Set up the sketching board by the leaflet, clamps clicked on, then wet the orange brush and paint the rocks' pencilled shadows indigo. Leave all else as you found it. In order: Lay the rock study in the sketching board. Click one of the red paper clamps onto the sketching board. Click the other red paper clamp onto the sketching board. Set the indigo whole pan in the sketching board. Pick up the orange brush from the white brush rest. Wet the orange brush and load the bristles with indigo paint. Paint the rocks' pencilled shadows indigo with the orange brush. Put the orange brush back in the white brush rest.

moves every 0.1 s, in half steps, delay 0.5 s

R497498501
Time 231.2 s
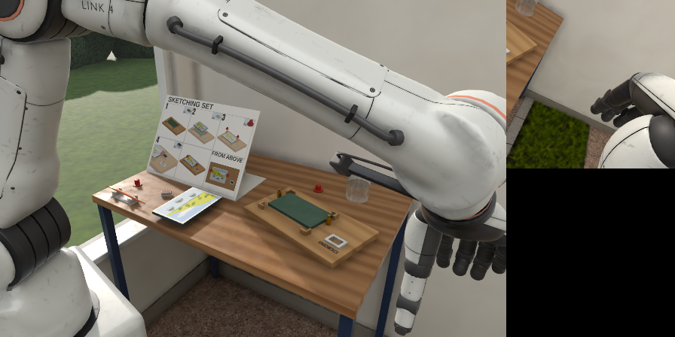C526 R562595348499600500570501571136t521485675i530648677m506649678r482650673l460647646e449498347

hold
Re497508501
R497496501e495516502
Re493522502
Re493526502
Re493532502
R500498500e493536502
Re493536502
Re493536502
R497498501e493534502
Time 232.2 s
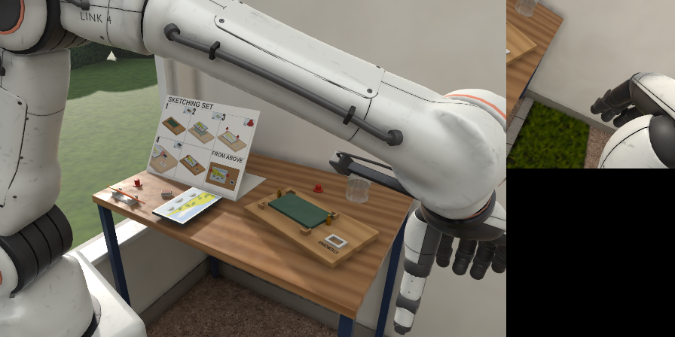C526 R562595348499600500570501571136t521485675i530648677m506649678r482650673l460647646e447502348

Re495530502
Re497522501
R497500501
Re500508500
hold
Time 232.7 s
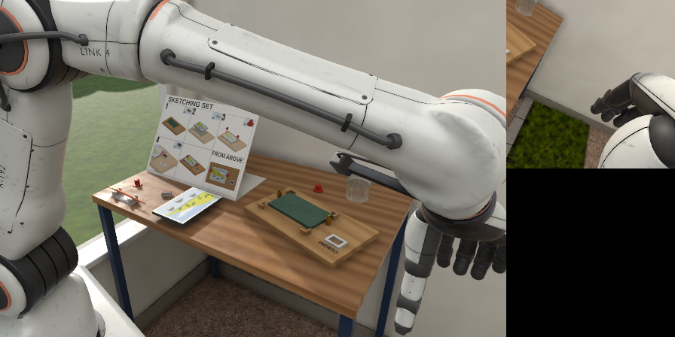C526 R562595348499600500570501571136t521485675i530648677m506649678r482650673l460647646e445512348

hold
R500498500
hold
hold
R495500509499502502500t500501500i500499500r500497500l500498501
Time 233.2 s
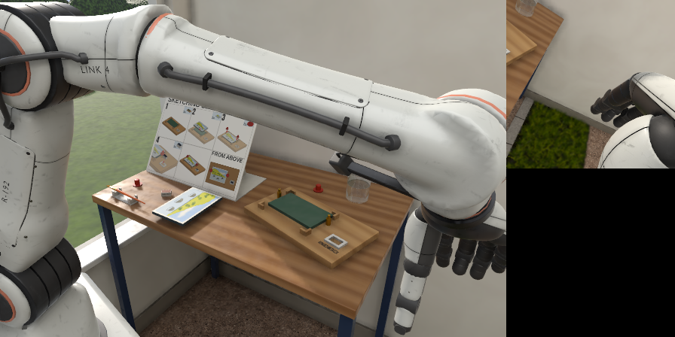C526 R562595348499600500570501571136t521485675i530648677m506649678r482650673l460647646e445516348

R488502521497504503500t500509502i500495501m500497500
R479508543495508509500t500502501i500498501
R468512567492514514500m500497500
R458516587489518517500
R451518595489520517500
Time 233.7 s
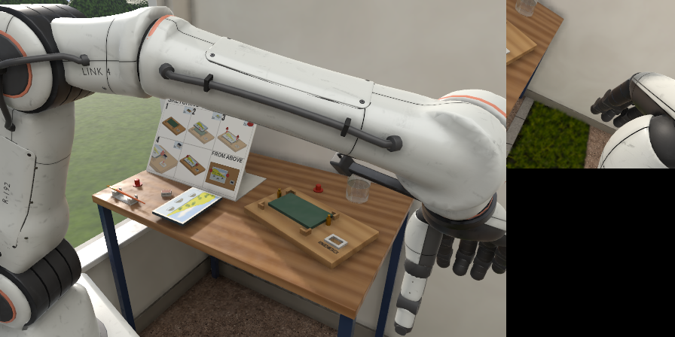C526 R562595349498600499571502571136t521486676i530647677m506649678r482648673l460646647e445516349

R448520598489520517500
R449518596488520519500
R447518595489518517500
R445520595491518518500
R441522593494520517500
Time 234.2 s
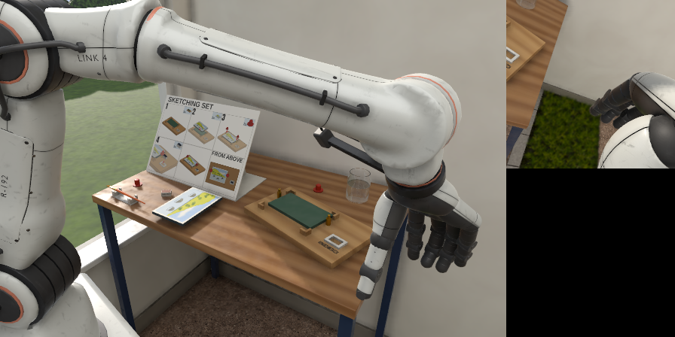C526 R551600369483598492580518558136t521487676i530646678m506646678r482647673l460645647e438513355

R440522591496522511500
R434520588500524506500
R431518585501526503500
R433518581504526501500
R430520583504528501500
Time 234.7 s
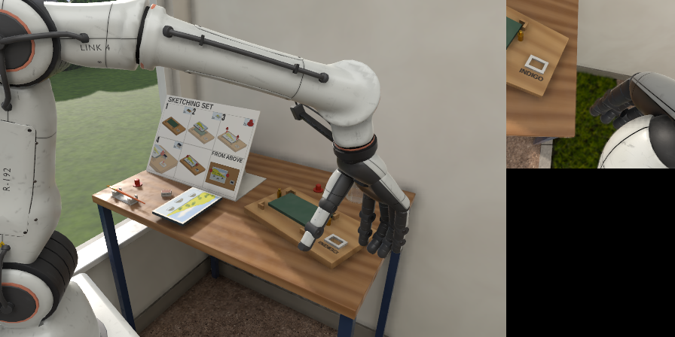C526 R536605392467594487584535541136t521487676i530646678m506646678r482647673l460645647e433511362

R430520578502526501500
R427520579504524501500
R425522579504524501500
R423522578504526501500
R422520575504526501500
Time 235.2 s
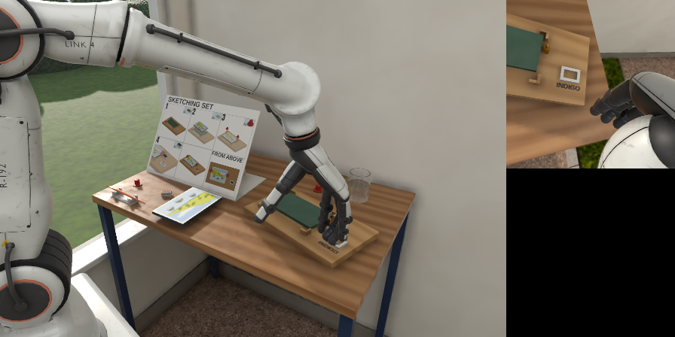C526 R518611415463593496591537519136t521487676i530646678m506646678r482647673l460645647e423510363

R421520573504528501500
R419520572503528499500
R418520569501526496500
R415520571498522493500
R414520568496520488500
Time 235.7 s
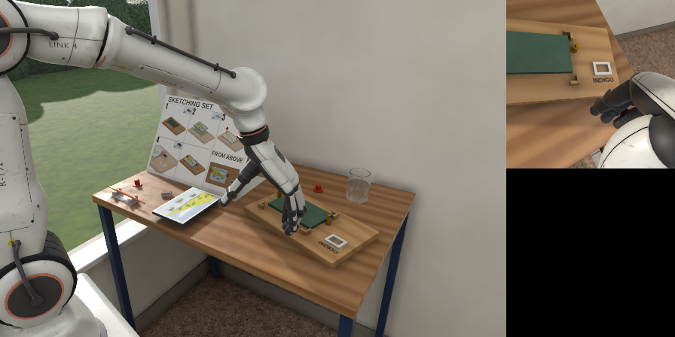C526 R495617439464593507593537495136t521487676i530646678m506646678r482647673l460645647e418509363

R409520570494520483500
R409520566494522483500
R406522567494522483500
R407522565494522483500
R410522562494522483500
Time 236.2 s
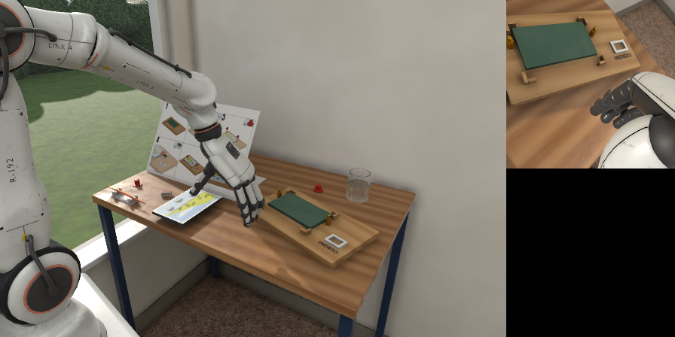C526 R472623458476596513593526473136t521487676i530646678m506646678r482647673l460645647e417510367

R415520555493520485500
R432516543496516488500
R458510527498510493500
R480506514499506497500
R494502504
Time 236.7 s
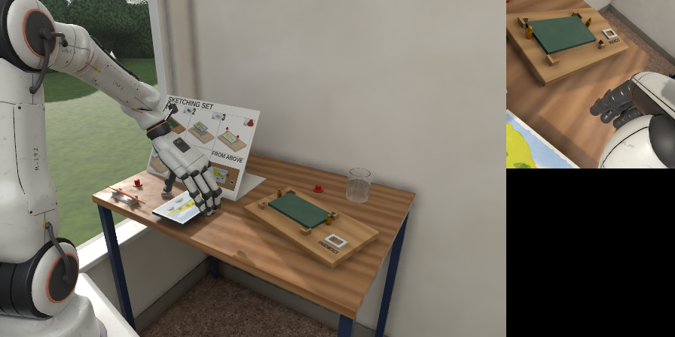C526 R448628475499600509588506453136t521487676i530646678m506646678r482647673l460645647e415514386

hold
hold
hold
hold
hold
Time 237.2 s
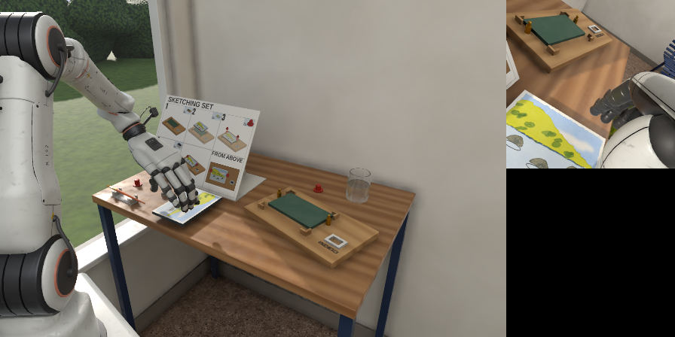C526 R440630480506600507584499446136t521487676i530646678m506646678r482647673l460645647e411519398

R501498496
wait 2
R501496498
R507490498
R515486501
R518484503500502500500
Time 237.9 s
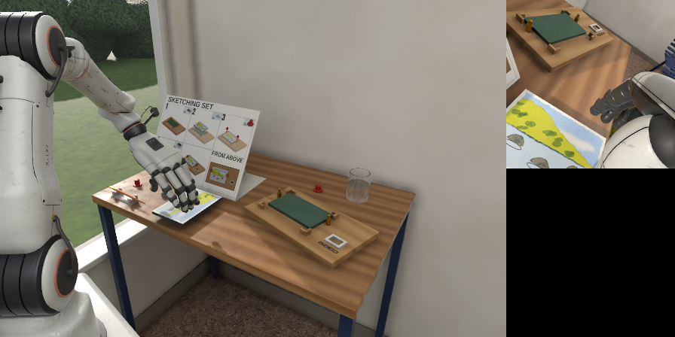C526 R440630480505600507584500446136t521487676i530646678m506646678r482647673l460645647e411519398

R518484503
R511490500500502500500
R505494498
hold
hold
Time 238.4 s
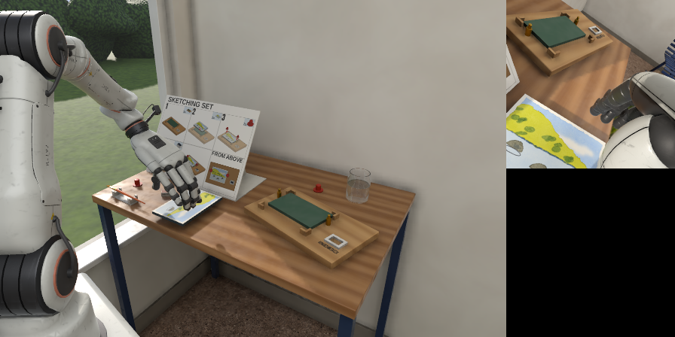C526 R443628481505600507584500446136t521487676i530646678m506646678r482647673l460645647e412518397

R503508503
R507520509
R514536518
R517548522
R513550518
R508544507
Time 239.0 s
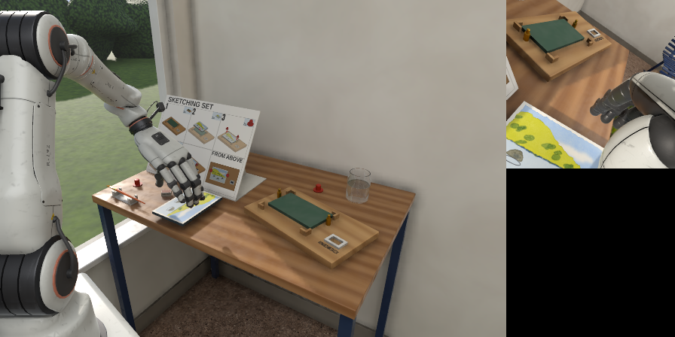C526 R444627481505600507584500445136t521487676i530646678m506646678r482647673l460645647e412519398

R504534501
R501524498
R499512497
hold
hold
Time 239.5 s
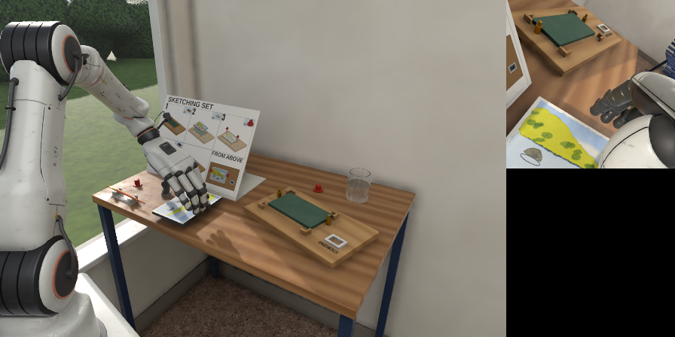C526 R448640486505600506584499445136t521487676i530646678m506646678r482647673l460645647e413524407

hold
hold
Rt500504501i500497500m500497500r500497500
Rt500507501i500495500m500495500r500492500l500496502
Ri500495500m500495500r500495500l500494503
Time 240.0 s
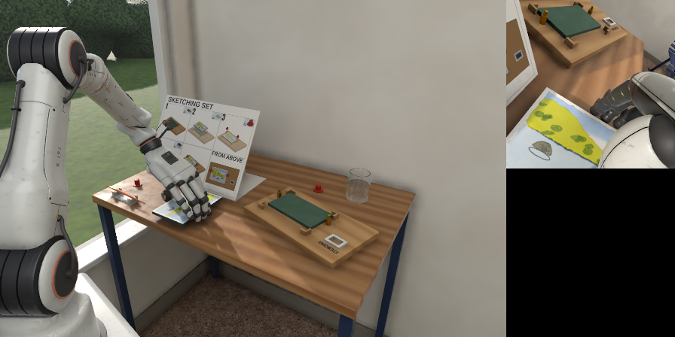C526 R448643486505600507584500445136t521487676i530646678m506646678r482647673l460645647e413525408

Rt500504500i500495500m500495500r500495500
Rt500498500i500495500m500495500r500496500
Rt500503500i500499500m500499500r500495500l501497502
Rt500518503i500493502m500497501
Rt501534503i500487503m500494501r500496500
R501496498t500536502i500483502m500491500r500495501
R501486496t500536501i499481502m500490500r500493501
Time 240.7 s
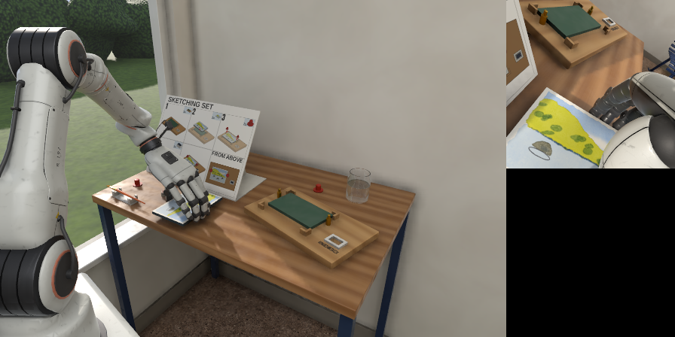C526 R448643486505600507584500445124t521493677i530638678m506638678r482638673l460639650e413525408

R503472497t500537501i499480502m500489500
R510458497
R519450494500494500500t499537501i500480502r501493501
R540448490500482500500t499536501
R561446487502472501500
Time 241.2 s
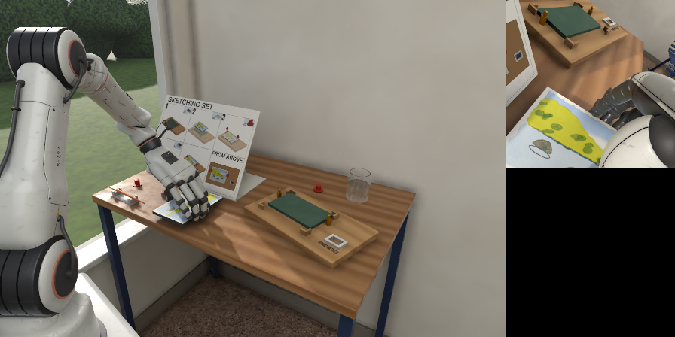C526 R448643486505600507584500445119t522497678i530638679m506638678r482638672l461637651e414524408

R581444484502466501500
R590444483500464500500
R591456481501464498500
R588468482501466498500t498536501m501490500
R588478482501464496500
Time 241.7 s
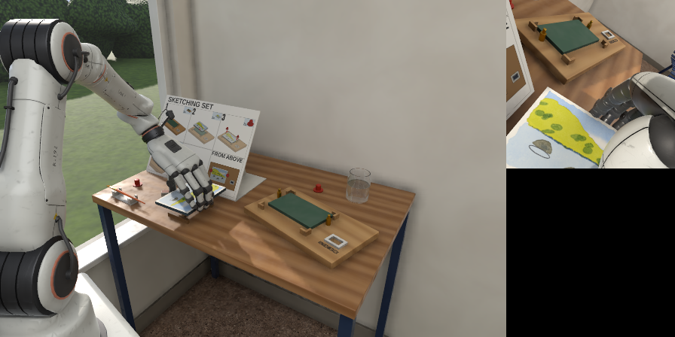C526 R454632485504600507588500453119t522497678i529637679m505638678r482638673l461637651e416519398

R586484481501464496500
R584492481503464499500
R588496482503464499500
R586500483503464497500
R581504484503464497500
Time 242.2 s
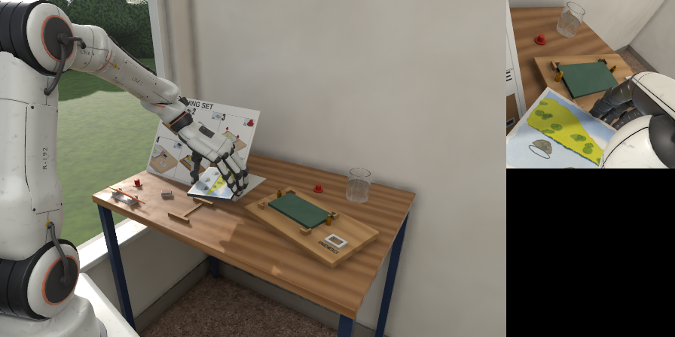C526 R478621482500600508599501485119t522497678i530637679m506638678r482638673l461637651e421513384

R584508483501464496500
R586512483501464496500
R581516484503468497500
R578518485503474497500
R574518485503476499500
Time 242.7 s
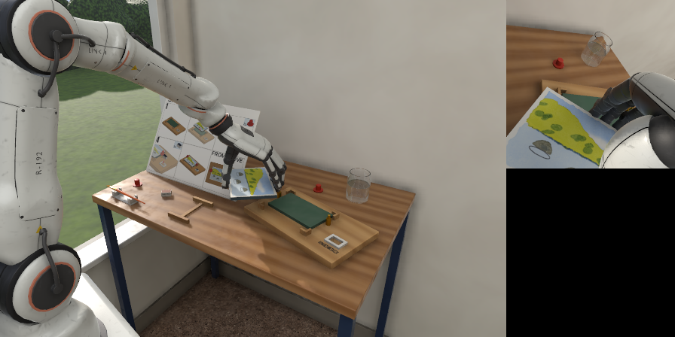C526 R501620478497600508598502521119t522497678i530637679m506638678r482638673l461637651e426513379

R570522486503476499500
R565524486503478497500
R551520489503482497500
R537514493503486499500
R519506496
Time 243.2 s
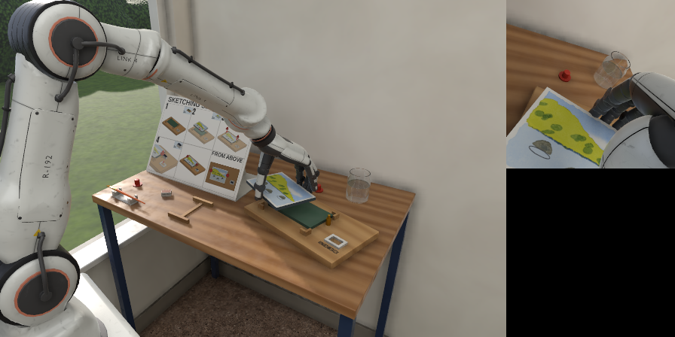C526 R524626474495600506585502552119t522497678i530637679m506638678r482638673l461637651e437516382

hold
R498498499
hold
hold
hold
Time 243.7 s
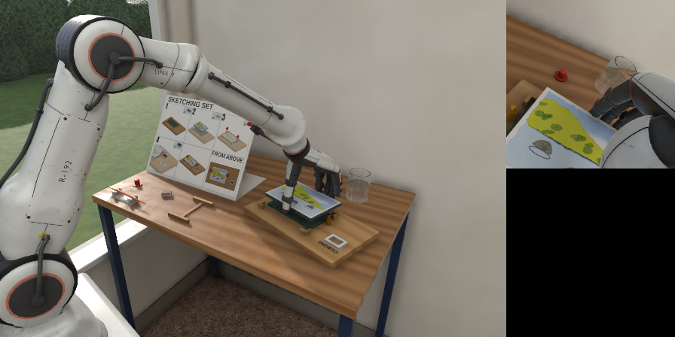C526 R536631472494600506576501565119t522497678i530637679m506638678r482638673l461637651e447520384

hold
R498498499
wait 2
R490498503500498500500t498535501i500481502m500490500
R480502507
R477516509
R483530506
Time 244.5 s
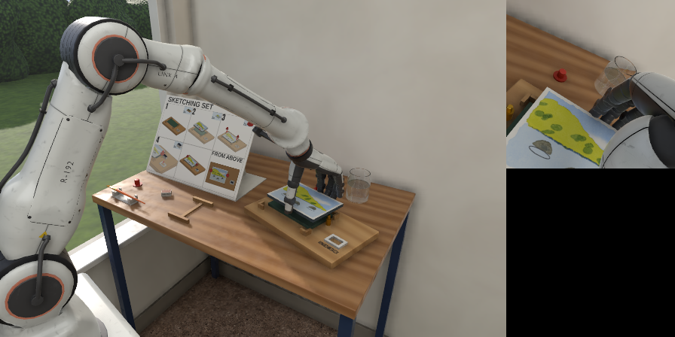C526 R536631472494600506576500565119t522497678i530637679m506638678r482638673l461637651e446520384

R489530502
R496520500
R500508500
R499502502
R498498499
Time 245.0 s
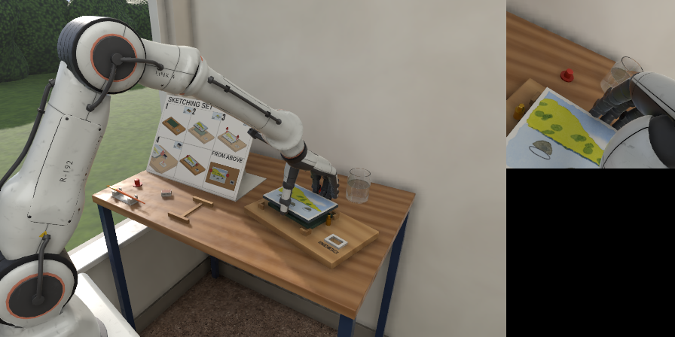C526 R532636474494600506576500565119t521497678i530637679m506638678r482638673l461637651e446520386

R495498496
R498498495
R500500494
R504500495
R503500499
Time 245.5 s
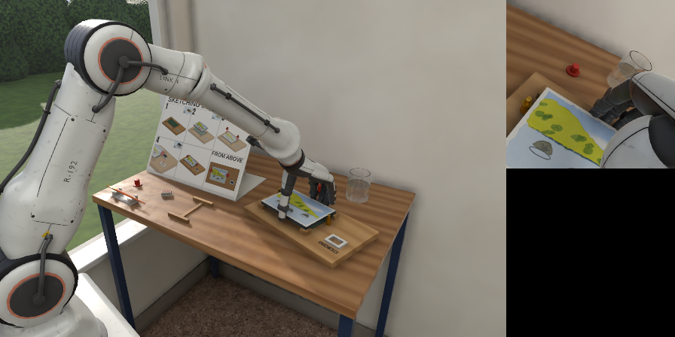C526 R532638474494600506576500565119t521497678i530637679m506638678r482638673l461637651e447521387

hold
R498500499
hold
hold
Rt500535501i499481502
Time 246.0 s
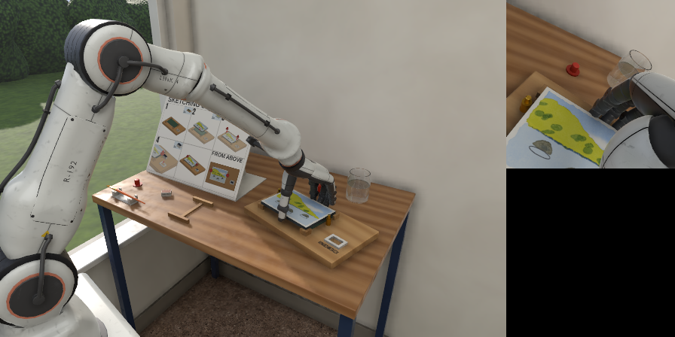C526 R532638474494600506576501565119t521497678i530637679m506638678r482638673l461637651e447521387

hold
R498500499t500526502i500486502m500493500r500495501
Rt500509501i500495501m500497500r500498500
R499498497t500499500i500501500m500501500r500501500
Rt500499500i500501500m500501500r500501500l500501499
R499496497t500499500i500502500m500502500r500502500l500502499
R498490499t500499500i500502500m500503500r500503500l500503499
R498482499t500495499i500504500m500507500r500507500l500506497
R498468499t500492499i500505500m500508500r500509500l500507496
R501458498t500493499i500506499l499506497
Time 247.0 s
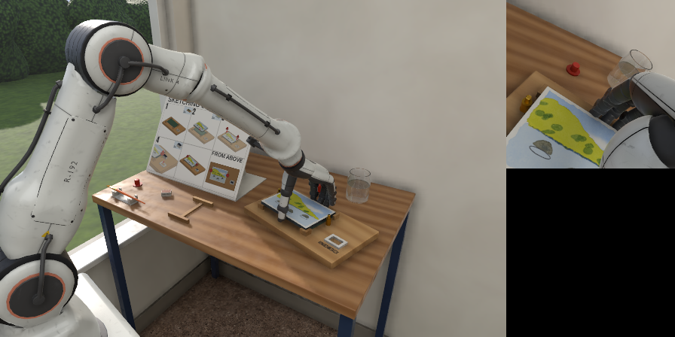C526 R532638474494600506576500565124t521494677i530639678m506639678r482639673l461636651e447521387

R501462498t500495499
R501478498l500502499
R498488499
Ri500501500
hold
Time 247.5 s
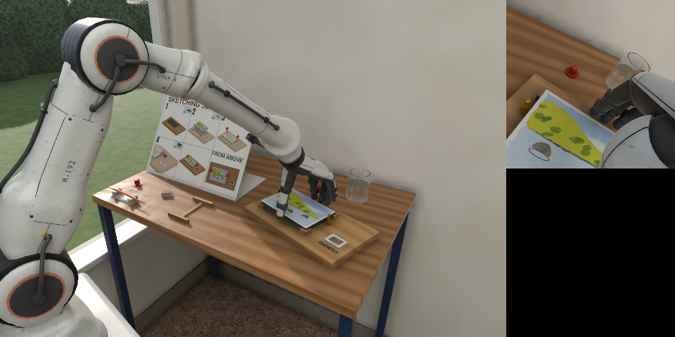C526 R532634474494600506576500565136t521488676i530646678m506647678r482648673l461644647e445520385

hold
hold
R501498498i499502499m500491500r500498500
Ri496502499m500458492r500472500l500489505
Ri493502499m501425462r501427480l504449507
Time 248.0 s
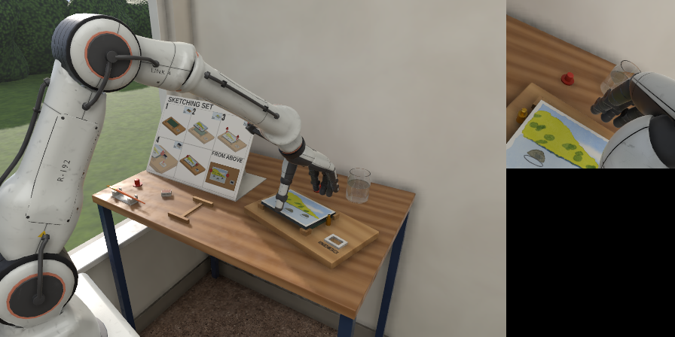C526 R532630474494600506576500565136t521485675i530648677m506649678r482649673l461646646e444519384

Ri493503499m503431437r504415438l509416478
Rm506463445r503445427l508428441
Rm502490474r503483452l504468435
Rm500497490l502496463
Rm500499493r501500497l501501488
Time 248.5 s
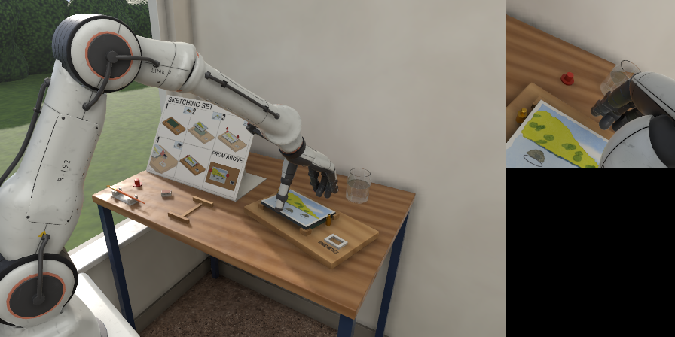C526 R532630474494600506576500565117t521485675i526647677m502600666r482612671l462626655e444519384

R500498500502498501500t500507501i500497501r500501494l501500496
R503498508501496498500t500512502i500492502
R509498521501492498500t500515501i500488501m500500499
R516498542499486497500t500512500i500490500
R527498557499480497500t500510500i500493499
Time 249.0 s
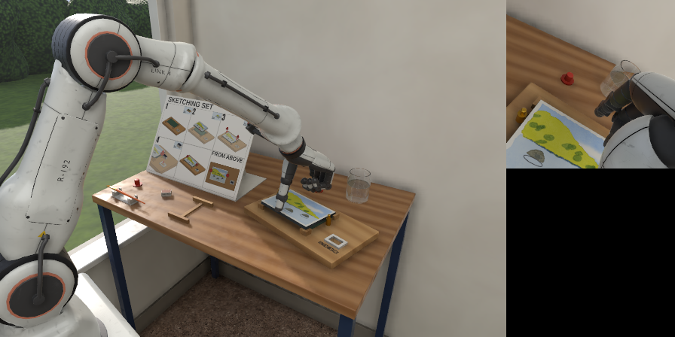C526 R532630474494600506576500565099t521485675i521648676m509562607r486556599l470555587e444519384

R533498570500474496500t500511499i500492499
R535498576500470496500t500512500i500489500
R535498582502468494500t500511500i500489500
R535500582502468494500t500511500i500488500
R537504583502468494500t500510500i500488500
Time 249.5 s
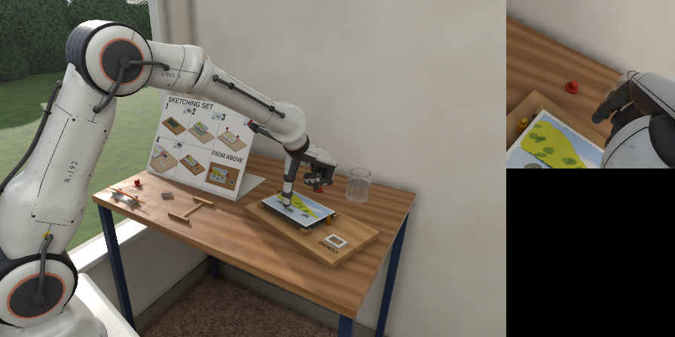C526 R536630483495600505568500573072t522504677i521632678m509562606r486557594l470555585e450524389

R536510580504470495500t500508500i500489500
R534516573504472495500t500507499i500492499m500500498r500500498l500500499
R528518562504478495500t500498500i500499500m501500500r500500499l500501500
R522514545504484495500t500499500i500498500m500500501
R513510528505490498500t500512498i501485498m500500498r500501498l500500498
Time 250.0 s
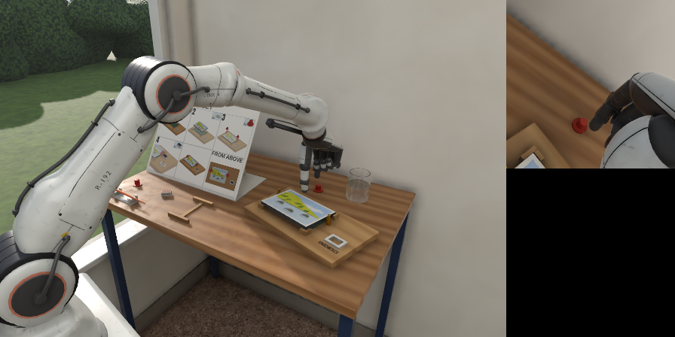C526 R547631507498600501541499591043t522523677i522612678m509562606r486557594l470555585e463541403

R506502513t500501500i500499500m499500500r500500501l500499500
Rm500500501r500500501
R501496498m500500502
hold
hold
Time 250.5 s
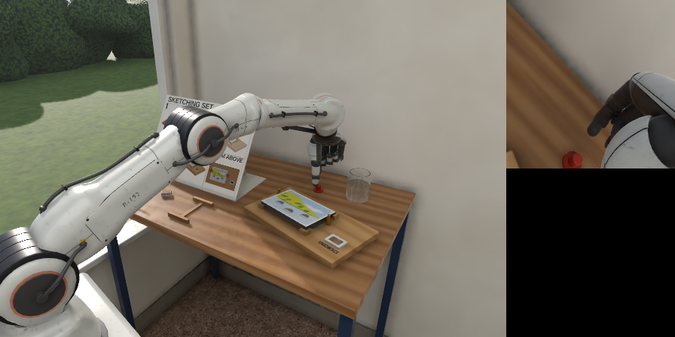C526 R552635520501600502525498597028t522531675i522599677m509562604r486557592l470556583e473564413

hold
hold
hold
hold
R500506496t500506500i500495500
R502516494t500511500i500490500
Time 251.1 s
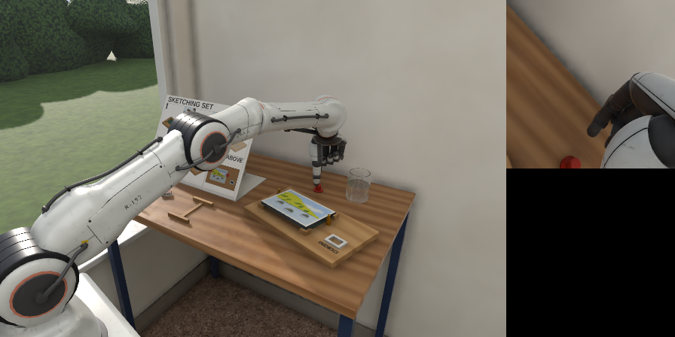C526 R552635520501600503526496597038t522525676i522607678m509562606r486557594l470555584e473564413

R502528494t500512500i500489500
R502534494t500511500i500488500
R500530494t499510500i500488500
R500520496t499509500i500488500
R499508497t500510500i501489500
Rt500509500i500494500
Rt500499500i500498500
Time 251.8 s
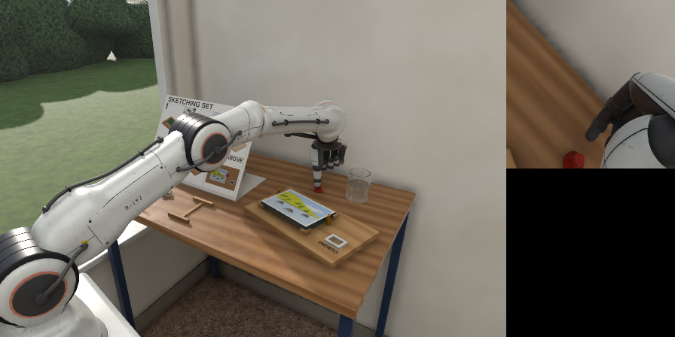C526 R553641520501600503526497597019t522538676i522595678m509562605r486557594l470555584e474565413

Rt500503498i501494498m500500499r500500499l501501499
Rt501508497i502488496m500500495r500500496l501501497
R498496499t502515495i503485494l501501496
R498484499i502487495m500500495r500500496l501501496
R496470499t502515496i502487496m500500495r500500496l501501496
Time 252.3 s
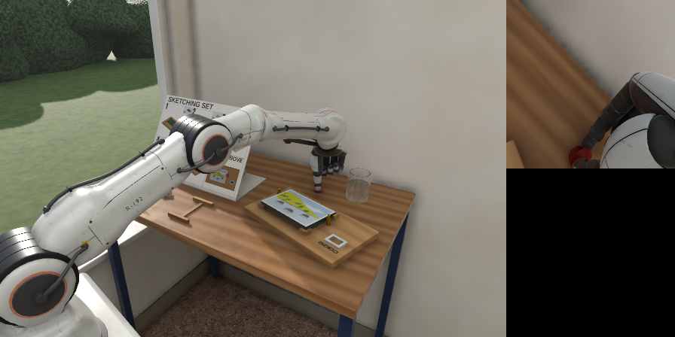C526 R553643519501600504526496597003t521548677i522584679m509562606r486557594l470555584e474566413

R481450493500506500500i502486496r500500496
R464438487500512500500m500500496r500501496l500501497
R452434473498518499500m500500496r500501496l500501497
R444442462498522499500
R452458441498522499500m500500496r499501496l500501497
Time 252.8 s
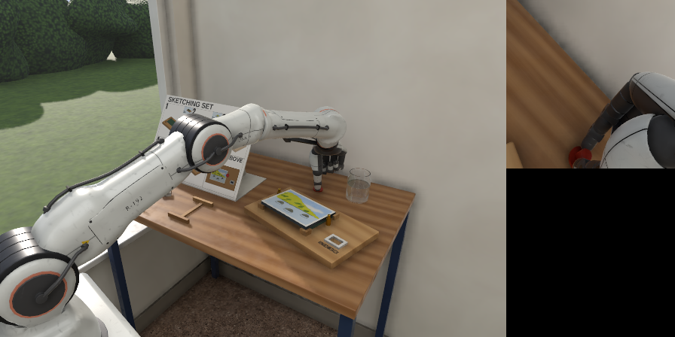C526 R553641519501600504526496597002t521548676i523581678m509562599r486557588l470557579e474565413

R469474411497522501500
R484490391497520501500m500501496r499502498l500501498
R490496385499518502500
R491500388497518501500m500501498r500502499
R494500386497518501500
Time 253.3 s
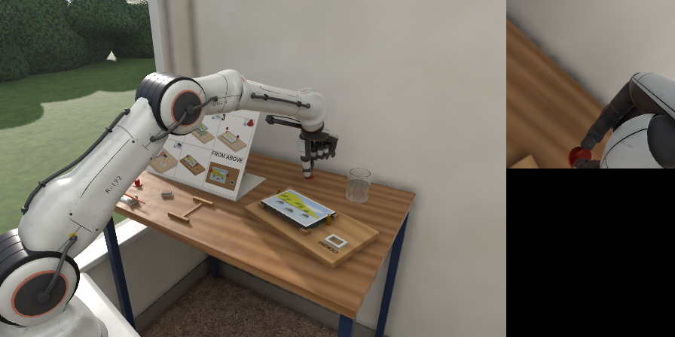C526 R541626508502600504544496590002t521548676i523581678m509563592r486558582l470558574e460539404

R500500389497520503500
R513500394495522502500
R533500412496526500500
R556500436497528501500
R555508461497522501500
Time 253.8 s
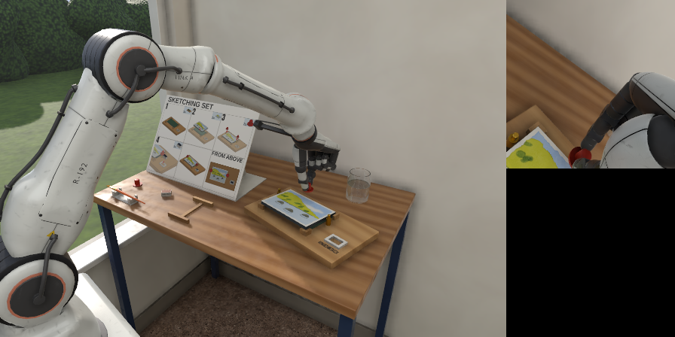C526 R539625481503600505558495581003t521548676i523581678m509564589r486560580l469559573e449522387

R535518481496512500500
R514516492
R505506498
hold
hold
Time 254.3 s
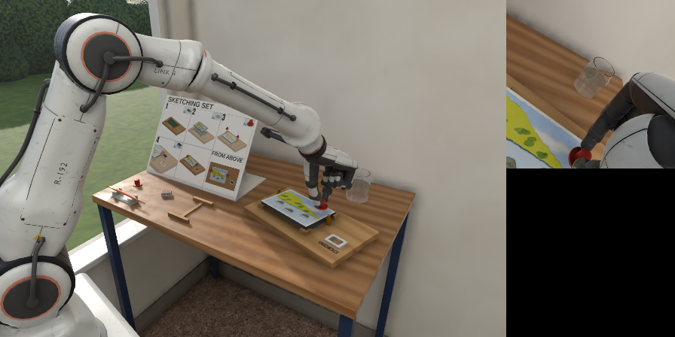C526 R549626461502600504575496566003t521548676i523581678m509564589r486560580l469559573e448520381

hold
hold
R487498499
R472500500
R446500501
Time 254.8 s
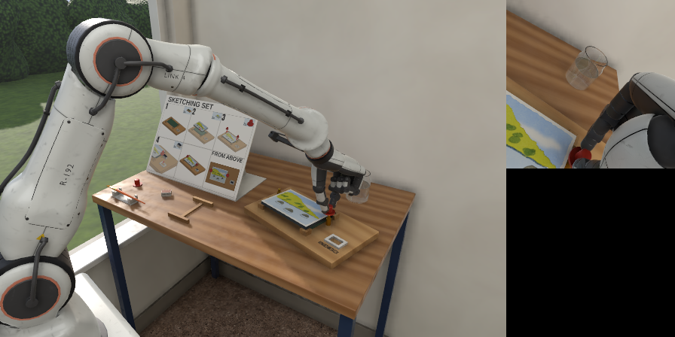C526 R550628460502600502576497565003t521548676i523581678m509564589r486560580l469559573e449521382

R424502503
R406500505
R401502503
R402502504
R415504504
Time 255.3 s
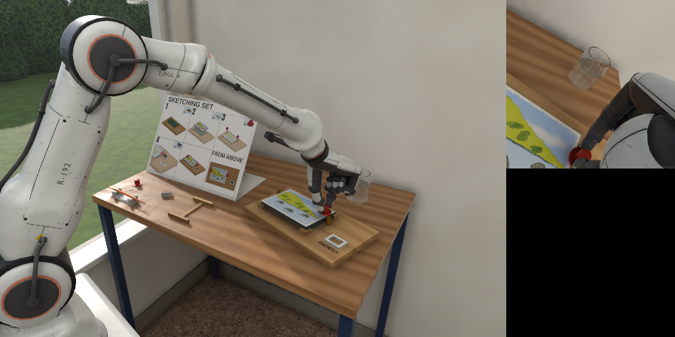C526 R542628461503600502576497565003t521548676i523581678m509564589r486560580l469559573e446519380

R441514503
R469524503
R492520505
R502512505
R507502505
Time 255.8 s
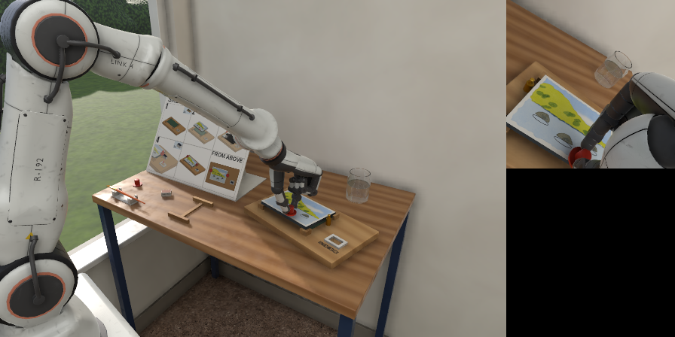C526 R520629461504600502576496565003t521548676i523581678m509564589r486560580l469559573e431513374

R506500502
R504496501502500501500
hold
hold
Rt503515495r499501499
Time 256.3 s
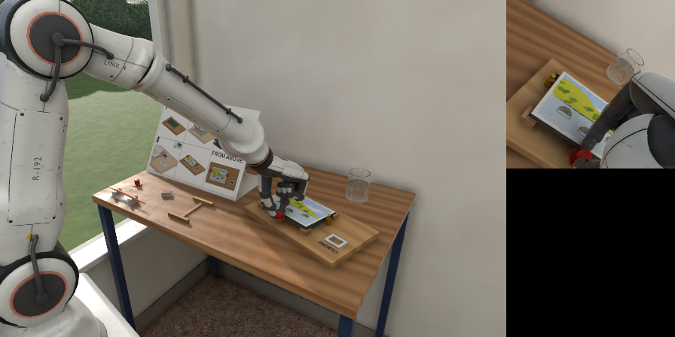C526 R517633463503600502576497565003t521548676i523581678m509564589r486560580l469559573e432513376

hold
R501486498
R505474498
R532472495
R565480493
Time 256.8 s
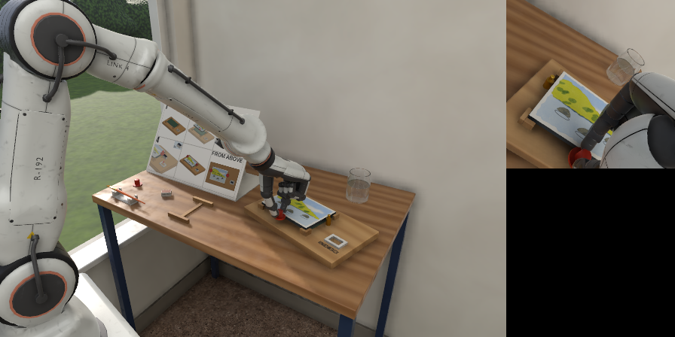C526 R517633463502600502576497565003t521548676i523581678m509564589r486560580l469559573e432513376

R592490490
R602494490
R600496491
R589496491
R565498493
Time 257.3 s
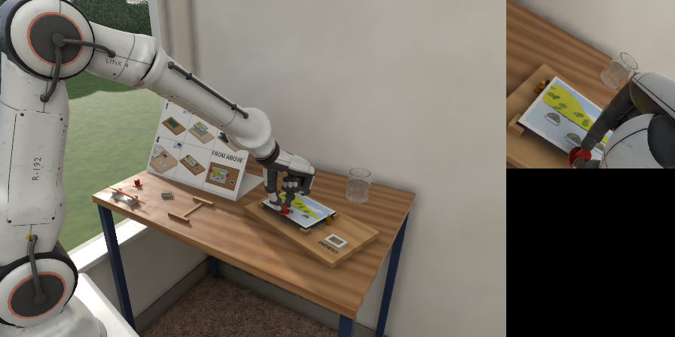C526 R525628463503600502576497565003t522548676i523581678m509564589r485561580l469559572e434514376

R538498495
R516498497
hold
hold
hold
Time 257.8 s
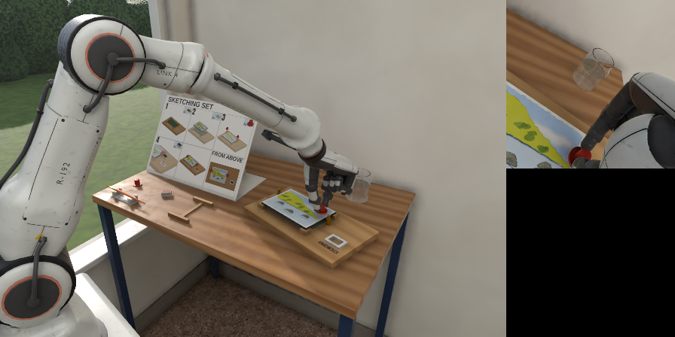C526 R549628461501600502576498565003t522549676i523581678m509564589r485561580l469559572e449520382

hold
R499508497
R499518497
R499524497
R498524499t501514496
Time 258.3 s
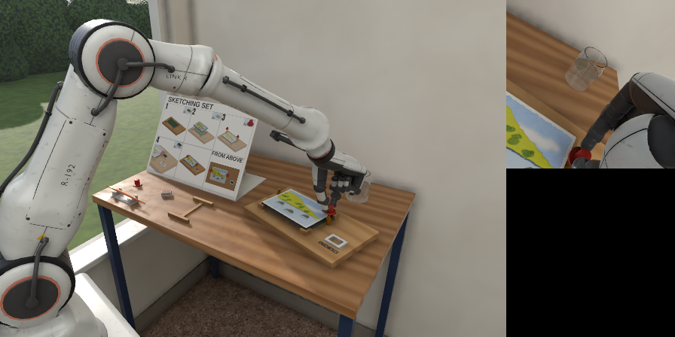C526 R551628461502600502576497565003t522549676i523581678m509564589r485561580l469559572e450521382

R498524499
R500518500
R499514497
hold
R498506499
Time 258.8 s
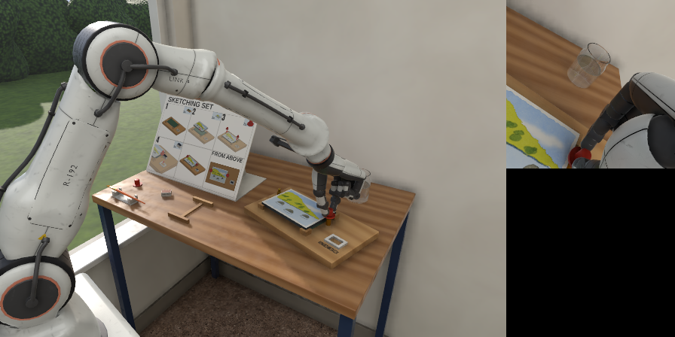C526 R551633461502600502576497565003t522548676i523581678m509564589r485561580l469559572e451522383

R498500499
R498494499
R498490499
hold
hold
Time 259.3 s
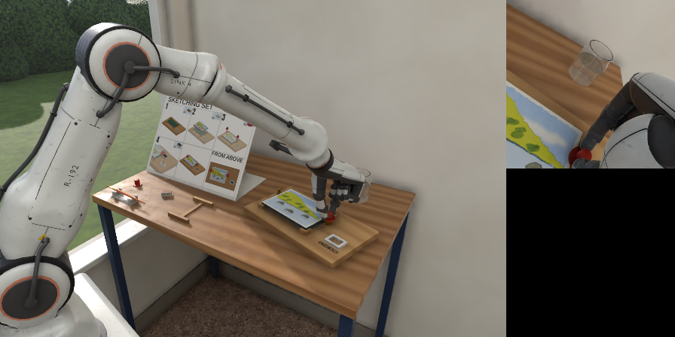C526 R551633461502600502576497565003t522548676i523580678m509564589r485561580l469559572e452522383

R498494499t501511497i501490496
Rt500504499i500497499
R500484500t500499500i500501500l500500501
R496472500t500499500i500501500l500500501
R480460507500498500500t500498500i500502500l501500500
R458464516t500495500i499508500m500500503r500499502l501499502
R431478529500498500500t500490500i499513500m500501506r500500505l501497507
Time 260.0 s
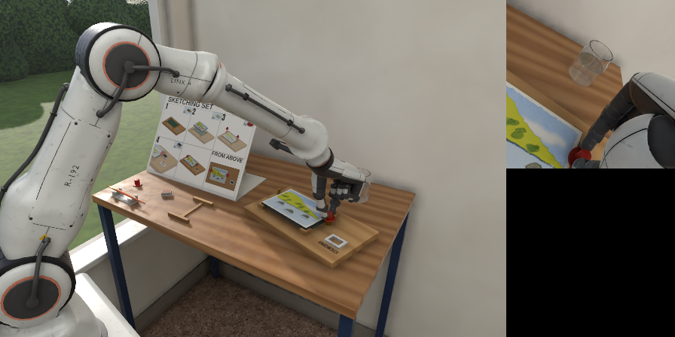C526 R551633461502600502576497565004t522547676i523581678m509564589r485561580l469559572e452522383

R410496539500496500500t500486500i499516500m500496509r500498505l500499505
R401506541t500483500i499517500m500499506r500497509l500499502
R403506542i500513500l501498504
R402506544t500494500i500508500m500500503r500499507l502498505
R402506544499498502500t500499500i500503500m499499507l501499506
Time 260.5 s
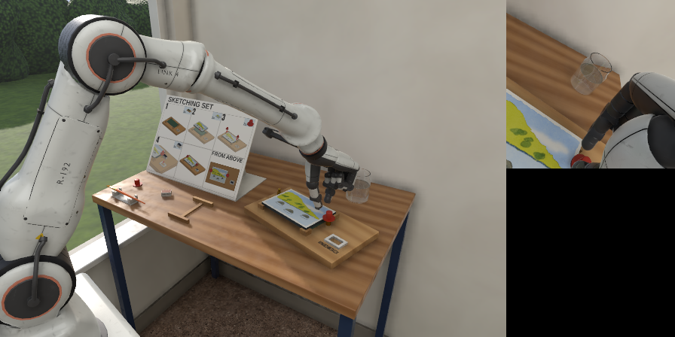C526 R543625465503600503575496566013t522542676i522588678m509564592r485560582l469558575e445518381

R401506541l501500503
R401506541
R403506542
R400506543499498502500
R401506541
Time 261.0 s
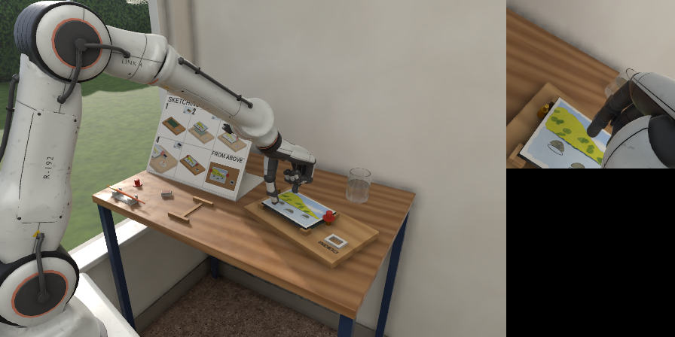C526 R517627476503600502574496567038t521525676i522607678m509561602r485557593l470555583e433514380

R403506542
R403506542
R403506540
R404506538501498503500
R403506540
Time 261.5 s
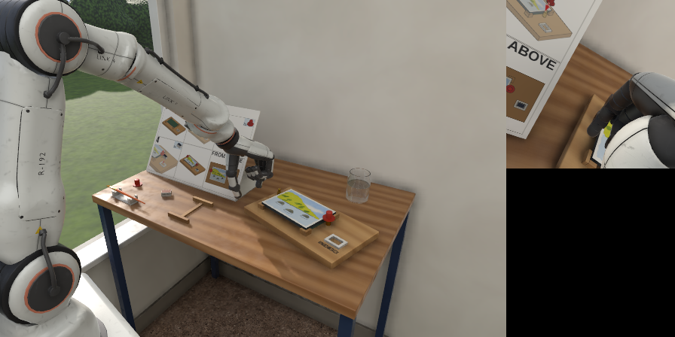C526 R490629487503600502573496568038t521526676i522607678m508561605r485557594l470555584e425513381

R403506542
R405506541499498502500
R405506541
R403506540
R405504541
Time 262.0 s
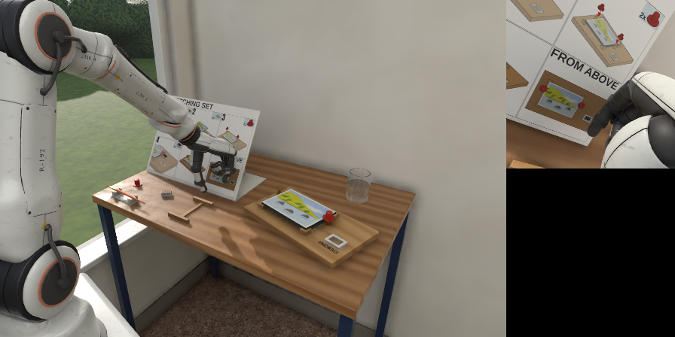C526 R461631500503600503573496568038t521526676i522607678m508561605r485557594l470555584e420514385

R403504540
R405506541499498502500
R405506541
R405506541
R408504540502496501500
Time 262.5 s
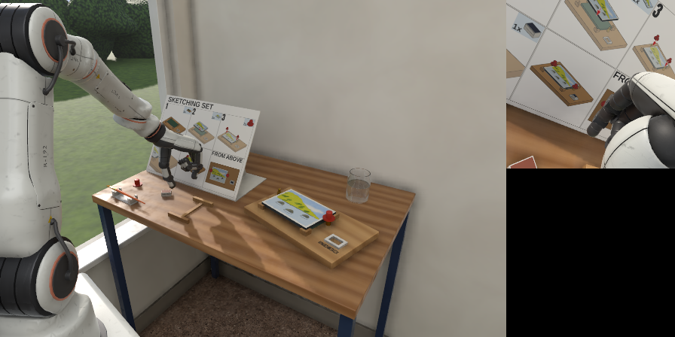C526 R434632511503600502573496568038t521526676i522607678m508561605r485557594l470555584e413516393

R410504539
R423502533501496503500
R444502524
R468500511
R488498504
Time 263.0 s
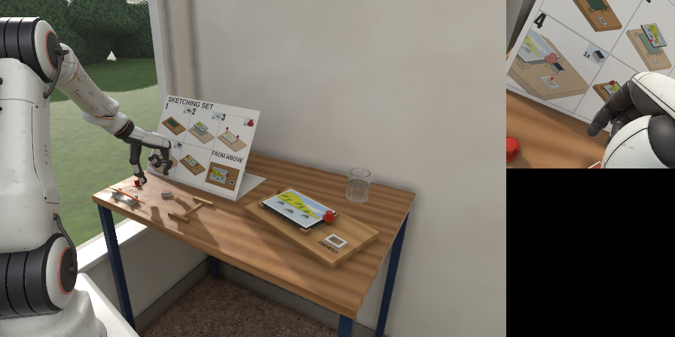C526 R411634521503600502572496569038t521526676i522607678m508561605r485557594l470555584e405522403

R497498501
R501500498500498500500
hold
R501498498t500503500i500497500
R499504504t500509500i500492500
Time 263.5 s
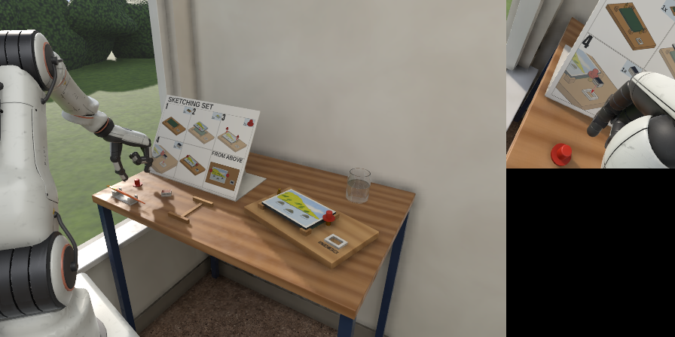C526 R397635527503600502571497570038t521526676i522607678m508561605r485557594l470555584e400526408

R496514509t500512500i500488500
R494526515t500511500i500488500
R493532519t500510500i500488500
R495530513t500509500i500488500
R499522504t500509500i501487500
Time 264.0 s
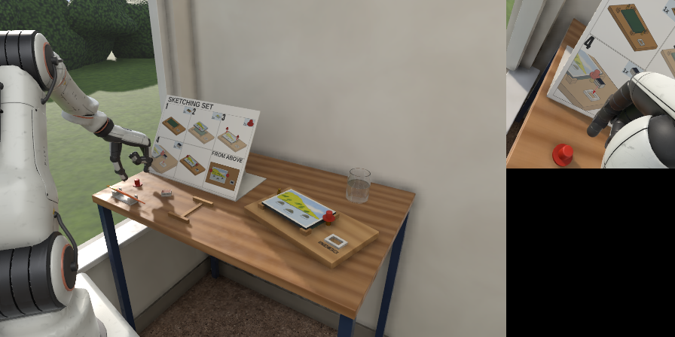C526 R397636528503600502570497571029t522531676i522602678m508561605r485557594l470555584e400526409

R501510498t499510500i500494500
Rt500502500
Rt501503499i501494498m500500499r500500499l500501499
Rt501508497i502487496m500500495r500500496l501501497
Rt501512496i502484495l501501496
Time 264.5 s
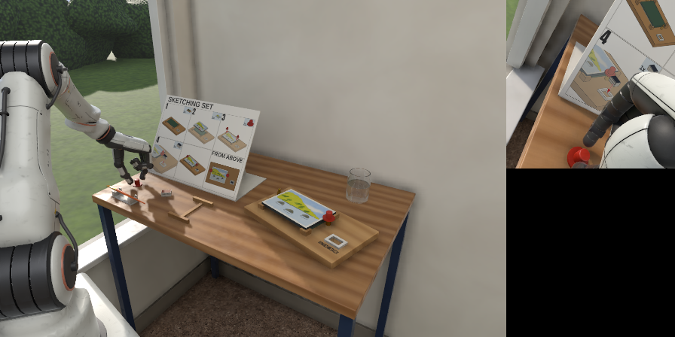C526 R396643531503600502570497571006t522546677i522585679m508561605r485557594l470555584e398531414

R499496497t501513496i502486495m500500495r500500496l501501496
R501486498t501515495i502486495m500500496r500500496l501501496
R504472495m500500496r500501496
R519458484m500500496r500501496l500501497
R537448471500502500500m500500496r500501496l500501497
R559448458m500500496r500501496l500501497
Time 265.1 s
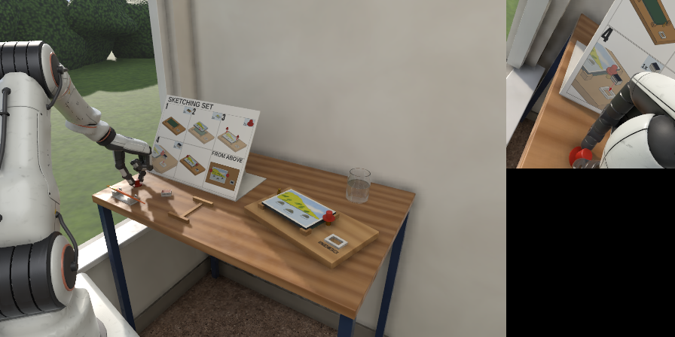C526 R396644531503600502570497571002t522548676i523581678m509562600r486557589l470556580e398531414

R574452447500502500500m500500496r500501496l500501497
R580456443m500500496
R581458443500502500500m500501496r500502498l500501498
R589462446
R591468451498502499500
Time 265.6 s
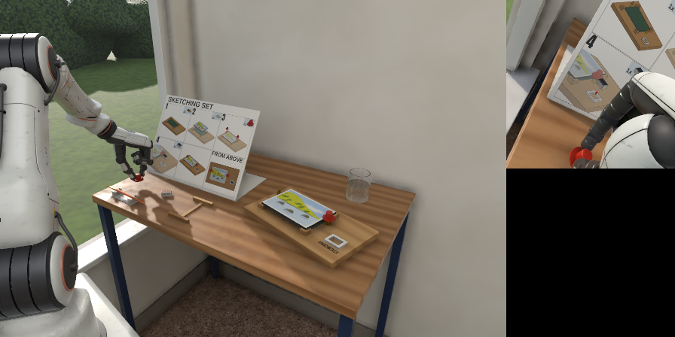C526 R401634527503600503571496571002t521548676i523580678m509563595r486558584l470558575e402524406

R594476456498504499500t502515496r499501499
R597482458
R600490461
R601494466500502500500
R602498468500504500500
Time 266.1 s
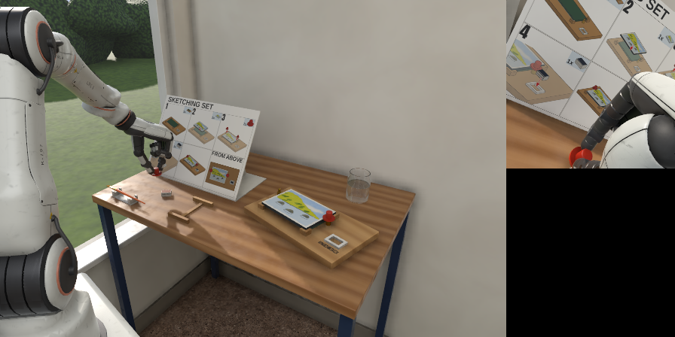C526 R424624513502600503571496570003t521548676i523581678m509564589r486560580l469559572e411515390

R603496471501504498500
R605498471
R604498473499504497500
R605500476
R608502481
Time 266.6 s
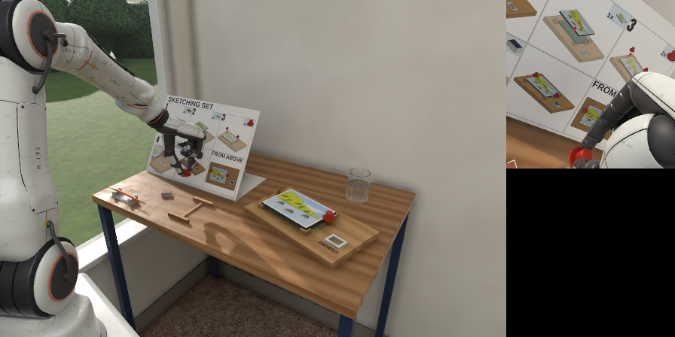C526 R454621503501600502573497568003t522548676i523580678m509564589r485561580l469560572e417513383

R606506487501502498500
R607508494
R607510500503504497500
R606510504
R599510505
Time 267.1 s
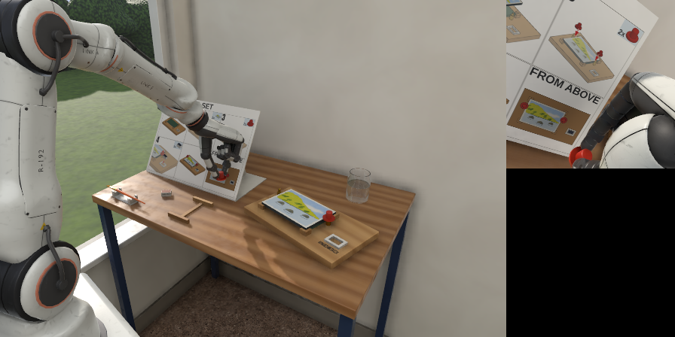C526 R480621497502600501574498567003t522548676i523580678m509564589r485561580l469560572e424514384

R586512505501502498500
R555516502
R524518498
R506512500
hold
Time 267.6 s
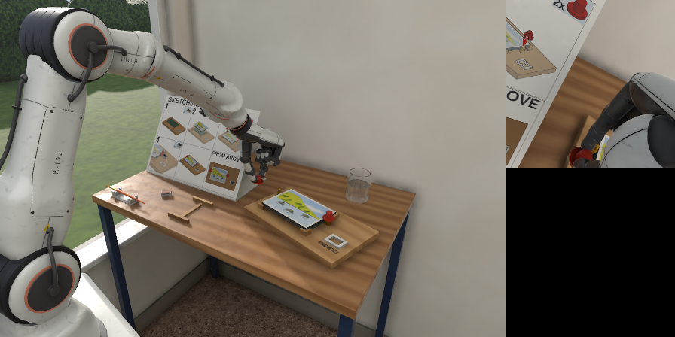C526 R511625498502600502576498565003t522548676i523580678m509564589r485561580l469560572e436519392

hold
hold
R500506500
R501514503
R502522501
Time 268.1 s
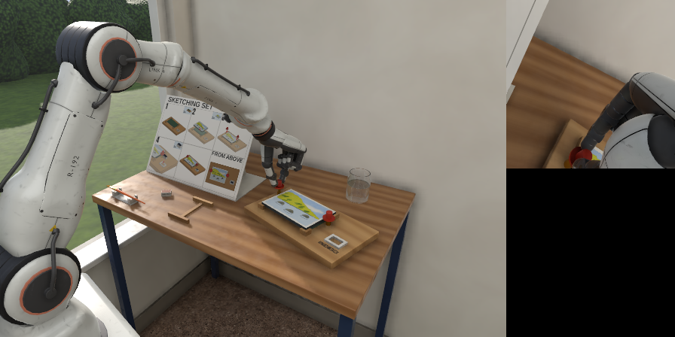C526 R519628498502600502576497565003t522548676i523580678m509564589r485561580l469560572e441522395

R501522498
R499522497
R498518499
R499516497
R499512497
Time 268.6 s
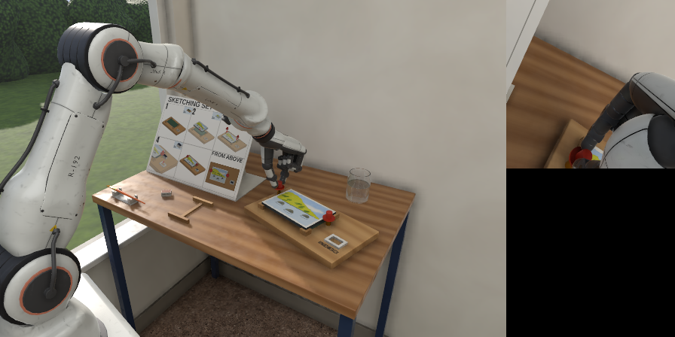C526 R519631499502600502576497565003t522548676i523580678m509564589r485561580l469560572e441523396

R498506499
R498500499
R498494499
R498490499
R500490500
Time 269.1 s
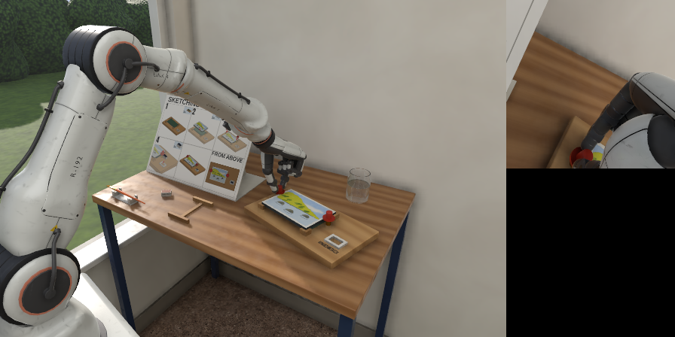C526 R519634499503600502576496565003t521548676i523580678m509564589r485561580l469560572e442524397

hold
hold
R498494499t501508498i501494498
Rt500501500i500500501
R500484500t500499500i500501500
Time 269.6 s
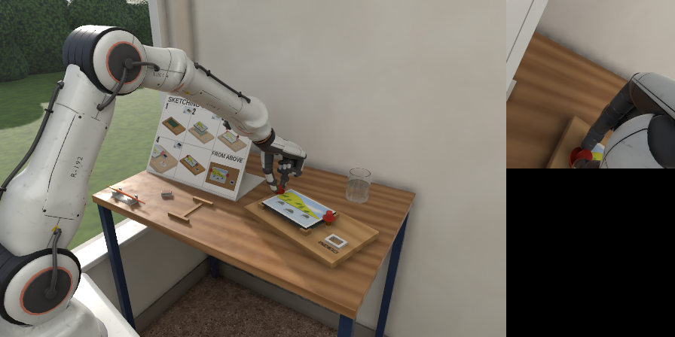C526 R519633499502600502576497565003t521548676i523580678m509564589r485561580l469560572e442524397

R501472498500498500500t500499500i500501500
R502458490500494500500t500498499i499502499
R503454482500490500500t500496500i499507500m500500503r500499502l500499502
R504466478501480498500t500491500i498513500m500499507r500500505l501498505
R505486476501472498500t500486500i499517500m500499505r500498505l502496506
R505498476501468498500t500483500i499518500m500499509r500498509l501498507
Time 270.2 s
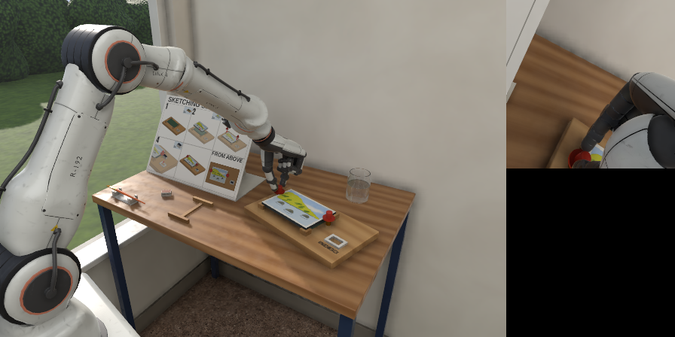C526 R519630499503600502576497565005t521546677i523581678m509564589r485561580l469560572e441523396

R506498472501468496500t500489500i500512500m500501506
R507498471501468496500t500495500m500502505r500499507l500500504
R507498471501468498500m500500503r500500503
R507498471501468498500m500500503r500499502l501500502
R508498469503466499500l501500502
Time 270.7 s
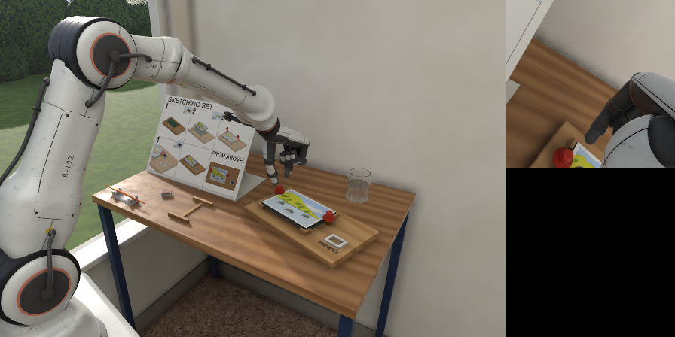C526 R520623494505600503558495581032t521529676i521603678m509562599r486558588l470556580e441520390

R508498469503464499500m500499502
R508498469501464496500
R508498467501462496500
R506498466501462498500m500500501
R508500467501464498500
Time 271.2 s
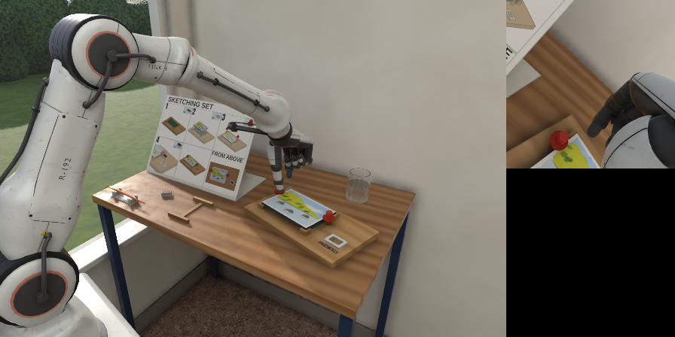C526 R522623487507600505533493594037t521526676i521606678m509563604r486557593l470556583e443519386

R508500467501464498500
R506500466501462498500
R507498464501462498500
R506500466500464500500
R508500467498464499500
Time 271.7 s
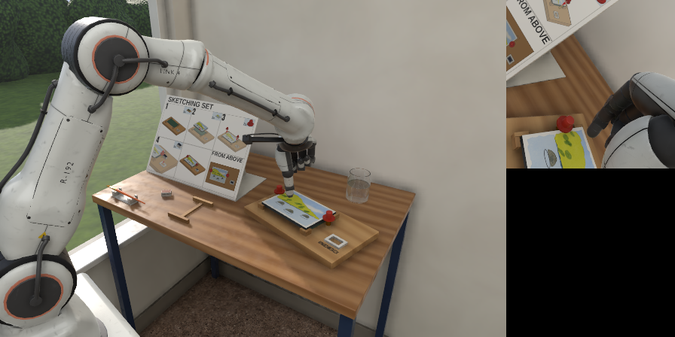C526 R525622478509599510495491599037t521526676i521606678m509562606r486557593l470556584e448521383

R508502467499462497500
R506500466499462497500
R506500466498464499500
R506500468498464499500
R508500469499464497500
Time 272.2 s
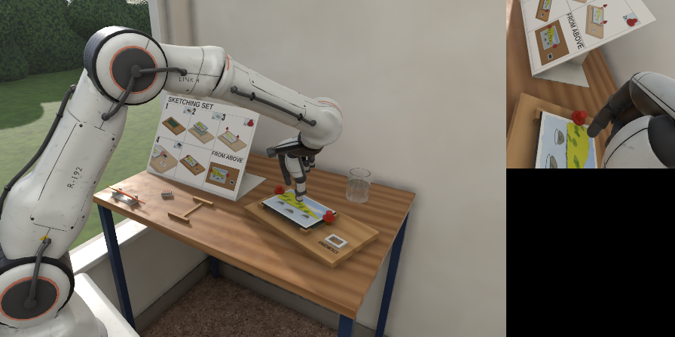C526 R527622471509599513464490593037t521526676i521606678m509562606r486557593l470556584e456524383

R508500469499466497500
R506500472498470499500
R503502482497480501500
R501502487496488500500
R498500493496494499500
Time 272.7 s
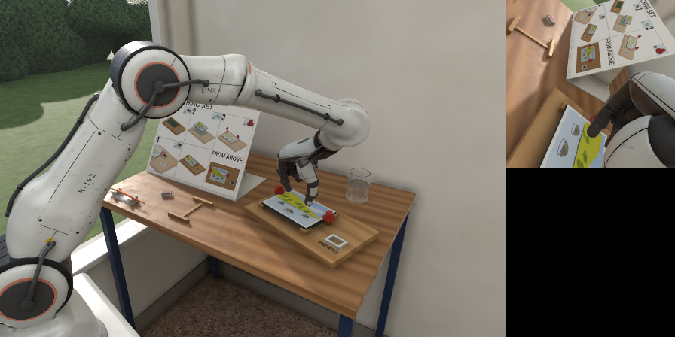C526 R529622463508598518434492575037t521526676i521606678m509562606r486557593l470556584e463530384

R497500497
R499500497499500502500
hold
hold
B501500501
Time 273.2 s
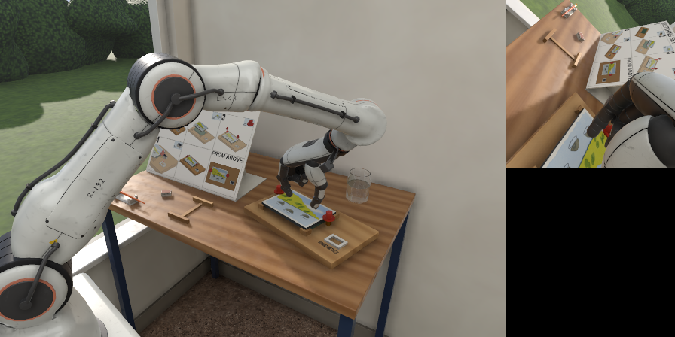C526 R531622459506598518422494562037t521526676i521606678m509562606r486557593l470556584e467533385

B507502504
B519505509
B532508515
B543511520
B550514524
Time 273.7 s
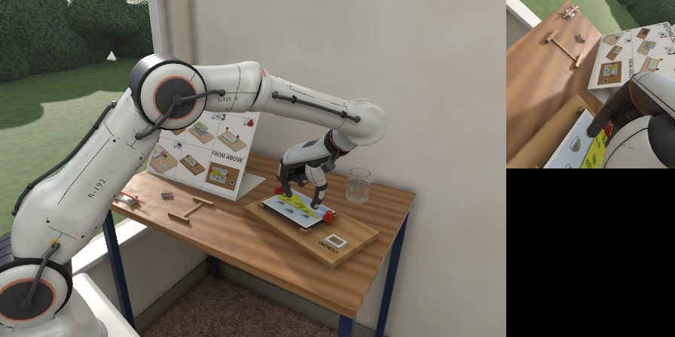C526 R530622459505598518422493562037t521526676i521606678m509562606r486557593l470556584e468533385

B556516528
B560516530
B561516530
B560516530
B554515527
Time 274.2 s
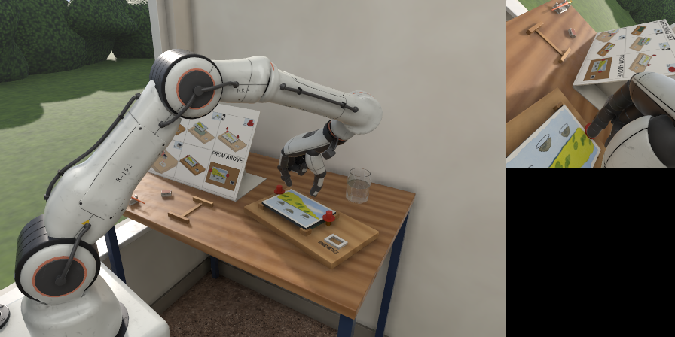C526 R533622487504598518418493556037t521526676i521606678m509562606r486557593l470556584e474533405

B547513524
B536510518
B525506512
B513503507
hold
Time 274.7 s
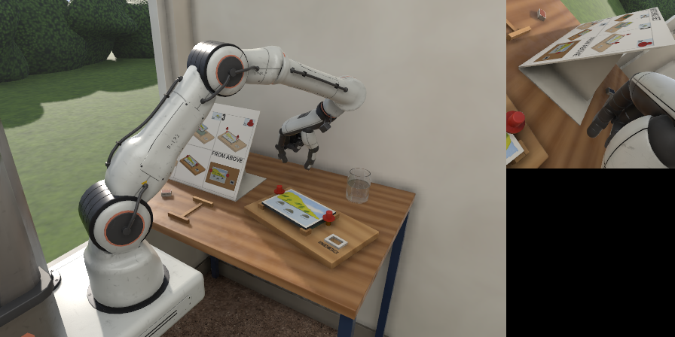C526 R532622529502598518412493547037t521526676i521606678m509562606r486557593l470556584e483533442

hold
hold
hold
R495504508499498502500
R486512517
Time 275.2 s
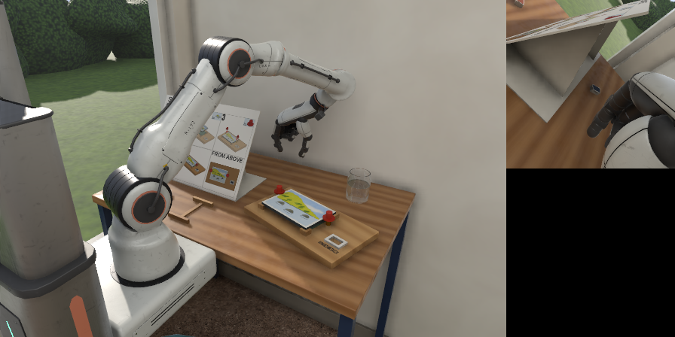C526 R531622541501598518411493544037t521526676i521606678m509562606r486557593l470556584e485533456

R473526535499494502500
R461536549501490503500
R451544561502488501500
R444542564502490501500
R433534566503490499500
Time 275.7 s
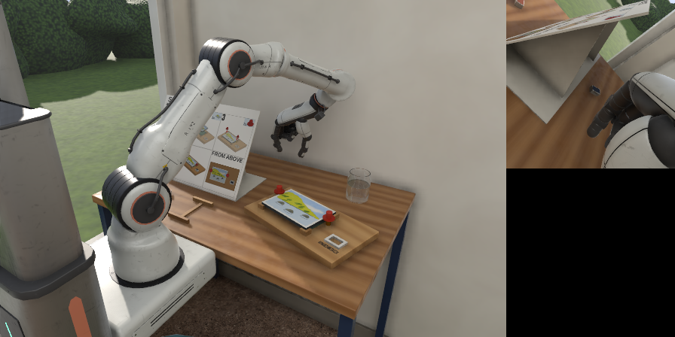C526 R530623543500598518410493544037t521526676i521606678m509562606r486557593l470556584e485535457

R425526564507492497500
R419516559507494497500
R416508555507494497500
R419502548507490497500
R425500535504486498500
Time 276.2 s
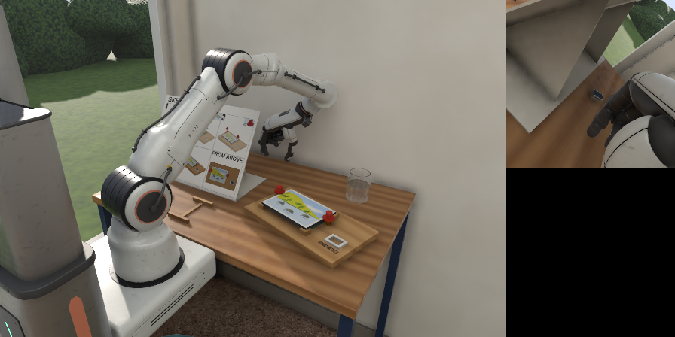C526 R516634559497598517407491535037t521526676i521606678m509562606r486557593l470556584e484542468

R430498526501482498500
R434498521498478499500
R435498515498474499500
R442496512498476499500
R454496508497482501500
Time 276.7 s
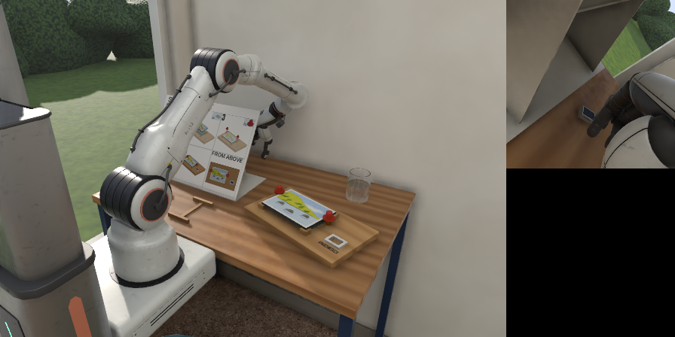C526 R494637572498598520404493526037t521526676i521606678m509562606r486557593l470556584e476541474

R471498505497488501500
hold
R497496498
hold
hold
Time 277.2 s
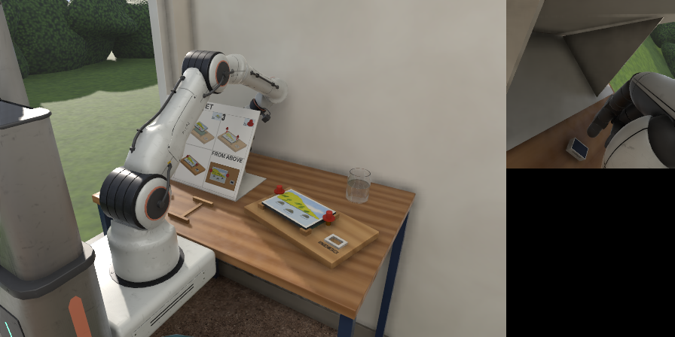C526 R477637577496598517400495505037t521526676i521606678m509562606r486557593l470556584e470544480

R497504501t501503500i500498500
R495512504t501508500i500492500
R492524505t500512500i500489500
R492530505t500511500i500489500
R494528501t500510500i500488500
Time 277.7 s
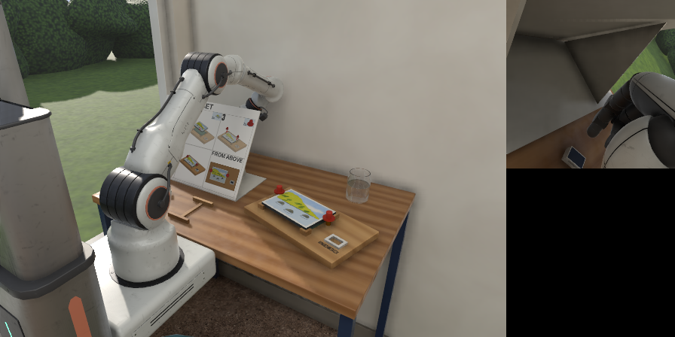C526 R476637577495598517400495503037t521526676i521606678m509562606r486557593l470556584e469545481

R497518501t500509500i501488500
Rt500509500i501489500
R501500498t500509500i501495500
Rt500499500i500499500
Rt500502499i500494498m500500498r500500499l500500499
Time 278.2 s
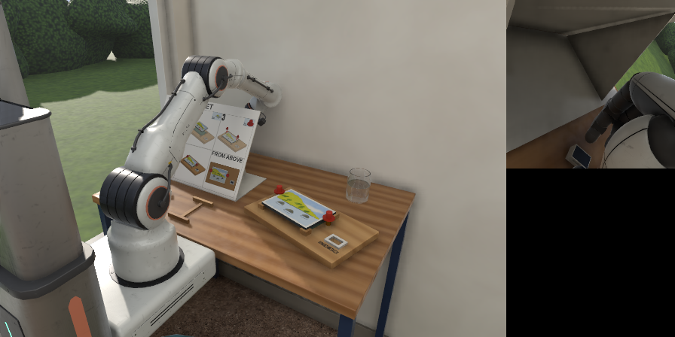C526 R475643578495598517400494503016t521540676i522592678m509562606r486557593l470556584e469547483

Rt501506497i501489496m500499495r500500496l500500496
Rt501511497i502488496l501501496
R503488495m500500495r500500496l501501496
R509476494t502513497i502490497m500500495r500500496l501501497
R521466490500504500500r500501496l501501497
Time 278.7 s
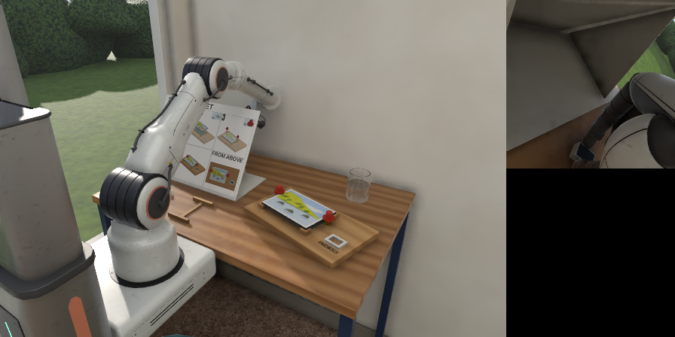C526 R475644578495598517400494503006t521545677i522584678m509562605r486557593l470556584e470548483

R535466487502510501500m500500496r500501496l500501497
R551476483503518502500i501489497m500500496r500501496l500501497
R565490480505526503500
R570496476506528502500t501511497m500500496r500501496l500501497
R573494471504528501500
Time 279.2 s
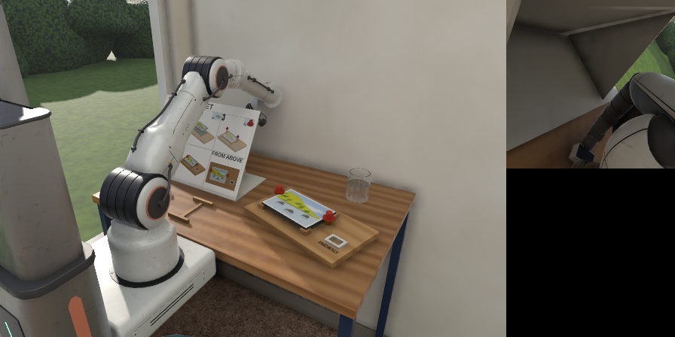C526 R478640577496598517400495506004t522547676i523583678m509562597r486557586l470557577e470546482

R574490463502520501500m500501497r499502498l500501498
R577490455499512502500
R576492449496506502500m500502498r499502499
R574490445494504501500
R571482441494506501500
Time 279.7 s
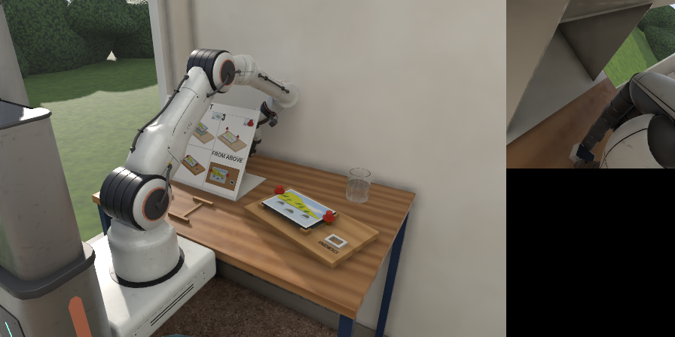C526 R494637573498598522404492526005t521547676i522583678m510562592r486558581l469559573e475541474

R566474438494508501500
R561464432497510498500
R552454431499510497500
R544452433499510497500
R539456440497508498500
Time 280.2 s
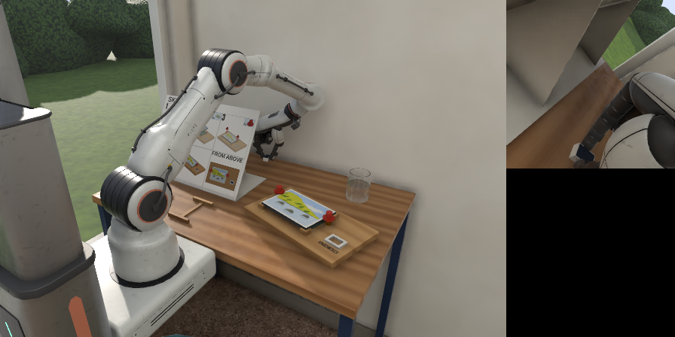C526 R516634558497598519407491535006t521547676i522583678m510565589r485560580l469560573e484541468

R526468460497506498500
R515480474498504499500
R506492487
hold
hold
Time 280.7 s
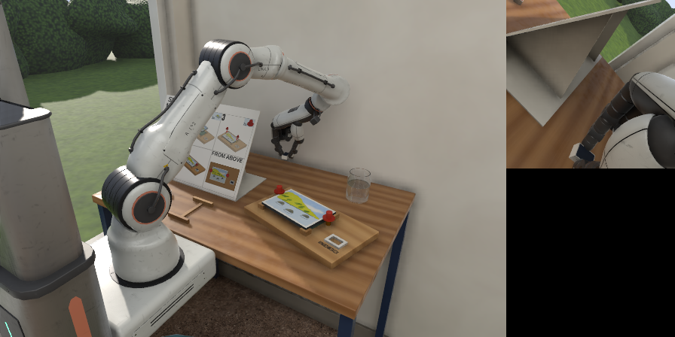C526 R530623541501598519410492543006t521547676i522583678m510565589r485560580l469560572e485534457

hold
hold
hold
R497498501
hold
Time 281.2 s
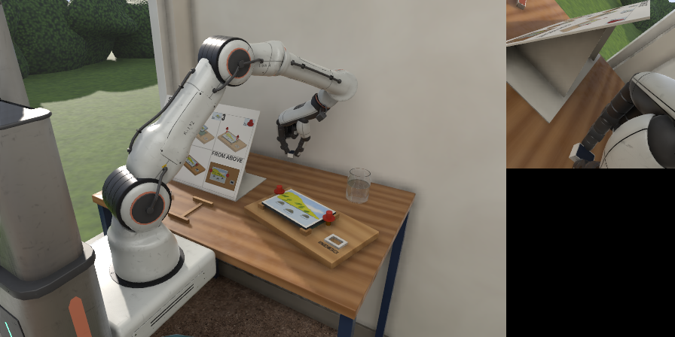C526 R532621539501598519411493545006t521547676i522583678m510565589r485560580l469560572e485533455

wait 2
B497501497
B487502489
B472505478
B459507467
R496496495 B449510458
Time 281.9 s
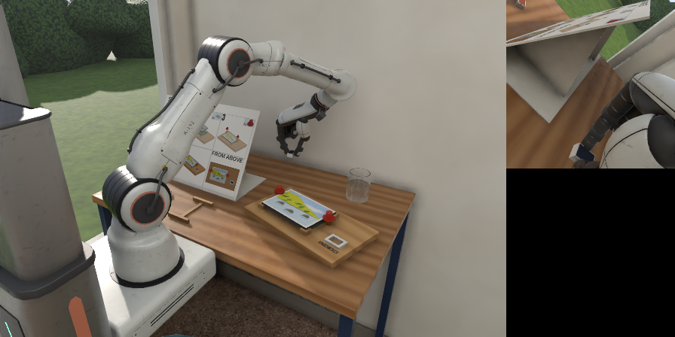C526 R531621539501598518411493545006t521547676i522583678m510565589r485560580l469560572e485533455

B445511454
B442512451
B443512451
B447510455
B457508463
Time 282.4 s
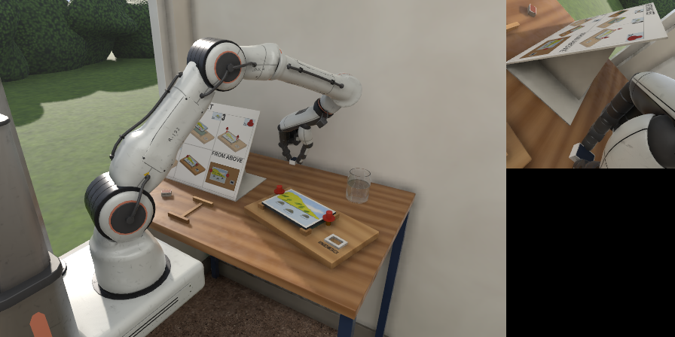C526 R532621512503598518416493554006t521547676i522583678m510565589r485560580l469560572e477533437

B469506474
B483503485
hold
hold
hold
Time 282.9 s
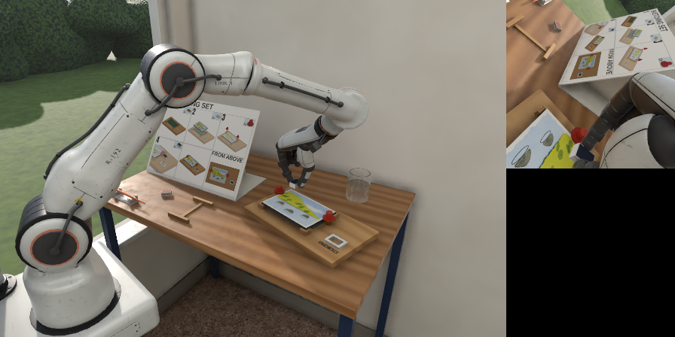C526 R528621478506598518425493566006t521547676i522583678m510565589r485560580l469560572e462533408

hold
hold
hold
hold
R501498496500504500500
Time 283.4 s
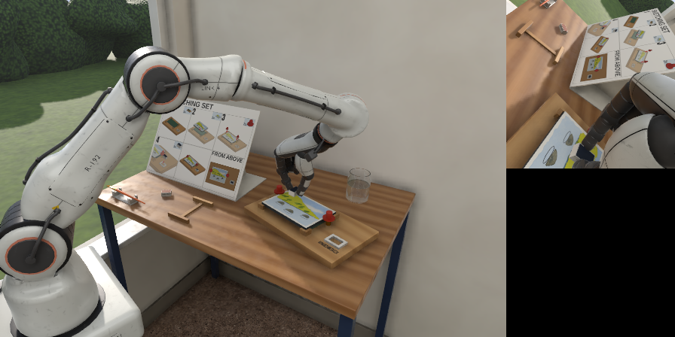C526 R528622472506598517427493568006t521547676i522583678m510565589r485560580l469560572e459533404

R502498492500510500500
R506498485500520500500
R512496481500526500500
R515496477501532498500
R516498473501536498500
R517498470501538498500
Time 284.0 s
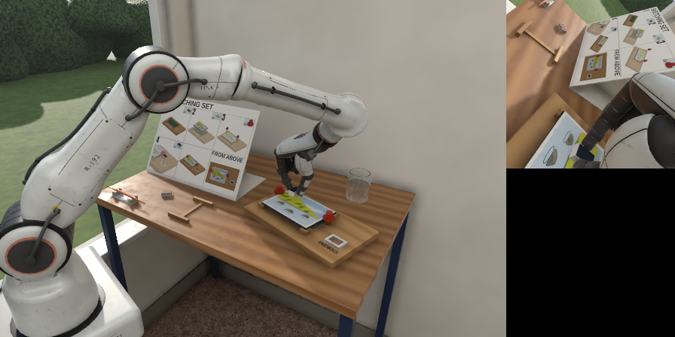C526 R528622471507598517431493572006t521547676i522583678m510565589r485560580l469560572e458532404

R519498470501538498500
R518496474501538498500
R515496477498536499500
R513498477499538498500
R513498477499538498500
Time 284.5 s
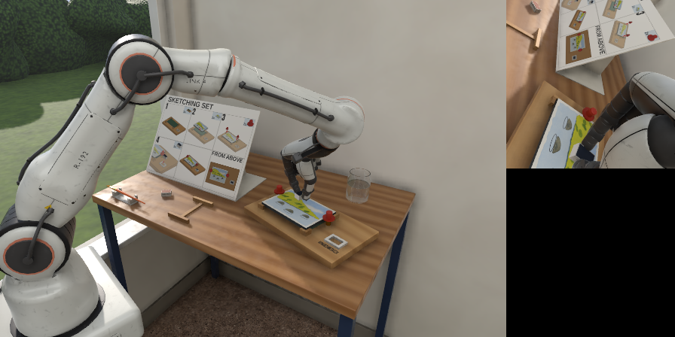C526 R533622465512598514454493589006t521547676i522583678m510565589r485560580l469560572e452526398

R513496477501536498500
R515496477501536498500
R515498477499538498500
R515500477499538498500
R515500477499538498500
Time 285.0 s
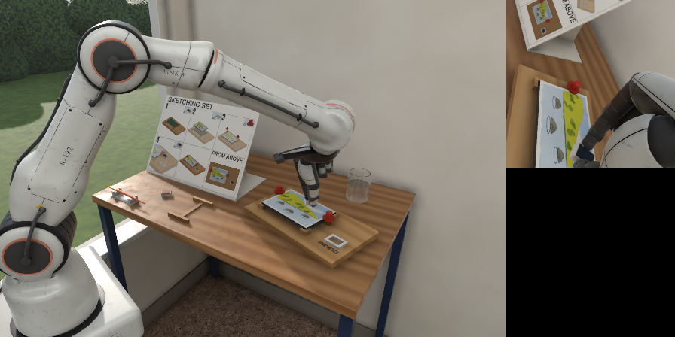C526 R538622459515599508488494599006t521547676i522583678m510565589r485560580l469560572e445521394

R515502477499536498500
R515504477499536498500
R515508477499536498500
R518512476498538499500
R518518476498538499500
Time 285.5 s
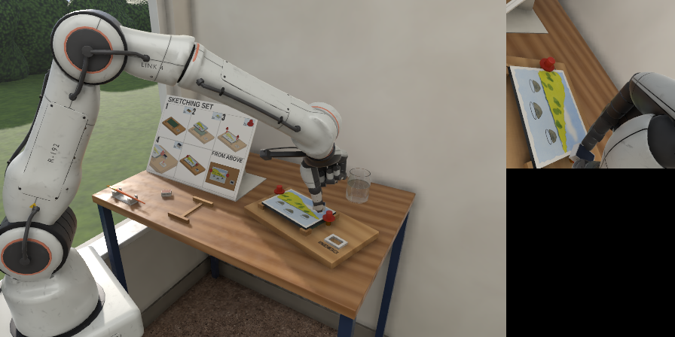C526 R543622453517599502523494597006t521547676i522583678m510565589r485560580l469560572e439517392

R518522476499536498500
R518524476497536497500
R514524479496534499500
R510522486499528498500
R505524491499516498500
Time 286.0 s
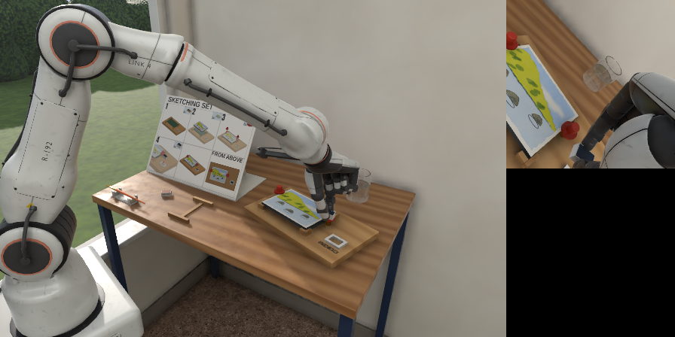C526 R548625446516599496555495583006t521547676i522583678m510565589r485560580l469560572e435516392

R502524494
R501516496
hold
hold
hold
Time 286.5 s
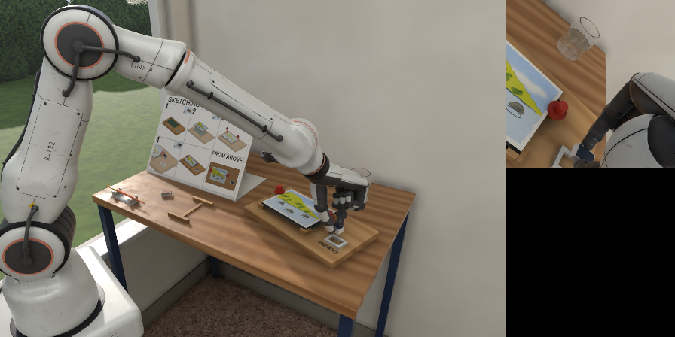C526 R552632441514599491576495565006t521547676i522583678m510565589r485560580l469560572e436517393

R496504499
R496510499
R496512499500502500500
R498510499
R498508499
hold
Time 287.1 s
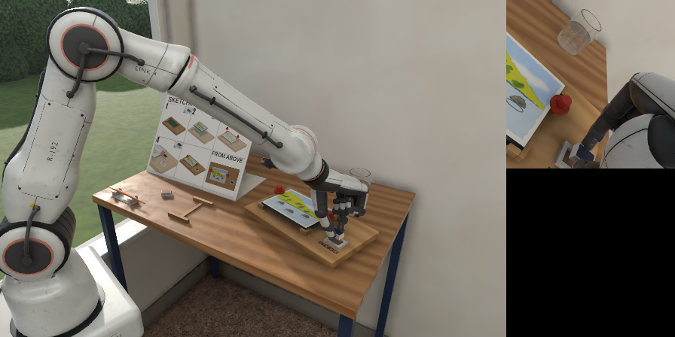C526 R552635441515598490575495565006t521547676i522583678m510565589r485560580l469560572e438517394

R496500499
R494500498
R497500497
R499500496
R501502496
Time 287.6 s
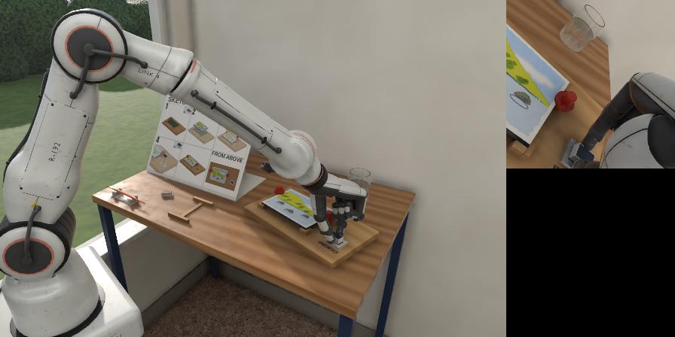C526 R552637441515598490576495565006t521547676i522583678m510565589r485560580l469560572e439518394

R502502501
hold
R496500499
R496498499
hold
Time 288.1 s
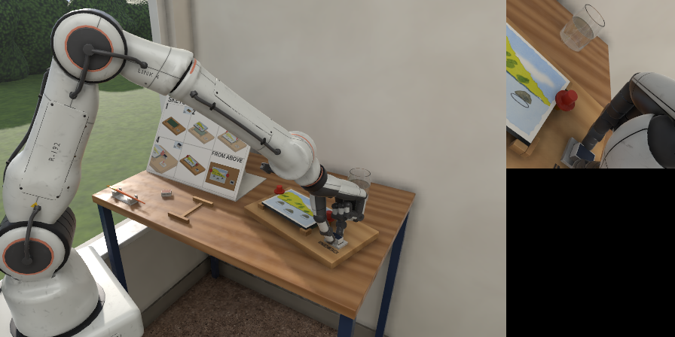C526 R552638441515598490576495565006t521547676i522583678m510565589r485560580l469560572e439518394

hold
hold
Rt501506498i501494498
R498496499t500499500i500499500
Ri500501500
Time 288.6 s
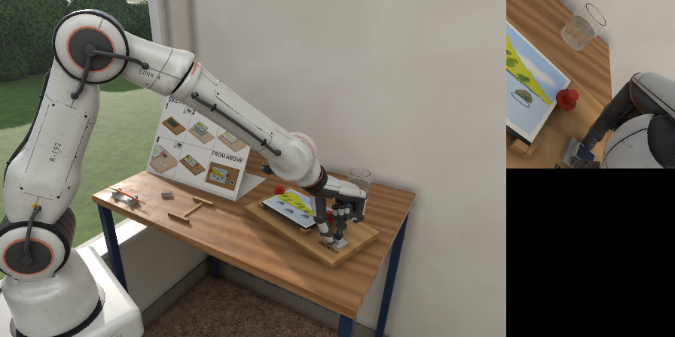C526 R552638441515598490576495565006t521547676i522583678m510565589r485560580l469560572e439518394

R499494498t500499500i500502500
R499490498t500498500i500502500
R499480498t500497500i499503500
R498468499t501492500i499510500m500497504r500499502l501497503
R498458499t500488500i499514499m500499505r500497509l500498504
R498462499t500484500i499517499m499498510l501497508
R498474499t500488500i500513500m499500507r500499504l500499505
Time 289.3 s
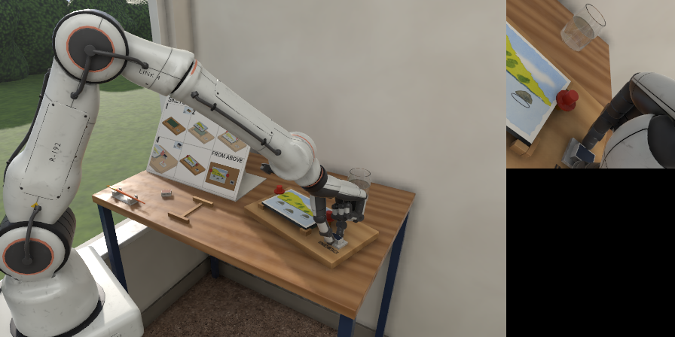C526 R552638441515598490576495565009t521545676i522585678m510565589r485560580l469560572e439518394

R498488499t500494500m500500504r500500503l501500503
Rm500500506r500500503l501500502
Rl501500502
Rm500500505r500500503l500500502
Rr500500503l500500502
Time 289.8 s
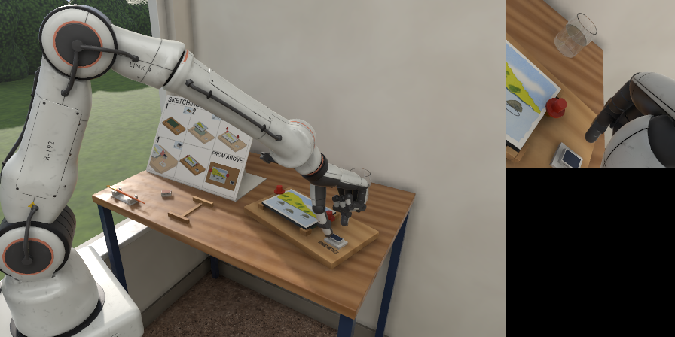C526 R551630441515598490576495565032t521529677i521602678m509562598r486557588l469556579e435516393

Rt500496501i501506501m500500506
Rt500483502i504517502m498505529
Rt501473502i506531501m498536560
Rt501470499i508529499m500572562l501500501
Rt500476496i507521497m501571537
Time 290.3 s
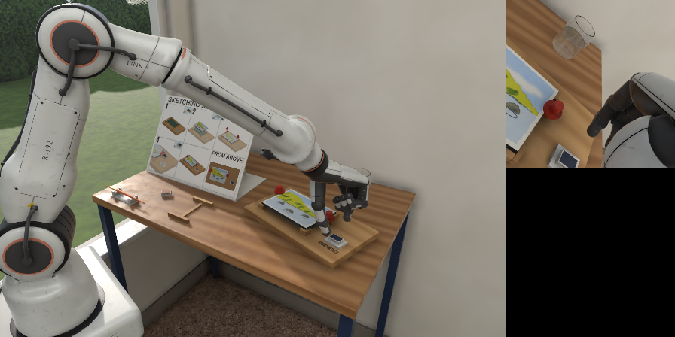C526 R551629441515598490576495565038t521526677i522607678m509562605r486557593l469556583e435516393

Ri506510497m502549510
Rm501522500
hold
hold
hold
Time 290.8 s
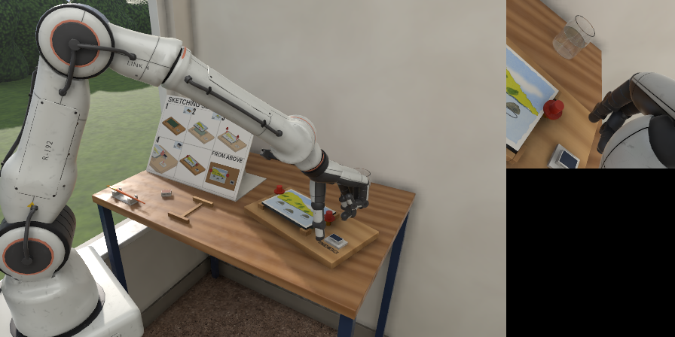C526 R551629441515598490576495565123t521491677i531644679m508627678r486557594l470556584e435516393

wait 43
R488494505501498502500t500505501i500503499m500498500
R474488511503494503500t500512501i500498499m500493500
R448480520505492504500t500517501i500492499m500487500
R427478528507492506500t500514500m500487500
R412480537507492506500t500513500i500491499m500487500l500499500
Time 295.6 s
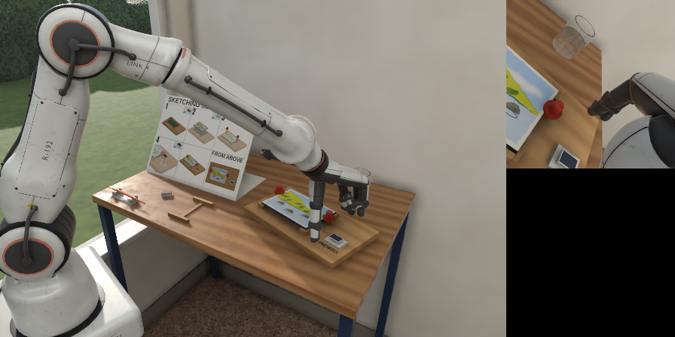C526 R551629441515598490576495565136t521485675i533643679m509649678r486557594l470556584e435516393

R402484542506492508500t500514500i500489500m500488500
R397490545504494507500t500516500i500488500m500488500
R395496544503496505500t500513500i500487500m500488500
R397500545501496504500t500510500i500488500m500488500
R397500545501496504500t500508500i500488500m500488500
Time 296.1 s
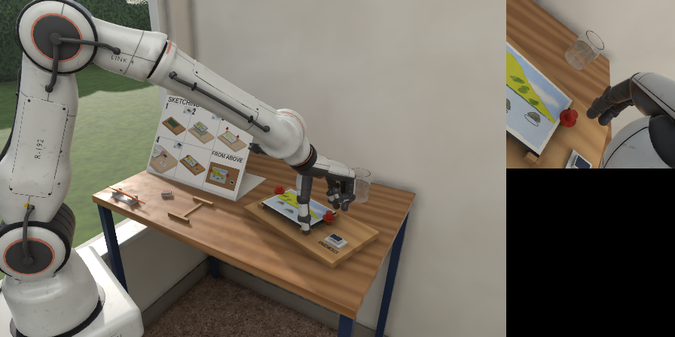C526 R539625446512599495572495569110t521503676i533634678m509634678r486557594l470556584e424512391

R395498544503496505500t500508500i500488500m500488500
R398498543503496505500t500508500i500488500m500488500
R397498545503496505500t500508500i500488500m500488500
R397500547t500508500i500494500m500495500
R397500547503498505500t501506499i500496499m500497499r500500499l501501499
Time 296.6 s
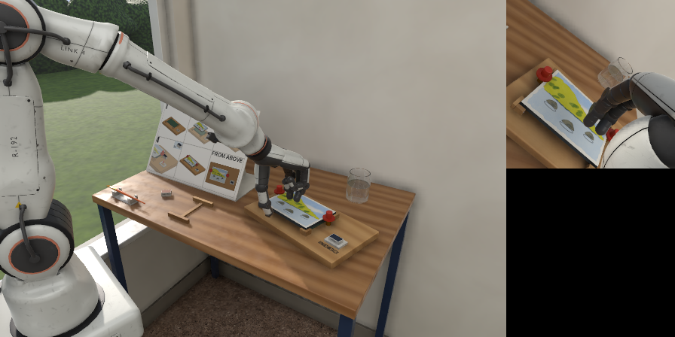C526 R508624459509600498569496572067t521525676i533613678m509613678r486557594l469555585e407509385

R396498549503496505500t500499500i500498500m500498500r501500500l501500500
R397498547503496505500t500501500i500497500m500497500r500500501
R397500547502496507500t501511498i500495499m500495499r500500498l500500499
R397502547502496507500t500500501i500499500m500499500r499500500l500500501
R395502546t500504500i500498500m500498500r500500499l500501500
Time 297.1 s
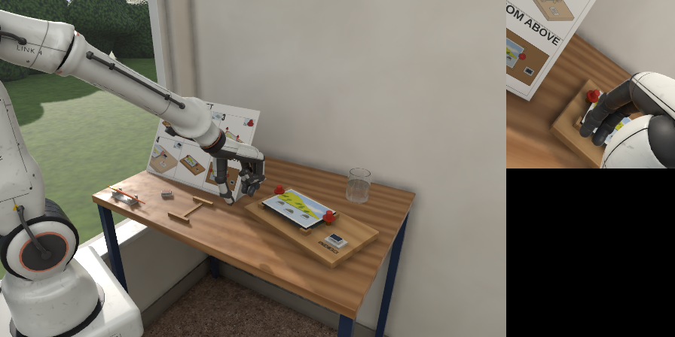C526 R483623469508600499568495573042t521536676i533598678m509599678r486557594l469555584e397509376

R395502544503496505500t501512497i499493499m500493498r500501497l500501497
R397502545502496507500t500498500i500501500m500500501r500500501l501500500
R397502545502496507500m500503501l500499501
R397500547i501505501r500500502
R397500547501496504500l500500501
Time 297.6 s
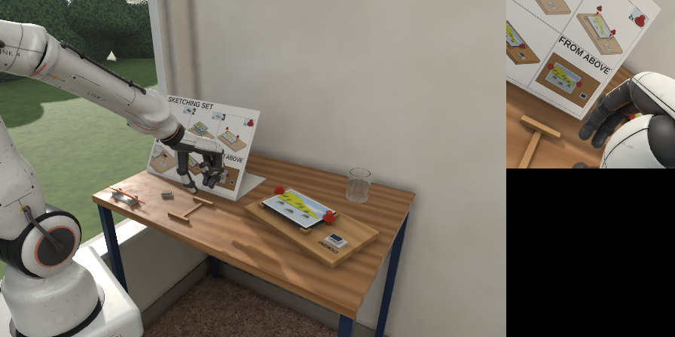C526 R456623481506600501566495575033t522540676i533594677m509595677r486557593l470555584e397510369

R399502545502496507500
R400504543502496507500
R400506543502494507500
R400516543504492507500
R405528541504492507500
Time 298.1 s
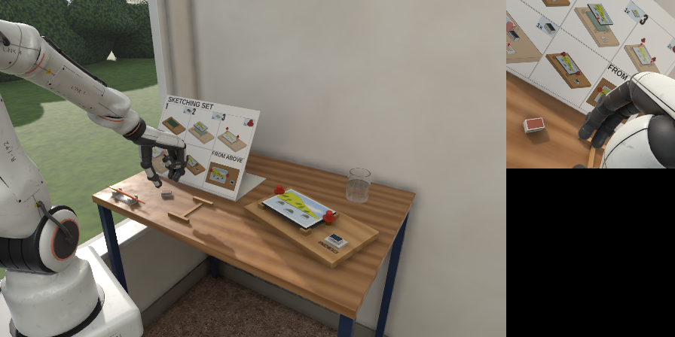C526 R425623494504600503564495577036t521538676i534595678m509595678r486557594l469555584e402510373

R416538536505492510500
R426542532505490510500
R450532523505492510500
R471522512504494507500
R489510503
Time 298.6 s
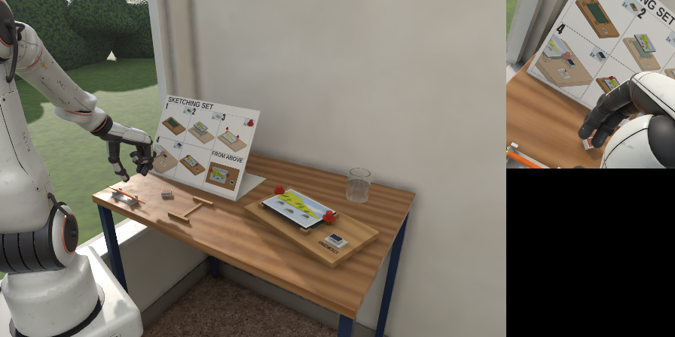C526 R398626505500600506560496580036t521538676i534595678m509595678r486557594l470555585e401509386

hold
hold
hold
hold
hold
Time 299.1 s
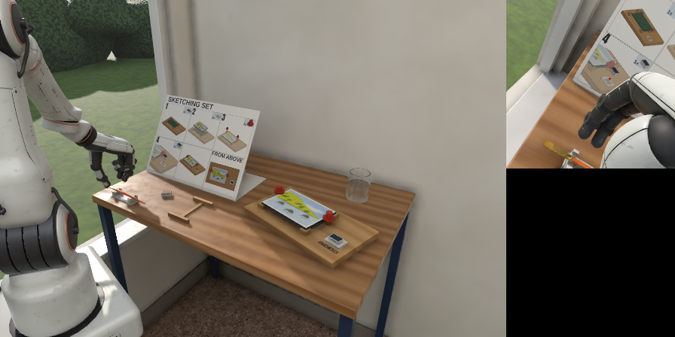C526 R385634511494599508556497583036t521538676i534595678m509595678r486557594l470555585e399510395

R504500499
hold
hold
hold
R508502494500502500500t500505500i500495500m500495500
R519508487t500510500i500490500m500490500
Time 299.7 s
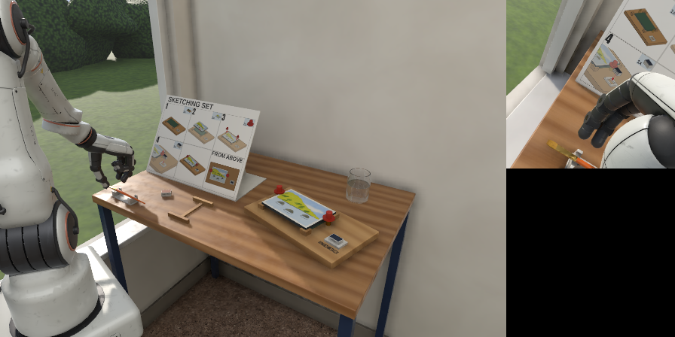C526 R385634511493599509556497583036t521538676i534595678m509595678r486557594l470555585e399510395

R531514480500504500500t501509498i499497499m500496499r500500499l501500499
R536518477500506500500t500499500i500499500m500499500r500500501l501500500
R528522481t500501500i500497500m500497500r500500501
R515522490t499499502i500498501m500496501
R507520496t500503501i500497500
R502514499t500505499i500497499m500497499r500500499l500500499
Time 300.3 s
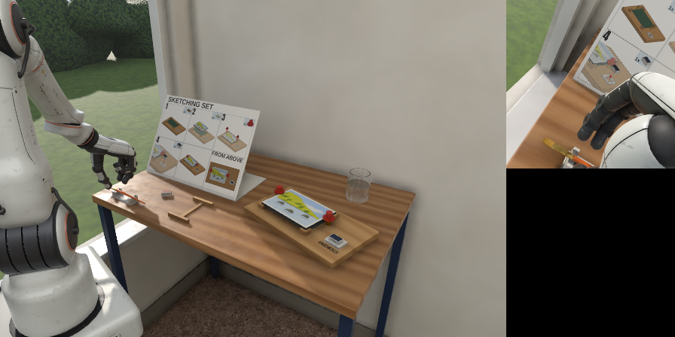C526 R388636509493599509556497583022t521545676i534588678m509588678r486557594l470555585e399510394

R501508498t502518494i499490497m500491496r500500496l500500497
Rt500501500i500499500m500501500r500500499l499500500
R501500498i500503501r500500501l500500501
Rt499492503i501505502
Ri500502501
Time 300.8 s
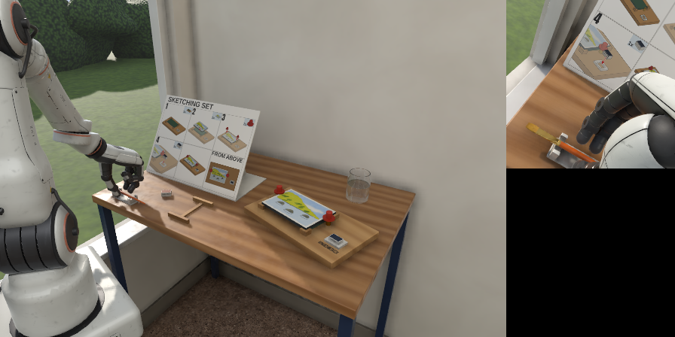C526 R393642506493599509558497581017t522547677i534585678m509585678r486557594l470555585e399510396

R500498500t500499500
hold
Rt500506500i500495500m500496500
R501500498i500494500m500495500
Rt500505500i500494500m500495500
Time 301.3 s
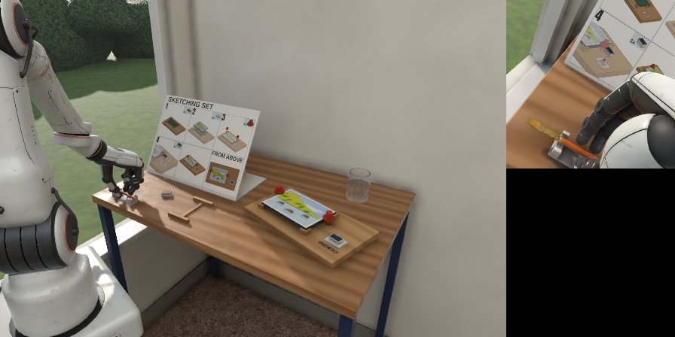C526 R393642506493599509558497581016t521548677i534586678m509585678r486557594l470555584e399510397

Rt500506500i500494500m500495500
Rt500501499i500499499m500495500
Rt500502499i500497499m500499500
Rt500506498i499496499m500499499r500500499l500500499
Rt501511497i499494499m500498498r500500496l501500496
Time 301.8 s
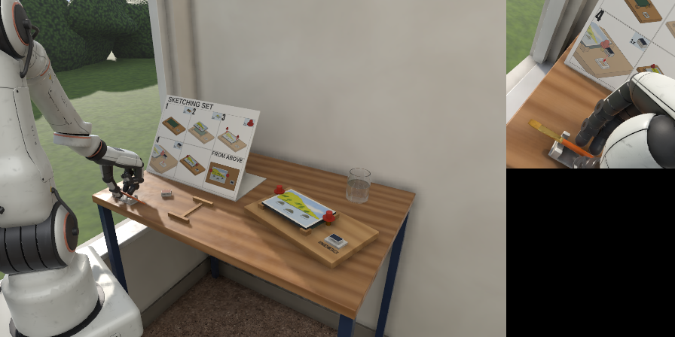C526 R393643506493599509558497581008t521552677i533581679m509581678r486557594l470555585e399510397

Rt501511497i499494498m500497498l501501496
Rm500496498r500500496l501501496
Rr500500496l501501496
Rr500500496
Rr500501496l500501497
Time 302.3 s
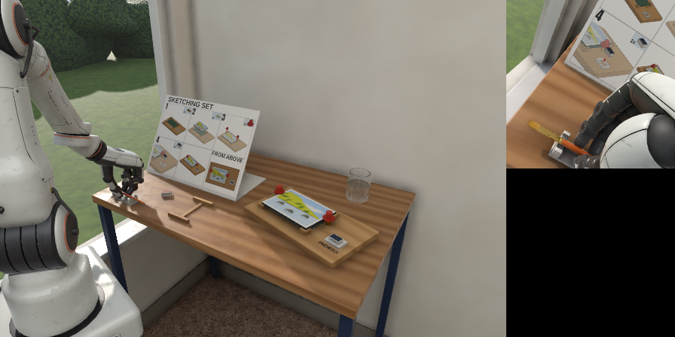C526 R393643506493599509558497581004t521554677i534579679m509579678r486557592l470555583e399510397

Rr500501496l500501497
hold
Rr499501496l500501497
hold
hold
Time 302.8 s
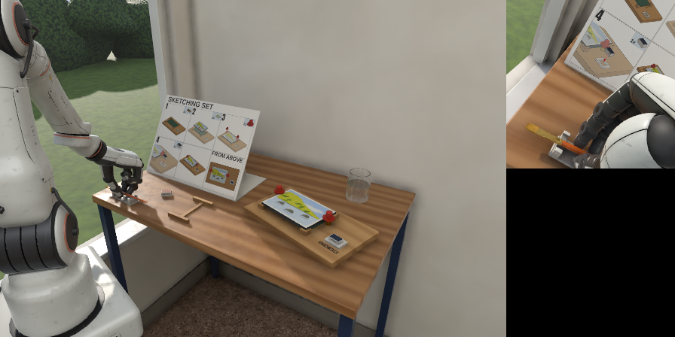C526 R393643506493599509558497581003t521554677i534578678m509579678r486557586l470557577e399510397

Rt501507498i499497499m500497499r500501499
Rt500502500i500499500m500499500r500500501l500500501
Rt500499500i500501500m500501500
Rt500499500i500501500m500502500
Rt500498500i500502500m500502500
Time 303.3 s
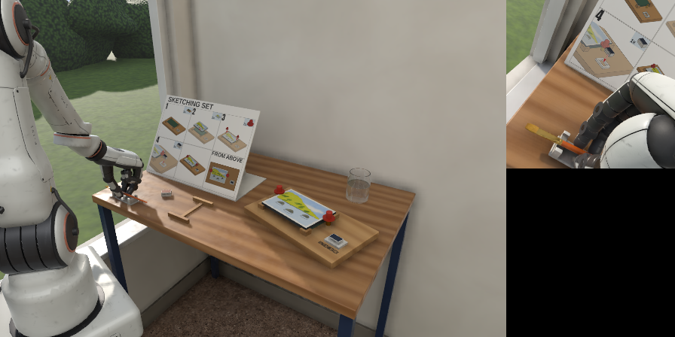C526 R393643506493599509558497581003t521554677i534578678m509579678r486558581l469559573e399510397

Rt500498500i500503500m500503500
Rt500496500i500504500m500503500
Ri500504500r500499503l500499502
Rt500499500l502496505
Rr500499508l501497505
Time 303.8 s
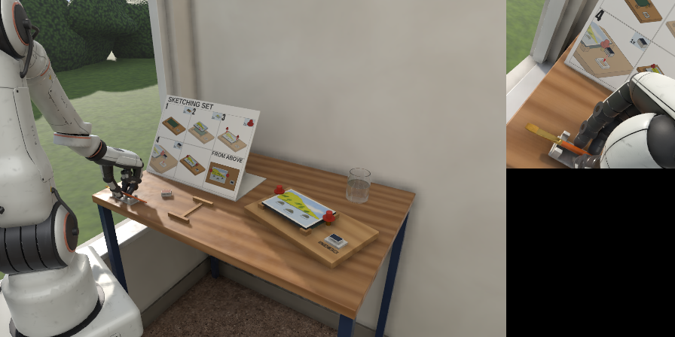C526 R393643506493599509558497581008t521552677i534580679m509581678r486558582l469559574e399510397

Rl501499503
R501500498r500499504l500500502
Rr500500503l501500502
R501500498r500500503l501500502
Rl501500503
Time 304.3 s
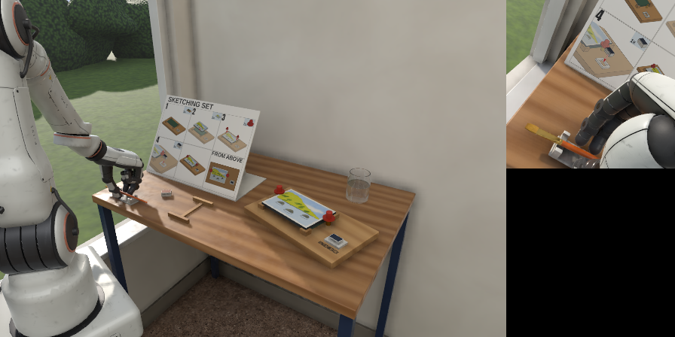C526 R393643506493599509558497581015t521548677i534584679m509584678r486557585l470556577e399510397

Rr500501502
Rl500500502
Rt500506500i499494500m500495500l500500502
Rt500507500i499493500m500494500
Rt500507499i500492499m500494499
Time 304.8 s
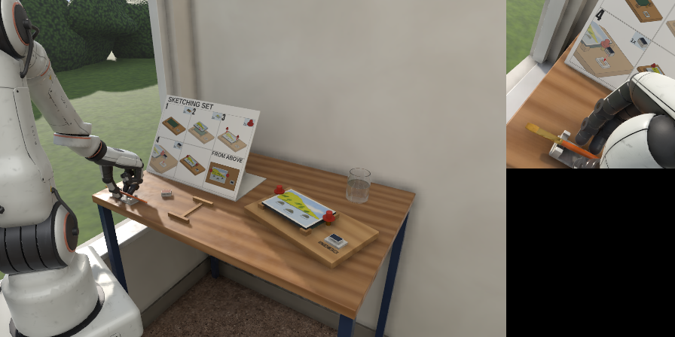C526 R393643506493599509558497581014t521549677i534584679m509584678r486557592l470555582e399510397

Rt500502499i500497499m500499499
Rt501506498i499497499m499498499r500500499l500500499
Rt501510496i499496498m499496498r500500496l501500496
Rt502511497
Ri499495498m500495498r500500496l501501496
Rr500500496l501501496
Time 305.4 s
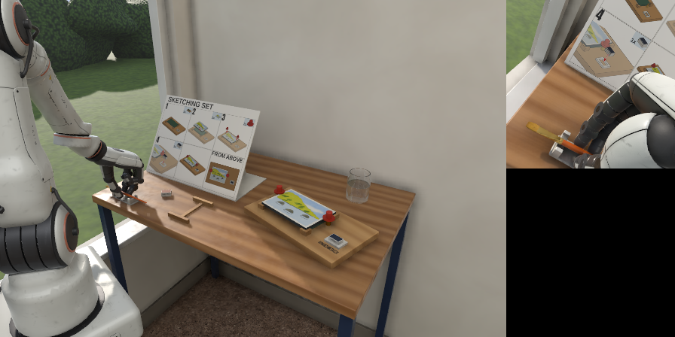C526 R393643506493599509558497581005t521553677i534578679m509580678r486557594l470555585e399510397

Rt501509497r500500496
Rr500501496l500501497
R501496498r499501496l500501497
R501486498
R503472497r499501496l500501497
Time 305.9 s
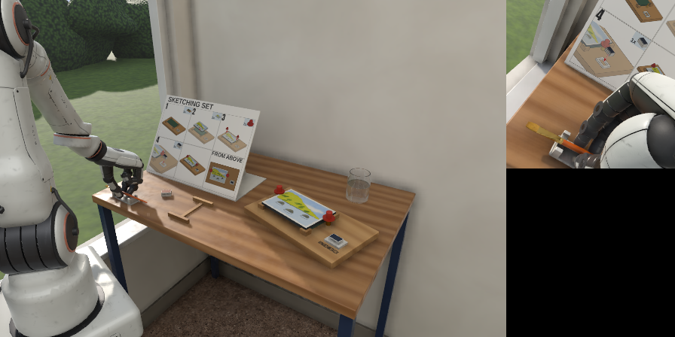C526 R393643506493599509558497581003t521554677i534578678m509579678r486557589l470556580e399510397

R509462498
R517456499
R536448498497502497500r500502498l500501499
R553440497492502491500
R568434497491502489500
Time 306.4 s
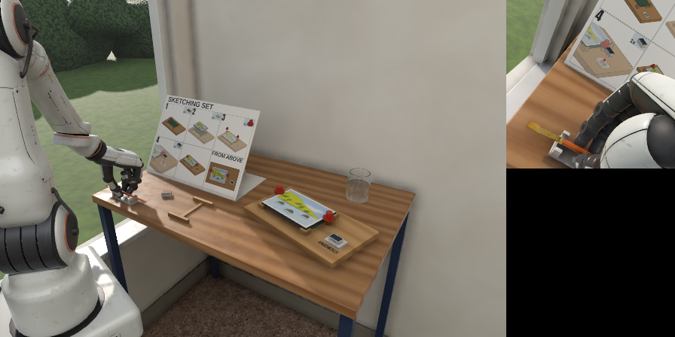C526 R393641506493599509558497581003t521554677i534578678m509579678r486558583l470557575e400510394

R576430497491502489500
R582426497491502489500
R582428497489502486500
R580430499489502486500
R582432497491502487500
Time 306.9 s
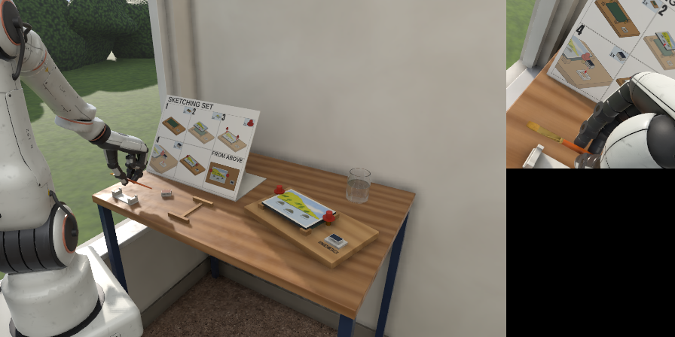C526 R402627506497600506559497581003t521554677i534578678m509579678r486560580l469559573e402509385

R588434497491502487500
R593442496491502487500
R595450497491502487500
R597456497489502486500
R599462498488502484500
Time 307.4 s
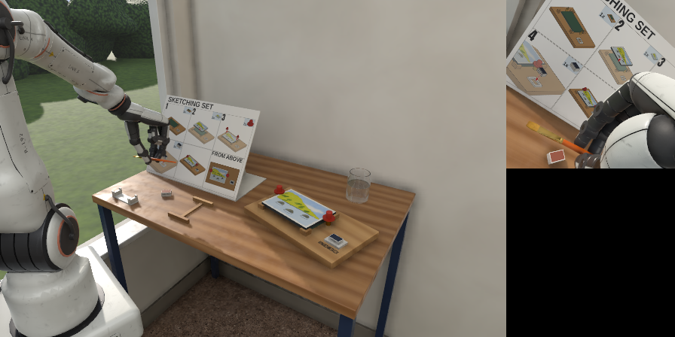C526 R424608505508600497560498580003t521554677i534578678m509579678r486560580l469559573e402509380

R601470497487502481500
R606476496485502479500
R607484496485502481500
R605492498487502481500
R607496496487504481500
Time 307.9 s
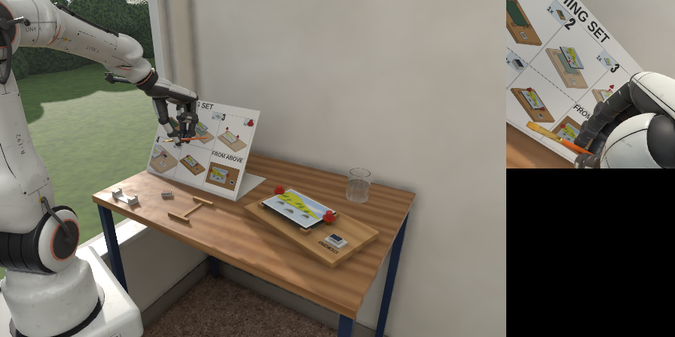C526 R450594505518598488561498579003t521554677i534578678m509579678r486560580l469559573e403509385

R606500496489502482500
R607502496489502482500
R607504496487502481500
R607506496487502480500
R607508496487502480500
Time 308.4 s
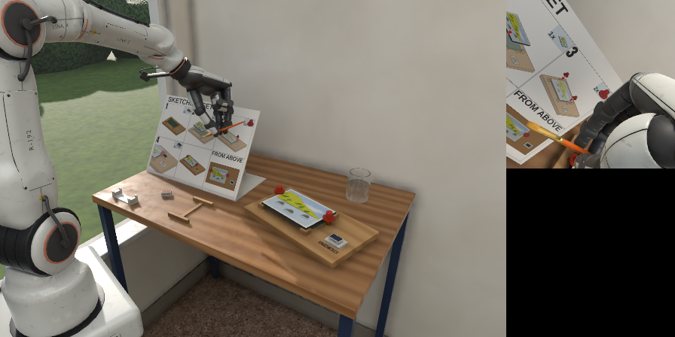C526 R479589504532591475563499578003t521554677i534578678m509579678r486560580l469559573e408510396

R605508498485502479500
R605510498485502479500
R606512496485500479500
R606512496487500481500
R607514496490500485500
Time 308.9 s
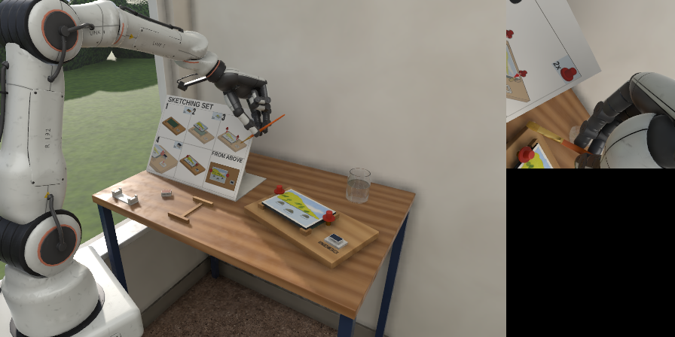C526 R508590503544582463565499576003t521554677i534578678m509579678r486560580l469559573e417515409

R607516496490500485500
R606518496490500485500
R606520496490500485500
R606520496490500485500
R607522496488500484500
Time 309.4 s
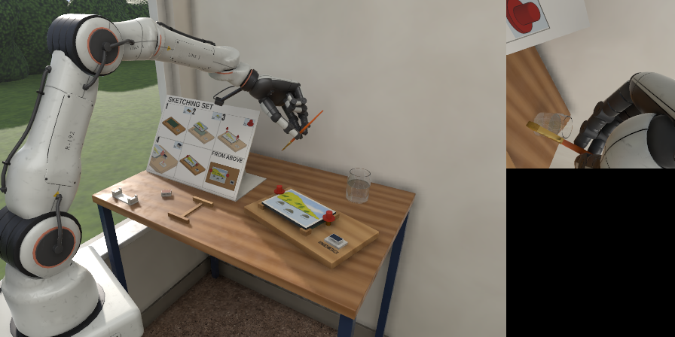C526 R538592503554569452566500575003t521554677i534578678m509579678r486560580l469559573e430523422

R601524498488498484500
R594522499489498482500
R584520498490498485500
R559516499493498489500
R534508499497498491500
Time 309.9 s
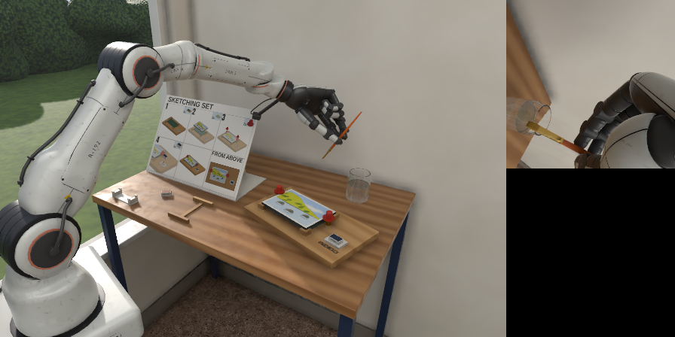C526 R570597501561555443568500573003t521554677i534578678m509579678r486560580l469559573e446539433

R515502500
R504500501
hold
hold
hold
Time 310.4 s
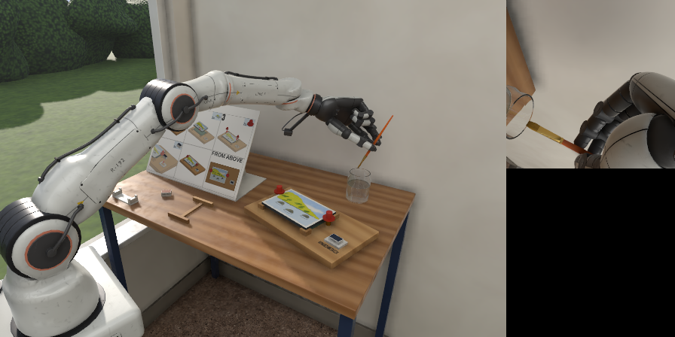C526 R589601501565545439569500572003t521554677i534578678m509579678r486560580l469559573e456555439

hold
R497498497
hold
hold
hold
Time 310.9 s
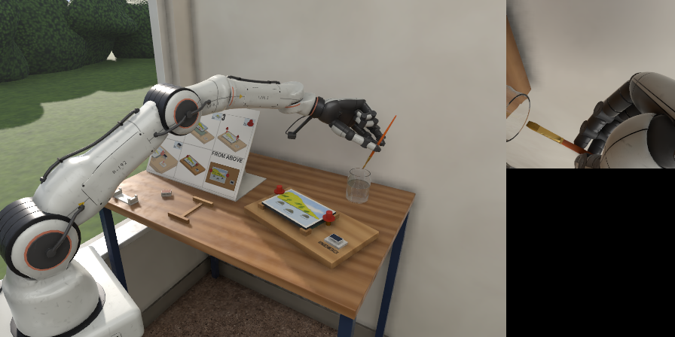C526 R590601501566544439568499573003t521554677i534578678m509579678r486560580l469559573e456556439

R498508499
R496518501
R493538504
R491552508
R489560509
R491554508
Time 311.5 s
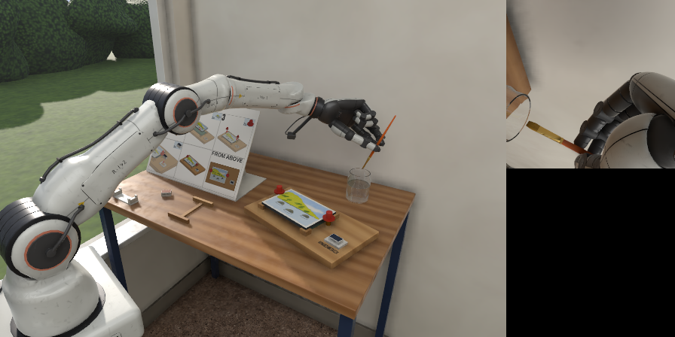C526 R589602501566544439568498573003t521554677i534578678m509579678r486560580l469559573e456555439

R493542504
R495526503
R496510501
hold
hold
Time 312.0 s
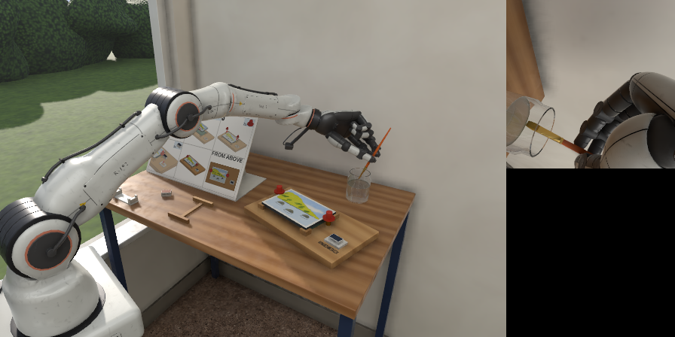C526 R587615504566544439568498573003t521554677i534578678m509579678r486560580l469559573e457559441

hold
R501486496
R506472493
R512448489
R513432485
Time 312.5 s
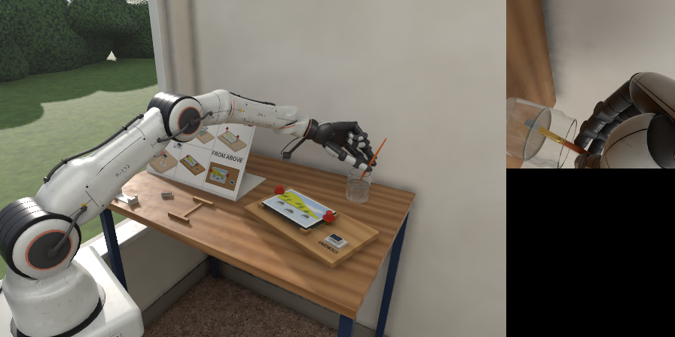C526 R587619504566544439568498573003t521554677i534578678m509579678r486560580l469559573e457561442

R511416476500502500500
R504418466498506499500t500509498r500501499
R481456444495512496500
R457494427492518493500
R446514421490520493500
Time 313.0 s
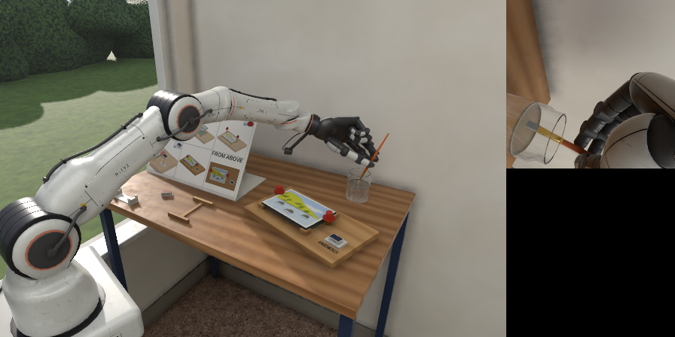C526 R588612503566544439568499573003t521554677i534578678m509579678r486560580l469559573e457558440

R443516418488522492500
R443518417488524492500
R445518417487526494500
R447518420487526496500
R445518417485526495500
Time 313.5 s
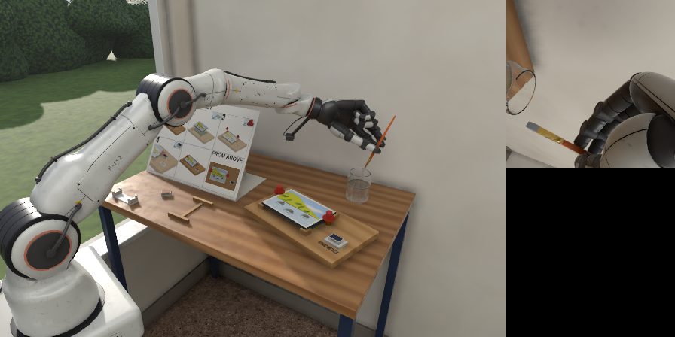C526 R582600487561538430576499565003t521554677i534578678m509579678r486561579l469559572e452545434

R445518417485524494500
R445518417487524494500
R447518420487526496500
R450520423486524498500
R461532441490518499500
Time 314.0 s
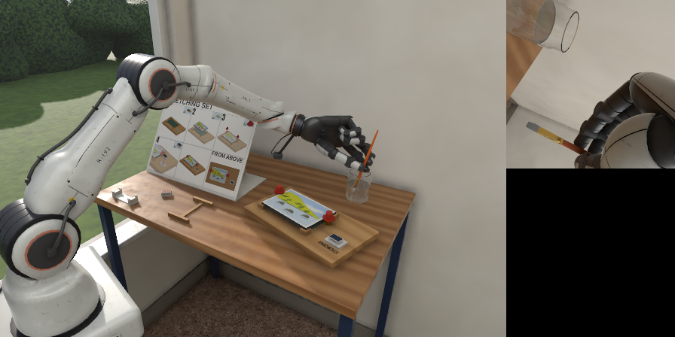C526 R568604464547526416587499549003t521554677i534578678m509579678r486561579l469559572e447538430

R474542461492512498500
R485540481
R492532491
R497516497
hold
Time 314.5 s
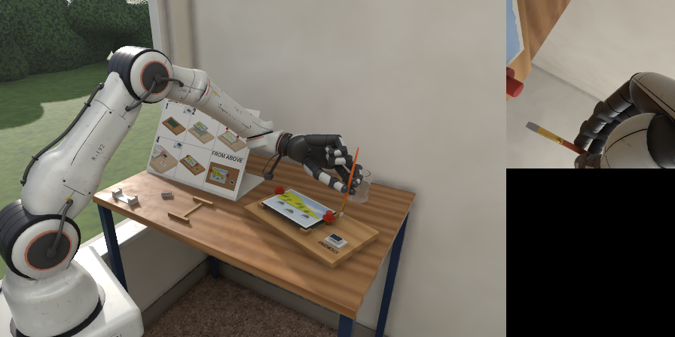C526 R555608444533517407594500534003t521554677i534578678m509579678r486561579l469559572e445535428

hold
hold
R506500500
R510502501
R506508500
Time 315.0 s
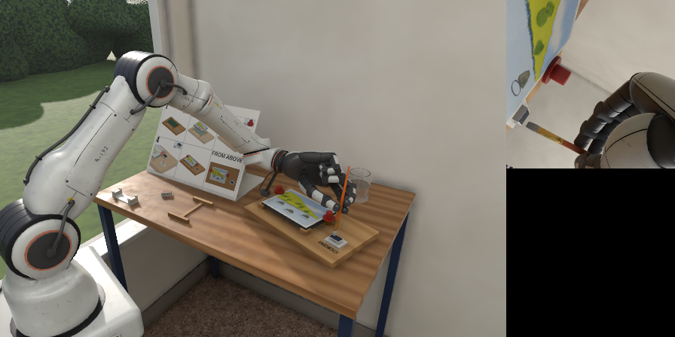C526 R552616441530514406595500530003t521554677i534578678m509579678r486561579l469559572e447538430

R501510498
R499508498
hold
hold
hold
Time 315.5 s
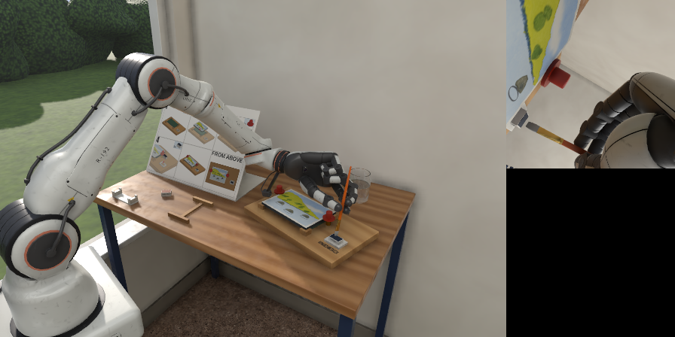C526 R554617441530514406595500530003t521554677i534578678m509579678r486561579l469559572e448539431

Rt502510497
hold
hold
hold
hold
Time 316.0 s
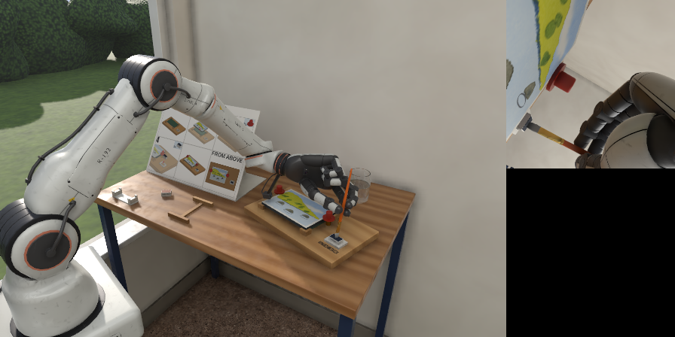C526 R554618441530514406595500530003t519554677i534578678m509579678r486561579l469559572e448540431

hold
hold
Rt503510497
hold
hold
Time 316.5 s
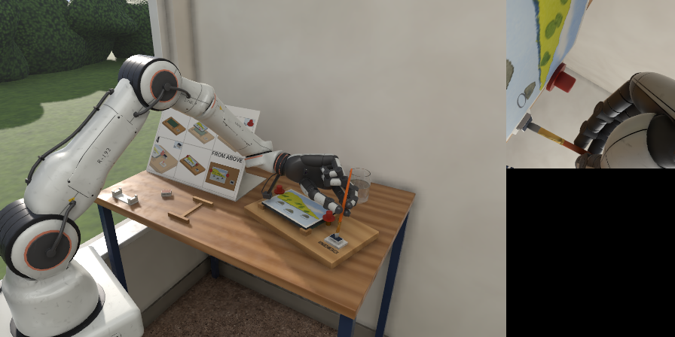C526 R554618441530514406595500530003t520554677i534578678m509579678r486561579l469559572e448540431

R501486498
R501472498502500501500
R498464501507502504500
R491466503512506508500
R483480509522508511500
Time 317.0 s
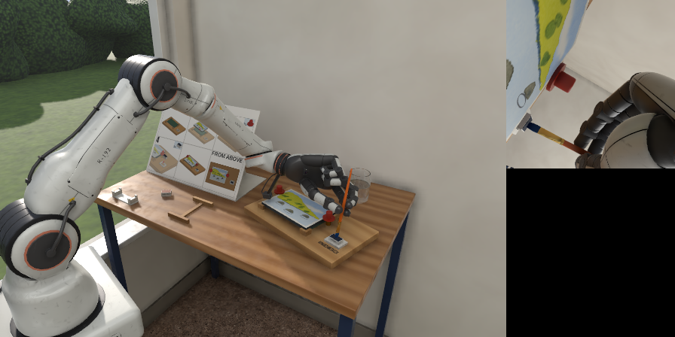C526 R554618441530514406595500530003t520554677i534578678m509579678r486561579l469559572e448540431

R475500514530510513500
R473506513533510514500
R476506512535510515500
R476506510535512515500
R476508510535512515500
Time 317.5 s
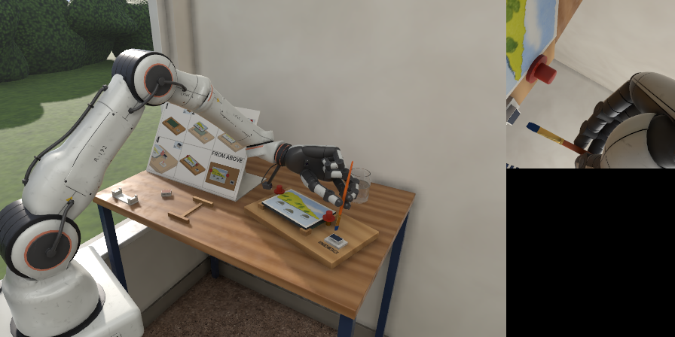C526 R552612442527521406596502528003t520554677i534578678m509579678r486561579l469559572e445535428

R476508512537512515500
R476508510535510515500
R474508509534510512500
R475508507530510511500
R482504505522508509500
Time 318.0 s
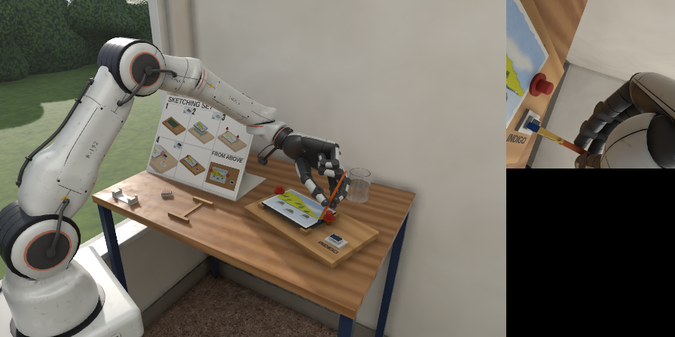C526 R545616446512551415598509519003t520554677i534578678m509579678r486561579l469559572e442529423

R491502502515504505500t504510497
R496500501
hold
hold
hold
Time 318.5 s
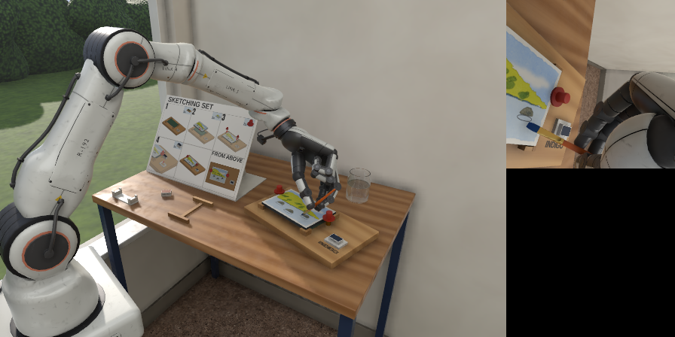C526 R538620450498574433598516514003t520554677i534578678m509579678r486561579l469559572e439525417

R501506498
R501512496
R501514496
R499510498
R501506496
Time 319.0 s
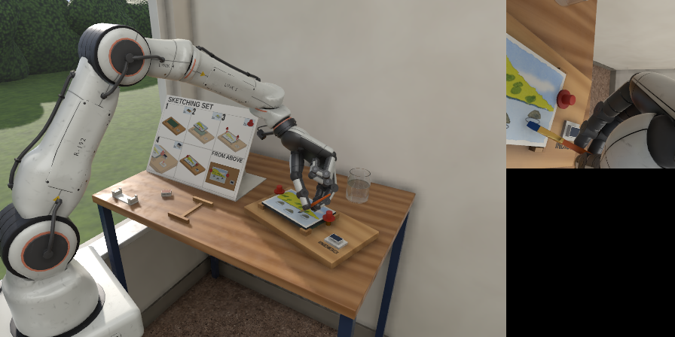C526 R537621450496577436598516514003t521554677i534579678m509579678r486561579l469559572e439524416

R504500493
R505498489
R505498489
R505500489
R507500490
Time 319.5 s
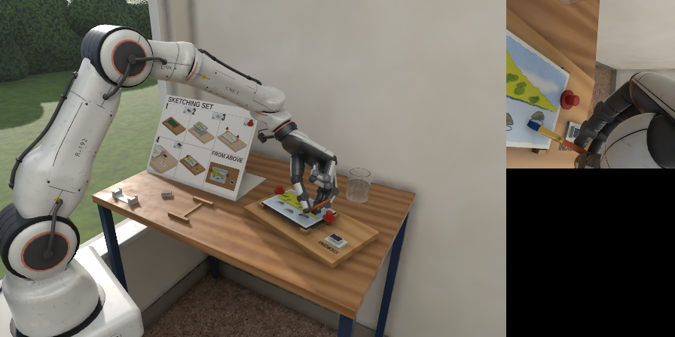C526 R537624450496577436598516514003t521554677i534579678m509579678r486561579l469559572e439525417

R507498490
R505498491
R505498491
R505500489
R505500489
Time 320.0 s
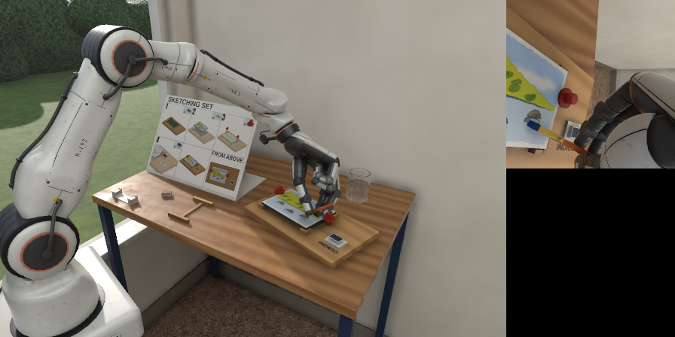C526 R539624448496577436598517514003t521554677i534578678m509579678r486561579l469559572e440525416

R505498491
R501498498
R494498505
R491500508
R492498506
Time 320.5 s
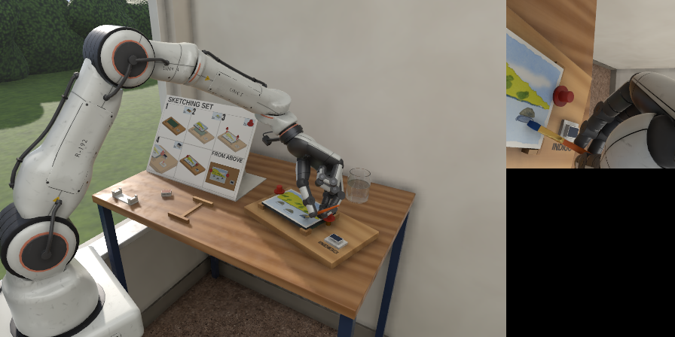C526 R541624445496577436598517514003t521554677i534579678m509579678r486561579l469559572e441525415

R492500506
R492498506
R492500506
R494498507
R494500507
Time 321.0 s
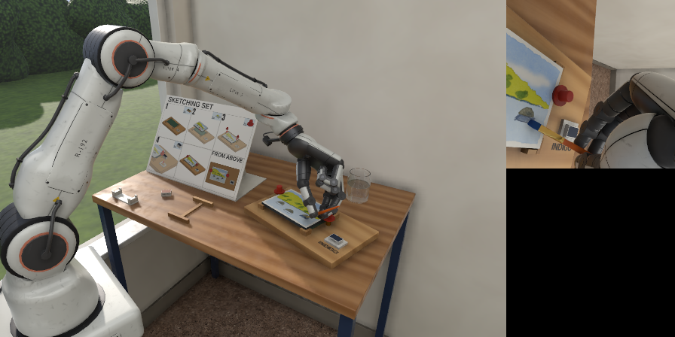C526 R540624446496577436598516514003t521554677i534579678m509579678r486561579l469559572e440525415

R492498506
R492498506
R492496506
R494492505t502510497m499495497
R495484503
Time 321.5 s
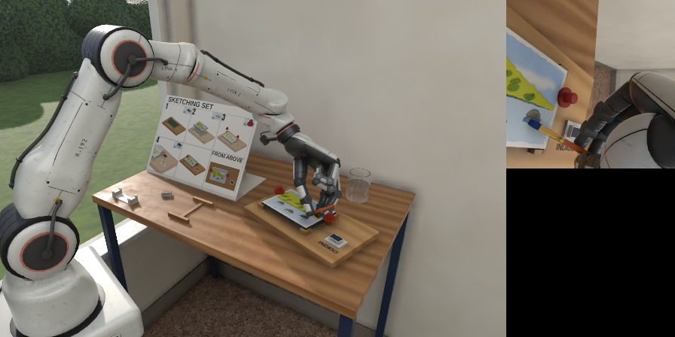C526 R539624448496577436598516514003t521554677i534579678m509579678r486561579l469559572e440525416

R484480512
R467482521
R455490531
R453496532
R465500525
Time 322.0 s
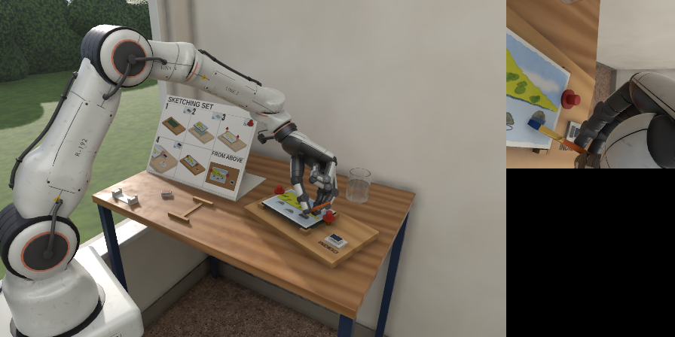C526 R537622450496577436598516514003t521554677i534579678m509579677r486561579l469559572e439524416

R479500515
R490500505
hold
hold
hold
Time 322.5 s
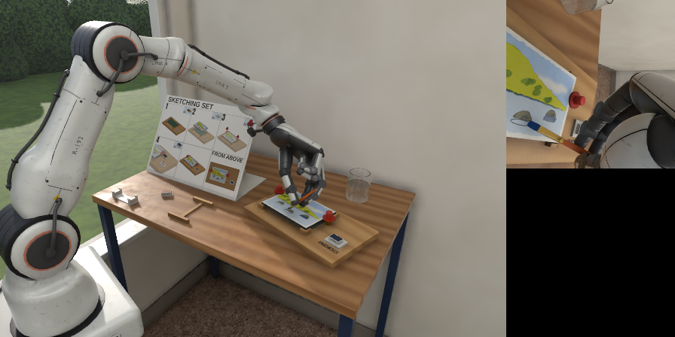C526 R528620457497577436598516514003t521554677i534579678m509579677r486561579l469559572e434523418

R499506498
R497512497
R497514497
R499510498
R502506494
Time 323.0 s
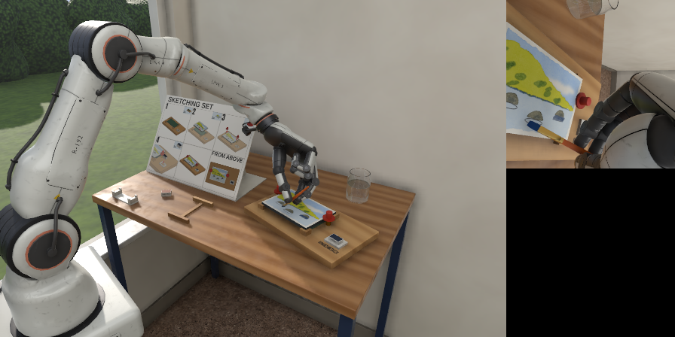C526 R526621458496577436598516514003t521554677i534579678m509579677r486561579l469559572e434523418

R505502491
R508500488
R507498490
R505498489
R505498489
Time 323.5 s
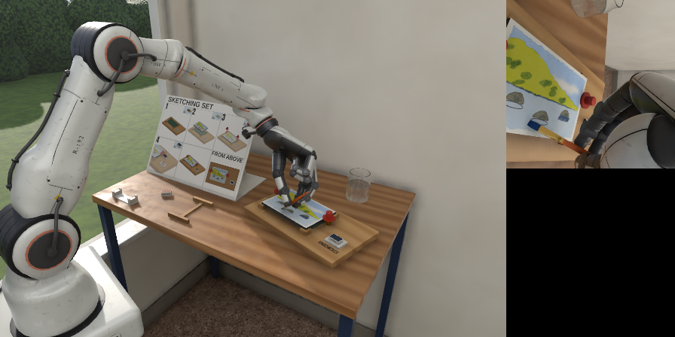C526 R526624458496577436598516514003t521554677i534579678m509579677r486561579l469559572e435524419

R507498490
R507498490
R507498490
R505498489
R505500489
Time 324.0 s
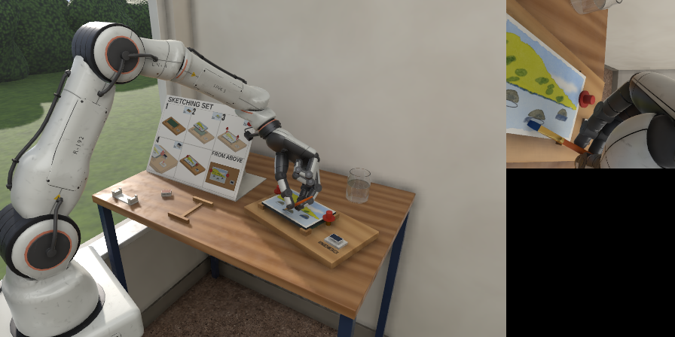C526 R527624456496577436598517514003t521554677i534578678m509579678r486561579l469559572e435523418

R507500490
R507498490
R505498491
R499498496
R495500503t501510497m500496499
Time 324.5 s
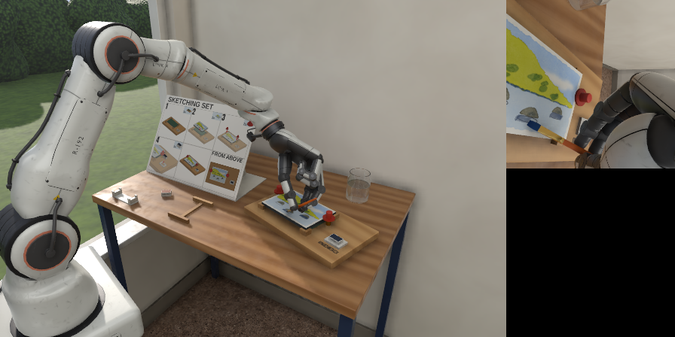C526 R529624453496577436598517514003t521554677i534579678m509579678r486561579l469559572e436523417

R492500506
R491500508
R491498508
R493498508
R494498507
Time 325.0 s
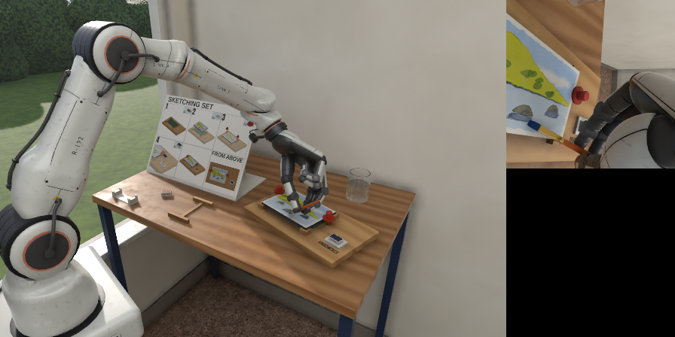C526 R530624452496577437598516514003t521554677i534579678m509580678r486561579l469559572e436523416

R492500506
R492498506
R492498506
R491498508
R491500508
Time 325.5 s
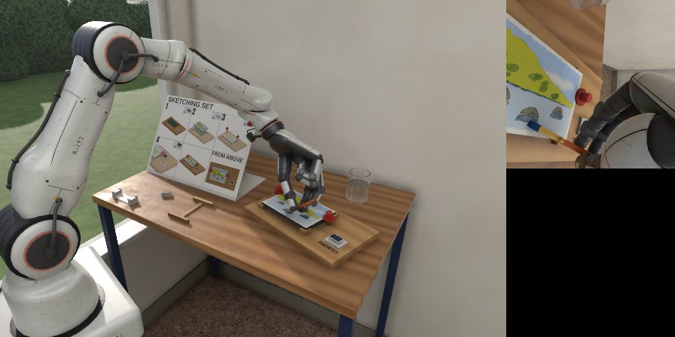C526 R529624454496577436598516514003t520555677i534578678m509580678r486561579l469559572e436523417

R492498506
R494496507
R494486505
R494476507
R485478529
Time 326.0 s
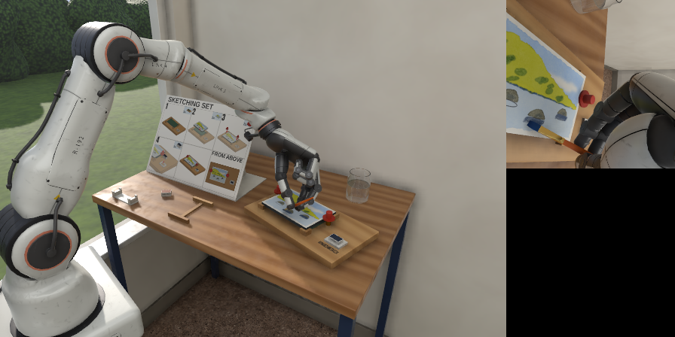C526 R527624457496577436598516514003t520555677i534578678m509580678r486561579l469559572e435524418

R474488553
R474496553
R483498535
R492500514
hold
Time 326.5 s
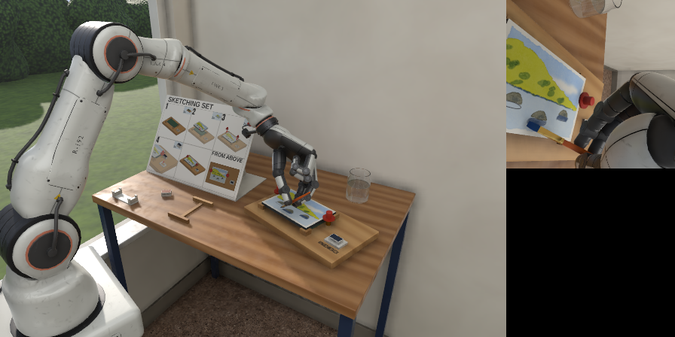C526 R524620460496577437598516514003t520555677i534579678m509580678r486561579l469559572e434523419

hold
hold
hold
R501508496
R504516495t503510497m500495497
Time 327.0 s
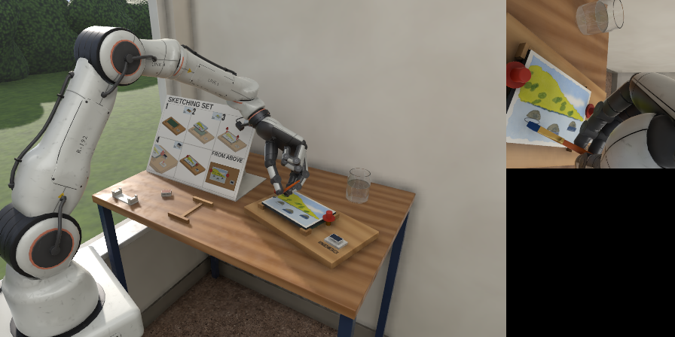C526 R520620469496577436598516514003t520555677i534579678m509580678r486561579l469559572e434526423

R502518494
R502512494
R502506494
R504502493
R505500491
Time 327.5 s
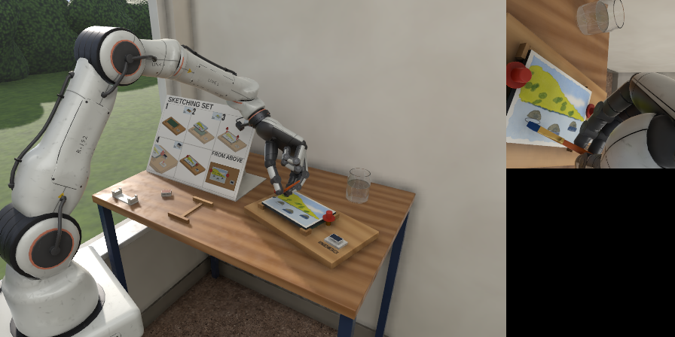C526 R521622469496577436598516514003t521555677i534579678m509579678r486561579l469559572e434526424

R505498491
R505498491
R505498491
R505498491
R505498491
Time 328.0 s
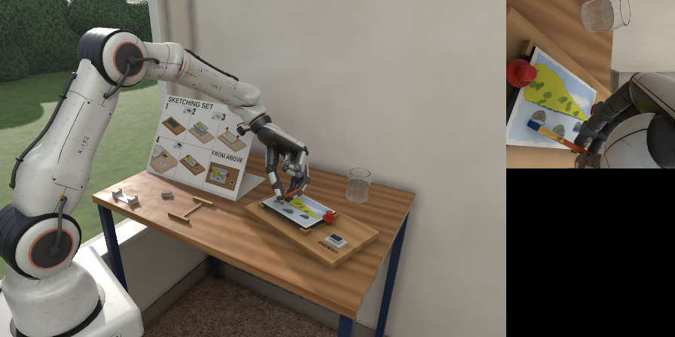C526 R522624468496577436598516514003t521555677i534578678m509580678r486561579l469559572e435526424

R505500491
R505500491
R505498491
R505498491
R505498491
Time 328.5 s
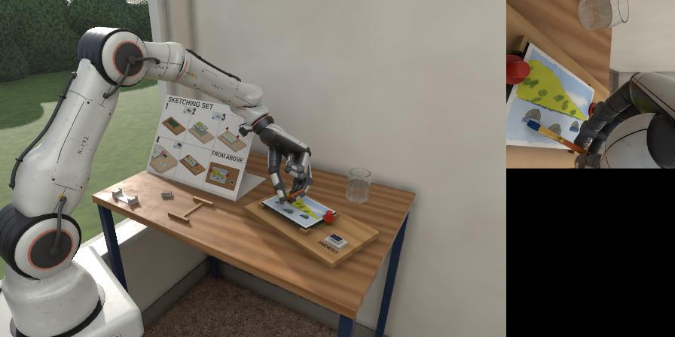C526 R523624466496577436598516514003t521555677i534578678m509580678r486561579l469559572e435526423

R505500491
R505498491
R504498493
R501498496
R498500501
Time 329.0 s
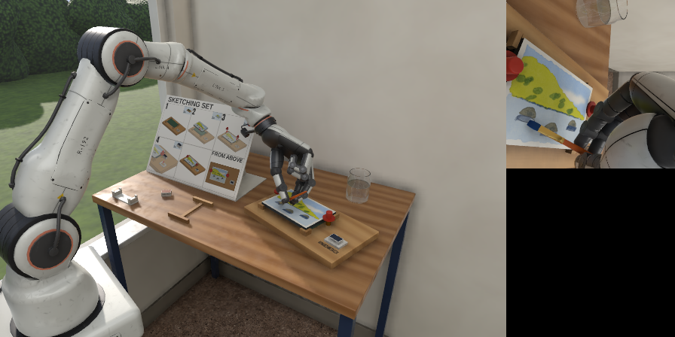C526 R525624464496577436598517514003t521555677i534578678m509580678r486561579l469559572e436526422

R494498505
R492498506
R492498506
R494500505
R494500505
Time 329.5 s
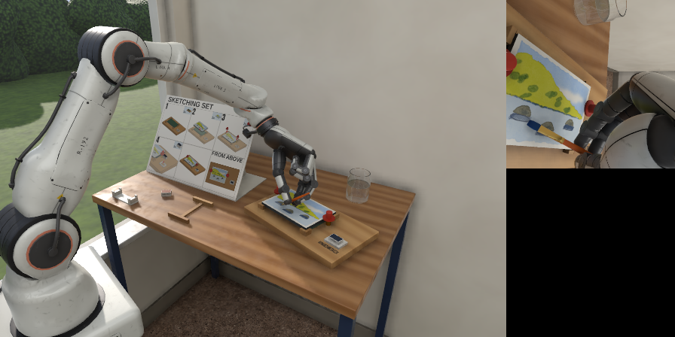C526 R526624463496577436598516514003t521555677i534578678m509580678r486561579l469559572e436526422

R494500505
R494498505
R494498505
R493500504
R493500504
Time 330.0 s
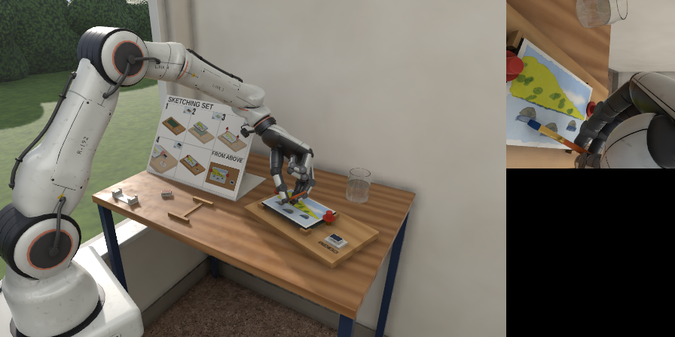C526 R524624465496577436598516514003t521555677i534579678m509580678r486561579l469559572e435526423

R494500505
R494498505
R493498504
R494496505
R497488503
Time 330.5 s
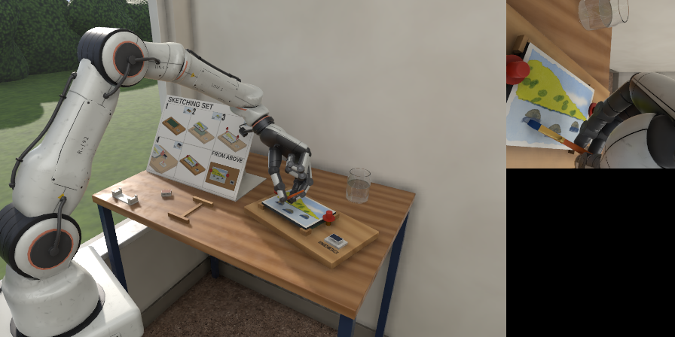C526 R522625466496577436598516514003t521555677i534579678m509580678r486561579l469559572e435526423

R494476500
R471462506504500501500
R448456514506500502500
R434454520508500502500
R431460521508502502500
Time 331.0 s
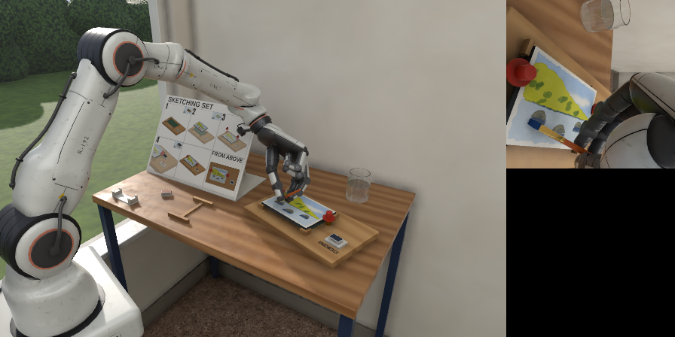C526 R521624468496577436598516514003t521555677i534579678m509580678r486561579l469559572e435526424

R448470514505502504500
R469482507
R485492502
hold
hold
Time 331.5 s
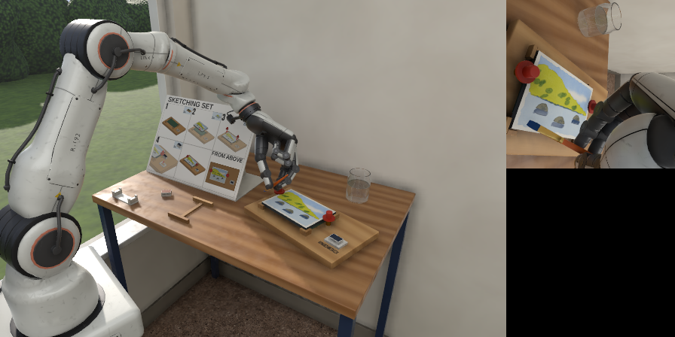C526 R508613472496581441598516515003t521555677i534579678m509579677r486561579l469559572e426520419

R501498498
R498498499502500501500
R487500500504498501500
R472502504506496500500
R444506513511490499500
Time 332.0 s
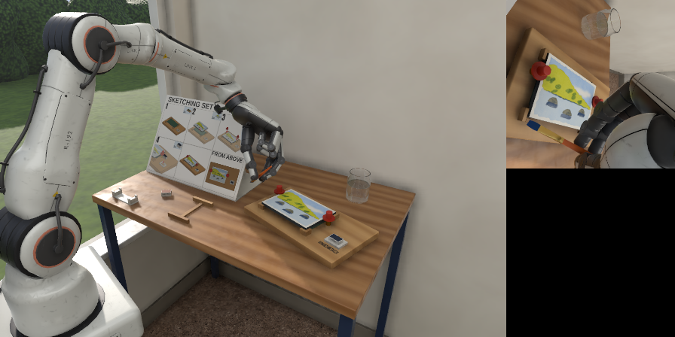C526 R503611474494581441597517515003t521555677i534579678m509579677r486561579l469559572e425520418

R421510520513486498500
R403512524517484499500t501510497i499494498m500496499
R396516526518484501500
R394516527518484501500
R396516528518484501500
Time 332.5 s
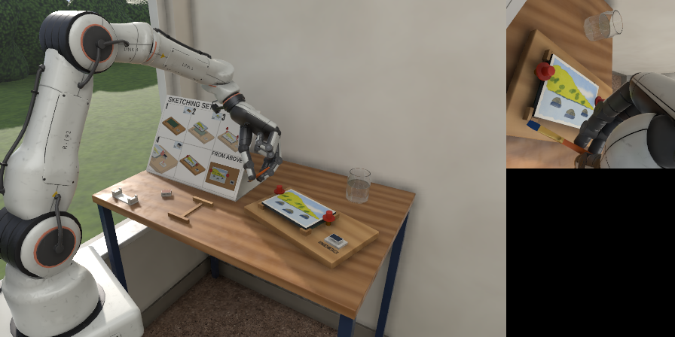C526 R497612476496583445597517519003t521555677i534579678m509579677r486561579l469559572e421517415

R396516526522482504500
R395516525523480507500
R398514526522482509500
R396516526522482509500
R396516526521482508500
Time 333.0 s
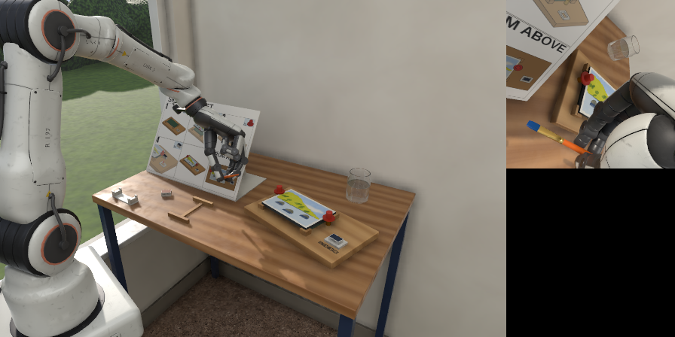C526 R473617483505590457593512535003t521555677i534578678m510580678r486561579l469559572e409512403

R396516528521480508500
R398516528521480508500
R398518526522480509500
R400518527520482510500
R400518527517484511500
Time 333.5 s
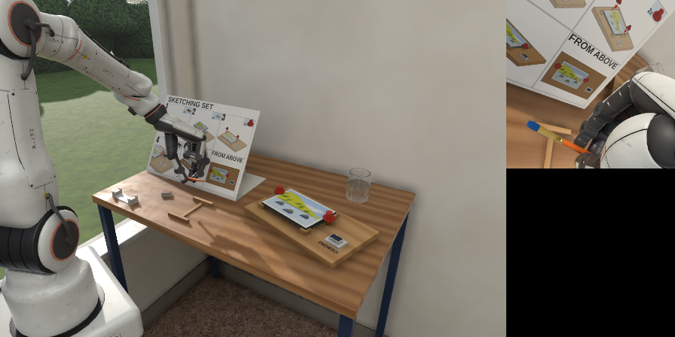C526 R442622491507597478583507555003t521555677i534578678m510580678r486561579l469559572e403510392

R402518529517482511500
R402518527517482511500
R414524525516484511500
R432530519512486510500
R461534511508492509500
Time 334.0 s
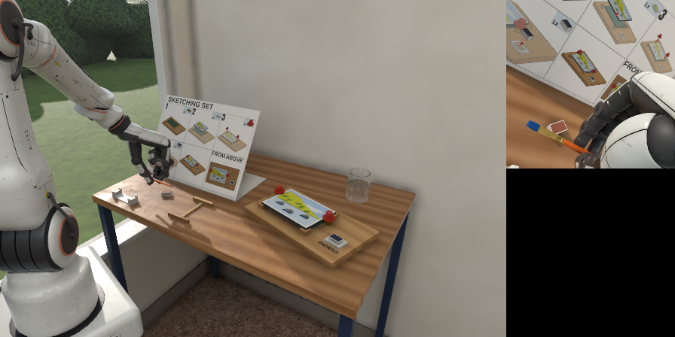C526 R414628500503600497572500569003t521555677i534578678m510580678r486561579l469559572e402509388

R486530504
R499516502t502510497m499495498
R502504501
hold
hold
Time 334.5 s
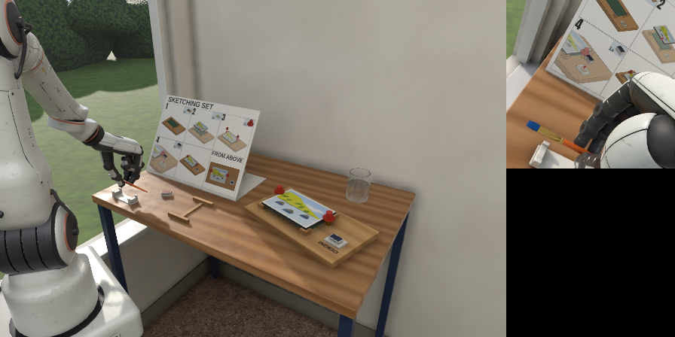C526 R393634506496600507563497578003t521555677i534578678m510580678r486561579l469559572e400510392

hold
hold
R502498499
hold
hold
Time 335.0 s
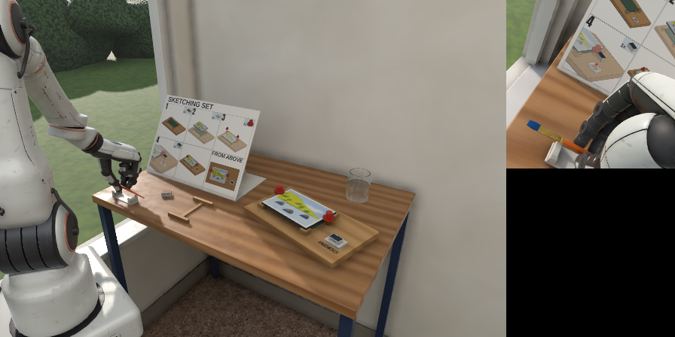C526 R392637506494599508563497578003t521555677i534578678m509579678r486561579l469559572e399510394

hold
R501508498499500498500
R501516498
R500520500499500498500
R500518500
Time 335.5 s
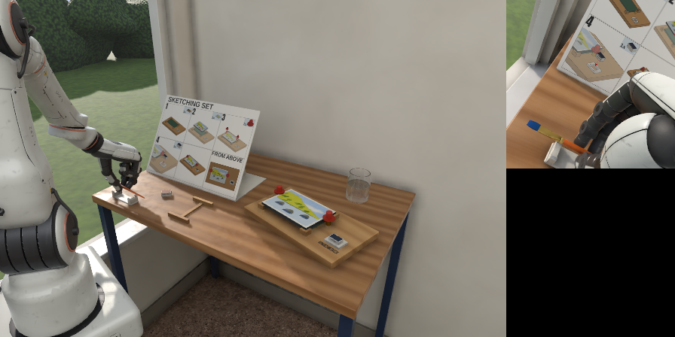C526 R393637506494599508563497578003t521555677i534578678m509579678r486561579l469559572e399510394

R500516500
R502512499
hold
R501502498
hold
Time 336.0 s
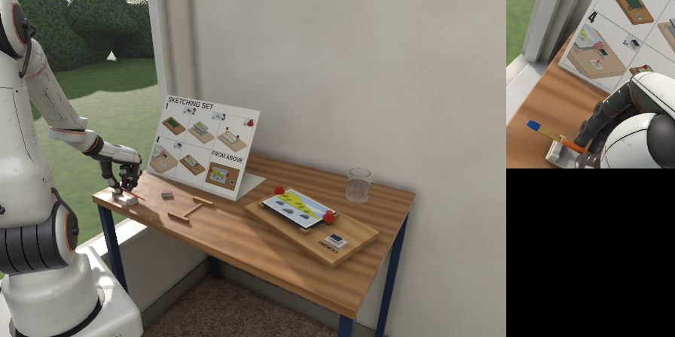C526 R393641506496600507563497578003t521555677i534578678m509579678r486561579l469559572e398511398

hold
Rt502508498i499496499m500497499
Rt501503499i500499499m500499499
Rt500499500i500501500m500501500
Rt500499500i500501500m500501500
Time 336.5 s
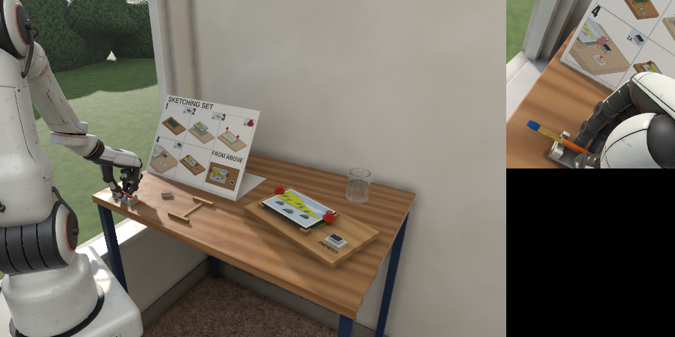C526 R393643507496600507562497578003t521555677i534578678m509579678r486561579l469559572e398511399

Rt500498500i500502500m500502500
Rt500498500i500502500m500503500
Rt500494500i500505500m500505500r500499502l500499502
Rt500490500i500510500m500510500l500499504
Rt500486500i500514500m500514500r500497508l500498504
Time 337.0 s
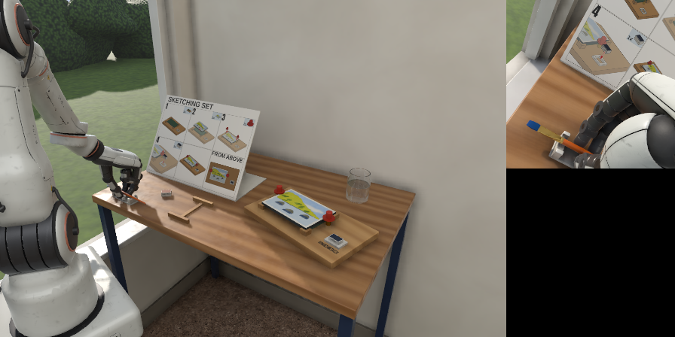C526 R393643507496600507562497578006t521553677i534580678m509581678r486561579l469559572e398511399

Rt501484500i499516500m500516500r500498506l501498508
Rm500510500
Rr500500503l501501504
Ri500502500r500500503l501500503
Rr500500503
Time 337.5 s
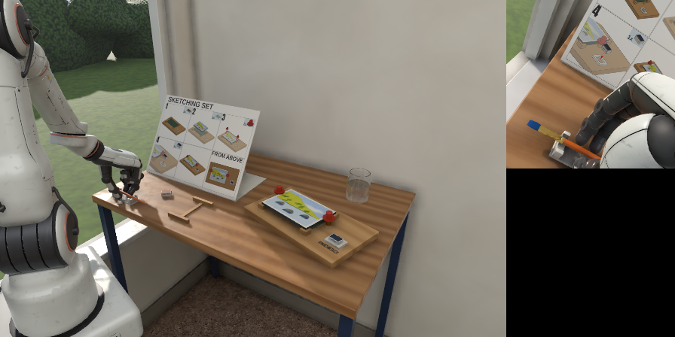C526 R393643507496600507562497578023t521545677i534588678m509589678r486560582l468558575e398511399

Rr500500503
Rr500500503l500499501
hold
Rr500499502
R501494498
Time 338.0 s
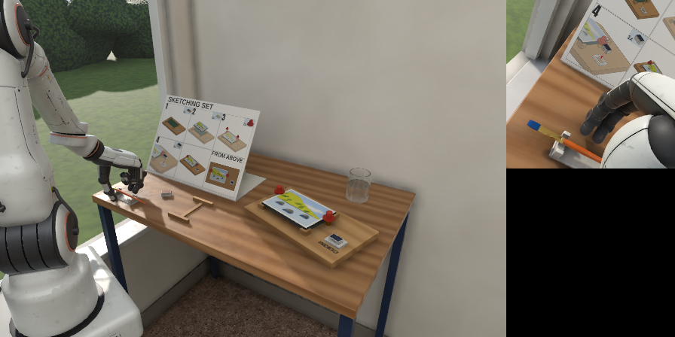C526 R393643507496600507562497578050t522531677i533602678m509602678r486558590l470556584e398511399

R501484498l501500500
R501474496
R504462495
R502452492
R501440490
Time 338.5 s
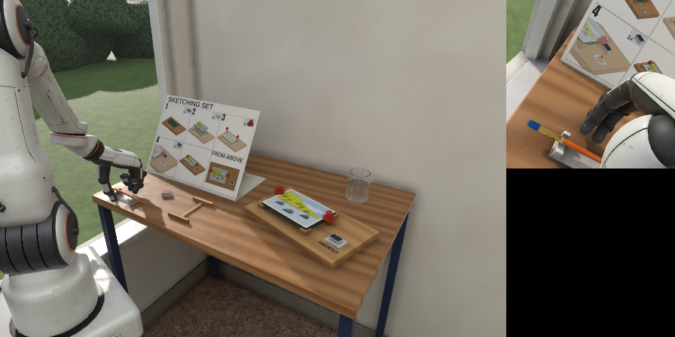C526 R393643507496600507563497578050t522531677i533602678m509602678r486557594l469555585e398511399

R500432485
R501424482
R500426479
R500446485
R500466492
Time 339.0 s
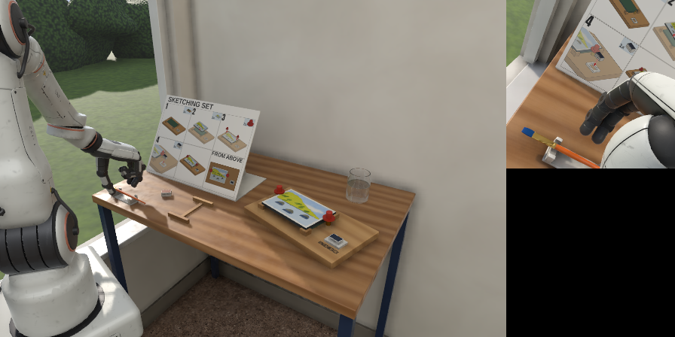C526 R393634505496600508563496578050t522531677i533602678m509602678r486557594l470555585e400509390

R501484496
hold
R501500498
hold
hold
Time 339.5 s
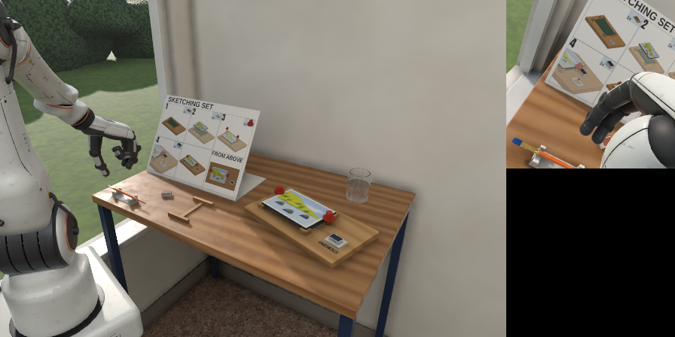C526 R393617501496600508563496578050t522531677i533602678m509602678r486557594l470555585e404509377

hold
hold
hold
hold
hold
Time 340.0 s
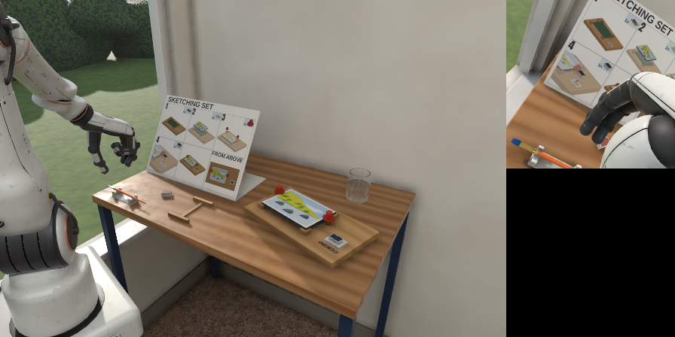C526 R393616501496600507563497578050t522531677i533602678m509602678r486557594l470555585e404509377

hold
hold
hold
hold
hold
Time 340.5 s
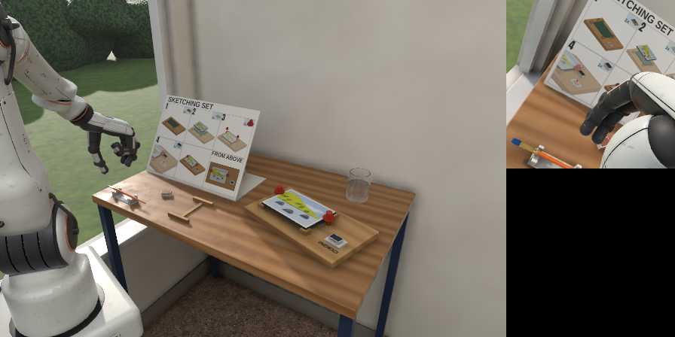C526 R393616501496600507563497578050t522531677i533602678m509602678r486557594l470555585e404509377

hold
hold
hold
hold
hold
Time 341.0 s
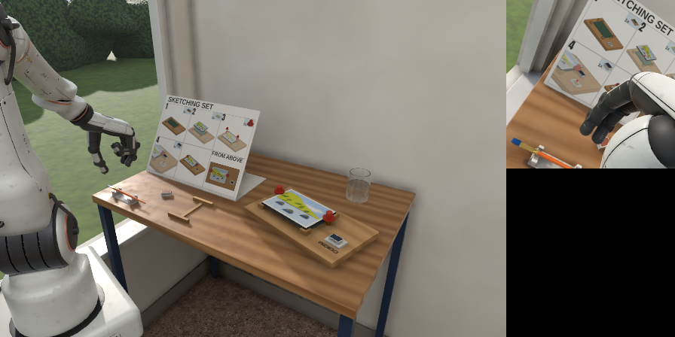C526 R393616501496600507563497578050t522531677i533602678m509602678r486557594l470555585e404509377

hold
hold
hold
hold
hold
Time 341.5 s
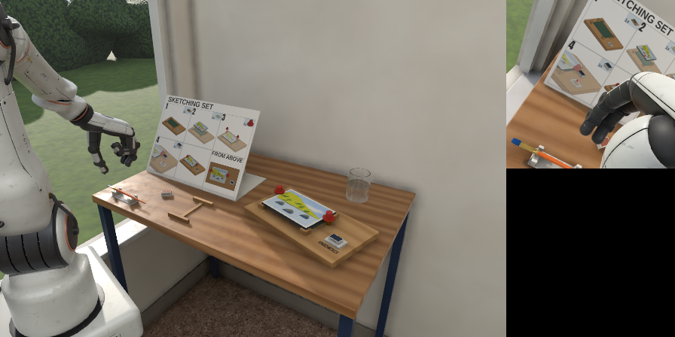C526 R393616501496600507563497578050t522531677i533602678m509602678r486557594l470555585e404509377

done
